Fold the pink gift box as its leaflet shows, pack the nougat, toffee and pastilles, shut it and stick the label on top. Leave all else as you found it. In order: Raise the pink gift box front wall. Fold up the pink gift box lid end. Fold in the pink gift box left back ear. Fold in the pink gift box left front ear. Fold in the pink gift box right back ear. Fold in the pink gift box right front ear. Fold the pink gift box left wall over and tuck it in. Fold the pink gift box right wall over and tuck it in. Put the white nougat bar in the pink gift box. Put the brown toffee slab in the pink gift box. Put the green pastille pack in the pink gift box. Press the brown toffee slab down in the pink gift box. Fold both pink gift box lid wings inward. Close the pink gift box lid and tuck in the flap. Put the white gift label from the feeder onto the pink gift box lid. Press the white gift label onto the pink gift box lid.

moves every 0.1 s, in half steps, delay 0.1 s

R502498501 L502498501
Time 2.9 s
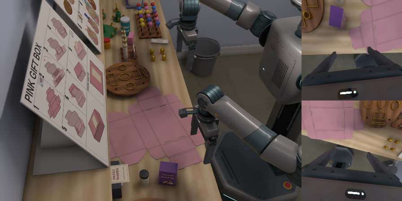C546 R546729534500600500474500597128e549676618 L556750427500600500474500597128e620693372

B504496504
B513487514
B524477525
B532469533
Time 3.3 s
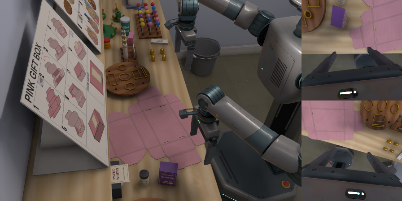C546 R543728533500600500472500596128e545676617 L555750426500600500472500596128e620693373

B535467535
B531471531
B521480521
hold
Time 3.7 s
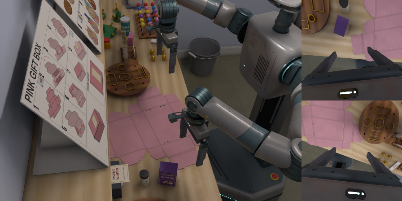C546 R523730529501600500463500593128e520676613 L546751425501600500463500593128e618693377

hold
hold
hold
hold
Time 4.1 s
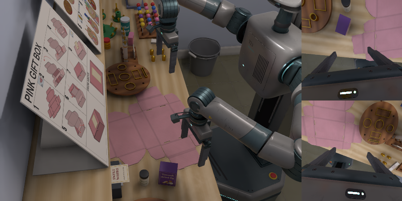C546 R525728528500600500462500592128e516675612 L549750424500600500462500592128e618693377

hold
hold
hold
hold
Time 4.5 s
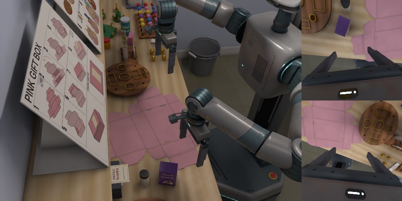C546 R524729529500600500462500593128e516676612 L547750424500600500462500592128e618693377

hold
hold
R513516484500524500488 L484508542503500490497
R527534467497546501476 L468516580507500483492
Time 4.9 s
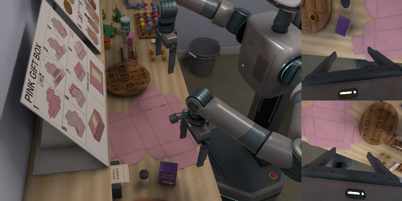C546 R524729528500600500463500593127e516676612 L547750424500600500462500592127e618693377

R535550455497564501500 L453526613511500476500
R538554455497570501488 L446528621512500474497
R541554454496572503500e492498452 L447528624512500474500e377514586
R543552455496572503488e493496451 L449526625510500473496
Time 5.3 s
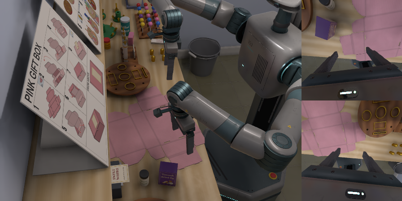C546 R529737521499600499497501600092e515676606 L539754441514599506462500592117e601695386

R542552457496572503500e493498451 L450528623511500476500
R541552458496572500488e492504448 L448528622511498476500
R540554460496572500500e493506446 L448532622511498476500
R542552459496572500488 L451538617511500476500
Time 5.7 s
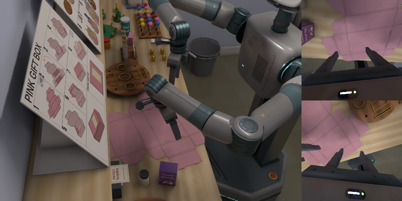C546 R536746514497600498538503592068e514675597 L530759462529595512461500592113e582698402

R543552462496572503500 L460556595507500483500
R544552465496572503500 L471574566
R544554465496572503500 L486576535
R544558465496570500500 L494568515
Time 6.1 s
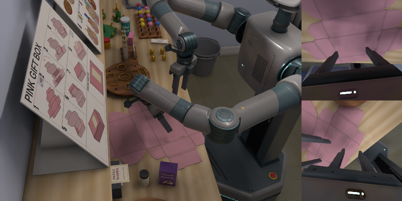C546 R542755508496600498572505569056e513675587 L524769477538591515462501592113e569705418

R538566468496560500500e496526441 L503556506
R530576473497546501500 L507546504
R518574483497528501500 L508530502
R507566490 L508520502
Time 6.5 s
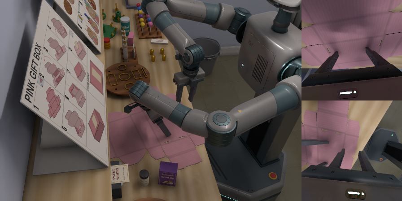C546 R548767502494600498591506542056e512679577 L523777478537591516461500592113e568711420

R497544496
R496522498 L508520502501500498500
hold
R500500500
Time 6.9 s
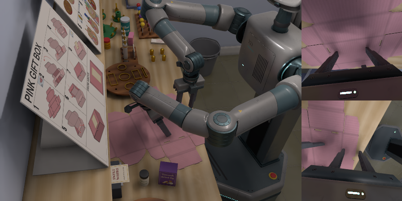C546 R548774501494600497592506538056e511685574 L523777478537592516461500592113e569711420

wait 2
R498508499
R496516498 L508522502
R495524497502500501500
R492524498 L508524502
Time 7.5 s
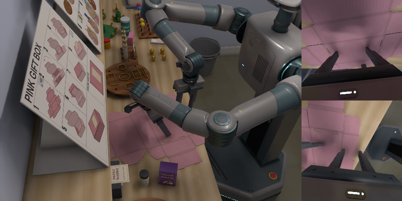C546 R548776501494600497592506538056e511686574 L523777478537592516461500592113e569711420

R483516493 L510524503
R476508489 L512524504
R478502490500500500497 L513524505
R485500494
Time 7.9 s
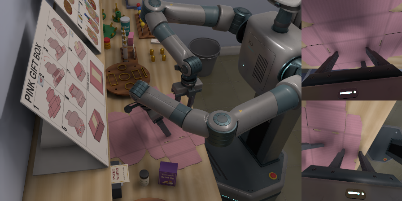C546 R546779500494600498592506539056e510688573 L523777478537592515461500592113e569711420

R485488494495500509497
R485474494492500519500e506470497
R483460493488500527500e510456494
R484454491485500533500e515446490
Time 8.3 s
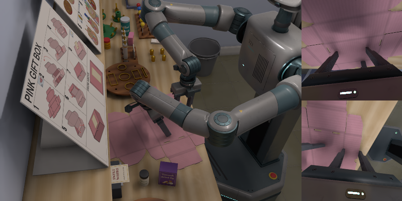C546 R545778500494600498592507539055e511688573 L523777478536592515461500592113e569711419

R482452491484502534500e515448490
R482456491486502531500e513458489
R497476496495502513500e506478494
R516504504504500493500
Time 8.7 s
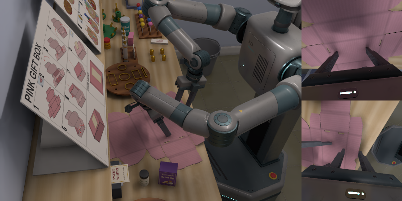C546 R544771500478597491589524538055e513679571 L523777478536592515461500592113e569711419

R528538511511500476500
R520558509511500472500
R501550503509500480500
R485526494503500490500
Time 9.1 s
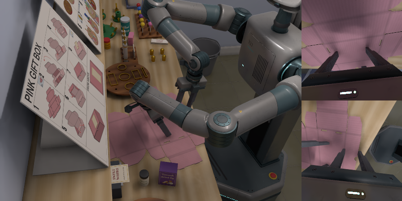C546 R547774501485599495591516538053e512683571 L523777478536592515461500592113e569711419

R481492492495500509500
R485466494489500524500
R481448492479500534500
R475440491471502537500e510452515
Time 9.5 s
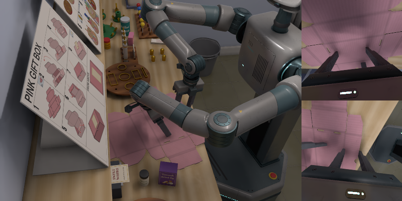C546 R545776500486599494591515538055e511685572 L523777478536592515461500592113e569711419

R465442488463504535500
R456446485459504530485
R452460483456504522500 L512524504
R452472483455506512483 L510524503
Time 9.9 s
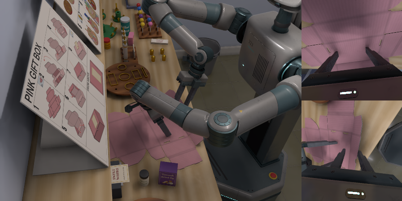C546 R542767499468592477587538532041e512679576 L523777478536592515461500592113e569711419

R457488483459504501500 L508524502
R455500483466502495500
R453510482477502497500e494542565
R453518482e496528537
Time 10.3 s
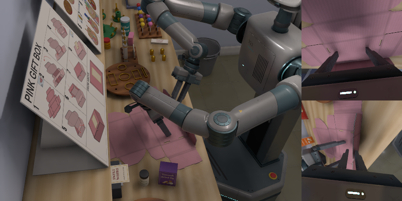C546 R534765496465584458586546521024e510686591 L523777478537592515461500592113e569712420

R458522482e496522516
R469520486500500500500e496520507
R496502498505496491500e501496510
R528482511508492481500
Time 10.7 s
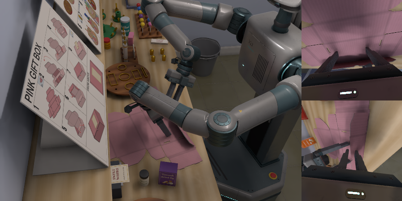C546 R528768493466582454587546518024e510691595 L523777478537592516461500592113e569712420

R558474522513488471500
R573478528517488468500
R559486521514490474500e507468504
hold
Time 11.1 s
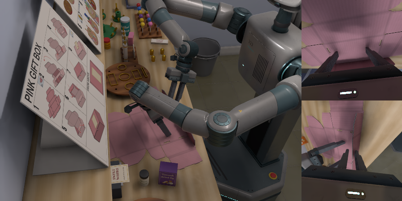C546 R535765496480588458591533525024e511686598 L523777478537592516461500592113e569712420

R514496503
hold
hold
hold
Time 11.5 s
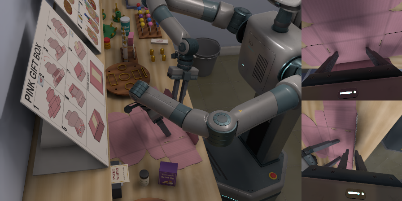C546 R539764498487591461592526529024e511683598 L523777478537592516461500592113e568711420

R500484543506504497500
R494468583513508493505 L508524502499500502500
R469458608518510492500e529466602 L508524502495500513500
R442462603519512490511e532472601 L506524501488500527500e519488469
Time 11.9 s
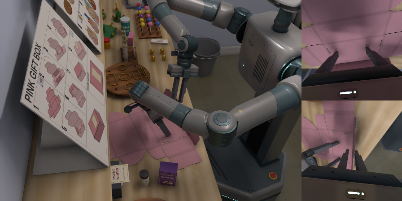C546 R539762503487592464593524528026e513681603 L523777478537592516461500592113e568711420

R409474576520512488500e524486574 L506524501485500537500
R387484550520512488508e512498541 L506524501483500541500
R373494525520512488500e500504504 L505524498482500542500
R367500510519512490508e492506477 L505524498483500541500
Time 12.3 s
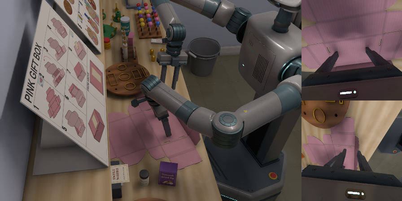C546 R526757517491596474596515524045e517678617 L524778478518598508461500592113e572707414

R370508493519512490500e484508450 L505522498483500541500
R373514479518512492507 L505518498484500539500
R379522460520512493500 L504516500484500539500
R384530446520512493508 L505516498484500539500
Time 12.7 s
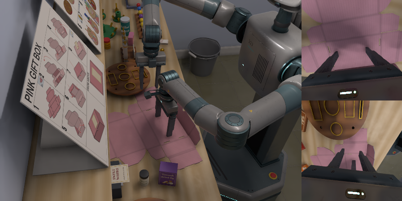C546 R504758518497599485598506518060e515679611 L524778478493600497461500592113e575702410

R392534435520512493500 L505516498484500539500
R396538428517512493504 L504516497484500539500
R399540423514510494500 L504518497484502539500
R402542420514508496500 L504518497484502539500
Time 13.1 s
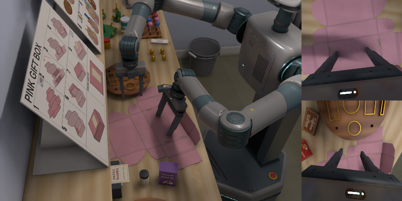C546 R485763508502600497599498512072e511684590 L524777478469594487461500592113e576700410

R408544414 L504518497484502539500
R419544411 L503518499485502537500e483524523
R437540414 L503520499489502524500
R457532427 L503520499
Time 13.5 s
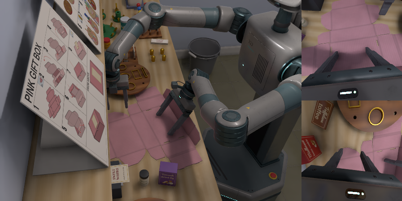C546 R469770495506600502599494508072e511693565 L524777479447582477461500592112e573702413

R478520452
R491510475 L503520499501502498500
hold
hold
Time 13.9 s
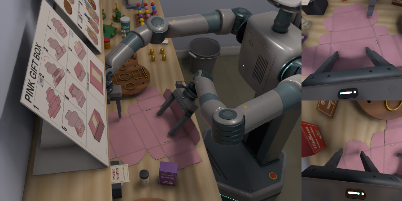C546 R464774486505600503600495508072e514699550 L524777479442578475461500592113e572702414

hold
R499510497 L501520498500502496500
R497520496500498500500
R498528495 L501520498498502495500
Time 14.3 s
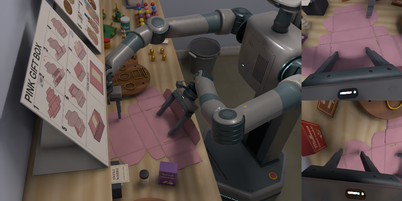C546 R464774485504600502600496508072e514699549 L524777479442577475461500592113e572702414

R499530497498498499500
R510520503 L499520497497502494500
R518510509 L496520495
R519504510
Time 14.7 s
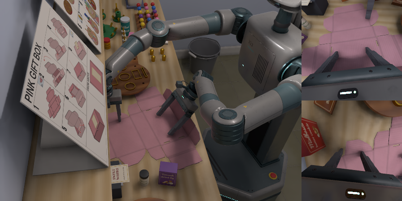C546 R464779485505600502599495509072e515702549 L524777479442578475461500592113e572702415

R514502508500500500500
R507490504499500502500
R505476503497500505500e496472516
R509458505496500512500e494454536 L496520495
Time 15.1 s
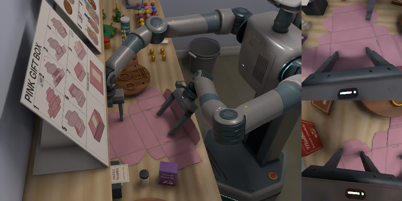C546 R466779486503600501600497509072e513700553 L524777479443578476461500592112e572702414

R514450508494500515500
R520446509492500519500
R524448511491500518500
R528456511492500514500
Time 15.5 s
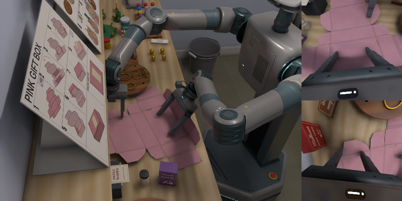C546 R466771486494600498599506509073e512691561 L524777479443578476462500592113e572702414

R522470510494500511500
R499494497499500502500 L500522496498498499500
R474518486504498493500 L502520496500498500500
R462546482507500483500 L504520497501498498500
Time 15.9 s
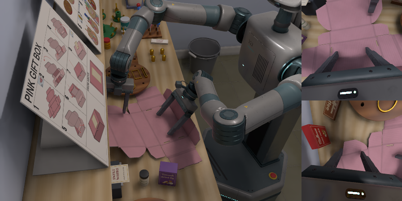C546 R468765487485599493598516509073e512685569 L524777479443578476462500592112e572702414

R464562483509500480500
R480568491511500476500
R496558498511500476500
R513536505509500480500
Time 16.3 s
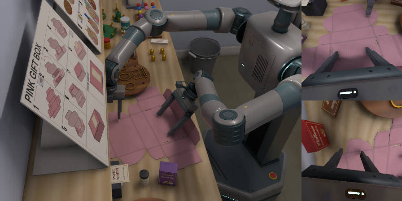C546 R463774484496600498599504509072e513695556 L524777479442578476462500592113e572702414

R524510511507500488500
R525476513501498498500
R521444511497496510500
R523422512492492519500
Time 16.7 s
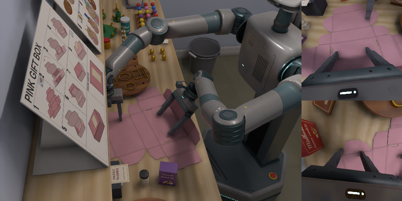C546 R465777485505600502599495510072e514699551 L524777479442578476462500592113e572702414

R530414516491490520495
R538418523493484517500
R542424527497480510495
R549440531499476502500
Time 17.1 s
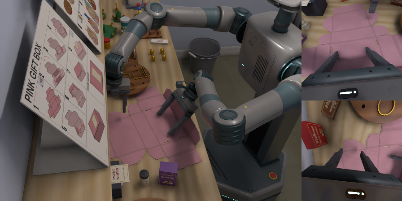C546 R470764488494600498599507515072e512687565 L524777479442578476462500592113e572702414

R556456535502474496500e501466548
R559482534505474491495e501480537
R554502531507474488500
R533524518509478484495
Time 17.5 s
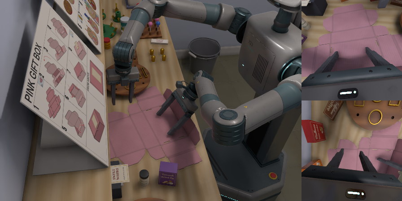C546 R478756493493600497595507529062e512680575 L524777479442578476462500592113e572702414

R510534507509484484500
R498528499505490487495
hold
R500504500501498498495
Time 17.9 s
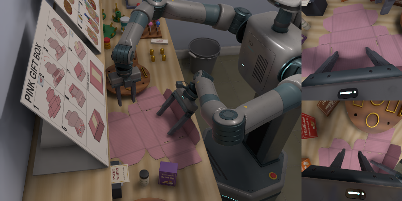C546 R482760496502600501592498539052e511683574 L524777479442578476462500592113e572702414

hold
R500500500500500500495
hold
R500500500500502500495
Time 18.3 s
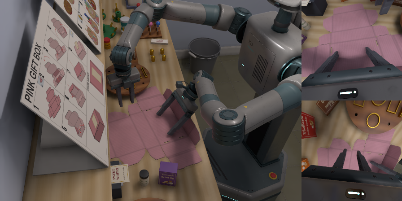C546 R482761496503600501591497540042e511684573 L524777479442578476462500592113e572702414

hold
R500500500500500500495
hold
R501500498500500500495
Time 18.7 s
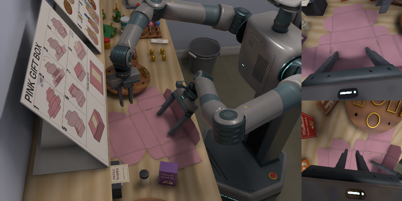C546 R482761496503600501592497540032e511684573 L524777479442578476462500592113e572702414

hold
R503498499500500500495
hold
R500498500500500500495
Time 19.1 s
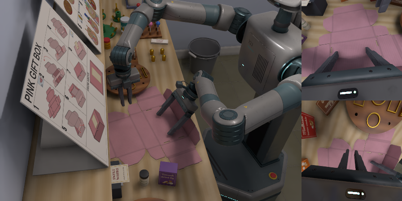C546 R482761496503600501592497540022e511684573 L524777479442578476462500592113e572702414

R500500500
R500500500500500500495
hold
R502500501500500500496
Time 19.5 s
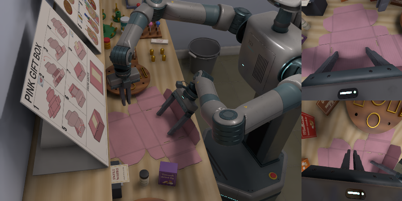C546 R482761496503600501592497540012e511684573 L524777479442578476462500592113e572702414

hold
R500500500500500500497
hold
hold
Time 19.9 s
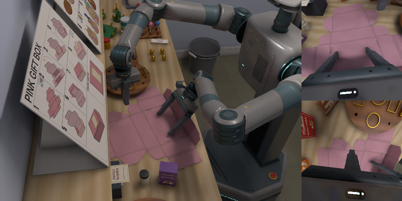C546 R482761496503600501592497540000e511684573 L524777479442578476462500592113e572702414

hold
hold
R467514480502518501540
R437532461503536499540
R417552448503550499540
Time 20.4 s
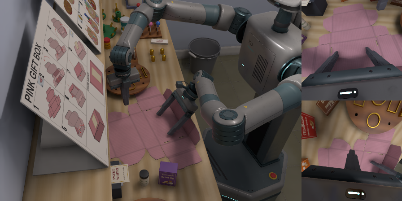C546 R480761495503600501592497538000e511685572 L524777479442578476462500592113e572702414

R419564447503550499540
R433564459502536501532
R451556473502520501500
R469536486
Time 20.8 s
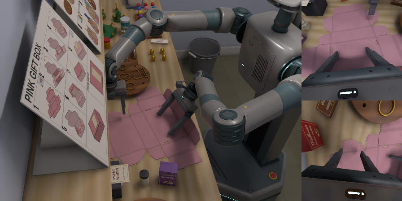C546 R467771487505600502599494512072e513695555 L524777479442578476462500592113e572702414

hold
R494506499
R499502502
hold
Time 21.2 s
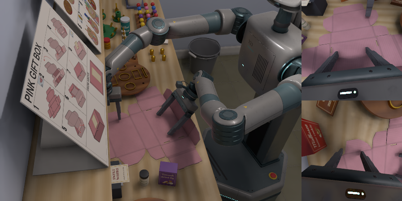C546 R463775485505600502599495509072e515699548 L524777479442578476462500592113e572702414

hold
R501506503
R501514503499502502500 L504520497500498496500
R501520503 L504520497498498495500
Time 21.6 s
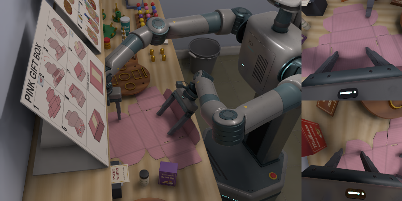C546 R463776485505600502599495509072e515699549 L524777479442578476462500592113e572702414

R503520504
R512514507 L500520496497498494500
R521506511 L497520494
R522502510
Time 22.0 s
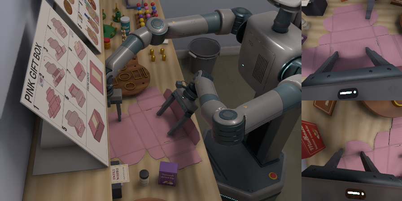C546 R464779486504600501600496508072e514700550 L524777479442578476462500592113e572702414

R514502508
hold
hold
L497520494
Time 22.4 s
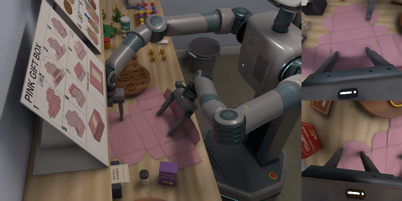C546 R466779486503600501600497508073e513699554 L524777479443578476462500592112e572702414

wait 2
R507488504499500502500
R507474504497500505500
R511458506496500512500
R516450509494498515500
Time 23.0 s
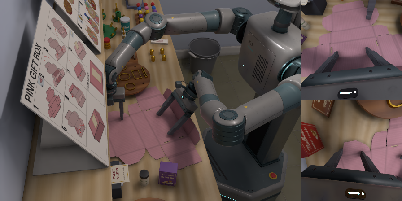C546 R466777487501600500600499508073e512698556 L524777479443579476462500593112e572702414

R522446510493498517500
R528448511493500517500e499442556
R528456511494500515500
R528470511494500511500 L497520494496498498500
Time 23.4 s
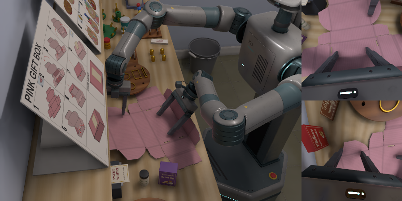C546 R468768488488599495599512508074e511689566 L524777479443579477462500593113e573702414

R523486508
hold
R513502500
hold
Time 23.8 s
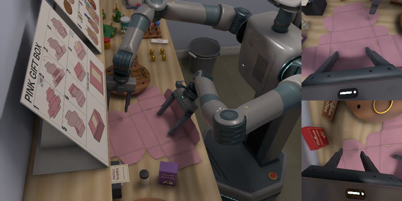C546 R471765489484599493598516508072e512683571 L524777479442578476462500593113e573702413

hold
R500500500
R488506496503502495500
R468520492508502486500 L495522493495498497500
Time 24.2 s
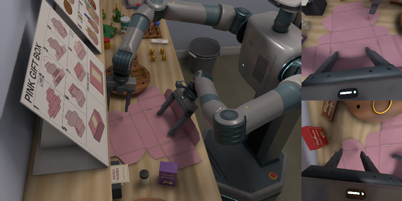C546 R471765489485599493599515508072e512683571 L524777479442578476462500593113e573702414

R457538486511504476500
R459560487512502470500 L495524493494498494500
R473568490512502470500
R490560497510500478500
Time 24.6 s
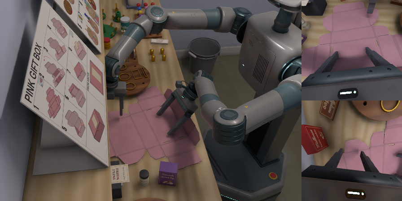C546 R465771487499600499600501507072e512692559 L524777479443578476462500593113e572702414

R504542500506500485500 L495526493491498495500
R519522508
R524510511
R518502509
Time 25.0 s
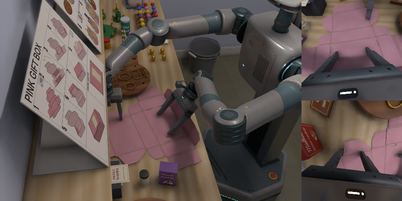C546 R466778487508600503599492507072e514701549 L524777479442578476463500593113e572702414

R512494507500500500500
R512486507500500500500
R516472509499500502500
R522462510499500502500
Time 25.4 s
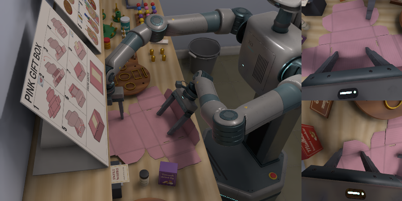C546 R466776487505600502600494507074e513698553 L524777479442578477463500593112e572702414

R527452512500500504500
R498504499500500500500 L499500502500500500500
hold
hold
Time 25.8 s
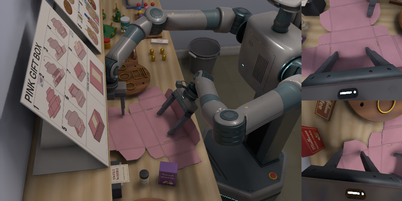C546 R467772488502600501600498507072e512693559 L524776479442578478464500593113e573702413

hold
hold
L500504500
L500508500
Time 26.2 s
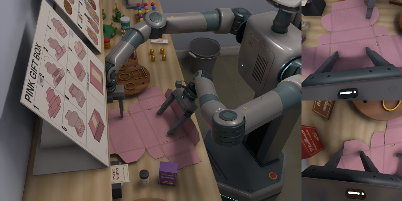C546 R466775488504600501600496507072e513696556 L524777479442578477464500593113e573702414

R504498505501500498500 L498512499
R508498507502502496500 L498516499
R510496507
R510494507 L499518497
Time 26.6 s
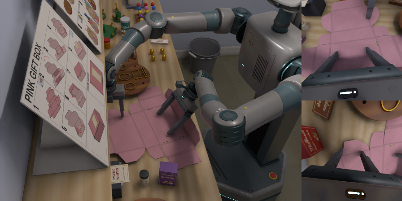C546 R467774488504600501600495506073e513696556 L524777479442578477464500593113e573702414

R512484507
R517472507 L497518496
R525456509499500502500
R532446513499500506500
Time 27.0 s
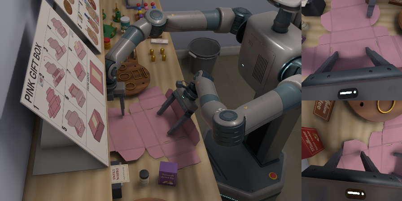C546 R468771489504600501600496505073e512694558 L524777479442578477464500593113e573703413

R543440517497500510500
R551440519495500513500
R544460515
R531480510
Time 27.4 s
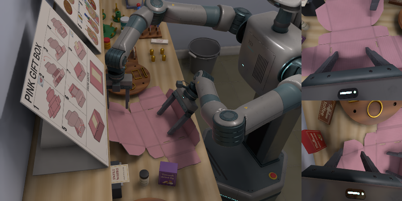C546 R473761491495600498600505505073e512685567 L524777479442578478464500593113e573703413

hold
hold
hold
R520494513504484493495
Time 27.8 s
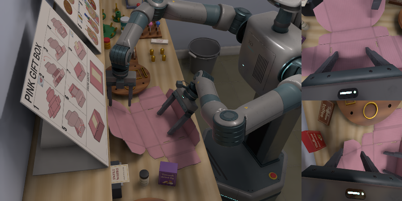C546 R475759492494600498600506505073e512682571 L524777479442578478464500593113e573703413

R533486527505472491500
R546482534505468491500
R550486534504470493500
R553496528504474493500
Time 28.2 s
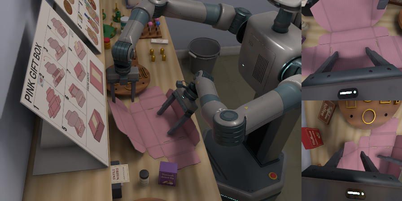C546 R479756496497600499598504518072e512681574 L524777479442578478464500593113e573703413

R548508524502476492495e498498524
R528524515503478490500
R508532507504484488495
R496528500
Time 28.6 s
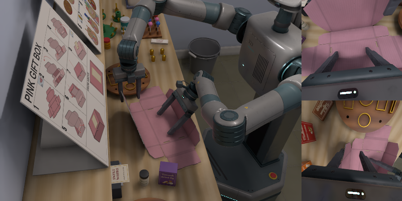C546 R486757499500600500595500531059e512680579 L524777479442578478464500593113e573703413

R496518498503496495495
R500506500501498498500
R500502500500498500495
R500500500
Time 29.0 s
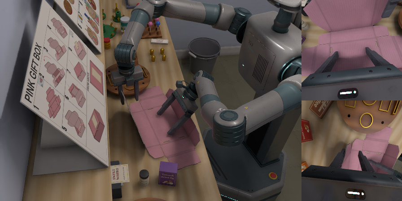C546 R485760499504600501594496534050e511683577 L524777479442578478464500593113e573703413

R500500500500500500495
hold
R500500500500500500495
hold
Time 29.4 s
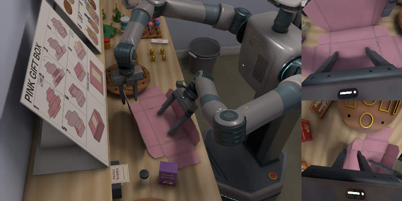C546 R485760499504600501594496534040e511683578 L524777479442578478464500593113e573703413

R500500500500500500495
hold
R502500501500500500495
hold
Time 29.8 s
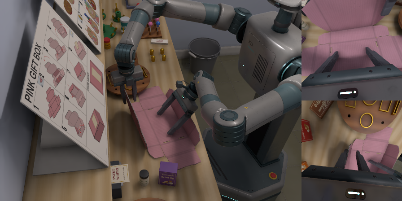C546 R485760499504600501594496534031e511683578 L524777479442578478464500593113e573703413

R500500500500500500495
R500500500
R500500500500500500495
hold
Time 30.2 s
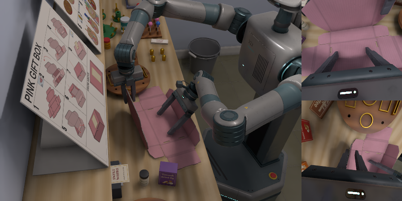C546 R485760499504600501594496534021e511683578 L524777479442578478464500593113e573703413

R500500500500500500495
hold
R500500500500500500495
hold
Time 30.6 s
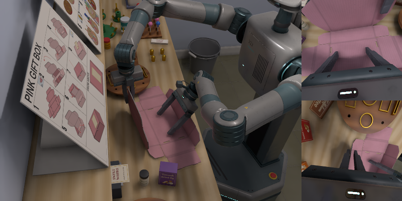C546 R485760499504600501594496534011e511683578 L524777479442578478464500593113e573703413

R502500501500500500497
hold
R500500500500500500497
hold
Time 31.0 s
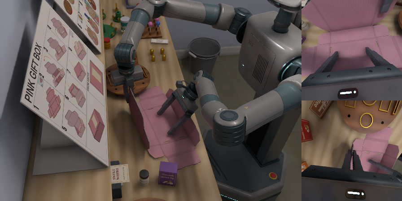C546 R485760499503600501594496534003e511683578 L524777479442578478464500593113e573703413

R502502501500500500497
hold
hold
R504500502501498498504
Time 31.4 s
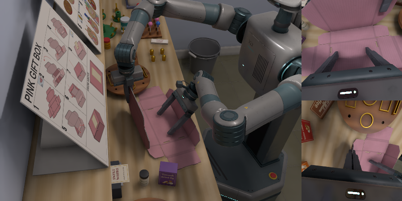C546 R485760499503600501594497534002e511683578 L524777479442578478464500593113e573703413

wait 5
R510484503499500502500
R517464507500500504500
R528448511500500504500
R538442514
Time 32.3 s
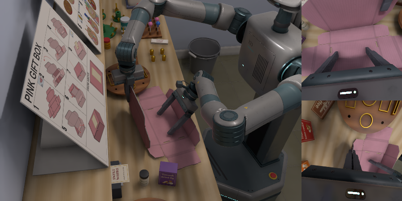C546 R486758499501600500594499534002e511681579 L524777479442578478464500593113e573703413

R548444517
R557452521502498496500
R565464523
R570476526
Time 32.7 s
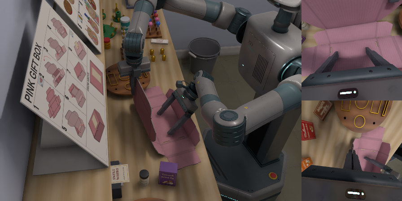C546 R492749501498600499594502534002e513675584 L524777479442578478464500593113e573703413

R572492527e506482526
R572504527
R566516524
R557524521
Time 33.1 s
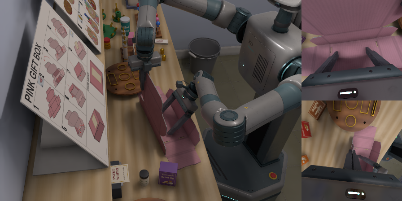C546 R502746505497600499594503534002e515671590 L524777479442578478464500593113e573703413

R546530516505500491500
R533530511505500487500
R502510501
R468486487
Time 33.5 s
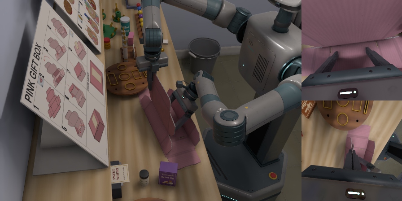C546 R510749508500600500594500534002e514671592 L524777479442578478464500593113e573703413

R434476476503500495500
R419482470502500496524
R434494476
hold
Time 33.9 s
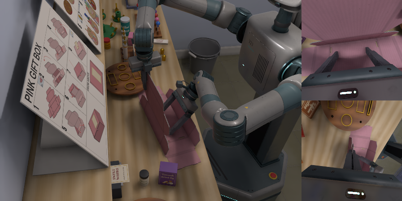C546 R502746505505600501594495534011e514673587 L524777479442578478464500593113e573703413

hold
R496498498500500500500
R498498499
hold
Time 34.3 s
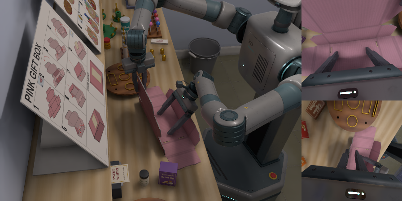C546 R497746504505600502594495534026e513674585 L524777479442578478464500593113e573703413

R500500500
hold
hold
R476502540e501500532
R458506577e502504564
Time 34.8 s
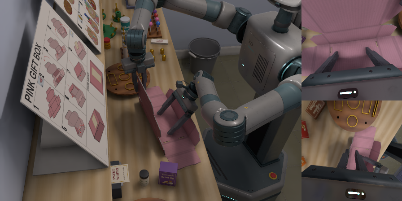C546 R497746504505600502594494534026e513674585 L524777479442578478464500593113e573703413

R467508607
R497510607500498500500 L499512493498500499472
R539508580501486503500 L513488475499506497500
R569508544502472505500 L532464454499514497460e550462441
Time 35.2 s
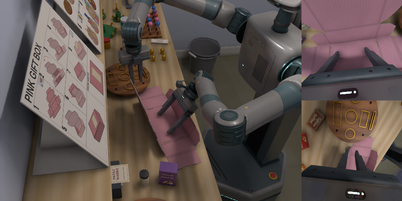C546 R493748520505600501594495535026e514675598 L524776480441578478465500593090e573703413

R584504509504452509500 L542454430497534494468
R582500483505438512500 L545456424497554494460
R567502464504430514500e496490461 L542470423496568491469
R552508446502428513500e494492444 L537480422496574491475
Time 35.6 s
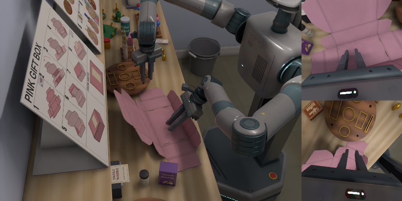C546 R506749522499600504581499559026e515674604 L530771469441580489485503599022e585696399

R539510437502428513500 L535484423496576491500
R531510430502430513515 L534486425496574491500e659464415
R527508433503434511500 L525482432496568491500e630452445
R524508438503440511500 L515478438498564492500e603452465
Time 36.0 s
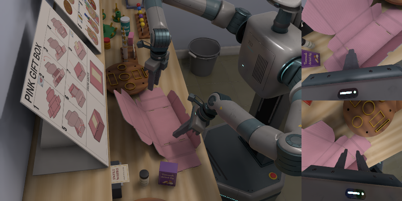C546 R512750511490599503550503587041e514672595 L536769456446583511528505596000e612690380

R520506442501444510516 L505476444498560492500e572462480
R520508445501446510500 L493474446497556494500e548476487
R520506445501446510500 L484472450497554494500e526504489
R521510443501446510517 L475472450497556494500e505534491
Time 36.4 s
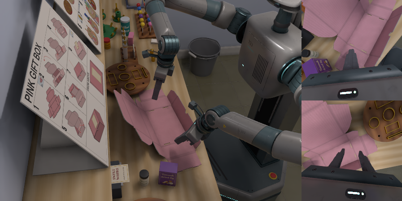C546 R515752501483599500519503598057e514672585 L536765446456586527558504581000e628683375

R523512440501442510500 L467470451497562494500e479550498
R524520438502438513520 L458472452496566491500e453548507
R522538442502438513500 L444476456496568491500e421532524
R518562453501446510518 L429488464497562494500e398524538
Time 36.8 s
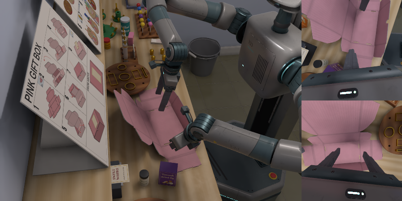C546 R519754490478597495484501599094e514673576 L530760436472588538583502556000e626689374

R513590468502464505500 L408508473499542497500e391526546
R507604483 L404534489498522499500e397530549
R504598493 L428572516e420542539
R503580499 L460588535e445544527
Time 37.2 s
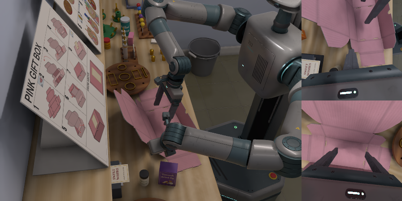C546 R521769485476597492465499594112e513681569 L515763432484589543594499535000e610693381

R504558502497500501500 L486570534
R505542503
R505524503 L502510508
hold
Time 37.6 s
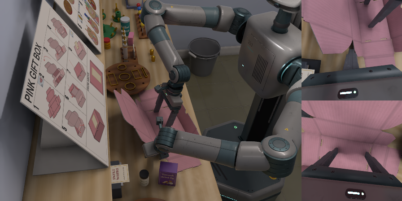C546 R521778484475596491465500594112e511688568 L512773437484589542594500535000e604699384

hold
hold
hold
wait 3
L499496502
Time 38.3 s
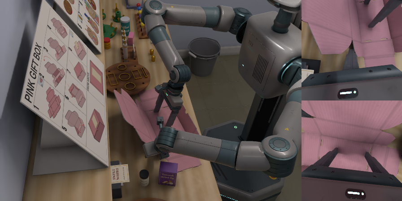C546 R521778484475596490465500594112e511688568 L512773437484589542594501535000e604699384

hold
hold
hold
L539492507504502500500
L573484517508504502500
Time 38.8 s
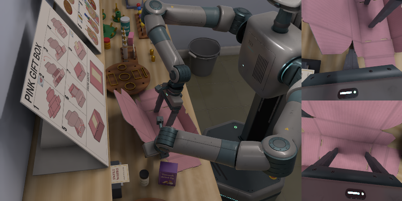C546 R521778484475596490465500594112e511688568 L512773437484589542594501535000e603699384

L587470538516504504500e571498461
L572458561523502508500
L537458583521502507500
L508470595516502504500
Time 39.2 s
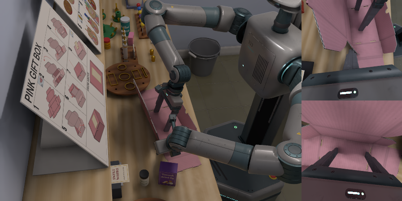C546 R521778484475596490465500594112e511688568 L524769442482586548594500534000e614699378

L478490591
L460510578e434506535
L446524557
L450528534
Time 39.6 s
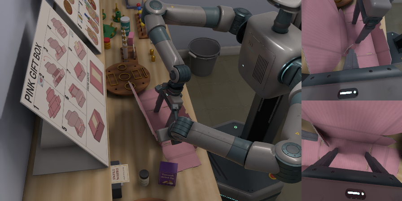C546 R521778484475596490465500594112e511688568 L522767456481582554594500533000e610699381

L494506499
L542478468
L563470434e577492458
L561482417e582498458
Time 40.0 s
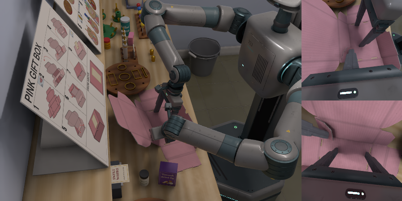C546 R521778484475596490465500594112e511688567 L519768458481582554594499533000e607700382

L572498425e588504459
L594508444500500500500e600506458
L616512458e610508460
L625512465e617510463
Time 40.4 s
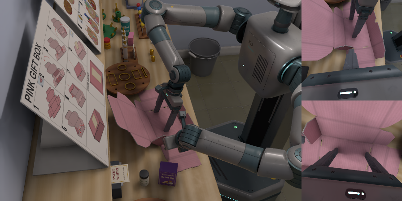C546 R521778484475596490465500594112e511688568 L532767446481582554594500533000e622700375

L629514476e619512469
L628518490e613514477
L627520509e604514483
L617522531e591514488
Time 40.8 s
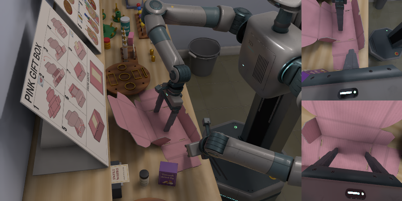C546 R521778484475596490465500594112e511688568 L553769441480582554594501534000e642702369

L577520564e531508496
L527514585e469500504
L467502562
L422488522
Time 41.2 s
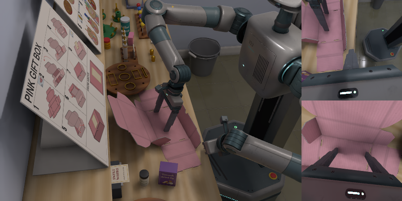C546 R521778484474596490465500594112e511688568 L567773449480582554594501534000e651703368

L401472503
L398460513
L413464544e402478527
L431472569e404474530
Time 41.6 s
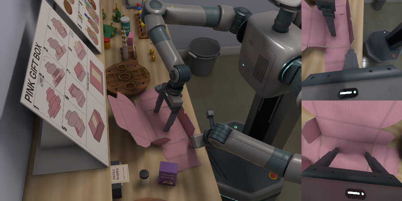C546 R521778484475596490465500594112e511688568 L554770452481582554594500533000e637701370

L462492584e419480529
L485506587
L512520579
L523522558
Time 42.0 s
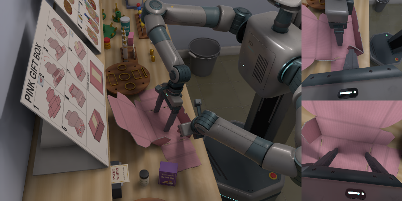C546 R521778484475596490465500594112e511688567 L545767464481582554594500533000e623698375

L509504505
L486480454
L478474445
L486482463
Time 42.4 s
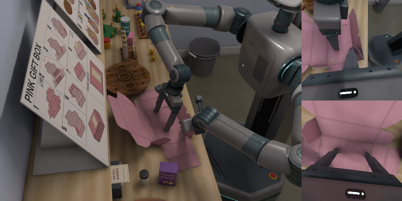C546 R521778484475596490465500594112e511688567 L546768467481582554594500533000e621698375

L495494488
hold
hold
hold
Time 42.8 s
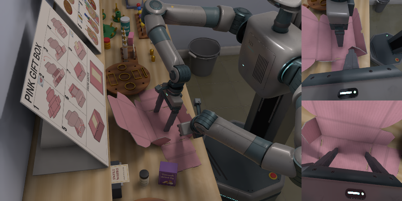C546 R521778484475596490465500594112e511688568 L544766463481582554594500533000e623698374

hold
hold
L499500502
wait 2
R508486518500506496475 L511502472e523502492
R513458534498514492460 L517496448500498500500e544498485
R505446550492532485464 L505470444499490497500
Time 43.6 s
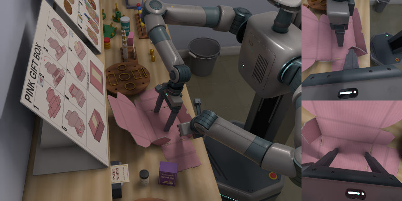C546 R521778485475596491465500594094e511688568 L544767462481582554594500533000e624698374

R496450562490546476460 L488438467498478495500
R486470572487558470472 L471428491496462491500
R480482575486562467474 L462434507493446487500
R477488576486564467500e498518613 L459452521492436485500
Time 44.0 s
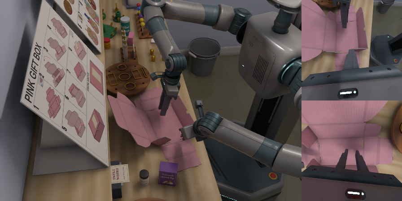C546 R521770494484598490488508599030e510686581 L543759454477582552590498543000e629694373

R479486573485564469495 L460464533492432485500
R477486572485566469500 L461478543492432485500e429420548
R472484569485566469500 L464490551492430485500
R462480561486564467500 L464498554492430485500
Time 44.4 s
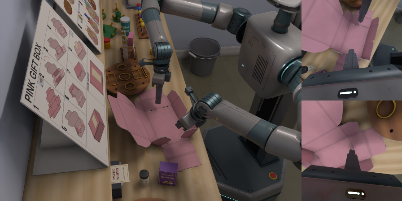C546 R517768506498599485527515595000e511688600 L536753458468587537568493573000e621682378

R454474552486564467500 L466502554492430485514
R447470540485564469500 L467504553492430485500
R441466530485564469500 L470508552492430485540
R436468518485564469500e514512546 L473520547492430485529e401456599
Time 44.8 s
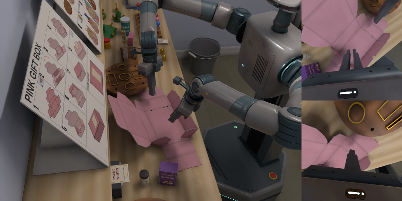C546 R510764515509596475563514577000e514692616 L530753467465592519533493594014e606670390

R432472509487564470500 L475532541492430485532
R427480497486560472500 L482546529492430485500
R423490483488552475500 L490558515493434487540
R416510466491534484500 L496574507494446490540
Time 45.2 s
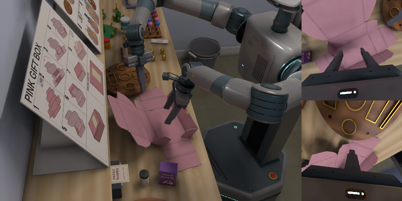C546 R499760517514592463588506548000e516694623 L526758475470595502493496600072e590664407

R420532450496518491500 L498584504497464494500e445538543
R453566443 L500582500497480496500
R493588446 L502572501
R513572464 L504558500500498500500
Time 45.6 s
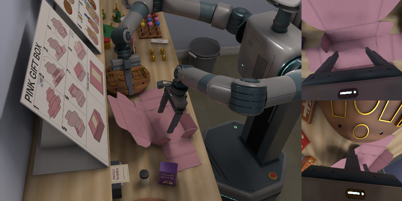C546 R485764511516589457594499534000e513699616 L525771476475597492468500595112e580669415

R515540481 L506544501
Re497500489 L506528501
hold
hold
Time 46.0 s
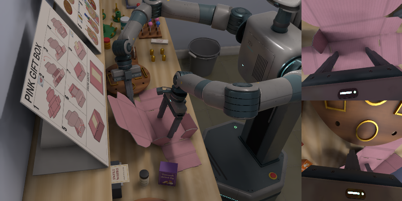C546 R487773506515589457594500533000e512703612 L525778476475596491466500594112e578673416

hold
hold
hold
hold
hold
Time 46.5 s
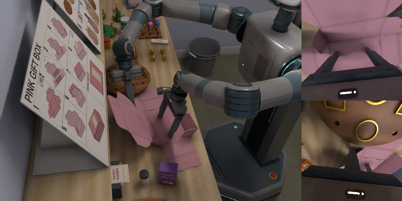C546 R487774506515589457594500533000e511703612 L525778476475596491466500594112e578673416

R501496498
hold
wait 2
R537492511
R574484519496500500500
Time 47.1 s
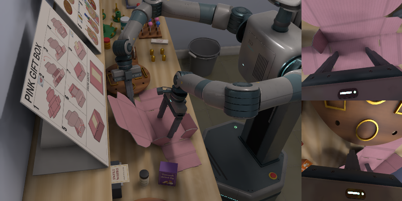C546 R487773506515589457594500533000e511703612 L525778476475596491466500594112e578673416

R599470510487498495500
R601458491477498492500
R585460457480500491500
R567470431485500494500
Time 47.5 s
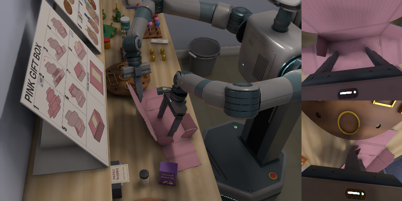C546 R500770508517586452594501534000e514702621 L525778476475596491467500594112e578673416

R541490415e481500442
R517510414e478504427
R494524422e479512421
R483528443e485520440
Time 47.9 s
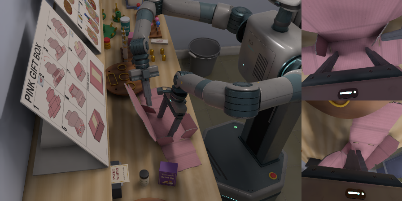C546 R508767496518582446594501533000e512702615 L525778476475596491467500594112e577673416

R496504495e499508497
R511476551e513490548
R508470591e523490583
R494482604e529496593
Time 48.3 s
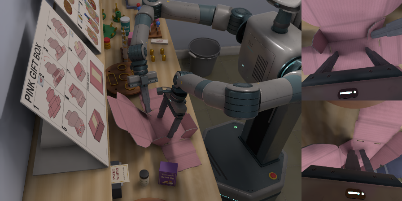C546 R507768492519582446594500533000e511703611 L525778476475596491467500594112e578673416

R508498604
R536508606
R564512605
R577514605
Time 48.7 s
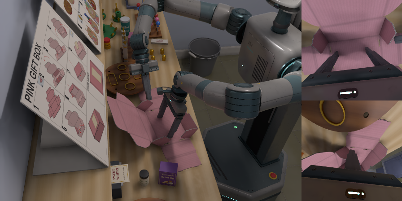C546 R509767510518582446594501533000e517703628 L525778476475596491467500594112e578674416

R585516600
R592518590e557510592
R603520574e553508579
R609522550e541506559
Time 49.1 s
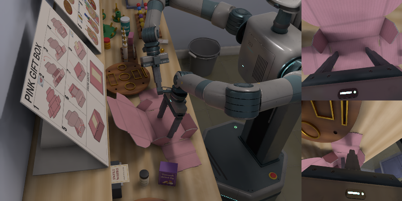C546 R522769527518582446594501533000e527705646 L525778476475596491467500594112e578674416

R602522500e503506506
R577516450e466502457
R513502430
R452488433
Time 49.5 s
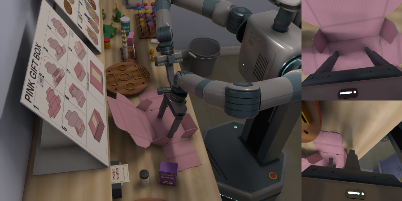C546 R538773530518582446594501533000e529705650 L525778476475596491467500594112e578673415

R423468436
R431460426
R462464411e454476412
R490474404
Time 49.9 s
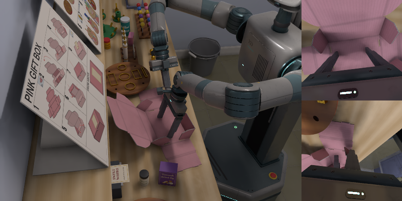C546 R530770519519582446594500534000e522704638 L525778476475596491467500594112e578673416

R522492409
R543508423
R559520445
R555522470498500499500
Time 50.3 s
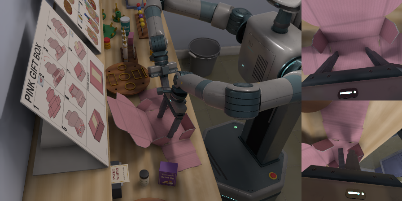C546 R531767504519582447594500534000e515701624 L525778476475596491467500594112e578673416

R510504503
R457482534e515496540
R437476566e528492570
R446484582
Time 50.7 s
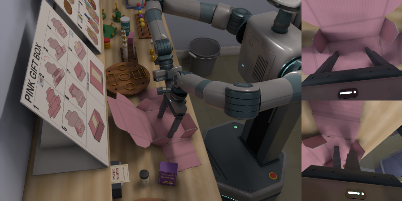C546 R534769502519582446594500534000e515702622 L525778476475596491467500594112e578673416

R471496566
R487498536
hold
hold
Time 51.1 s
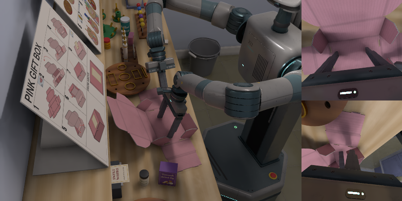C546 R527767513519582446594500534000e520702633 L525778476475596491467500594112e578673416

hold
hold
hold
R491482504507500504540
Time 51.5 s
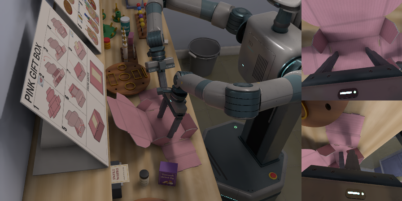C546 R527767513519582446594500534000e520702634 L525778476475596491467500594112e578673416

R479462509513500505540
R471448512523500508540
R467444510528500511540
R467448498535500512540
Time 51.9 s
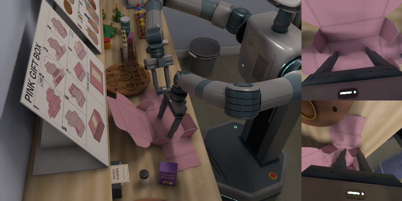C546 R524762515517585451594500534043e519698632 L525778476475596491467500594112e578673416

R467452485536500513540
R470464468536500513539
R475478454532500513500
R483504452524500511500e482462399
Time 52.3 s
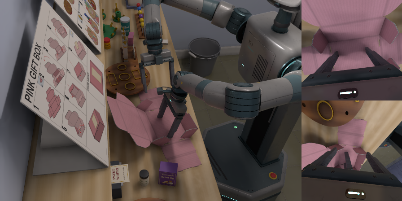C546 R518754513512594469594500534122e515686619 L525778476475596491467500594112e578673416

R491526459
R495542475
R499546488502500501488
R500538496
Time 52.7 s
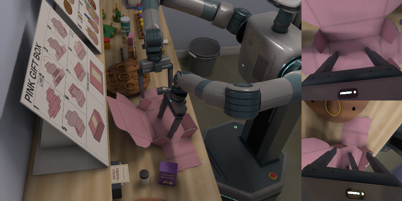C546 R516757506507598479594500534122e513683605 L525778476475596491467500594112e578673416

R503528499500500500478
R506522501
R508522502501500498481
R510524503
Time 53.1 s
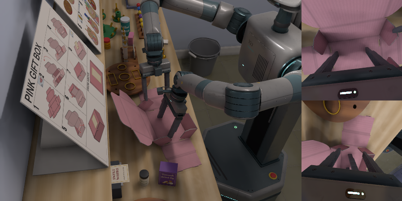C546 R516761506506597479594501534091e512684604 L525778476475596491467500594112e578673416

R510522503501500498483
R510524503
R510522503501500498485
R510524503
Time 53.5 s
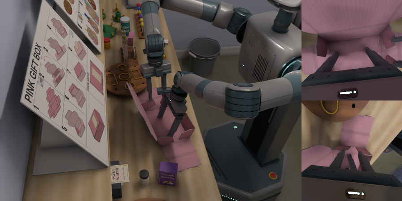C546 R517762506506597478594501534053e512685604 L525778476475596491467500594112e578673416

R505522503501500498487
R505526503
R504522502501500498491
R504526502
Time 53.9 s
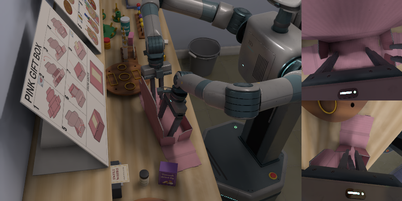C546 R517764506507597479594501534023e512687604 L525778476475596491467500594112e578673416

R502522501 L505510503501500498497
R504524502 L504472518
R504526502 L504430531502500496490e506454519
R504526502 L502386535502502496500e518434517
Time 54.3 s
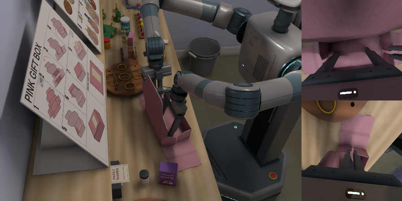C546 R517766506507597478594501534012e512688604 L525777476475597491466500594109e578673416

L510370519504500493494e533428502
L526398473506500489500e554452463
L539432423508500489500e574476426
L550466386508500489500
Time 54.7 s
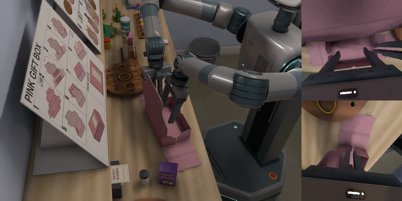C546 R517766506506597478594501534012e512688604 L527759480478597493466500594096e582662417

L554484370508500486500
L555496368508500486500
L553506367508500486500e593534407
L551522368507500488500
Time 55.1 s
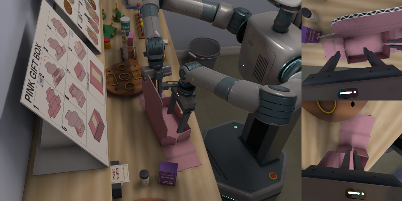C546 R517766506506597478594501534012e512688605 L535754460485599498467497594096e598664400

L544538372505500487500
L538562384505500487500
L529580404505500487500
L519588440504500488500e512554473
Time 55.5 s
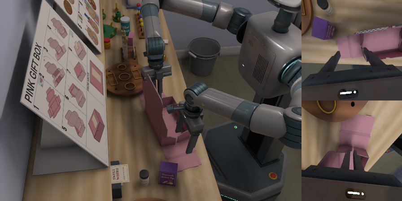C546 R517766506506597478594501534012e512688605 L542760438493600502467496594096e612672386

L508580473503500490500e489542492
L500554496
L499528502501500498500
hold
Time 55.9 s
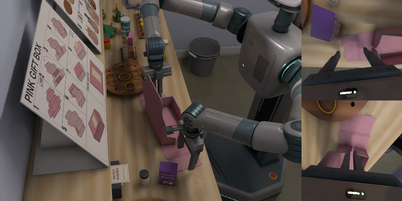C546 R517766506506597478594501534012e512688605 L545773431499600504467495594096e613680383

hold
hold
hold
L497508505
L495518509
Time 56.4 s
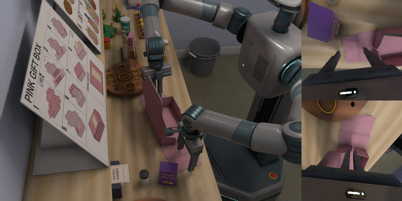C546 R517766506506597478594501534012e512688604 L545774431498600505466495594096e613680383

L496524512
L495524513
L493518521
L492510527
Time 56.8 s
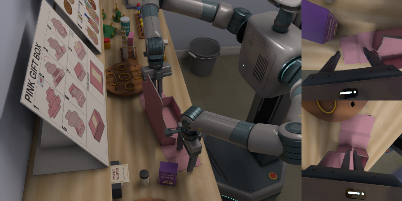C546 R517766506506597478594501534012e512688604 L544777432498600505466495594096e611682383

L492504523
L494500515
L495488513505502503500
L495472513512502504500
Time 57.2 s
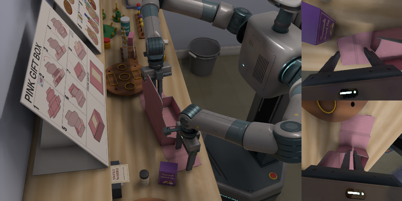C546 R517766506506597479594501534012e512688604 L543779435499600503466497594098e608682385

L495456518517500507500
L493450521519500508500e531492485
L490454527519500508500e525494488
L491460529517500507500e518496492
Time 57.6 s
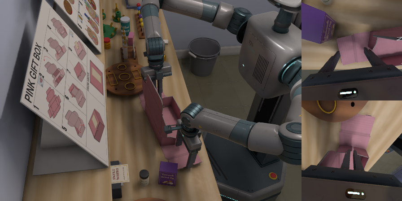C546 R517766506506598479594501534012e512687604 L543773435497600508466491594098e611681383

L488468530515500506500e513500493
L491476525513500505475
L500484500512502504500
L510486473510502503460
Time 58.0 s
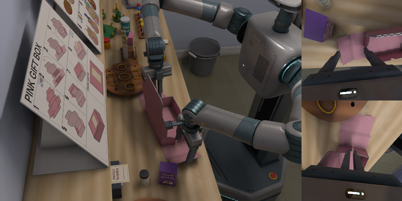C546 R517766506506598479594501534012e512687604 L542767438495599514467486593096e613679382

L517494455508500502476
L521494441506500501469
L524500434502500501500e552512476
L526512430498500499475
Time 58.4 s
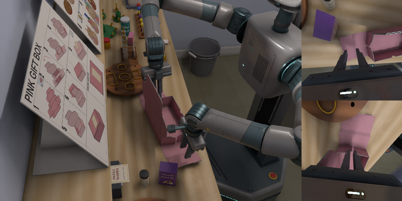C546 R517766506506597478594501534012e512688605 L544765432494598517467482593026e620681379

L527524428496500500500
L524528431494500499500
L517520452
L509512475
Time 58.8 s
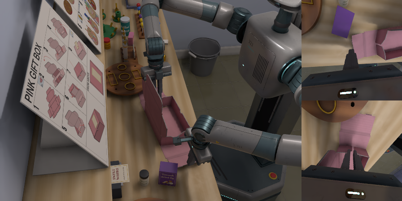C546 R517766506506597478594501534012e512688605 L549768420494599516467483593000e628684375

hold
hold
hold
L498528508499500497500
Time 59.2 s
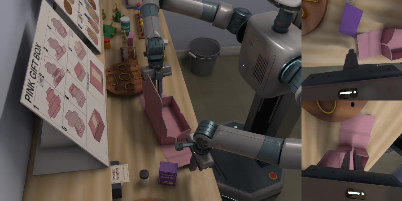C546 R517766506506597478594501534012e512688605 L550769417494599515467484593000e630685374

L496552516497500496500e468510508
L495560518e469516506
L496544516500500500500
L494524520512498504500
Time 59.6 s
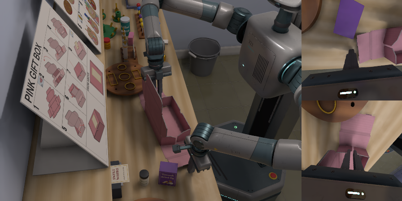C546 R517766506506597478594501534012e512688604 L549777419496599514467486593000e626686375

L492506527525500509500
L488494535536500513500
L488484535542500516510
L487466532543498517500
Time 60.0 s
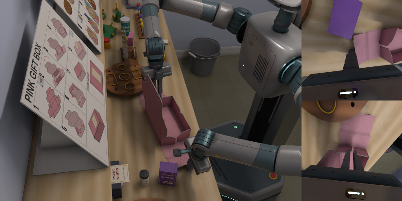C546 R517766506506597478594501534012e512688604 L548778423491596527468472590002e629691373

L486448535542498516520
L486440538530500512500e524508493
L486438534517500507516e507490499
L486444534504500502500e485474508
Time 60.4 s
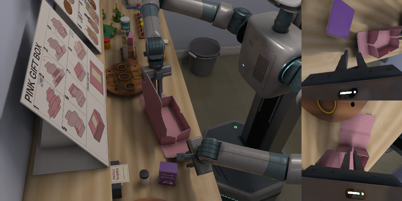C546 R517766506506597478594501533012e512687605 L546770428484587546471451582042e636696371

L484452542492500498500
L479456557485500494500
L472458573480500494500
L469466583482500495500
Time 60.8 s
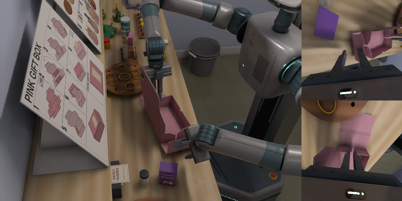C546 R517766506506597478594502533012e512688605 L544762435485589543470455584044e632691373

L468474585484500496500e418448542
L471488584487500495500e415454548
L472502582488498496500e416460550
L480518575485496503500e431466544
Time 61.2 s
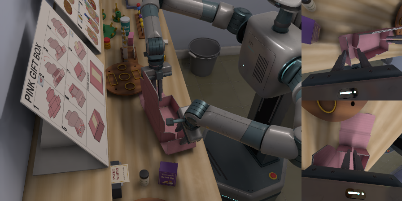C546 R517766506506597478594502534012e512688604 L538758449488593534469464588045e619682379

L491530563477494513500
L505540546460492519500
L515546531445492522500
L521546520436494522500
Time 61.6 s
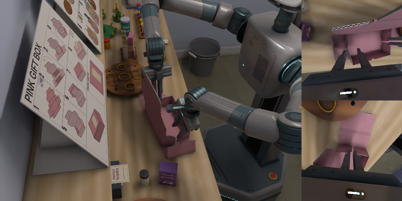C546 R517766505507597478594501534011e511687604 L537764458481597518467476592044e608675387

L522544510434496521493
L522538494443498517500
L520530479455500512493
L514518478473500508500
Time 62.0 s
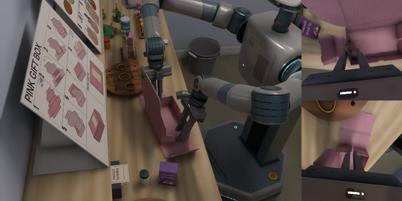C546 R517766506507597478594501534011e511688604 L541771459470594483467506594030e593665403

L508508486486502504493
hold
L501500498498500499493
hold
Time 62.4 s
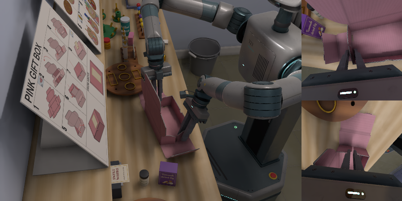C546 R517766506507597478594501534011e512688604 L542773457467591475467514593016e589664408

L500500500500500500494
L500500500500500500500
L500500500500500500497
hold
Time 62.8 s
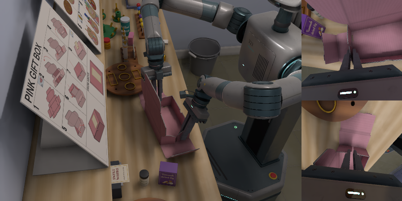C546 R517766506507597478594501534011e512688604 L542773457468591475467514593009e588664408

L501500498498500499497
hold
hold
hold
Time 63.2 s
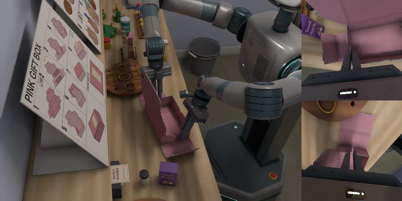C546 R517766506507597477594501534011e512688605 L542772458467592477467512594006e589664407

L500500500500500500497
hold
L501502498496500498504
L502502496492500498504
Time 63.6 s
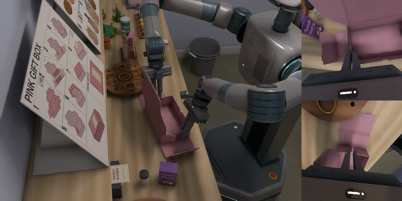C546 R517766506507597477594501534011e512688605 L542772458466592480467508594004e591665405

L500500500500500500500
hold
hold
hold
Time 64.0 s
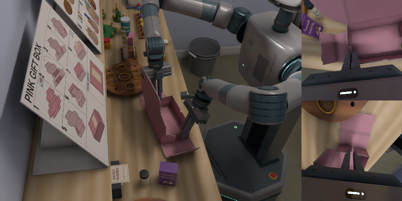C546 R517766506507597477594501534011e512688605 L542772458465592482467506594003e592666404

L500500500496500498504
L501500498496500498527
hold
hold
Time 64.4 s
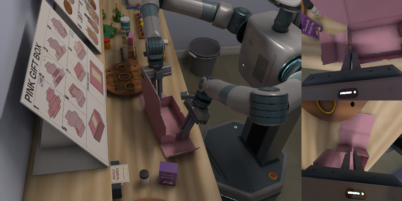C546 R517766506506597477594502533011e512688605 L542772458466592482467506594021e592666403

hold
hold
hold
hold
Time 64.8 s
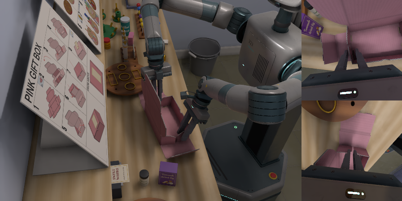C546 R517766506507597478594501534011e512688604 L542772458466592481467508594030e591665404

L518464501491500500500
L534428500488500498500
L541402492498502495500e562428490
L533400477518502492503e610446443
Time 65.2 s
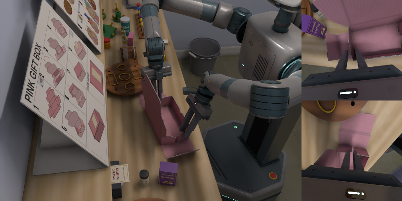C546 R517766506507597478594501534011e512688604 L545765458467591477467512594030e592661406

L516424445542504486500e651490393
L499450418558506486505
L491476398568506484500
L491492391569506485500
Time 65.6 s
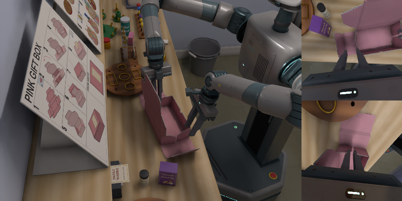C546 R517766506507597478594501534012e511688604 L548753449474596499470492595037e614657392

L494510392569506485500
L499530404564506487500
L496560448546506491500
L491582495e489564487
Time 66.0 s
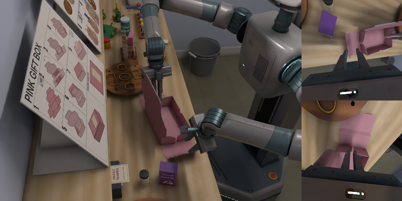C546 R517766506507597478594501534011e512688604 L547756431483591537470459586037e634678375

L486584526e465534502
L488572535500500500496e462520507
L492544523
L496522512500500500496
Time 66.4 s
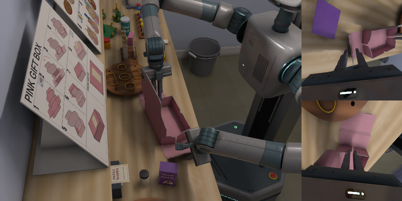C546 R517766506507597478594501534011e512687604 L545769434485589544471454584033e632687373

L499506506500500500500
L499500502500500500496
hold
L499498502500500500496
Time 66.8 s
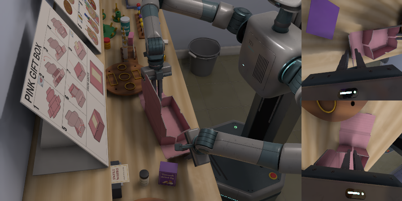C546 R517766506507597478594501534011e512688604 L545770435484589544471454584025e630688373

hold
L499500502500500500496
hold
L500500500500500500496
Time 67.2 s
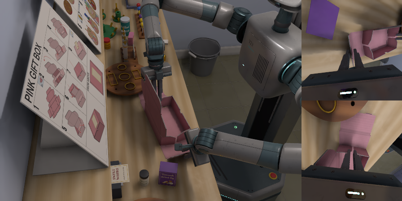C546 R517766506507597478594501534011e512688604 L545770435484589544471454584017e630688373

hold
L499500502500500500497
hold
L499500502500500500497
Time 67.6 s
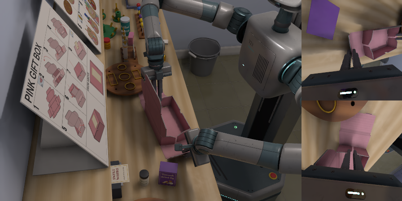C546 R517766506507597478594501534011e512688604 L545770435484589544471454584009e630688373

hold
L502498501500500500497
hold
hold
L500500500498500499506
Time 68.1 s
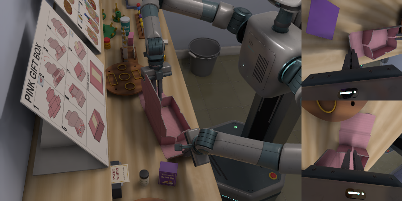C546 R517766506507597478594501534011e512688604 L545770435484588544471453583002e631688373

hold
hold
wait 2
L499484506490500497500
L496468512480500494500
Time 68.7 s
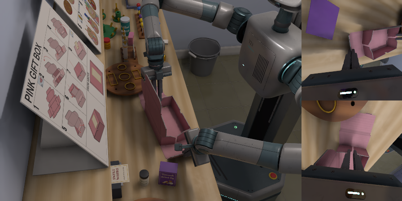C546 R517766506507597478594501534011e512688604 L545770435484589544471454584002e630688373

L492450523473500490500
L488442535471500491500e440420545
L483440548469500490500e424410561
R505526503 L478444561465500488500
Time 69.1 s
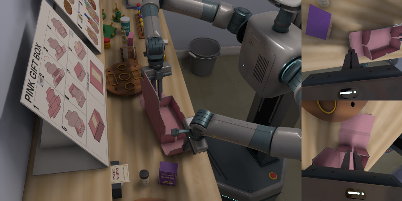C546 R517766506506597478594501534012e512687605 L544763437490595528468470590003e624678378

L474452574462500486506
L472462582462500486500
L473476576464500487506
L478490561469500490506
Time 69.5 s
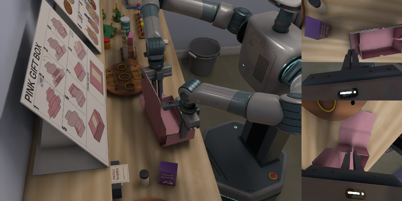C546 R517766505506597478594501534011e511688604 L540755448498600504466495594004e607662393

L492504523490500497500
L505514487511500506536e524518468
L510516473520500509500e546528443
hold
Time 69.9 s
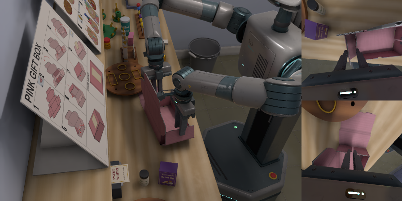C546 R517766506507597477594501534011e512688604 L539755451501600497466503594040e599657403

L504500493
L500492500504500500495
L500464491510500503500
L502434476518500505495
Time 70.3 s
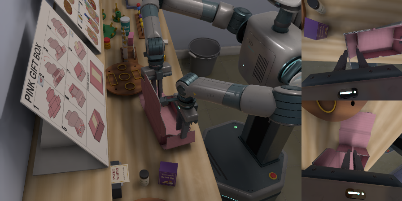C546 R517766506507597478594501534011e512688605 L540755449499600503466497594035e603659398

L511432449525500509500
L520452429527502510495e597536425
L527496417528500511500e599558422
L528534419528500511495e590576426
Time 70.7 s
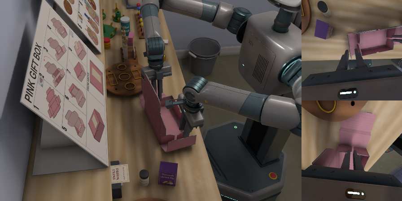C546 R517766506507597478594501534011e512688604 L542745440494598516467483593025e616662389

L523570433529500509500e574590435
L518586450527500510500
L511568472
L505536487509500505500
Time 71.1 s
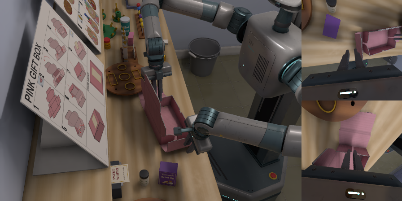C546 R517766506507597478594501534011e512688605 L545756429488594532469466589020e629675377

hold
hold
L499500502
hold
L498506508511500501514
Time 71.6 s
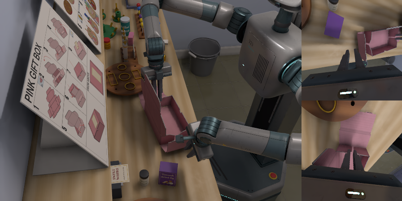C546 R517766506507597478594501534011e512688604 L546759428487593534469463588020e632679375

L496518520527500508500
L496528529545500513517
L494534533554500518500
L494534536558500520500e537596477
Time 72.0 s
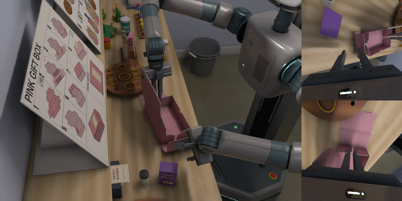C546 R517766506507597478594501534011e511688604 L545762431483585549472448581049e635686373

L492536544558500520500
L488532548548498517500
L485524553530498512500
L482512554
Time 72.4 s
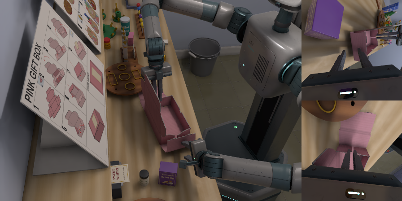C546 R517766506507597478594501534011e512688605 L544768438476564573478424561049e640701369

L481502556
L480492553495500497497
L480484550485500494500e449456515
L478478545475500491500e439432521
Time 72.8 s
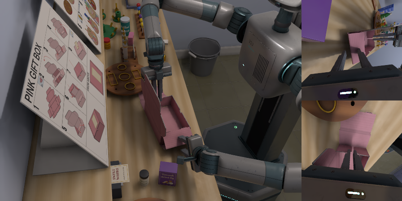C546 R517766506507597478594501534011e511688604 L541768447474563574479422559046e637704370

L478478540467500489500e429412530
L479480539460500485500e418398542
L479486539452502483500e402382561
L483490532456500485500
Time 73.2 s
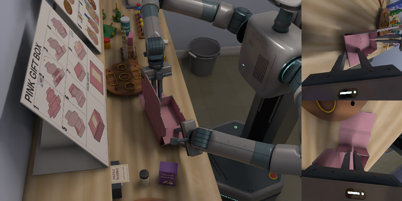C546 R517766506507597478594501534011e512688604 L538764454479577561474436572046e626691374

L487494520471500491500
hold
L499498502496500498500
hold
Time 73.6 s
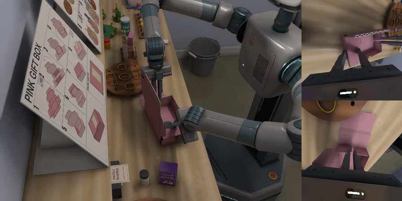C546 R517766506507597478594501534011e511688604 L536763457484587547471450582046e615678382

L499500502
hold
L498500504497500501500
L501500507487498500500
L502502513473496499500e469454533
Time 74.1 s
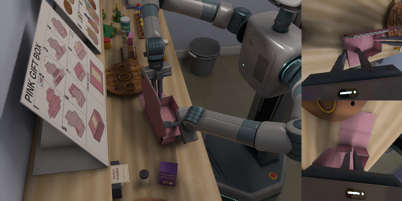C546 R517766506507597478594501534011e512688604 L536763457484587547471450582046e614677382

L503500515464496499500e457444545
L506502519459494501500e451436558
L511512517448492508500e442442566
L518526517438492514500e429452573
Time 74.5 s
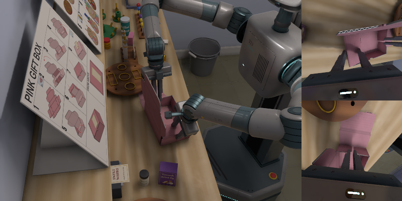C546 R517766506507597478594501534011e512687604 L536764459483594531469465588046e609669389

L522536514432494520500e412460591
L522540510432496520493
L527548496441500516500
L531554480452502508500e424508573
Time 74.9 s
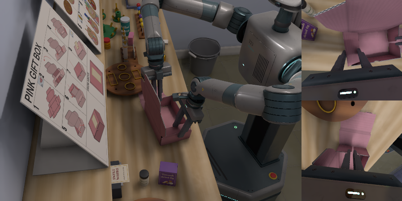C546 R517766506506597478594501534011e511688604 L538766461472596496467494594045e597659402

L520534475469502504493e456518535
L511514483
L507506490494500499493
hold
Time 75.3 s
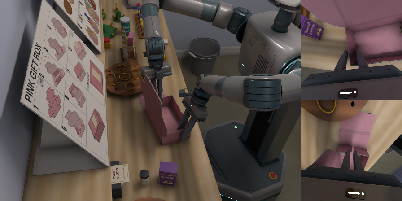C546 R517766506507597478594501534012e512688605 L541772459467591476467512594034e588660411

L506504494499500497493
hold
L506502494496500498493
hold
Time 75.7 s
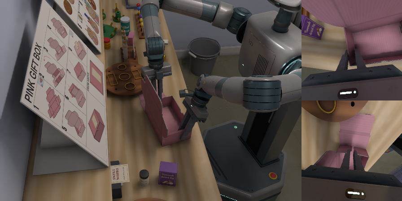C546 R517766506507597478594501534013e512688605 L542773459467591476467512594024e588661411

L505502496
hold
L505502496497500496493
hold
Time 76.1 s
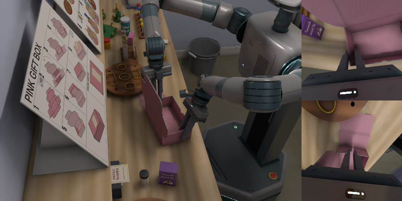C546 R517766506507597478594501534013e512688605 L542773459467591476467512594022e588661410

hold
hold
L502502496495500497493
hold
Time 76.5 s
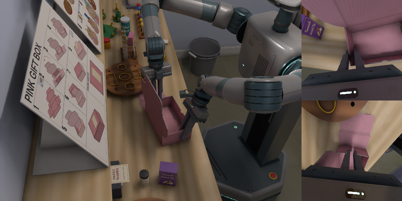C546 R517766506507597478594501534013e512688605 L542773458467591477467512594019e589661410

hold
hold
L503502499496500498500
L503502499496500498504
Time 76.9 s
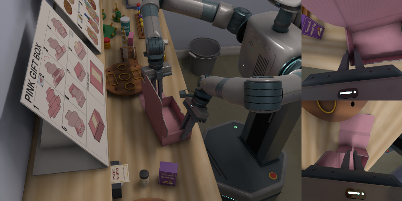C546 R517766506506597478594501534013e512688605 L542773458467591476467512594018e588661410

hold
L502502501496500498504
hold
hold
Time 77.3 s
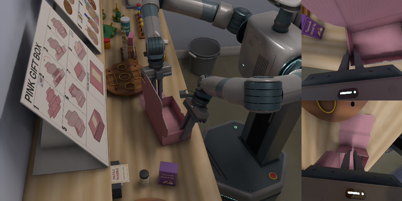C546 R517766506506597478594501534013e512688605 L542773458467591476467512594016e589661410

L502502501496500498504
hold
hold
hold
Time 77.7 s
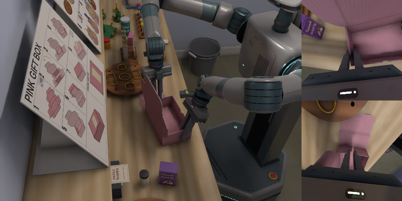C546 R517766506506597478594501534012e512688605 L542773458467591476467512593015e589661410

L501502503496500498504
hold
hold
hold
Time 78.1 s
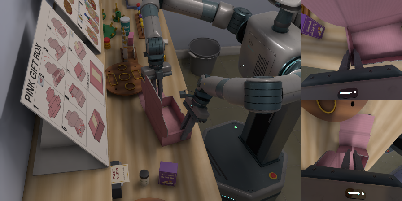C546 R517766506506597478594501534012e512688605 L542773458467591476466513593015e589661410

hold
hold
R510486503500492500500 L501502503496502498504
R516448500498482504503
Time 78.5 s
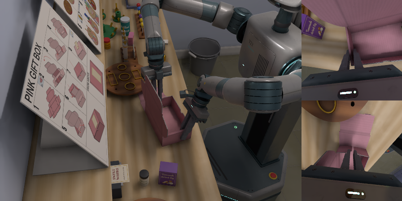C546 R517766506506597478594501534012e512688605 L542773458467591476466513593014e588661410

R526424485492462511503
R531414467484446517494
R538432446482436520500e500478475
R540452431482432520500e495488459 L503502499
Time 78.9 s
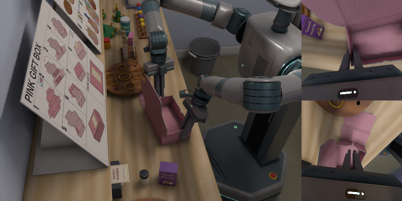C546 R520757504505597475587508549009e512684605 L542773458467591476467512594014e589661410

R539468419481432522500e493498446
R538478413480432521497e491510441
R532486411480430521500e489520440
R527492408480430521497e488528437
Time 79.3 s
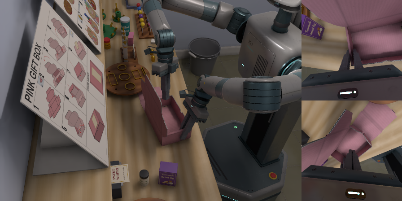C546 R526750491505594468559523577001e512682597 L542773458467591476467512594013e589661410

R521500407480432521500e489532435
R517508405479432523500
R513510405479432523500
R510514405479432523500
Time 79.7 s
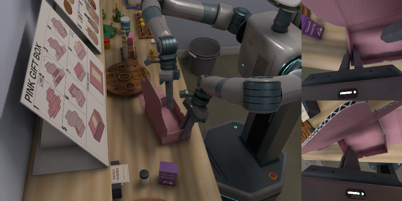C546 R530749476509591460521538590000e510686586 L542773458467591476467512594013e588661410

R511520408480434521500
R510530414482438520500 L503502499
R510546435488456514500
R508554456
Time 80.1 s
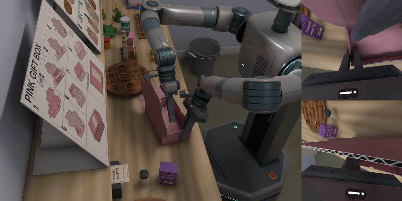C546 R531753460515588454481548586000e509694575 L542773458467591476467512594014e588661410

R506544480
hold
hold
hold
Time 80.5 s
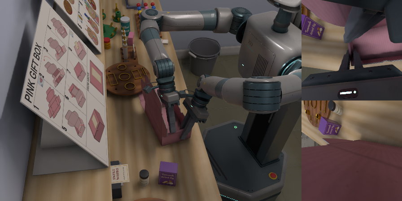C546 R532760454517587454471549582000e509700570 L542773458467591476467512594013e588661410

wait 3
R501500503
hold
hold
R503512504497500501500 L503508499
R503524504e498516508 L503516499
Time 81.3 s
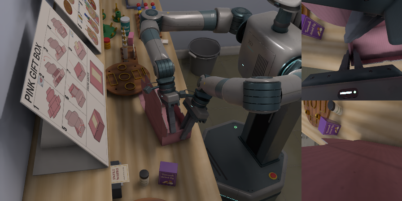C546 R532761455516587453471549582000e509701570 L542773458467591477467512594013e588661410

R501536507e498520508 L503524499e482526504
R499548511 L503532499e479536500
R499548511 L503532499e480536499
R498548512 L503530499
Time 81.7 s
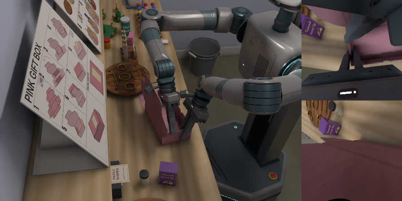C546 R532761454516585450471552580000e509702572 L542773458466591476467512594014e588663409

hold
hold
hold
hold
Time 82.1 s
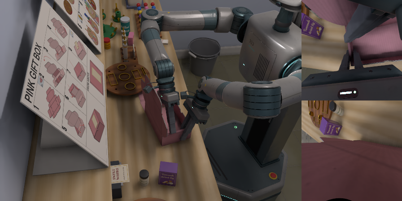C546 R532762455517584448471554579000e509703573 L542774458465591477467511594014e588665408

hold
hold
R505502496 L503502499
R510460485512500502510 L503490499
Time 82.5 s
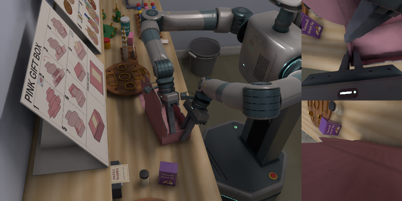C546 R532762455517584449472554579000e509703573 L542775458466591477467511594014e588665408

R518422492518502505508 L503486499
R523398512521504507521 L505482496
R525414559523504508500 L518488480496504495504
R519450603525504509539e505428541 L529494459496506495500e534506462
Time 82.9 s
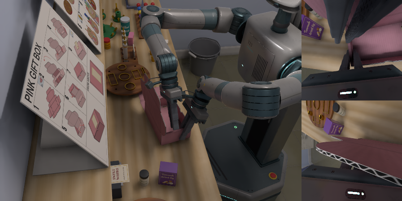C546 R534751455515589457472545585028e510694568 L542773458466591477467512594012e588664408

R507484631525504509500e501450571 L536500442496508495504e550516441
R495500640526504507523e499462581 L540502435495510497500e559528432
R482510643526504507500e499476586 L541502433495510497500e566536429
R475514643524504506519e501484587 L539502437495510497504e568546428
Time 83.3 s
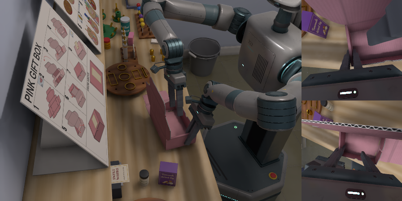C546 R535747475509595469472532591076e511684577 L547772449465591479472511595011e597666399

R472524641524504506500e502494585 L527502453e547538450
R469536638524504506500e502502581 L518504471493504496519e520526476
R468554631526504507500
R469570622524504506500 L503494499
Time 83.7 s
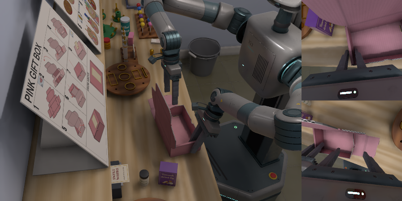C546 R531751498505598482473518595095e511681592 L551773442465591480475512596030e608672388

R474588604522504505500 L513460514
R480596584518504505500 L524422527501500498500
R490592552e494544515 L517402541510500494500
R497580526 L499406549524502490493
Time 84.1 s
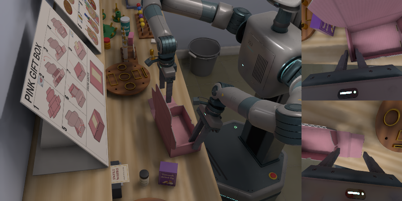C546 R526766515502600494475506597095e511687601 L553765444466592479476513596030e608668389

R501552507 L464440554541502483500
L436478552555504478493
R501508498 L429526543565506476500
R501502498 L438562530567506477494e496612457
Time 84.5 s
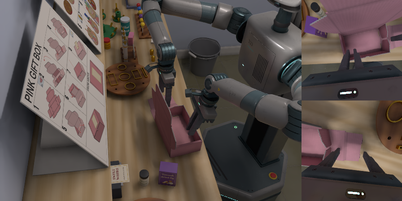C546 R526774516501600495476505597095e510692602 L547757453476597501478493597016e613665388

L455584521563504480500e495626459
L467590514557504483497e492626468
L476580510538502489500
L485568508521502495497
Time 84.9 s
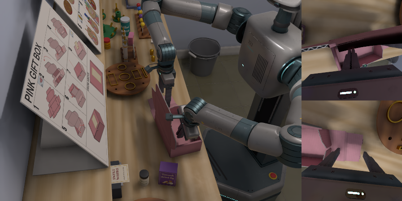C546 R525775516501600495475505597095e510692602 L539770457489593536478463590003e612683382

L492554507507500499500
L497546505
L501532503
hold
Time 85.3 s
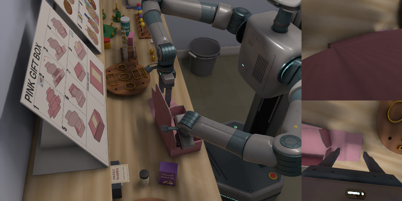C546 R526774516501600495475505597095e510692602 L537778457490591541477457588000e610693381

hold
hold
L502518501
hold
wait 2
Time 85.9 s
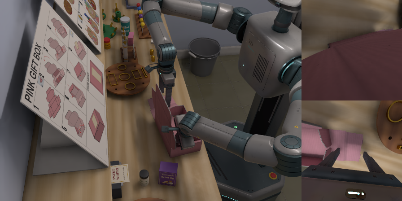C546 R526775516501600495475505597095e510692602 L537778457489590542477457588000e610693381

R498498499
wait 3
R495508497500496500500
R490516493503494499500
R486524488503492499500
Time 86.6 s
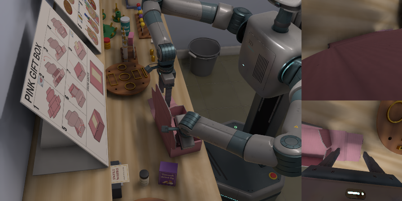C546 R525775516501600495475505597095e510692601 L537778457489590541477457588000e610693381

R485524485503492499500
R494516478500494500500
R503508474
R505502478
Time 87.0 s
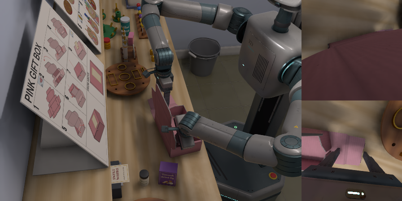C546 R523779514502600496471504596095e509695598 L537778457490590542477457587000e610693381

R504498484
R503486486492500498500
R503472486486500497500
R505458482482500495500
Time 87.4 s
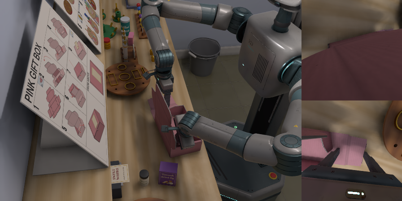C546 R523778512501600497471503596097e509695596 L537778457490591541477458588000e610693381

R506450480480500494500
R509452475480500494500
R510458473482498495486e504492522
R509466475482498495500e504496518
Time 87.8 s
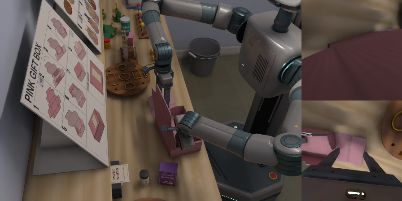C546 R524771511504599490471511595097e510693601 L537778457490591541477458588000e610693381

R509474475480498494472e504502522
R507482483482500495500
R505486491484500496500
hold
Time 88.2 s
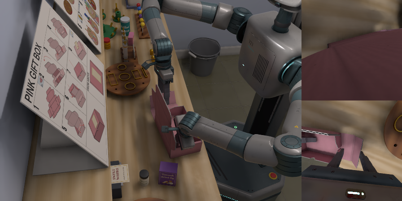C546 R525767507506598482471519594063e511692604 L537778457489591541477458588000e610693381

R501494498
hold
hold
hold
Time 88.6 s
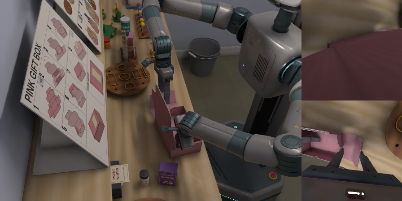C546 R525765507507597477471524593063e511693606 L537778457489591541477458588000e610693381

R497508510485500494496
R494514520472500489500
R493518526467500489496
R494514524473500492500
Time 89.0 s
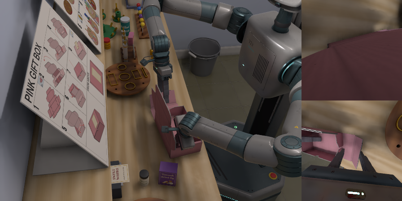C546 R524767509510594469472533590055e512696612 L537778457489591541477458588000e610693381

R495508513484500496496
hold
R499500502498500499496
R500500500
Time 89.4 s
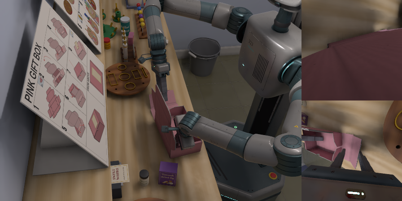C546 R524768511513591460473542587047e515702622 L537778457489591541477458588000e610693381

R500500500500500500496
hold
R502500501500500500496
hold
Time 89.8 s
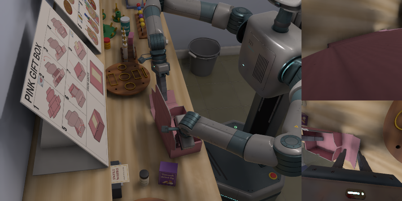C546 R524768511513591460473542587040e515702623 L537778457489591541477458588000e610693381

R502500501500500500496
hold
R500500500500500500496
hold
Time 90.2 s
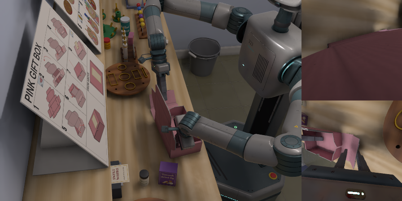C546 R524768511513591460473542587032e515702623 L537778457489591541477458588000e610693381

R500500500500500500496
hold
R500500500500500500496
hold
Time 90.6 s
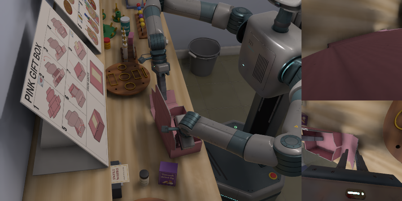C546 R524768511513591460473542587024e515702623 L537778457489591541477458588000e610693381

R500498500500500500496
hold
R501498498500500500496
R500500500
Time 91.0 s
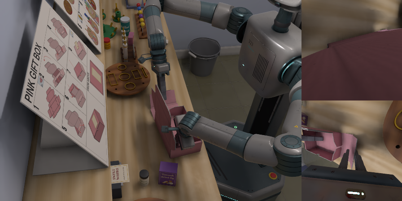C546 R524768511513591460473542587017e515702623 L537778457489591541477458588000e610693381

R500500500500500500496
hold
R500500500500500500497
hold
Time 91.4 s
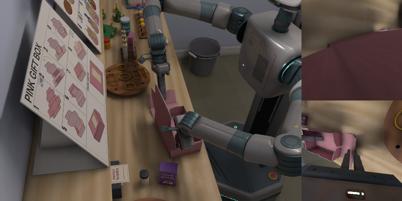C546 R524768511513591460473542587010e515702623 L537778457489591541477458588000e610693381

R500500500500500500497
hold
R500500500500500500497
hold
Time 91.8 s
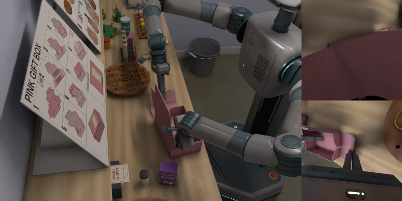C546 R524768511513591460473542587002e515702623 L537778457489591541477458588000e610693381

R502500501
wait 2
R502500501500500500506
hold
R502492496504500502504
R505478491508500502500
R508462481516500504500
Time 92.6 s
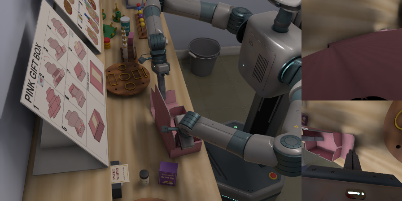C546 R524768511512591460473542587002e515702622 L537778457489591541477458588000e610693381

R511450472521500507500e483438423
R513446459527498508500
R516448449531498510500
R520456442536498513500
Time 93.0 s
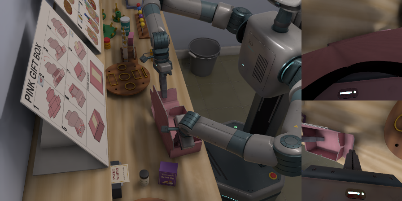C546 R525761507509595471472530591002e512693611 L537778457489591541477458588000e610693381

R520466438541500513500
R521474436540500515500
R522484439536500513500
R513494464
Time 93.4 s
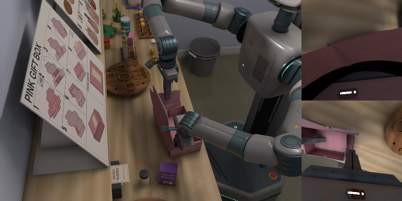C546 R528755498503600494471506595002e511681585 L537778457489591541477458588000e610693381

R499502506499500502500
R492506532485500499538e492512561
R492506532e492512566
Re496506532
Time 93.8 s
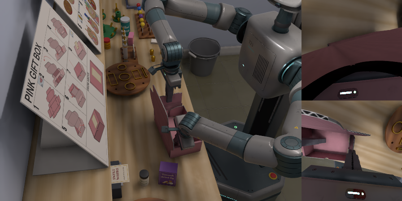C546 R529754495501600501471499596016e512679578 L537778457489590541477457587000e610693381

hold
R498484504
R496456512503500499500
R493446526496500498500
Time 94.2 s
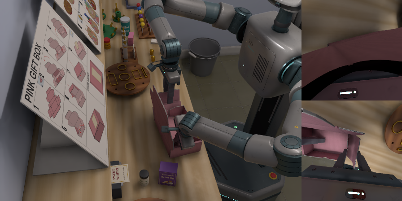C546 R528754497501600497470503596040e512679582 L537778457489590541477457588000e610693381

R489462542485500494503
R488488555473500492504
R486502563465500488500e504546645
R486520568457500486500
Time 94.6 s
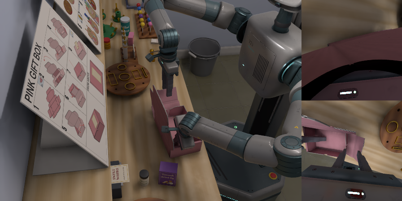C546 R527748503503600491471510595044e512678593 L537778457489590541477457587000e610693381

R487542570446500482500
R492570561436500479504
R503588533430500478500
R512588502430500478500
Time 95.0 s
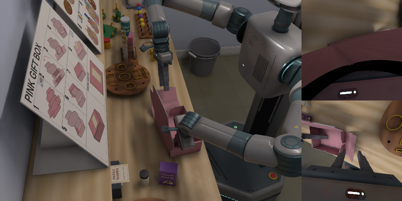C546 R525754514512592463473539588048e516694624 L537778457489590541477457588000e610693381

R519572474433500480500e548620587
R517550459445502484500e532588547
R516530449465502490500
R515516447482502495503
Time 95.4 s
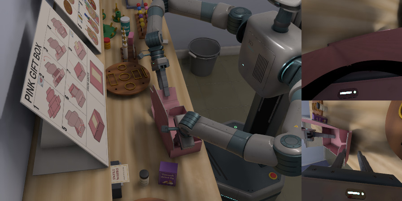C546 R527767512522569432479572566048e524715642 L537778457489591541477458588000e610693381

R516504445
R513496446500500500496
R509484450510500503500
R503476452520500506500
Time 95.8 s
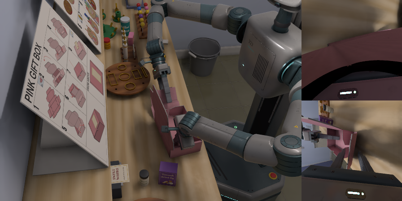C546 R529768503523564426481577561046e522718637 L537778457489591541477458588000e610693381

R501474455529500509500
R500478457537500511500
R502484458546500516500e457410370
R502488462544500515497
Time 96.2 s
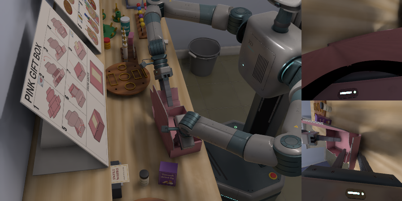C546 R530765495521574436478567571046e515711623 L537778457489591541477458588000e610693381

R502492476530500512500
hold
hold
hold
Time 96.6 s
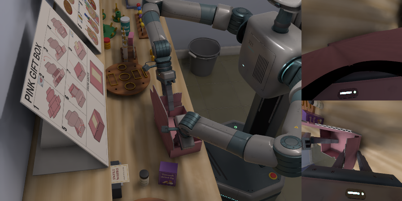C546 R530763490515587452474550583044e510699607 L537778457489590541477457588000e610693381

hold
hold
hold
R494484524506500501503
R485470549510500503500
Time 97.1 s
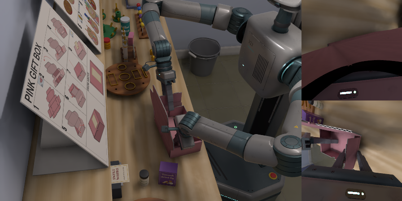C546 R530763491515587453474550583044e510699607 L537778457489591541477457588000e610693381

R481456565512500504500
R482454567512500504497
R485454567510500503500
R484454568510500503500
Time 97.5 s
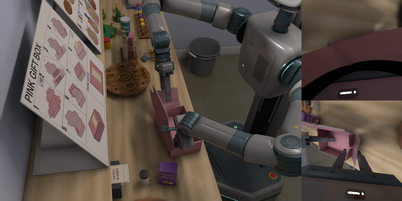C546 R527757501513590458473544586044e512695612 L537778457489590541477457588000e610693381

R481454585510500503500e525468559
R477460601510500503500
R475490609503500499500
R478530604495500497500
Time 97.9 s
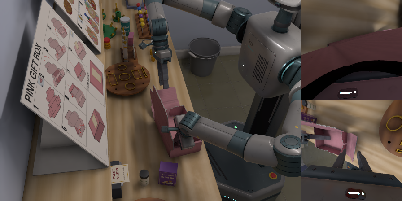C546 R524749515511592463473539588044e516690623 L537778457489590541477457588000e610693381

R486564577485500494500
R496582541480500494500
R510574494473500492500e521564545
R519560456467500489506e508560523
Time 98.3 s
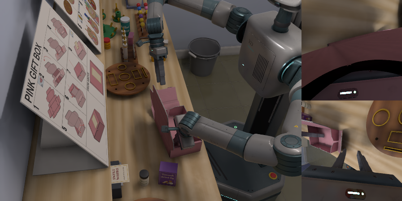C546 R522759527514588455474547584044e523699640 L537778457489591541477458588000e610693381

R526542430459500487500e502558508
R528532419455500487500
R527524417455500487500
R526514418461500488500
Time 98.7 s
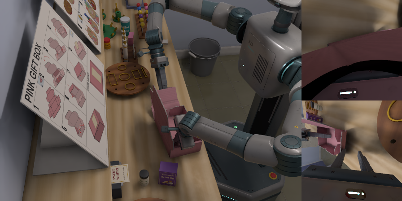C546 R526767516520574436478567571050e524709642 L537778457489591541477458588000e610693381

R523508424473500490500
R520498429487502495496
R514488437502502501500
R507480445513500505494
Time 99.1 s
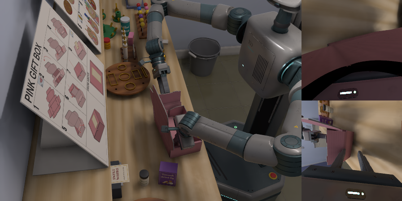C546 R529768503523563426482577561046e522717638 L537778457489591541477458588000e610693381

R503476452525500509500e457440411
R500476454535500512500
R501478455543500514500
R502482454546500516500
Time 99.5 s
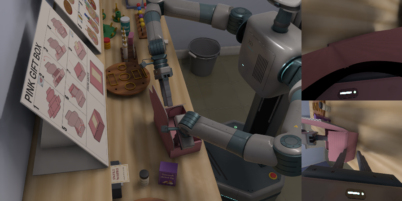C546 R530765496520575437478566571043e516709625 L537778457489591541477458588000e610693381

R504492463536500513500
hold
R501502494
hold
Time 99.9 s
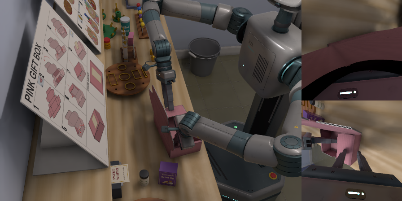C546 R530763490515586452474550582044e511697607 L537778457489590541477457587000e610693381

hold
hold
R505504496512502507500
R510506494524504515500
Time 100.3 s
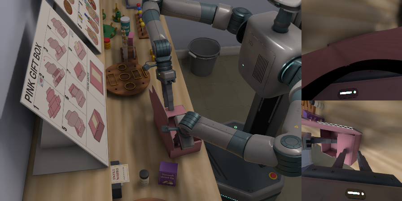C546 R530763490515587452474550583044e511697607 L537778457489590541477457588000e610693381

R512506491532506522500
R516506491533506527500
R521516495536508538500e508422375
R524526502541508550500
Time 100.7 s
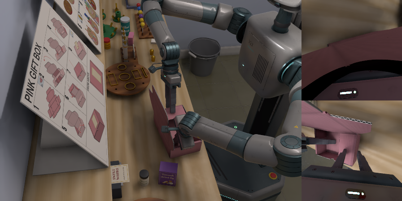C546 R532764489503594467472532590044e510689595 L537778457489590541477457588000e610693381

R524538506544506558500
R523542512543504559493
R514540524539502550500
R505532532529500538500
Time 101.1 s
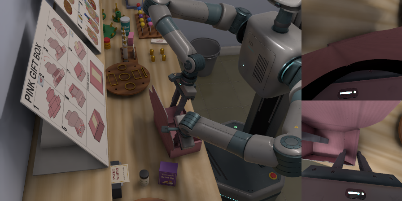C546 R536769489472595491470500595037e514677568 L537778457489590541477457587000e610693381

R500520530520500522493
hold
R499506515505500503493
hold
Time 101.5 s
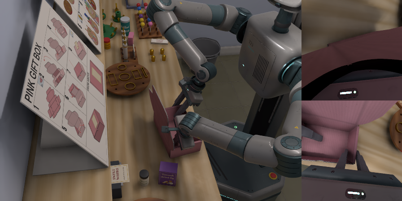C546 R536772492459591499471487595029e518674554 L537778457488590542477457587000e610693381

R500506513504500500493
hold
R499508511507500499493
hold
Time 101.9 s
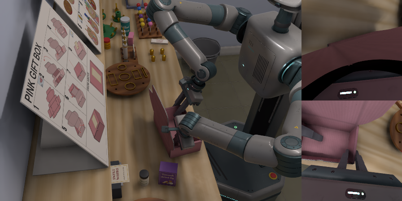C546 R536772492459591498470488595023e518674554 L537778457489590542477457587000e610693381

R499508511
R499508511505502498493
hold
R500508509
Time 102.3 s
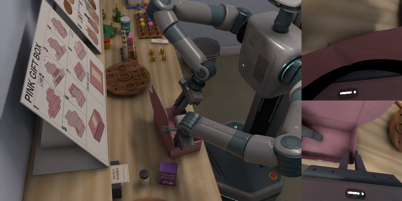C546 R536772492459591498470489595019e518674555 L537778457489590541477457587000e610693381

R501508507507500499493
hold
R502508505507500499494
hold
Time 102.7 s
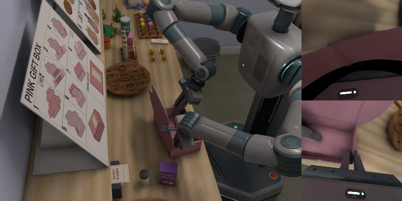C546 R536772493459591499470488595013e518674555 L537778457489590541477457588000e610693381

R502508501503502499495
hold
R502508501503502499495
hold
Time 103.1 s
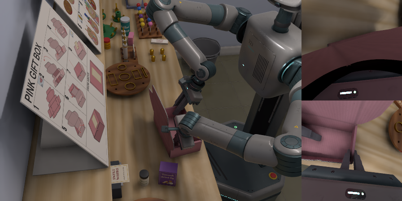C546 R536772493459591499470488595013e518674555 L537778457489590541477457588000e610693381

L506494506
L507448508501500498500e506472501
L503410524503498499500e503454506
L490384549506496501500e491442516
L478398579506496501500e465450531
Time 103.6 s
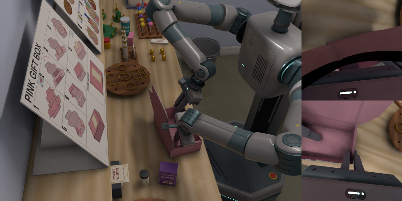C546 R536772493459591498470488595013e518674555 L537772458489590542477457587000e611690381

L465424606508496502500e439462546
R500506504 L457450622508496502500e424470557
L453466629508496502500e415478565
L460490617508496502500e421490562
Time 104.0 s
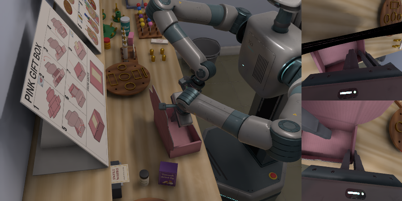C546 R536772493459591498470488595012e518674555 L532758473487588545475453585000e603682388

L471520587
L485534553
R500506504506500501500 L493528526
hold
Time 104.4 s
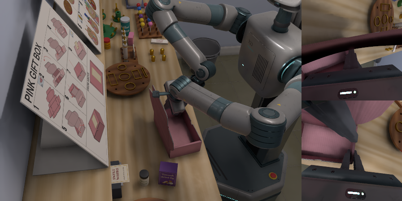C546 R536772493459591498470489595012e518674555 L527759489486587547474451583000e592681396

hold
hold
hold
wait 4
R500514504 L504512500
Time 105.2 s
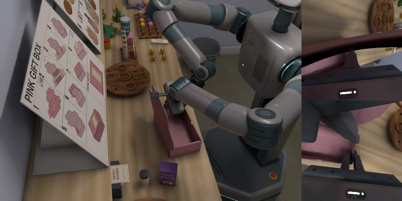C546 R536772493459591498470488595012e518674555 L526760490486587548474450583000e591682397

R500520504 L504526500
R500530504 L506538497
R500536504 L507546492
R500536504 L507546492
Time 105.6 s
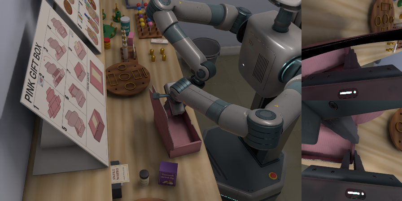C546 R536773493459591498470489595013e518674555 L526762490484586548475449582000e591683396

R500532504508500498504
R500530504
hold
hold
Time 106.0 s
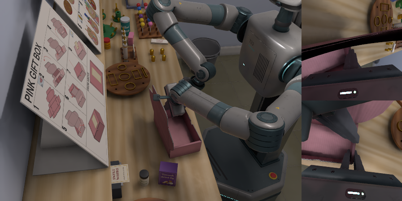C546 R536774493459591498470489595013e517676555 L526762490484585550475447581000e592685395

hold
hold
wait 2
R500520504507500499490 L520504472e515482492
R500518504507500499517 L536468449490500497500e542462477
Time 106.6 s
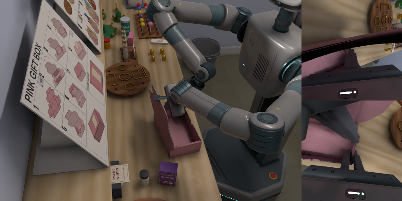C546 R536774493459591498470489595013e517676555 L526762490484585551475447581000e592686395

R500504504 L553442422486500497500e565444467
R502476501508502502500 L559410411481500501510
R519428510 L571422397474498502500
R531398526e520426522 L577444387470498500519
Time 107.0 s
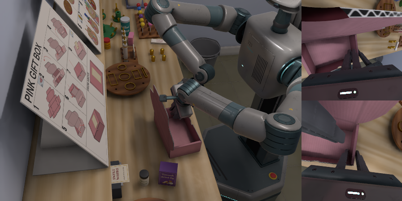C546 R536774493459591500470487595030e517676554 L534753477485589544474453585010e602678390

R526390553499506497500e515418560 L575462377469498499500
R513400582498510492500e505430600 L575470374467498498516
R491428609496516486500e493456639 L575474373466498500500
R476454625495522484503 L575474374466498500516
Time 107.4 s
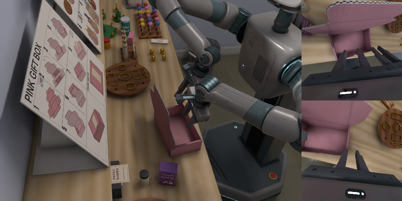C546 R540757502461592501473488596030e520663562 L547746457484595528473469591042e618670383

R464476635495524484500 L577476373467496498500e596482474
R460488637495526484503 L578476372467496498516
R458492637493526483500 L579476370465496497500
R462496638493526483504e517542691 L578476372467498498500
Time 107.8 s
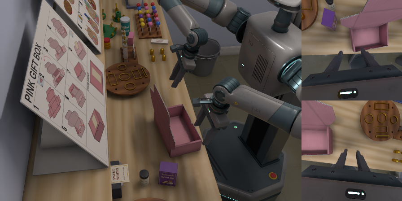C546 R534752524470595502486493599036e518662591 L559742435483598510471486595074e635667378

R462498638493524483500e533546688 L577476373473498499500
R465502640495524484505e545550681 L572478382
R466504639495524484500e556558674 L554486416
R469506638497522485504e564564664 L530494453495500497503
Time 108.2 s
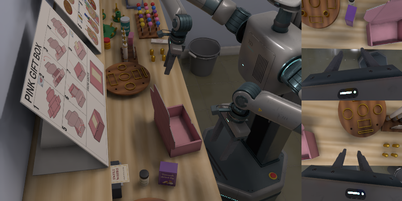C546 R527752547481598501499498600045e523669624 L571738415483598497471498596074e653671374

R468508640497516489500e575566652 L511498483496500498500
R469510642498508495504
R472510644
R476510642502502501503
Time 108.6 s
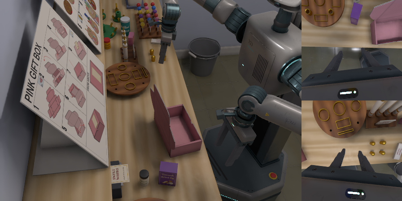C546 R521753570487599500508501600053e535680651 L573738411483598495470500596077e659674373

R483512641
R489516642
R498518642
R507522643
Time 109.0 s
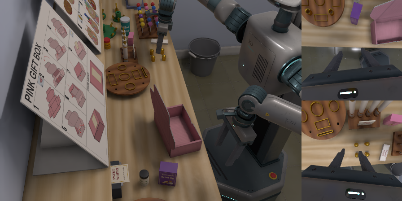C546 R519756594487599501508501600056e552694671 L573738411483598495470500596077e659674373

R514524642
R520526640e623594555
R521526638
R522526637
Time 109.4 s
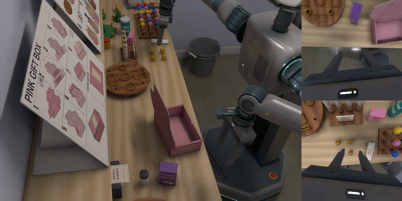C546 R521760617487599501508501600056e574710684 L573738411483598495470500596077e658674373

R521524625
R518520610e594534519
R513510573e561510513
R506504540
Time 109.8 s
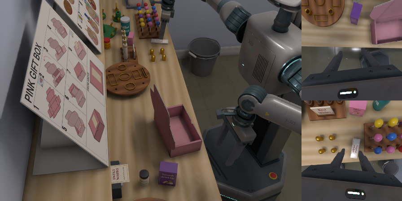C546 R524764638487599500508501600056e593723689 L573738412483598495470500596077e658674373

hold
hold
hold
hold
hold
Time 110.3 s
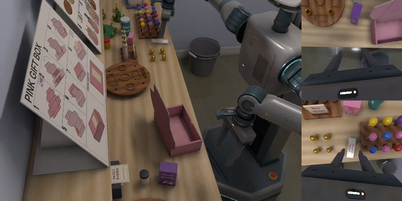C546 R524764641487599501508500600056e597723690 L573738411483598495470500596077e658674373

hold
R504496497 L504498497
hold
hold
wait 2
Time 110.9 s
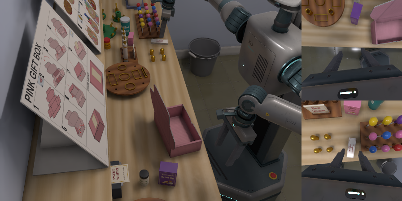C546 R525764640486599502508500600056e597723690 L574738411483598495470500596077e659674373

R499526497
R497550496499498502500
R497564496
R499560497
R499548497e507508499
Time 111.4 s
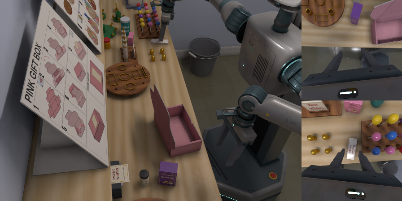C546 R524771640486599501508500600056e598723690 L574738411483598495470500596077e659674373

R501538498
R501522498
hold
hold
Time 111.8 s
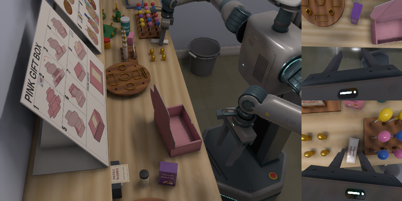C546 R524778640486599501508500600056e600724690 L573738411483598495470500596077e659674372

R503500499500500500497
hold
hold
R502498501500500500497
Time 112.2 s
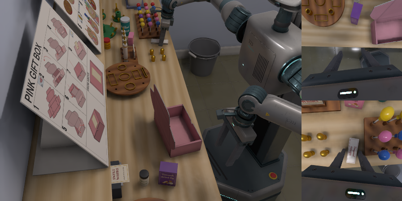C546 R524779639486599501508500600053e600724690 L574738411483598495470500596077e659674372

hold
R502498501500500500497
hold
R503498499500500500497
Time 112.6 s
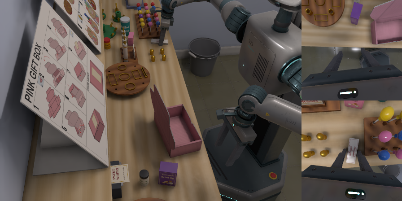C546 R524779640486599501508500600047e600724690 L574738411483598495470500596077e659674372

hold
R503498499500500500497
hold
R502498501500500500497
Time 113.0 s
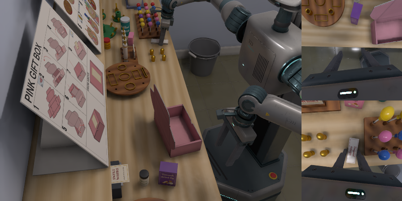C546 R524779639486599501508500600041e600724690 L574738411483598495470500596077e659674372

hold
R502498501500500500497
hold
R501498498500500500497
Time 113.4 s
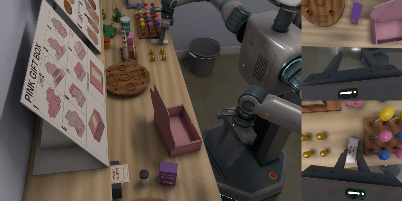C546 R524778640486599501508500600036e600724690 L574738411483598495470500596077e659674372

hold
hold
hold
hold
R499454486
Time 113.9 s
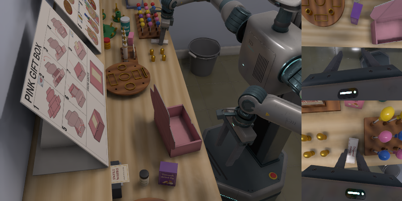C546 R524778639486599501508500600035e599724690 L574738411483598495470500596077e659674372

R496414469
R488396437e423464491
R486410408e399452482
R483434384
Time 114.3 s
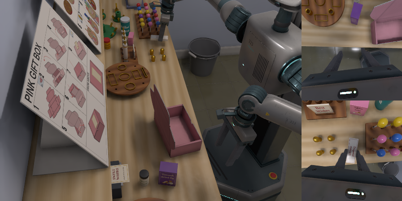C546 R522766633486599501508500600035e594720690 L574738411483598495470500596077e659674373

R484456369
R484468362500498500500
R487476359500494500500
R492478359497488501500
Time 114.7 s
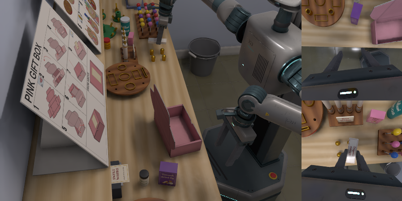C546 R519759612486599502507499600035e573709684 L573738411484598495470500596077e659674373

R499480359497486501500
R509482357497484501500e385426413
R516484356498484499500e386426400
R524486358498484499500e394426393
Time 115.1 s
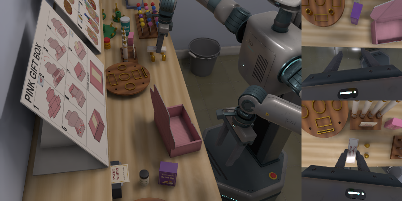C546 R519756588486599500499499600035e552697672 L573738411484598495470500596077e659674373

R530488360498482499500e400432382
R534490361497482501500e408438376
R535490360497484501500e412444364
R534488361498484499500e420448357
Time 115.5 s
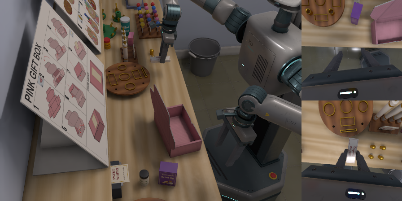C546 R523754564486599499490499599035e535684652 L574738411483598495470500596077e659674373

R532488360498484499500e428454350
R530490360498484499500e438460349
R530492360497484501500e448466347
R528492359497484501500e457472347
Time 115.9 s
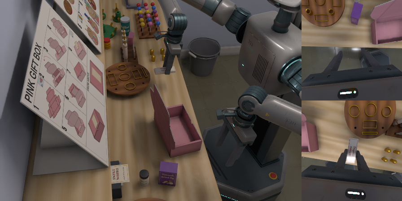C546 R528753541486599498481499598035e522676628 L574738411483598495470500596077e659674373

R526492359497484501500e466480348
R523494360498484499500e476484351
R523496360498486499500e485490351
R521498359e491496352
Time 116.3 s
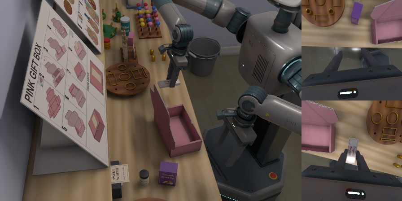C546 R532752517487599497472499596035e516671602 L574738411483598495470500596077e659674373

R523498360e499498354 L501498503
R525500361e507500356
R527502362e515502358
R530506364
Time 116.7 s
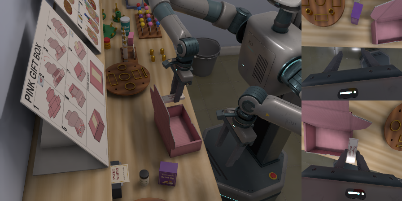C546 R536752493487599496469499595035e515670577 L574738411483598495470500596077e659674373

R532508365
R536510365
R537510368
R536510378
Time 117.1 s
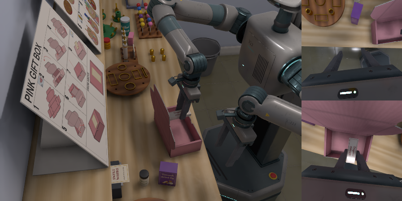C546 R541754470487599496469500595035e519671553 L574738411483598495470500596077e659674373

R530510398
R518506433
hold
R502498492
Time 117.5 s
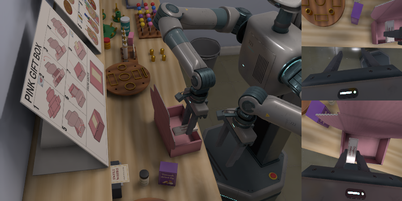C546 R546755453487599496469500595035e526675536 L574738411483598495470500596077e659673373

Re504496497
hold
hold
hold
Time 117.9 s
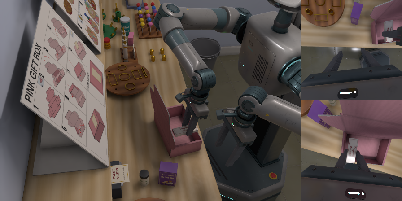C546 R546755453487599496469500595035e526674535 L574738411483598495470500596077e659674373

R490536501
R480574503
R480600503
R486598501
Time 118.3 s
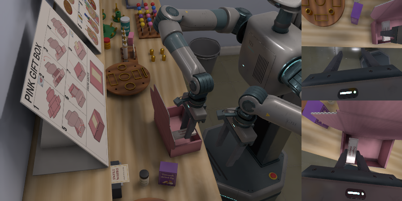C546 R544763453487599496469500595035e526677535 L574738411483598495470500596077e659674373

R495580502
R499560502501500503509
R501536503
hold
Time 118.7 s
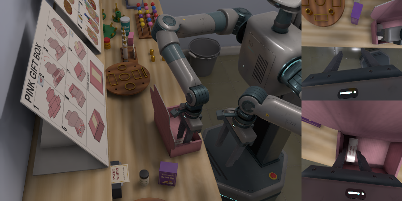C546 R543776453487599496469500595044e524686533 L574738411483598495470500596077e659674373

R501504503
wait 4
R500496504
hold
hold
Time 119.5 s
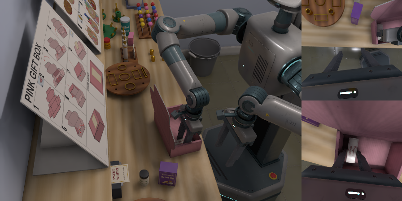C546 R543777453486599496469499595044e524688532 L574738411483598495470500596077e659674373

hold
hold
R503454504
R504412509
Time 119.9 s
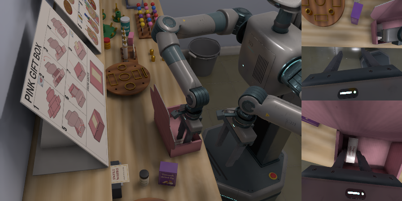C546 R543777453486599496469499595044e524688533 L574738411483598495470500596077e659674373

R501382528e502424535
R498386554498504499500
R490412586496520495500
R486440611491538491500
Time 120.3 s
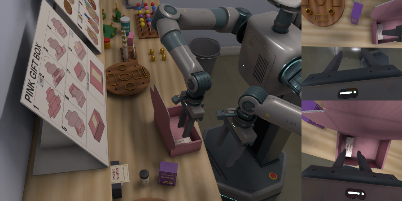C546 R542760458486599496471500596044e524677538 L574738411483598495470500596077e659674373

R479466627489552487500
R476478633488560484500
R470486632488562484500e467494650
R464492630490564485505
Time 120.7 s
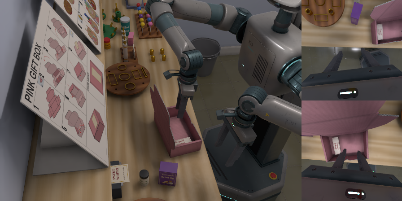C546 R539753478491599492499508600044e517672559 L573738411483598495470500596077e659674373

R456498628490564485500
R451502628490562485504
R448504626489562487500
R447504624489562487504e508524659
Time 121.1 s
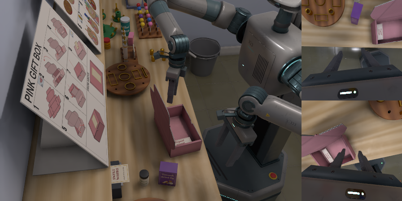C546 R531753499496599488536513592053e514673586 L574738411483598495470500596077e659674373

R440506620489562487500e517528654
R431508608487562486504e523532642
R410514574487562486500e518538605
R391518534487564486504e507540558
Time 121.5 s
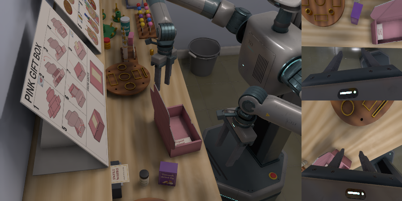C546 R520754518498598481567515572061e516677612 L574738411483598495470500596077e659674372

R378522495489564487500e494534511
R373524470489564487504e485530481
R373526461488564489500e482528465
R371524460486564488503e482526458
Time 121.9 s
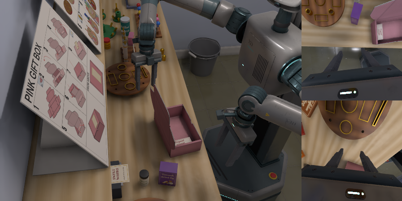C546 R500758518498597475590512542069e516683619 L573738411483598495470500596077e659674373

R369522466486564488500e482530458
R366520471486566488500
R365522477486566488500
R365520484487564491500
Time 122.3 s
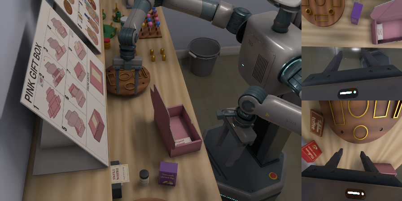C546 R478762513496595469600506505072e513688613 L573738411483598495470500596077e659674373

R366518500490552493500
R366516517493536496500
R371512537494520499500
R379510551
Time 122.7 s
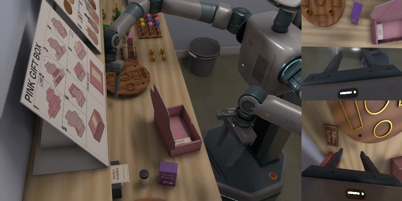C546 R455766513492594466597500476072e511693606 L574738411483598495470500596077e659674372

R393508556
R410506549
R444504533
R471500516501500503500
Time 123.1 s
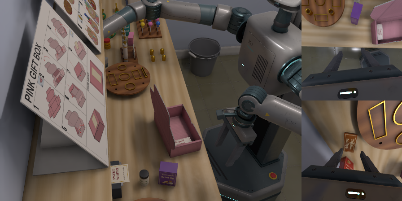C546 R438768522491593465597499474072e509699601 L573738411483598495470500596077e659674372

R493498505
hold
hold
hold
hold
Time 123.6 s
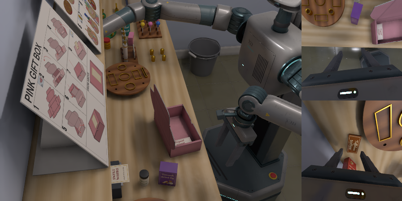C546 R435768523490593465597500474072e509700599 L574738411483598495470500596077e659674372

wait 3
R504516497
R503534495
R503544495501502498500
R501542498
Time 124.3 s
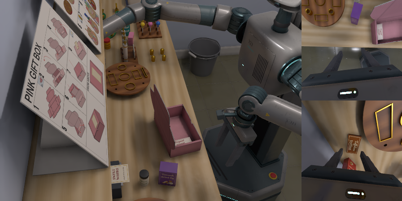C546 R436770522490593466597500474072e509701599 L574738411483598495470500596077e659674372

R502534501
R503528504
R503516504e499508493
Re499502493
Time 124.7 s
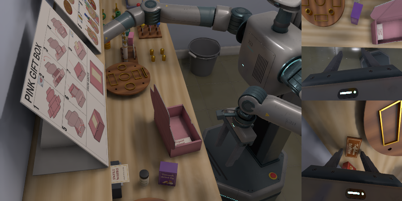C546 R436777522491594466596500473072e509704598 L573738411483598495470500596077e659674372

hold
R502496501497500501497
R502498501
R502498501500500500497
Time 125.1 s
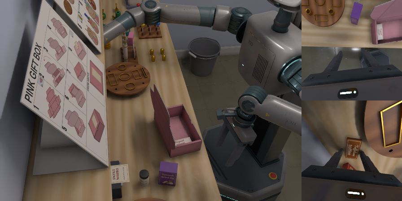C546 R436778522491593466596500473069e509704598 L574738411483598495470500596077e659674372

hold
R502498501500500500497
R502498501
R502498501500500500497
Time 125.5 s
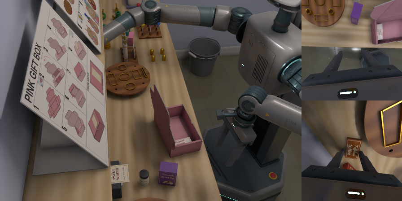C546 R436778522491593466596500473063e509704598 L574738411483598495470500596077e659674372

hold
R502498501500500500497
hold
R501498503500500500497
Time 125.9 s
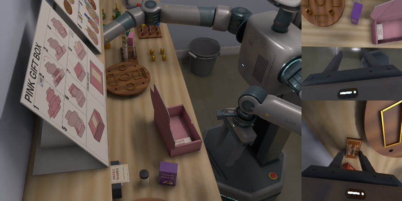C546 R436778522491593466596500473057e509704598 L574738411483598495470500596077e659674372

hold
R504498502500500500497
hold
R504498502500500500497
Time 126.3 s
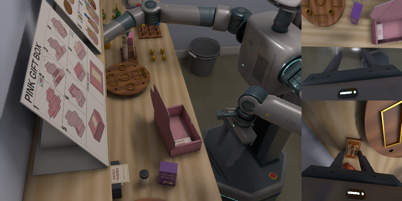C546 R435778522491593466596500473052e509704598 L574738411483598495470500596077e659674372

hold
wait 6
R516468470
R535440439
R560430410
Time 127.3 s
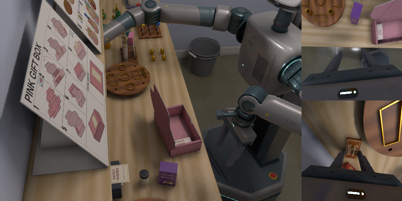C546 R437776520491593466596499473051e509704598 L573738411483599495470500596077e659674372

R580444402
R597462405
R608474417e504462488
R622476447
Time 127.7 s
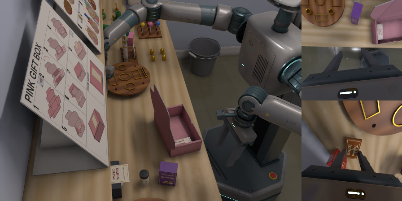C546 R450767504490594466596500473051e509697594 L574738411483598495470500596077e659674372

R632474478498502499500
R637472512498512499500
R637472533498526499500
R635472545498536499500e524442565
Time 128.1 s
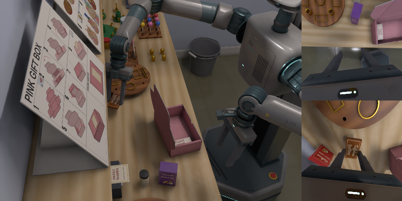C546 R471763500489593466595501469051e510689599 L574738411483598495470500596077e659674372

R633472553501542498500
R631474561501544498500
R627474568501544498500
R623476575499546497500
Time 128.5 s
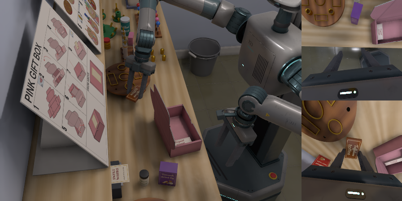C546 R493759508481593470585501448051e515679610 L574738411483598495470500596077e659674372

R622476573499546497500e525460538
R623476550501546498500e517454502
R622478518501546498500e507448454
R605482466501544498500e495446391
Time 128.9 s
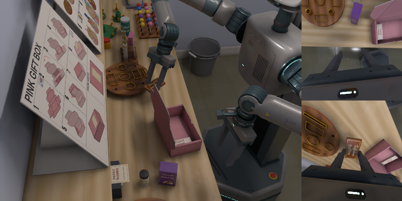C546 R513755518474593475569500427051e519672617 L574738411483598495470500596077e659674373

R586486421501544498500
R570490390501544498500
R564492378501544498500e505464301
R559492373500540500500
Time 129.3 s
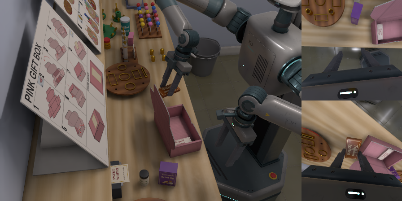C546 R527753506469594483548500412051e518663596 L573738411484599495470500596077e659674373

R553494372500534500500
R537500368499522502500
R519506367e528514360
R502510374e523522385
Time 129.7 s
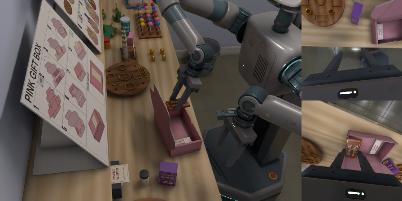C546 R535753483466594490531501405051e521660564 L574738411483598495470500596077e659674373

R493510391498500499500e520524408
R491506429e510524444
Re505514473
hold
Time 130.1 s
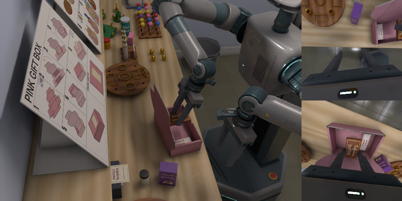C546 R534755466466594490530501405051e525663547 L574738411483598495470500596077e659673373

hold
R501498503
hold
R499520502499500502500
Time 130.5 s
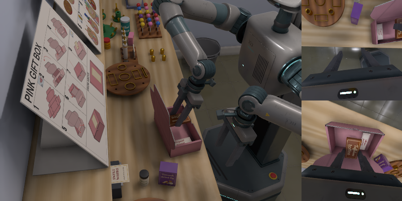C546 R534755466466594489530500405051e525663547 L574738411483598495470500596077e659674373

R495558504
R495588504499498502500
R494598503
R495588502
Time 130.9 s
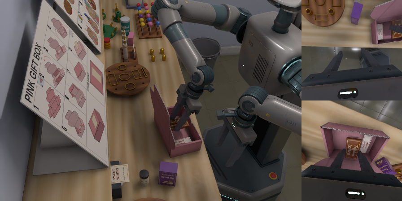C546 R534765466466593489531500405051e524668545 L574738411483598495470500596077e659674373

R497572501e492544482
R501548498e495534484
R504526493e502516483
R507508488e504512484
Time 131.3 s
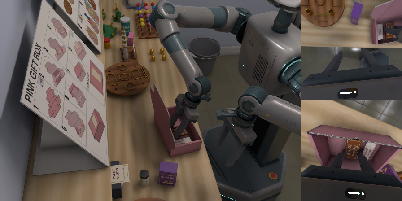C546 R533776465466593489531500405051e522676542 L574738411483598495470500596077e659674373

R507500483e505510482
R506498485500500500509e506504485
Re503504490
hold
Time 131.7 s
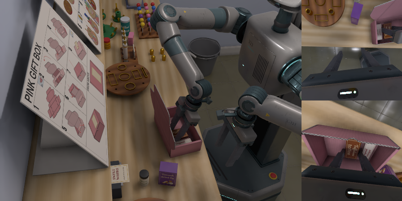C546 R534777463466593489531500405060e523677539 L574738411483598495470500596077e659674373

hold
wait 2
R504462505
R506426506
R507392508
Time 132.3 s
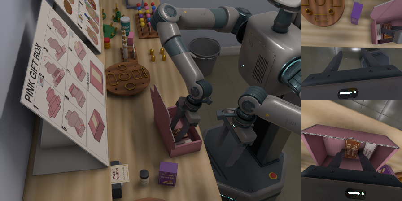C546 R534776462466593489531500405060e523677539 L574738411483598495470500596077e659674373

R507384517500498500495
R496404550507488499500e500438559
R481434585514474499496e487454584
R465468615522464498500e474474604
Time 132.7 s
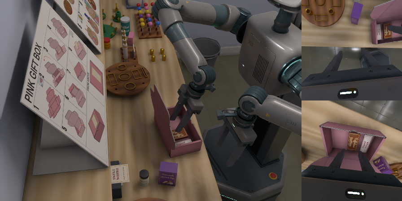C546 R535759465466593489533501406055e524666545 L574738411483598495470500596077e659674373

R454492627524458497496e468492614
R446504630524456497500
R442506628523456499497
R437502625523456499500
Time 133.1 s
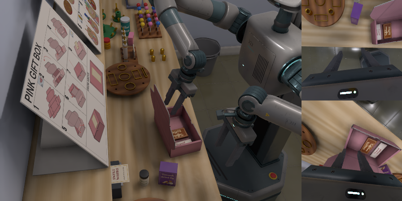C546 R527755485469595493553511416047e520663564 L573738411483598495470500596077e659674373

R431498624524456502497e487506618
R427496622524456502500e493506614
R424496620524456502500e498508613
R420498618525456500500e501514607
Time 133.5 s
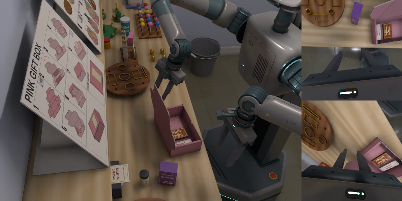C546 R516756505470595498573521435041e517664585 L574738411483598495470500596077e659674372

R417498616525456500497e505516605
R414498613525454500500e508518600
R412498612525454500500e511518594
R411500611525456500500e513520586
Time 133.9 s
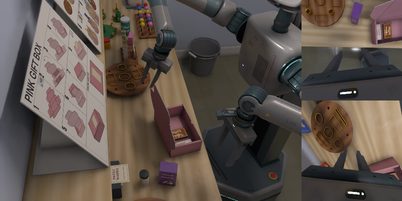C546 R502755524470595503587529459038e518666603 L574738411483598495470500596077e659674372

R411500611525456500500e514522580
R412500609523456499500e517520575
R412498609523456499497e518518569
R412498609524456497497e517518561
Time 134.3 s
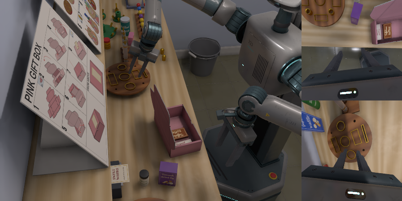C546 R487756542469595508594532487038e520670618 L574738411483598495470500596077e659674372

R411496611524456497497e516518554
R412496612525458495500
R414496613525458495500
R416496614523458494500
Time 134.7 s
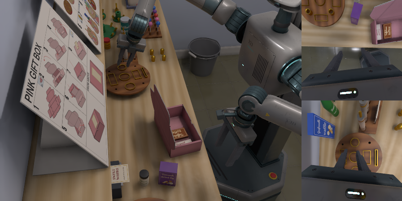C546 R472755561469594513594529515035e524672629 L573738411483598495470500596077e659674373

R419494613523458494500
R420494616523460494500e510534540
R425494619523460494500
R428494620524460497500
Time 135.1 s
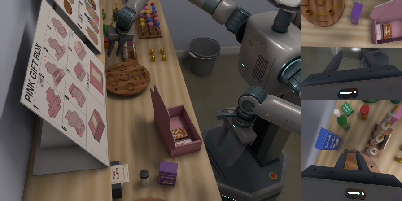C546 R458755579468593518589522541035e526677637 L573738411483598495470500596077e659674373

R434494623522460501503
R441494623521460502500
R447494619520462504503
R449498611518464505500
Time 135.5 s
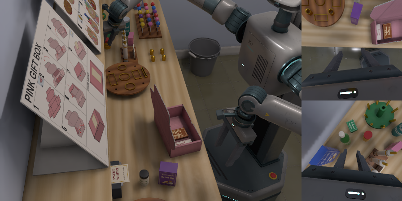C546 R446754600465591522577514562038e530681645 L573738411483598495470500596077e659674372

R448504601515466506504
R445512589512468504500
R441520575510470503506
R439528554504474502500
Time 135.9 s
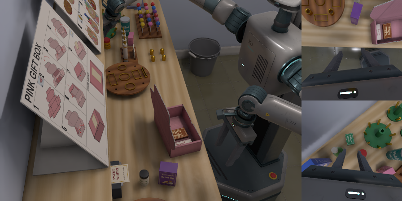C546 R437755617459588522562509578045e534686652 L573738411483598495470500596077e659674373

R437536537500476500506
R439540521495480497500
R441540513494482494505
R445536509492486489500
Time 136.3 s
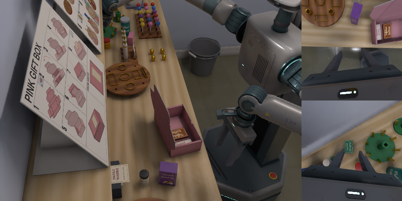C546 R426761625456588517550508586057e532690651 L573738411483598495470500596077e659674373

R449530506492488485503
R452522504492492482500
R458516502493494480500
R470512500493496483500
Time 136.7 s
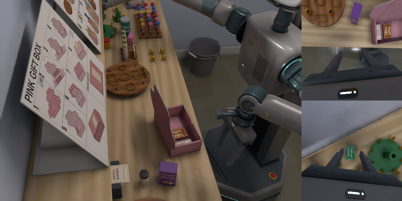C546 R417767627463593510545509589065e524694641 L573738411483598495470500596077e659674373

hold
hold
hold
hold
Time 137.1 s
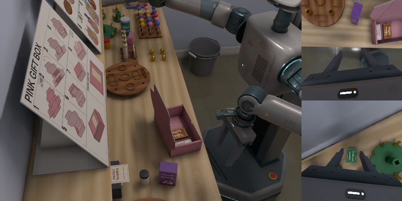C546 R413769626471595506544508590065e518697630 L573738411483599495470500596077e659674373

hold
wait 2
R504496497
R502496496
hold
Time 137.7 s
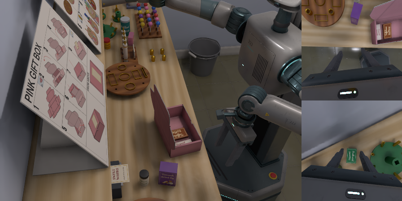C546 R413769626470595506544508590065e518697630 L573738411483598495470500596077e659674373

hold
hold
R505512498501496498500
R509526496500494496500
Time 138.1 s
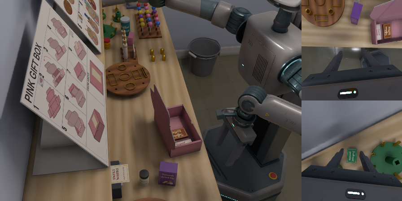C546 R413769626470595506544508590065e518697629 L573738411483598495470500596077e659674373

R509534496500492496500
R506534497
R504528500
R504522500
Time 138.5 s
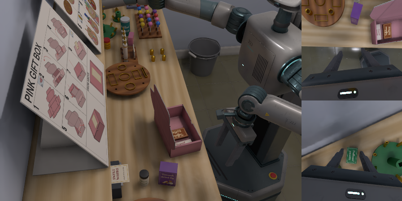C546 R414774626472596505541507591065e517700628 L573738411483598495470500596077e659674373

R504514500
hold
hold
R503498499500500500497
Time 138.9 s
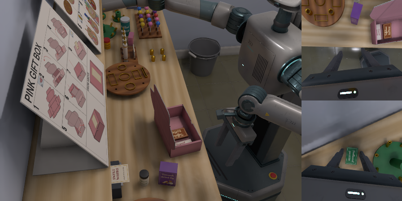C546 R414777626472596505540507591065e517702629 L573738411483598495470500596077e659674373

hold
R503496499500500500497
R503496499500500500497
R502496501500500500497
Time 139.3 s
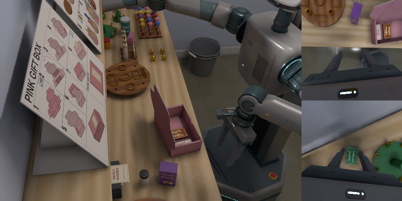C546 R414777626472596505540507591061e517702628 L573738411483598495470500596077e659674373

R502496501500500500497
R504498500500500500497
R504498500500500500497
R504498500500500500497
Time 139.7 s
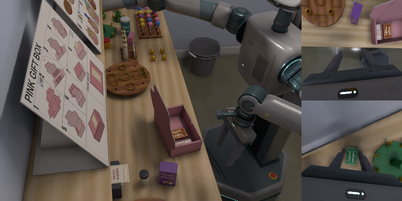C546 R414777626473596505540507591055e517702628 L573738411483598495470500596077e659674373

R502496501500500500497
R503496499500500500497
R503496499500500500497
R503498499499500502497
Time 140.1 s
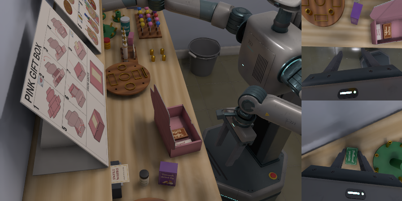C546 R414777626473596505540507591049e517702628 L573738411483598495470500596077e659674373

R503498499499500502497
hold
R504498502500500500497
hold
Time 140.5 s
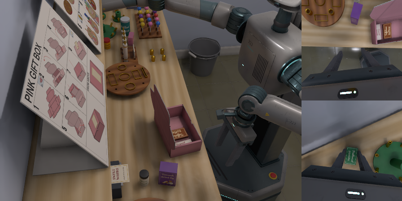C546 R414777626472596505540507591045e517702629 L573738411483598495470500596077e659674373

R503498499500500500497
R503498499
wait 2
R504476500503498504500
R504452500504498509500
R505430503508494523500
R508422502512492533500e552446585
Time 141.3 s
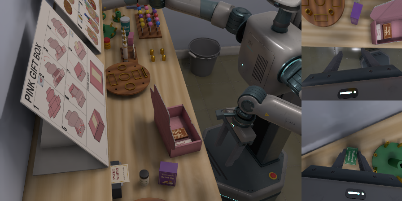C546 R414773626469595506539506592045e518700631 L573738411484599495470500596077e659674373

R521422500516488538500
R535424494519486537500
R556430489521486525500e559478577
R572434484521486511500e547488560
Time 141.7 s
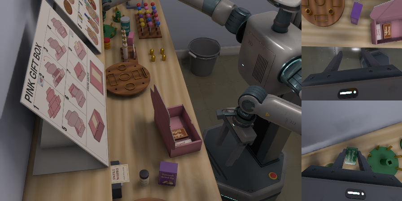C546 R417761626450586513532505595045e528691646 L574738411483598495470500596077e659674373

R588442477522488494500
R598446471519488481500
R602458450516486475500
R601472427512484473500
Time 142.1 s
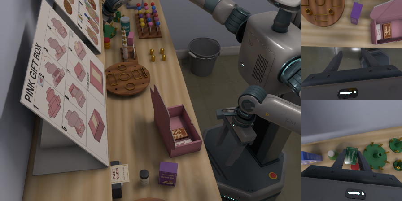C546 R431751622450585519525493597045e536688655 L573738411484599495470500596077e659674373

R588490400507480474500
R572506380502478479500e473476461
R559514366498476483500e466478450
R551516359494476486500e465480447
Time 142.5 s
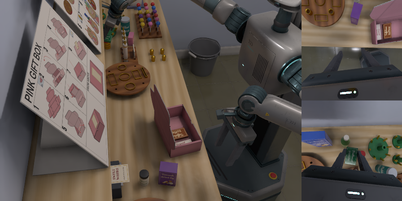C546 R445750605459590517512486598045e535685653 L573738411483598495470500596077e659674373

R547512357493474487500e462486443
R545508358494472490500e462484439
R544506360494472490500
R544504360493472492500
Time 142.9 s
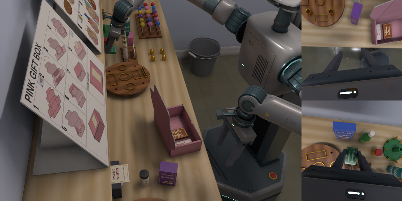C546 R452752582463593509497489599045e529681644 L573738411483598495470500596077e659674373

R546504359491470491500
R546504359491470491500
R550504361491470491500e467490430
R548504365491470491500e468492428
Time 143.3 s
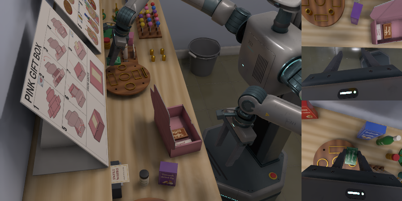C546 R459753558467595500480493598045e524680634 L573738411483598495470500596077e659674373

R547502375490472493500e473492433
R544502389492476493500
R532502424493482496500
R517502459
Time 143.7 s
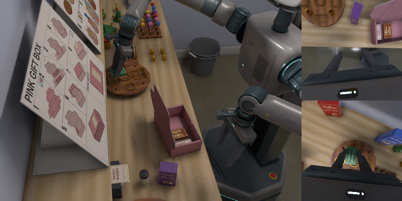C546 R467754537472596491465499593045e519678623 L573738411483598495470500596077e659674373

hold
hold
hold
hold
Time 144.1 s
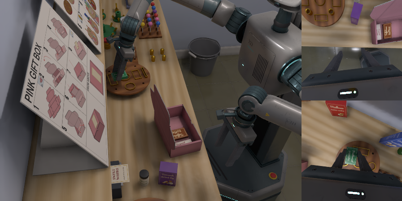C546 R468754534473596489462500592045e518678620 L574738411483598495470500596077e659674372

hold
hold
R501498503
hold
hold
R501498503
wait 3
B498501499
B492507498
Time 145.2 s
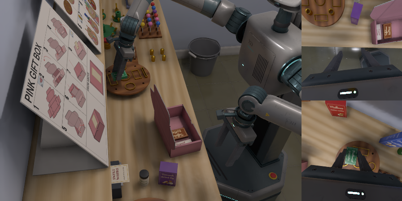C546 R468754534473596489462500592045e518679620 L573738411483598495470500596077e659674372

R504496502 B481515495
B470524492
B461531489
B455536488
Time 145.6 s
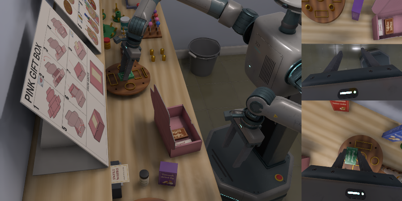C546 R479754535473596489463501593045e528678620 L582738410484599495472500596077e666674370

B452538487
B453538487
B457535488
B463530490
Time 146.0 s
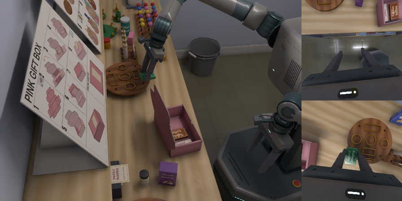C546 R504754534472596490467500594045e556678617 L603738404483598496476500597077e684674362

B471524492
B481515495
B492506498
hold
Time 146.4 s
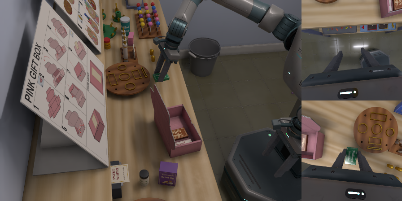C546 R518753532472596491469500595045e574679614 L614738401483598497478499598077e695674357

hold
hold
hold
hold
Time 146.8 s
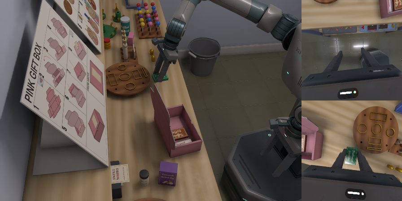C546 R517754533473596491469500595045e574679615 L613738402483599496478500598077e695674357

hold
hold
hold
hold
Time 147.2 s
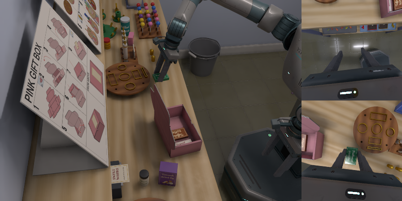C546 R517754533472596491469500595045e574678615 L613738401483598496478500598077e696674356

hold
R512498457
R522500412501500498500
R532500374
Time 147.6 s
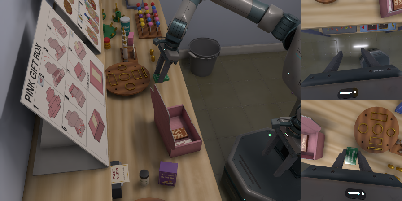C546 R518754530472596491469500595045e574678614 L614738402483598496478500598077e696674356

R533500363502502496497e465488375
R534500361e472486371
R536500362e478488372
R535500364
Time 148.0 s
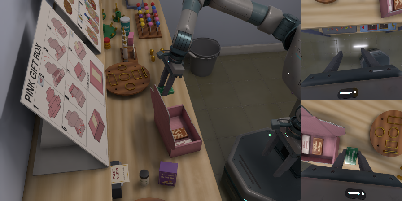C546 R523754507474596492470500595045e568676595 L613738401483599496478500598077e696674357

R534504366
R530524377
R527550394
R519580431
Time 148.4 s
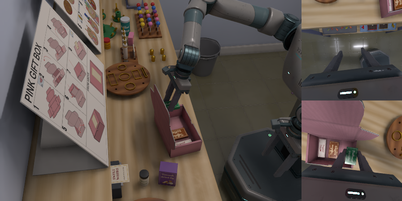C546 R528757485474596492470500595045e566676574 L614738401483598496478500598077e696674357

R509598466
R504594493e490550481
R502576501499498502508
R504544502
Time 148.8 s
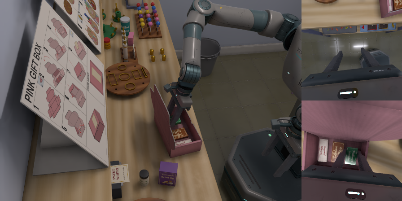C546 R530772478474596492470500595045e564684564 L613738401483598496478500598077e696673357

R504520502
R504510502500500500500
hold
hold
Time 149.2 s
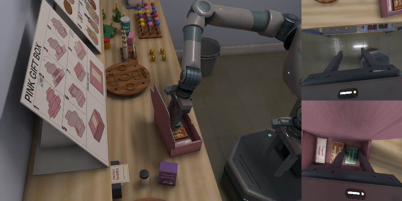C546 R530775478473596491470500595052e564686564 L614738401483598496478500598077e696674357

hold
hold
R501466503
R503420504
R502378517
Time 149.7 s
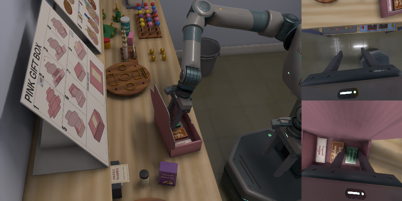C546 R530773478474596491470500595053e564686564 L613738401483599496478500598077e696674356

R509368534500502500500 L497496505
R514390555499516497500 L462500516500508500500
R513416568499534493500 L420504527499516497500
R509442571497552489500e514460537 L391508534498536495500
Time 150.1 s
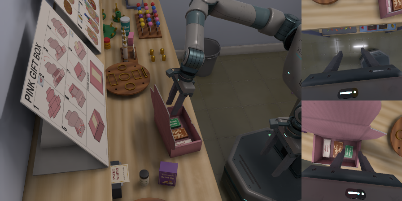C546 R531753483474596492474500597053e566675570 L611738402483599497480500598077e694673357

R507456572498564487506 L383508537498554492500
R503462570497570485500 L385506536499566493500e380484542
R499466570497572485508 L388504535499572493500
R487474570497574485500 L388506535499574493500
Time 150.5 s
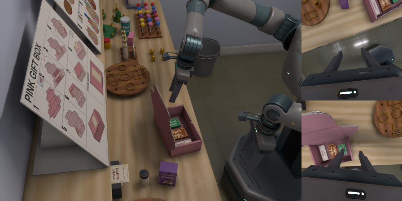C546 R532746495479598499510503599063e569669577 L591740408488599501510501600077e675669363

R475484571497574485504 L385508536498574492500
R466490568497572485500 L385508536498574492500
R460492562497572485504 L385506536498574492500e375516571
R450492546497572485500 L386504534499574493500e378518580
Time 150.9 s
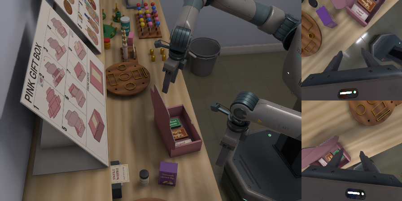C546 R527743506489599504551502586071e569668581 L572741413495600504551499586077e654670371

R442490528496572486505 L386502530499574493500
R436488504498572487500 L386498518499572493500
R433488485498570487500 L384494508497570494500
R436488470499562490500 L392490499498560495500
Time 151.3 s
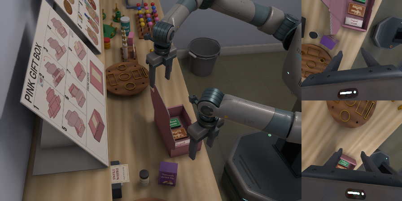C546 R517742510500600504582498558076e568670579 L552742418502600505582495558077e634673385

R438490467498550492500 L402488493497550496500
R450490471498536495500 L421488491497536496500
R469492481499522497500 L451490494498522499500
L479492498497510501500
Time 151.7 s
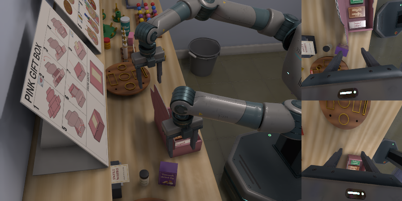C546 R507740505507600502594493532076e567675563 L536740417507600503594492533077e618679403

R498496499
hold
hold
hold
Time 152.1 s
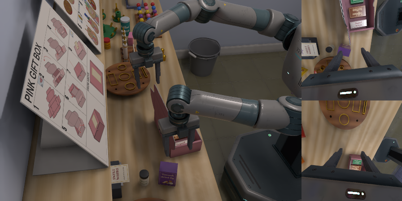C546 R506740505507600502595493530076e567676559 L534740417507600502595493530077e615679408

hold
hold
R504500500
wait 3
R513498471500500500497 L495500531500500500496e483502532
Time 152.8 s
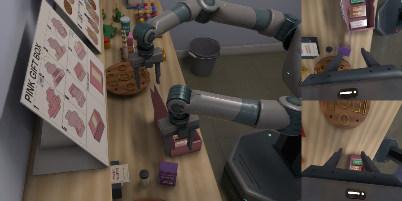C546 R506740504506600502595493530076e567676559 L534740416507600502595493530077e615679407

R522498442500500500495 L485500562e472502553
R531498417500500500497 L476500587500500500497
R532498415499500502495 L476500587499500502495
R526498439497500505500 L488500564497500505495
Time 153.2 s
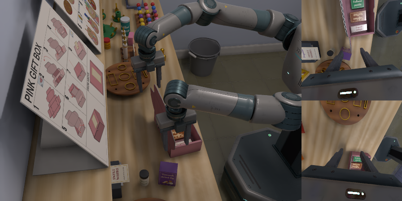C546 R508740497507600502595493530070e567677553 L532740424507600502595493530070e612679413

R522496468497500510495e507486504 L501498537497500510495
R515496492497500510500e501484519 L509496514497500510495
R511496501497500505495 L509496505499500506495
L505498503501500503495
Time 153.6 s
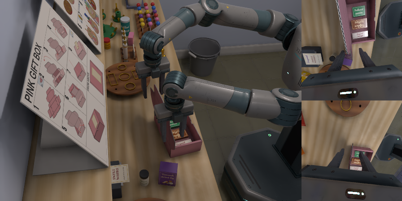C546 R512740489502600501595497530061e568674551 L530740432503600500595497530060e612678414

R502500501500500500495 L502498501502500501495
R502500501 L502498501500500500495
R504498500500500500495 L503498499500500500495
L504496500500500500495
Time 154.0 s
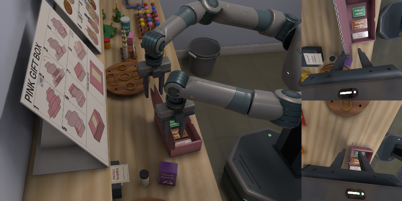C546 R512740489502600501595498530051e568674552 L530740432502600501595498530050e613677413

R504496502500500500495 L504498502500500500495
L504498502500500500495
R502498501500500500495 L502498501500500500495
L503498499500500500495
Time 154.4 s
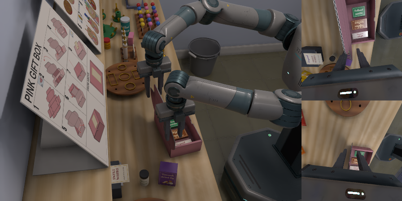C546 R512740489502600501595498530041e568674552 L530740433502600501595498530040e613677413

R504498502499500502495 L504498502500500500495
L504498502499500502495
R504498502500500500495 L504498502499500502495
L503498499500500500495
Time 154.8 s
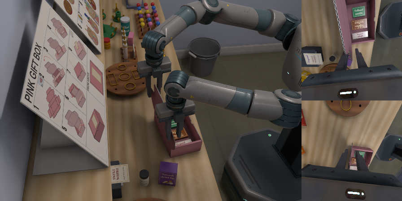C546 R512740489501600501595498530031e568673553 L530740433502600501595498530030e613677413

R503500499500500500495 L503498499500500500495
L502498501500500500495
R504498502500500500495 L504498502500500500495
L504498502500500500495
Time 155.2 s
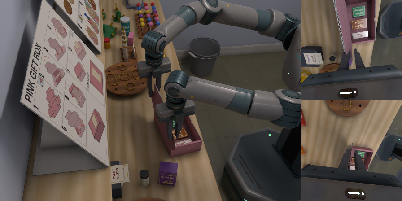C546 R512740489502600501595498530021e568674553 L530740432502600500595498530020e613677413

R504496502500500500495 L504498502500500500495
L504498502500500500496
R502498501500500500497 L503498499500500500497
L503498499500500500497
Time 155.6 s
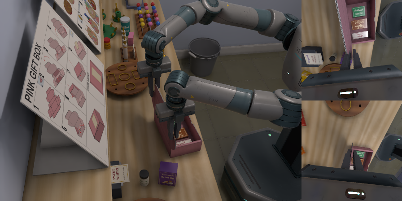C546 R512740489502600501595498530011e568674553 L530740433502600500595498530011e613677413

R504500502500500500497
L504498502500500500497
hold
hold
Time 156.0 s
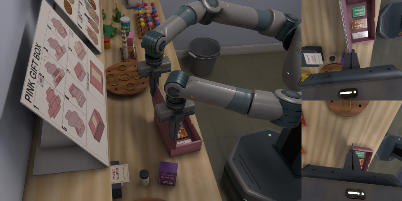C546 R512740489502600501595498530002e568674553 L530740432502600500595498530002e612678413

hold
R502498501500500500505
L502498501500500500505
hold
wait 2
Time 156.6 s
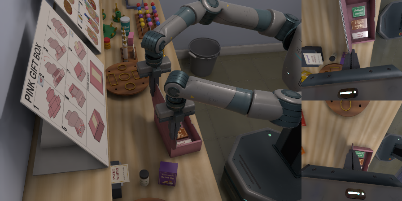C546 R512740489502600501595498530002e568674552 L530740432502600501595498530002e612678413

L504498502
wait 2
R508498502499514502500 L507498504498484504500
R512500504497532505500 L512498504499468506500e507490488
R519500503496552507500 L516498509498448508500e515484481
R523500503493564508500 L518500512500436509500e522482476
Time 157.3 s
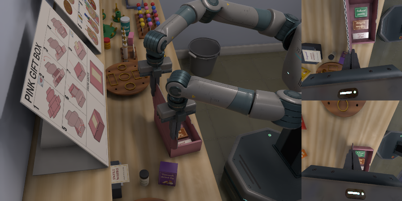C546 R513740489500600500598500520002e568673554 L531740433500600500591500540002e614677412

R525502500493572508500 L520500513501428512500e522482471
R525502500491574509500 L521502516502426513500e524480472
R526502498491576509500 L521502516502424513500e521480477
R526502498491576509500 L521502516504424514500e519478481
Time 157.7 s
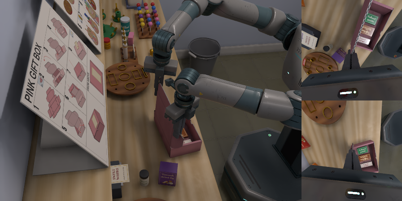C546 R517740490494600498598506480002e569668561 L534740434494600498568506573002e618672406

R524502497488574509500 L518502517506426514500e518480483
R525504495486572509500 L517502518508430515500e520480484
R523504494484570509500 L516504517507432517500
R523504494484568509500 L515504519508432518500
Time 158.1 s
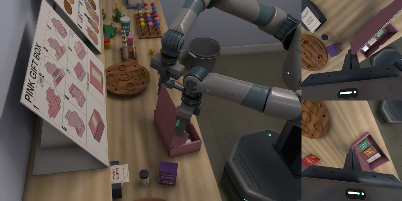C546 R520741489486599495580508441002e571662565 L537741437487599496531508595002e622668403

R523506494484566509500e517466507 L515504519508432518500
R523506494483566511500 L515504519508434518500
R522506496480560512500 L516506517509442521500
R522508496479552514500e511480513 L517506516507448524500e519476494
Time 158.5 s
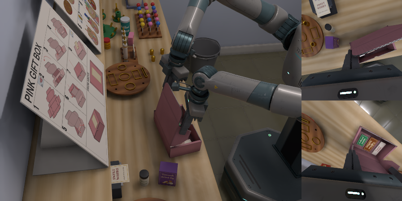C546 R524742488477597493551506414002e575656568 L539742440478597493492505600002e626663401

R522508498478546515500e504492518 L517508516507454524500e519474494
R521510500479540518500e497504523 L516508513506458526500
R523516503481528526500e493512530 L519514510500470534500
R526524507482516538500e487522536 L525522509493484542500
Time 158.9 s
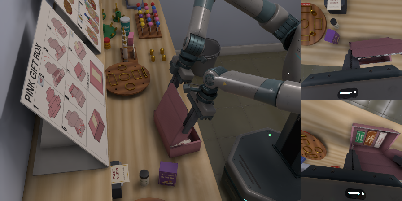C546 R527744488465593489527499404002e577652571 L541744442465593489466499594002e630658400

R529528509483506545500e488522530 L531526510488494548500
R530532512483502548500 L534530509485498549500
R527538512483500552500 L530536507483500552500
R524544511483500557500 L525542504479502557500
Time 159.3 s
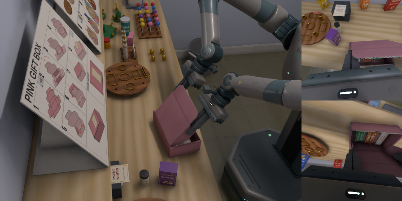C546 R531748489441579482524496403002e575654576 L546748444442579481464495593002e633655399

R522550510482498563500e451604473 L522548505477502560500e446610487
R520550509483498566500e442638460 L522550505477502565500e435666477
R519538508485498553500e454622464 L520538506482502554500e449658477
R513520505489500533500e474576472 L513518505491500534500e470606484
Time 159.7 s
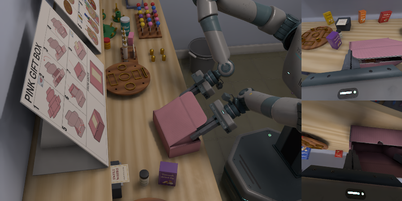C546 R535756490418551474528496404002e569667573 L550757445418552474467496594002e626669397

R508504502 L508502502
hold
hold
hold
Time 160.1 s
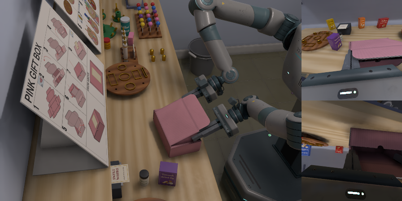C546 R536758491414542472528495404002e566676569 L551758445414542473468495595002e622682395

hold
hold
L502498501499500502516
hold
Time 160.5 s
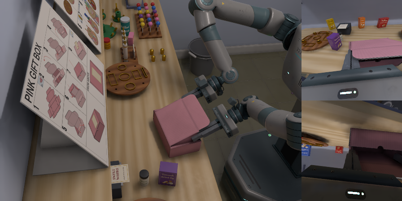C546 R536758491414542472528495404002e566676569 L551758445414543473468495595002e623682395

L502498501
L502498501500500500500
hold
L518490505
L537480511
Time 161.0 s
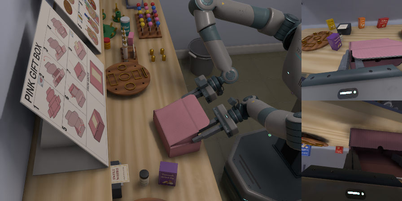C546 R536758491414542472528496404002e566677569 L551758445414542473468495595018e622682395

L557472517e503484504
L564468516e503480506
L554468484502504496500e538468468
L537468440505510491500e592460413
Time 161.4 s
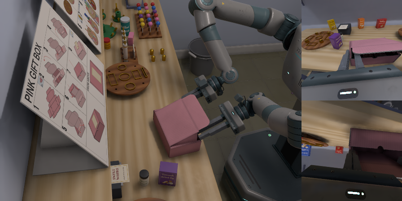C546 R536758491414543473528496404002e566677569 L558755447414542473468495595018e623680395

L503468415509520480500e642464372
L472470421514532469500e660484368
R503498499 L446468448517540464526e639488398
L432470486521544461500e588470450
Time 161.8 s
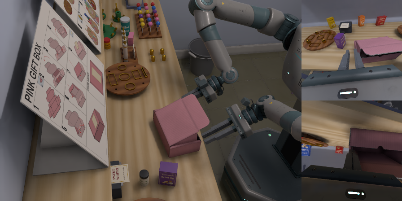C546 R536758491414543473528496404002e566676569 L560750436416552482476495597018e641674378

L425472517520544463540e533444502
L429476539521540466533e491432538
L440480547518536471500e471446546
L449484552517532473500e459480539
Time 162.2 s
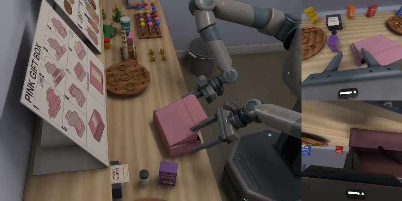C546 R536758491414543473528496404002e566677569 L548747435429570508498487599077e652667374

L453486554514532474533e447524526
L452490560516534470500e431570518
L450494568518538467500e416604521
L450498571519540465514e402612538
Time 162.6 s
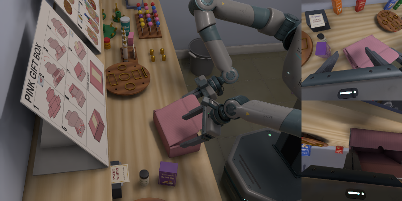C546 R536758491414542473528496404002e566677569 L539744444444579526513478597110e644667379

L451502574520542463500
L452508576519542465500
L456530581518534471500
L461558581512524482500
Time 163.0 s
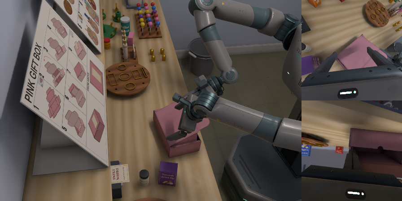C546 R536758491414543473528496404002e566676569 L530745455471585545528463589124e627684388

L471572571507512490500
L481570556e459546551
L496550537
L509530521501500503500
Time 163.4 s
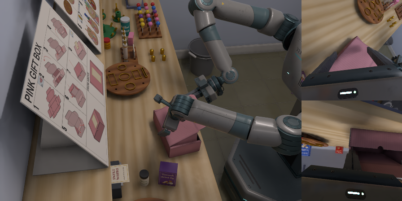C546 R536758491414543473528496404002e566676569 L525755467484584552534455583124e615695401

L513514509
L510506503502500501500
hold
L505500503
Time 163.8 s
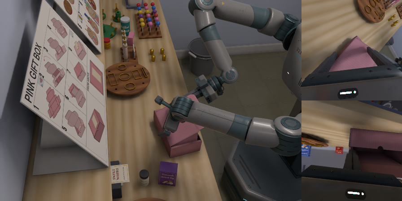C546 R536758491414543472529495404002e566676569 L525759470483583553535455582124e615696401

hold
hold
R500496500499500502516
hold
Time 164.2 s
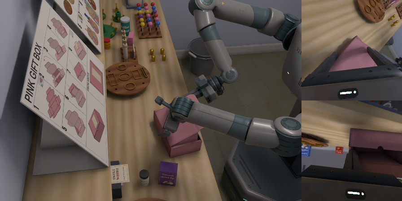C546 R536758491414543472529495404003e566676570 L525760470483583553535455582125e615696401

hold
hold
R512494504
R530484512
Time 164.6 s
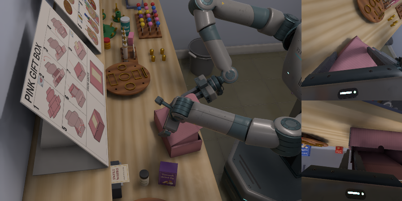C546 R536758491414543472529495404018e566676570 L526760470483583553534454582124e615696401

R550474518e504486500
R558468522e507482495
R546468536504500493500e512464525
R517470566510502473500e525438593
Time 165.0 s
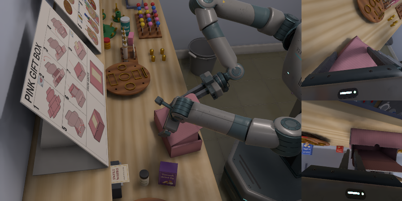C546 R543754494414543472529495404018e566674570 L526760470483583553534454582124e615696401

R503466583517500457506e542422645 L503504499488500496500
R515450574523496449500e552420648 L502514496466500491500
R542448541523492449520 L500524496449500486500
R561464496520492450500 L501526494445500484500
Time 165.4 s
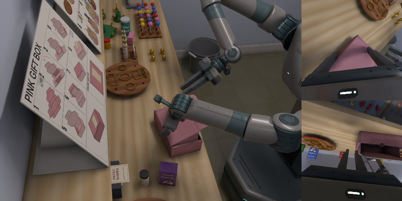C546 R545748506426563477528499404038e572663588 L526761470486588545533461586124e614694403

R567490456516496454522 L501522494455498487500
R563516420514498457500e500476411 L501514494471498491500
R559532398513500464514e488494382
R556544383511500467500e483510366
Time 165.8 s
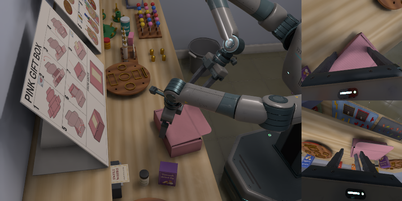C546 R555747498446582482531500405079e577654587 L526764469493597524531479593125e608688417

R553550385509500471500e483526371 L502500496
R545554395505500478500e485536381
R534560420505500482500
R520566454506500480500
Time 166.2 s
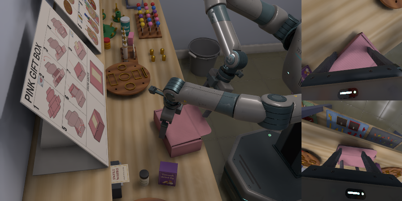C546 R563755480459591487531500405080e574656565 L526764469494597523530480593125e607688418

R510570481506500476500
R505572496506500476500
R503574499505500478500
R504576502505500482500 L502498501499500502500
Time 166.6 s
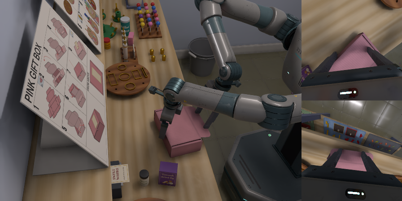C546 R565766476471595491530500405080e571665558 L526764469493597523530480593124e608688418

R501570503505498487500e483556484
R501550503e491536488
R499528502 L500500500504500502500
L504492502512500504500
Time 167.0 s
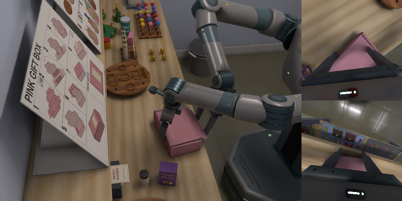C546 R565777476479597493531500405080e568673556 L526764468493597523530481593124e608688418

R497488501 L504486500523500508500
R492466498501500503500 L506480497533500511500e527528433
R484446496500500504500 L507478492545500513500e536542417
R475436491 L510474490553500515500
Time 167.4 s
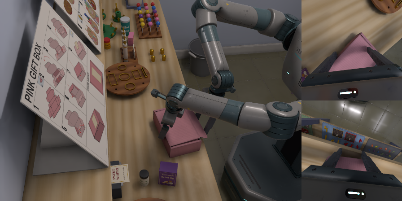C546 R564775476479597493531500405080e568673556 L525763468488593535532470590125e610690411

R469434490 L511472488559500516500
R463434489499502502500 L513472484563498518500
R461442488 L510476485558498515500
R458458489501502498500 L509482487540498510500
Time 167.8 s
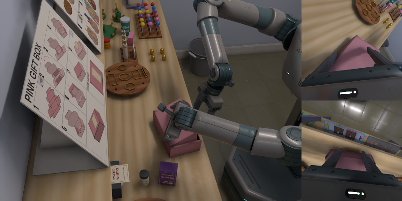C546 R560765474477597493531500405080e570668558 L526758466479575563537446576125e619700395

R458474489 L507490495523498503500
R457486491 L504494500
R464492492 L503502506496500495500
R475492496 L504512514477502492500e473460533
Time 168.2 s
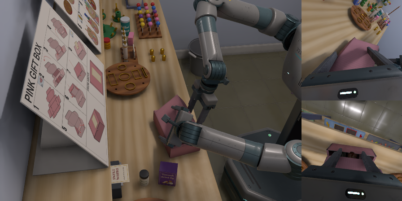C546 R554761472479598494531500405080e570668557 L527756464476564573538437568125e624709388

L503522515463502489500
R493490501497500505500 L505532516458504489500
R496490503498498508500 L506534510466504491500
R504492505496498512500e505482503 L504536505
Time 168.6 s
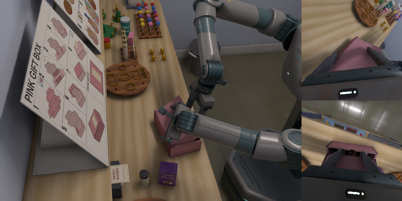C546 R552761471479597493530500405080e569669557 L526758466480576562534446577124e620702393

R515492506496498516500e508476502 L504536500486502497500
R527492510494500520500 L503532499485502499500
R540486515495500518500 L504526497478502495500
R551470519 L504522497471500491500
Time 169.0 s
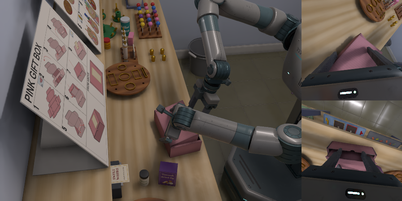C546 R554760472471595490530500405080e571666558 L527764466482581555534452581124e618700397

R561456522 L505520496466500491500
R565442523 L504516497468500492500
R558446520 L503512495474500493500
R538462514 L502508496482498495500
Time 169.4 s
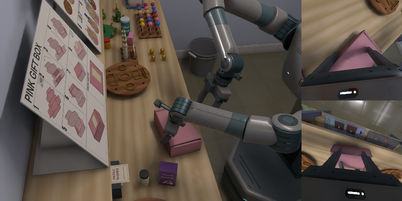C546 R564753475467594489531500405080e573659560 L527767465487590541532465588124e614695403

hold
hold
L500502500497500501500
hold
hold
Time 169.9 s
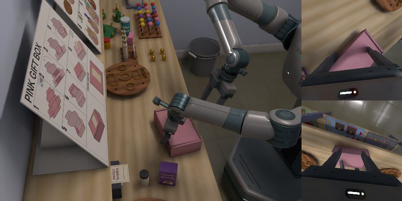C546 R567750477467594489530500405080e575655562 L527767465489592536532469589125e612693406

R476496528500500496500e493506537 L494478499504500502500
R451492558499498490485e487516575 L488452498509498505500
R428488579499500486500 L487414500
R420486586499500486471 L490396497503500504500e503452511
R414488579499500486500 L482418470491504504500
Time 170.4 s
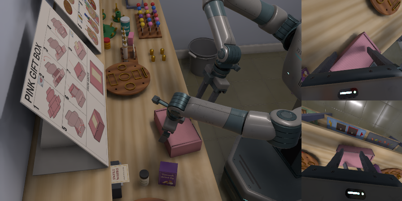C546 R561749483472595489531498405065e574657571 L525761464487591540532466589124e613692406

R408492569499498486481 L467454439480508507491
R399494552499498486500 L456484422463514514500
R392496540499498486482 L454494421448520520477
R388498526499500486500 L456492426438524523500
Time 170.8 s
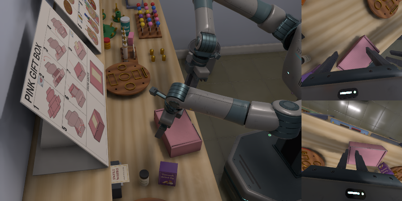C546 R545748495480597488531495405027e572663586 L521751457485594532536476590115e612685410

R388498514499500486492 L458488430432526525484e488456552
R387500507499500486500 L459488433432526525500e489458551
R392502503499500488500 L458488434432526525483
R422500501499500493500 L459488433432526525500
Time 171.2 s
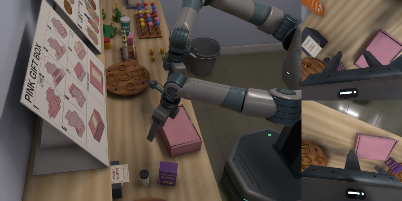C546 R526748499490599487531491405000e568671585 L513750445474597499550514585083e611678417

L460488435432526525483
L460488435432526525500
R501496498 L461490438432526525484e490510519
L461494438432526525500e487534502
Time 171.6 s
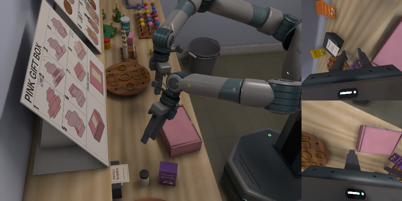C546 R516748499494599487531489405000e567675580 L505749434459585468557551564049e610672422

L461500438433526523497e487558486
L462508441434526526500e484570483
L462516443437524525500e485588478
L466530445451518519500e488596475
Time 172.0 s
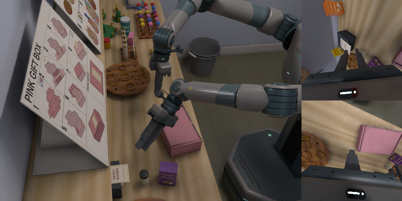C546 R516748499493599487531490405000e567675580 L498749423442562447555578530030e609679421

L470538450470512513500
L479530464486506506500
L490516481
hold
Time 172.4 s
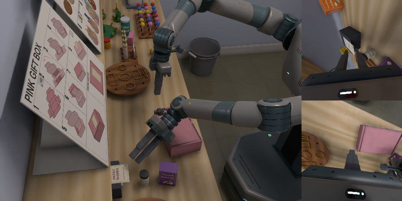C546 R516748499493599487531490405000e567675580 L493755415433544440550586508030e607691417

hold
L503498499
hold
hold
hold
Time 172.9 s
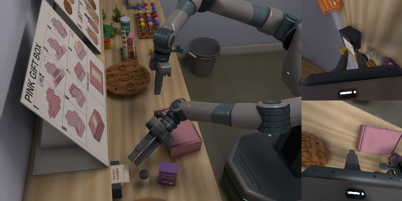C546 R516748499493599487531490405000e567675580 L492755414433543440550586507030e607692417

R501496498
hold
hold
R503498499
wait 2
L492504489
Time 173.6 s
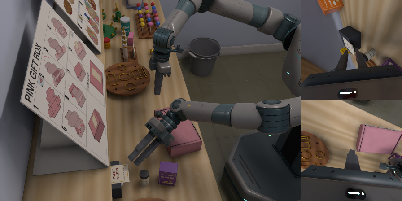C546 R516748499493599487531490405000e567675580 L492755414433543440550586507030e607692417

L481510481
L474516472
L470518470501500503500
L470518470
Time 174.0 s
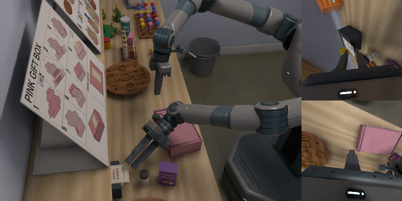C546 R516748499493599487531490405000e567675580 L489757411433544440550586507030e607695418

L471516473501500503496
L481506481
L490496490500500500496
L497486496
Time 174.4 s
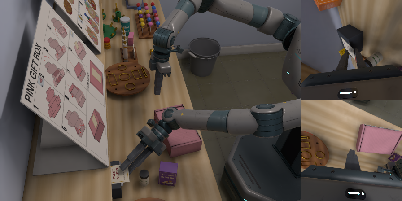C546 R516748499493599487531490405000e567675580 L484760407432543440549587507023e605700420

L503484499500500500496
L503486499
L503492499500500500496
hold
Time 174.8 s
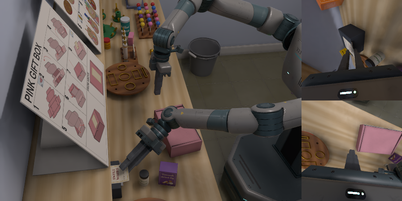C546 R516748499493599487531490405000e567675580 L484758407432543440549587507015e605699420

L503496499499500502496
hold
L504498500500500500497
hold
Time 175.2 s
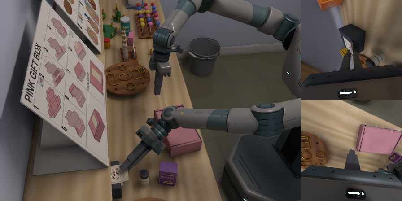C546 R516748499493599487531490405000e566675580 L484758407432543440549587507005e605699420

L503498499500500500497
hold
hold
hold
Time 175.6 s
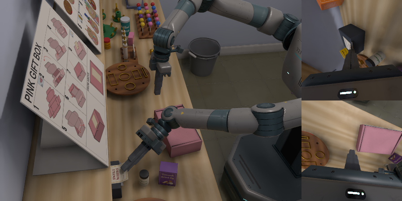C546 R516748499493599487531490405000e567675580 L484758407432543440549587507000e605699420

L501486498
L498474499
L496456498e496482512
L499444502
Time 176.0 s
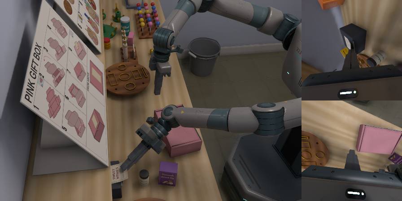C546 R516748499493599487531490405000e567675580 L483756407432543440549587507000e605698420

L525438518
L556440539
L584456559499498502500e520440476
L596474575500494504500e516452488
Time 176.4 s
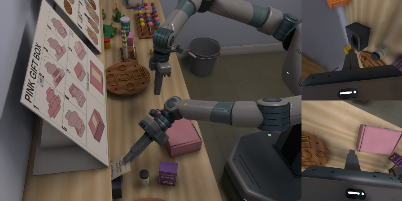C546 R516748499493599487531490405000e566675580 L488746410432543440549587507000e607691418

L600492581499492506500e505468503
L600502584499490506500e499478515
L600506584499490506500
L601506586498488508500
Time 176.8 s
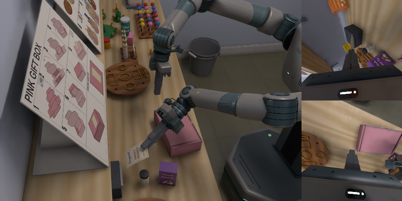C546 R516748499493599487531490405000e567675580 L504745423433540437546589508000e610683416

L600506588498488508500
L598506589498488508500e481502549
L594506591498488508500e478504558
L588506598498488508500e474512570
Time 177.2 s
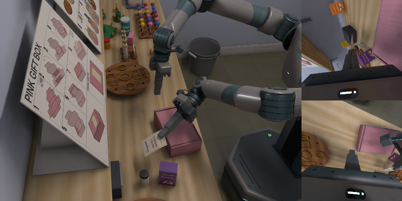C546 R516748499493599487531490405000e566675579 L520746438435536433541591510000e608681421

L582506605498488508500e472520578
L573506610499488506500e473508597
L566504613e477496610
R505498491 L561502615e485480617
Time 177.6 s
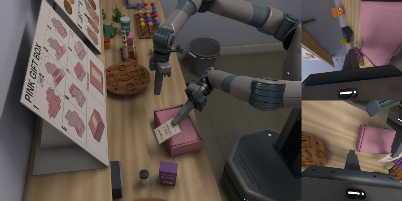C546 R516748499493599487531490405000e566675579 L533747455438533429536593511000e604682433

R514500453 L556502607499498502500e491478613
R524500409 L550502593e494488595
R532502374 L534502559e496498562
R534504361
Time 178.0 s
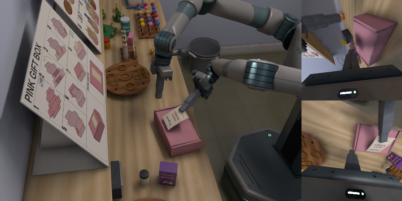C546 R518748490493599487531489405000e566675574 L542748473438532428535593511000e602678452

R534502366500500500500 L508500507
R530502382
R522500421
hold
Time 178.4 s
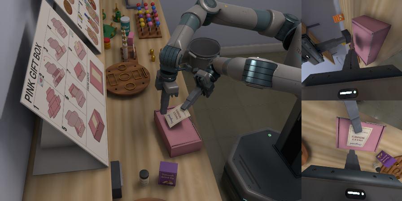C546 R523749469494599487531490405000e567676554 L543748475439532428535593511000e602678455

hold
hold
R503498499
hold
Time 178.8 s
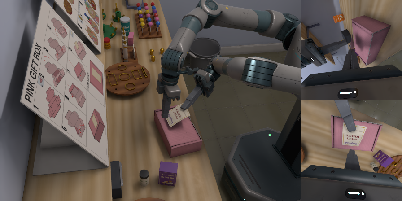C546 R523749466493599487531490405000e568677550 L543748475439532428535593511000e602678456

L497502496
L486510492
R503508499 L484522491501500498500
R503528499 L494534494
R503548499 L504542500
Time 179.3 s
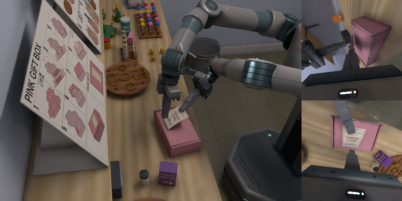C546 R523750466493599487531489405000e568677550 L541750474439533428536593512000e602680455

R503560499e494530494 L513548505
R502558501 L514540503
R501550498 L512524502
R503534499
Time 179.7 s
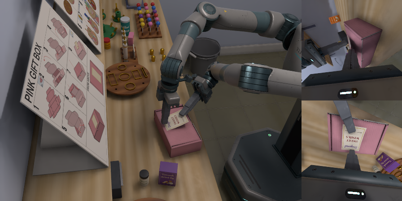C546 R523759466494599487531490405000e567681550 L542758475439533428536593512000e600685456

R503518499
L504496500500500500510
L506490501
L508488502
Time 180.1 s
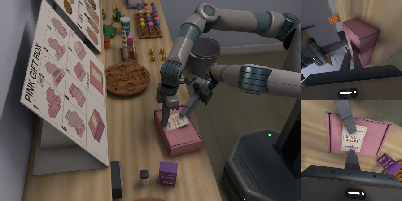C546 R523762466493599487531489405000e566683550 L543759475439533428536593512010e600687456

hold
R503508499 L513494505
L533494518
L552490530e502494526
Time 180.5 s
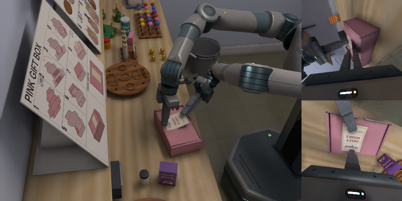C546 R523762466493599487531489405000e566683550 L544757475439533428536593512010e600686456

L561488538e506478544
L555508532e505484550
L542548523e498520546
L521568507e493544530
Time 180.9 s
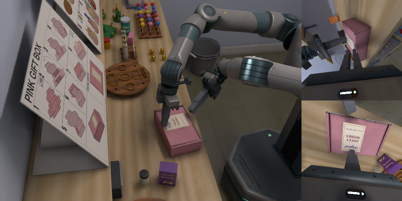C546 R523762466493599487531489405000e566683549 L553757481438533428536593511010e601683462

L498560492
R510508503 L485534485
R524508506 L486514488
R537510511
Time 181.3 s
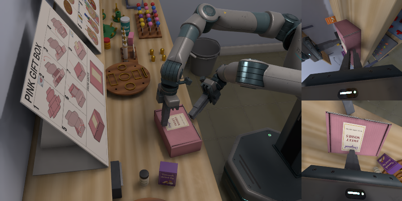C546 R523762466493599487531489405000e566683550 L554766481439532428536593511011e600689465

R547512514
R551512514
R551512514
R553512515
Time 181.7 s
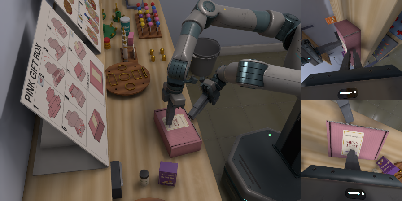C546 R529762468491599486531489405000e566680554 L553766481439532428535593511011e600689465

R553512515
R554512513
R556512514
R555512516
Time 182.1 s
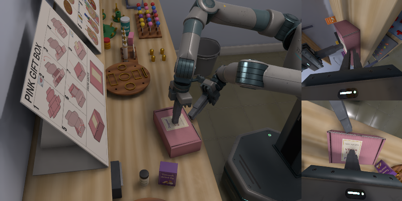C546 R536762470492599486531489405000e566678558 L553767481439532428536593511011e600689465

R555512516
R547510514
R534510509
hold
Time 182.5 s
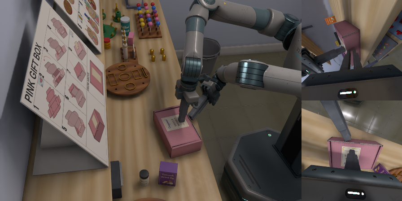C546 R543762472492599486531489405000e566676561 L553767481439533428536593512010e600689465

hold
hold
R511508501
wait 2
R508466515 L529476472
R504428534501500498514e510460533 L554456447
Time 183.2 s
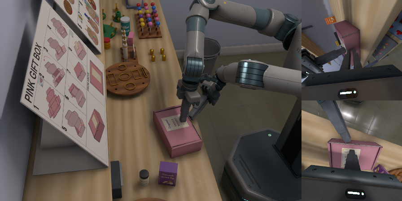C546 R544763472492599486531489405000e567675562 L553767480439533428536593512010e600689465

R493400560 L561438417507504492500e520412413
R484400580500500500529 L552436403515508485500e536382387
R475416600 L540436392521512477500e554374354
R468430610501500498529 L531438387525514475524e571386327
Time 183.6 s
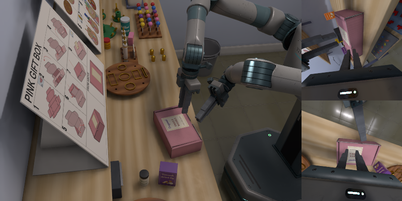C546 R543750480493599486531489405042e569668571 L561759469438537431539591513010e602677453

R465438615 L529440386527514471500
R465440615501500498529 L529440386527514471536
R467440616 L528438388527514471500
R468444610 L528438388526516473536
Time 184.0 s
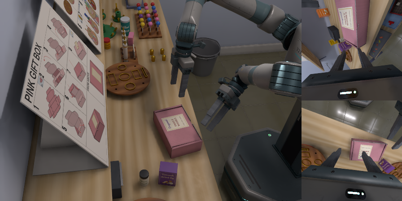C546 R537739499493599486531489405099e571665588 L565749451440556442555581522064e616659423

R477460581502500501500 L528440390526516473500e650466326
L526444396525516475500e647480350
R498492512 L517458425518510483500
L511476458
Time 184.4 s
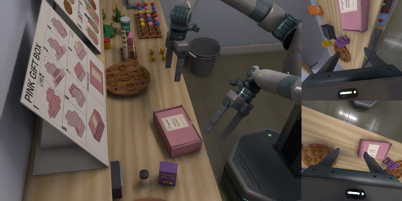C546 R532732514493599486531489405099e574664600 L570739432446573457569567528100e640652393

hold
hold
hold
hold
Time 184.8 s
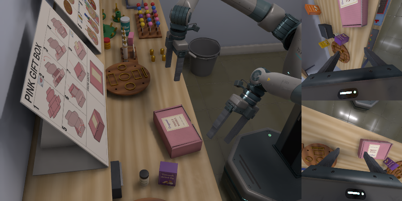C546 R532732514493599487531489405099e574664600 L571736427448577462572563529100e647652387

hold
hold
hold
hold
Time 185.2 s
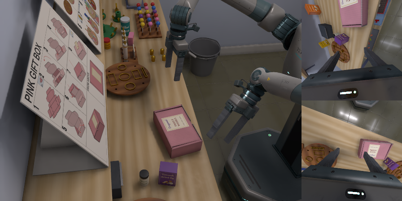C546 R532732514493599487531490405099e574664600 L571736427448577462572563529100e647652387

hold
hold
hold
hold
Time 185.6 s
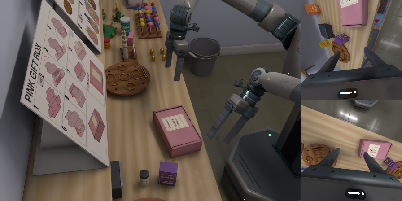C546 R532732514493599487531490405099e574664600 L571736427448577462572563529100e647652387

hold
hold
hold
hold
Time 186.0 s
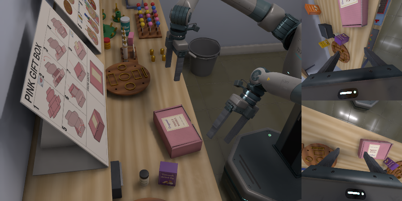C546 R532732514493599487531490405099e574664600 L571736427448577462572563529100e647652387

done
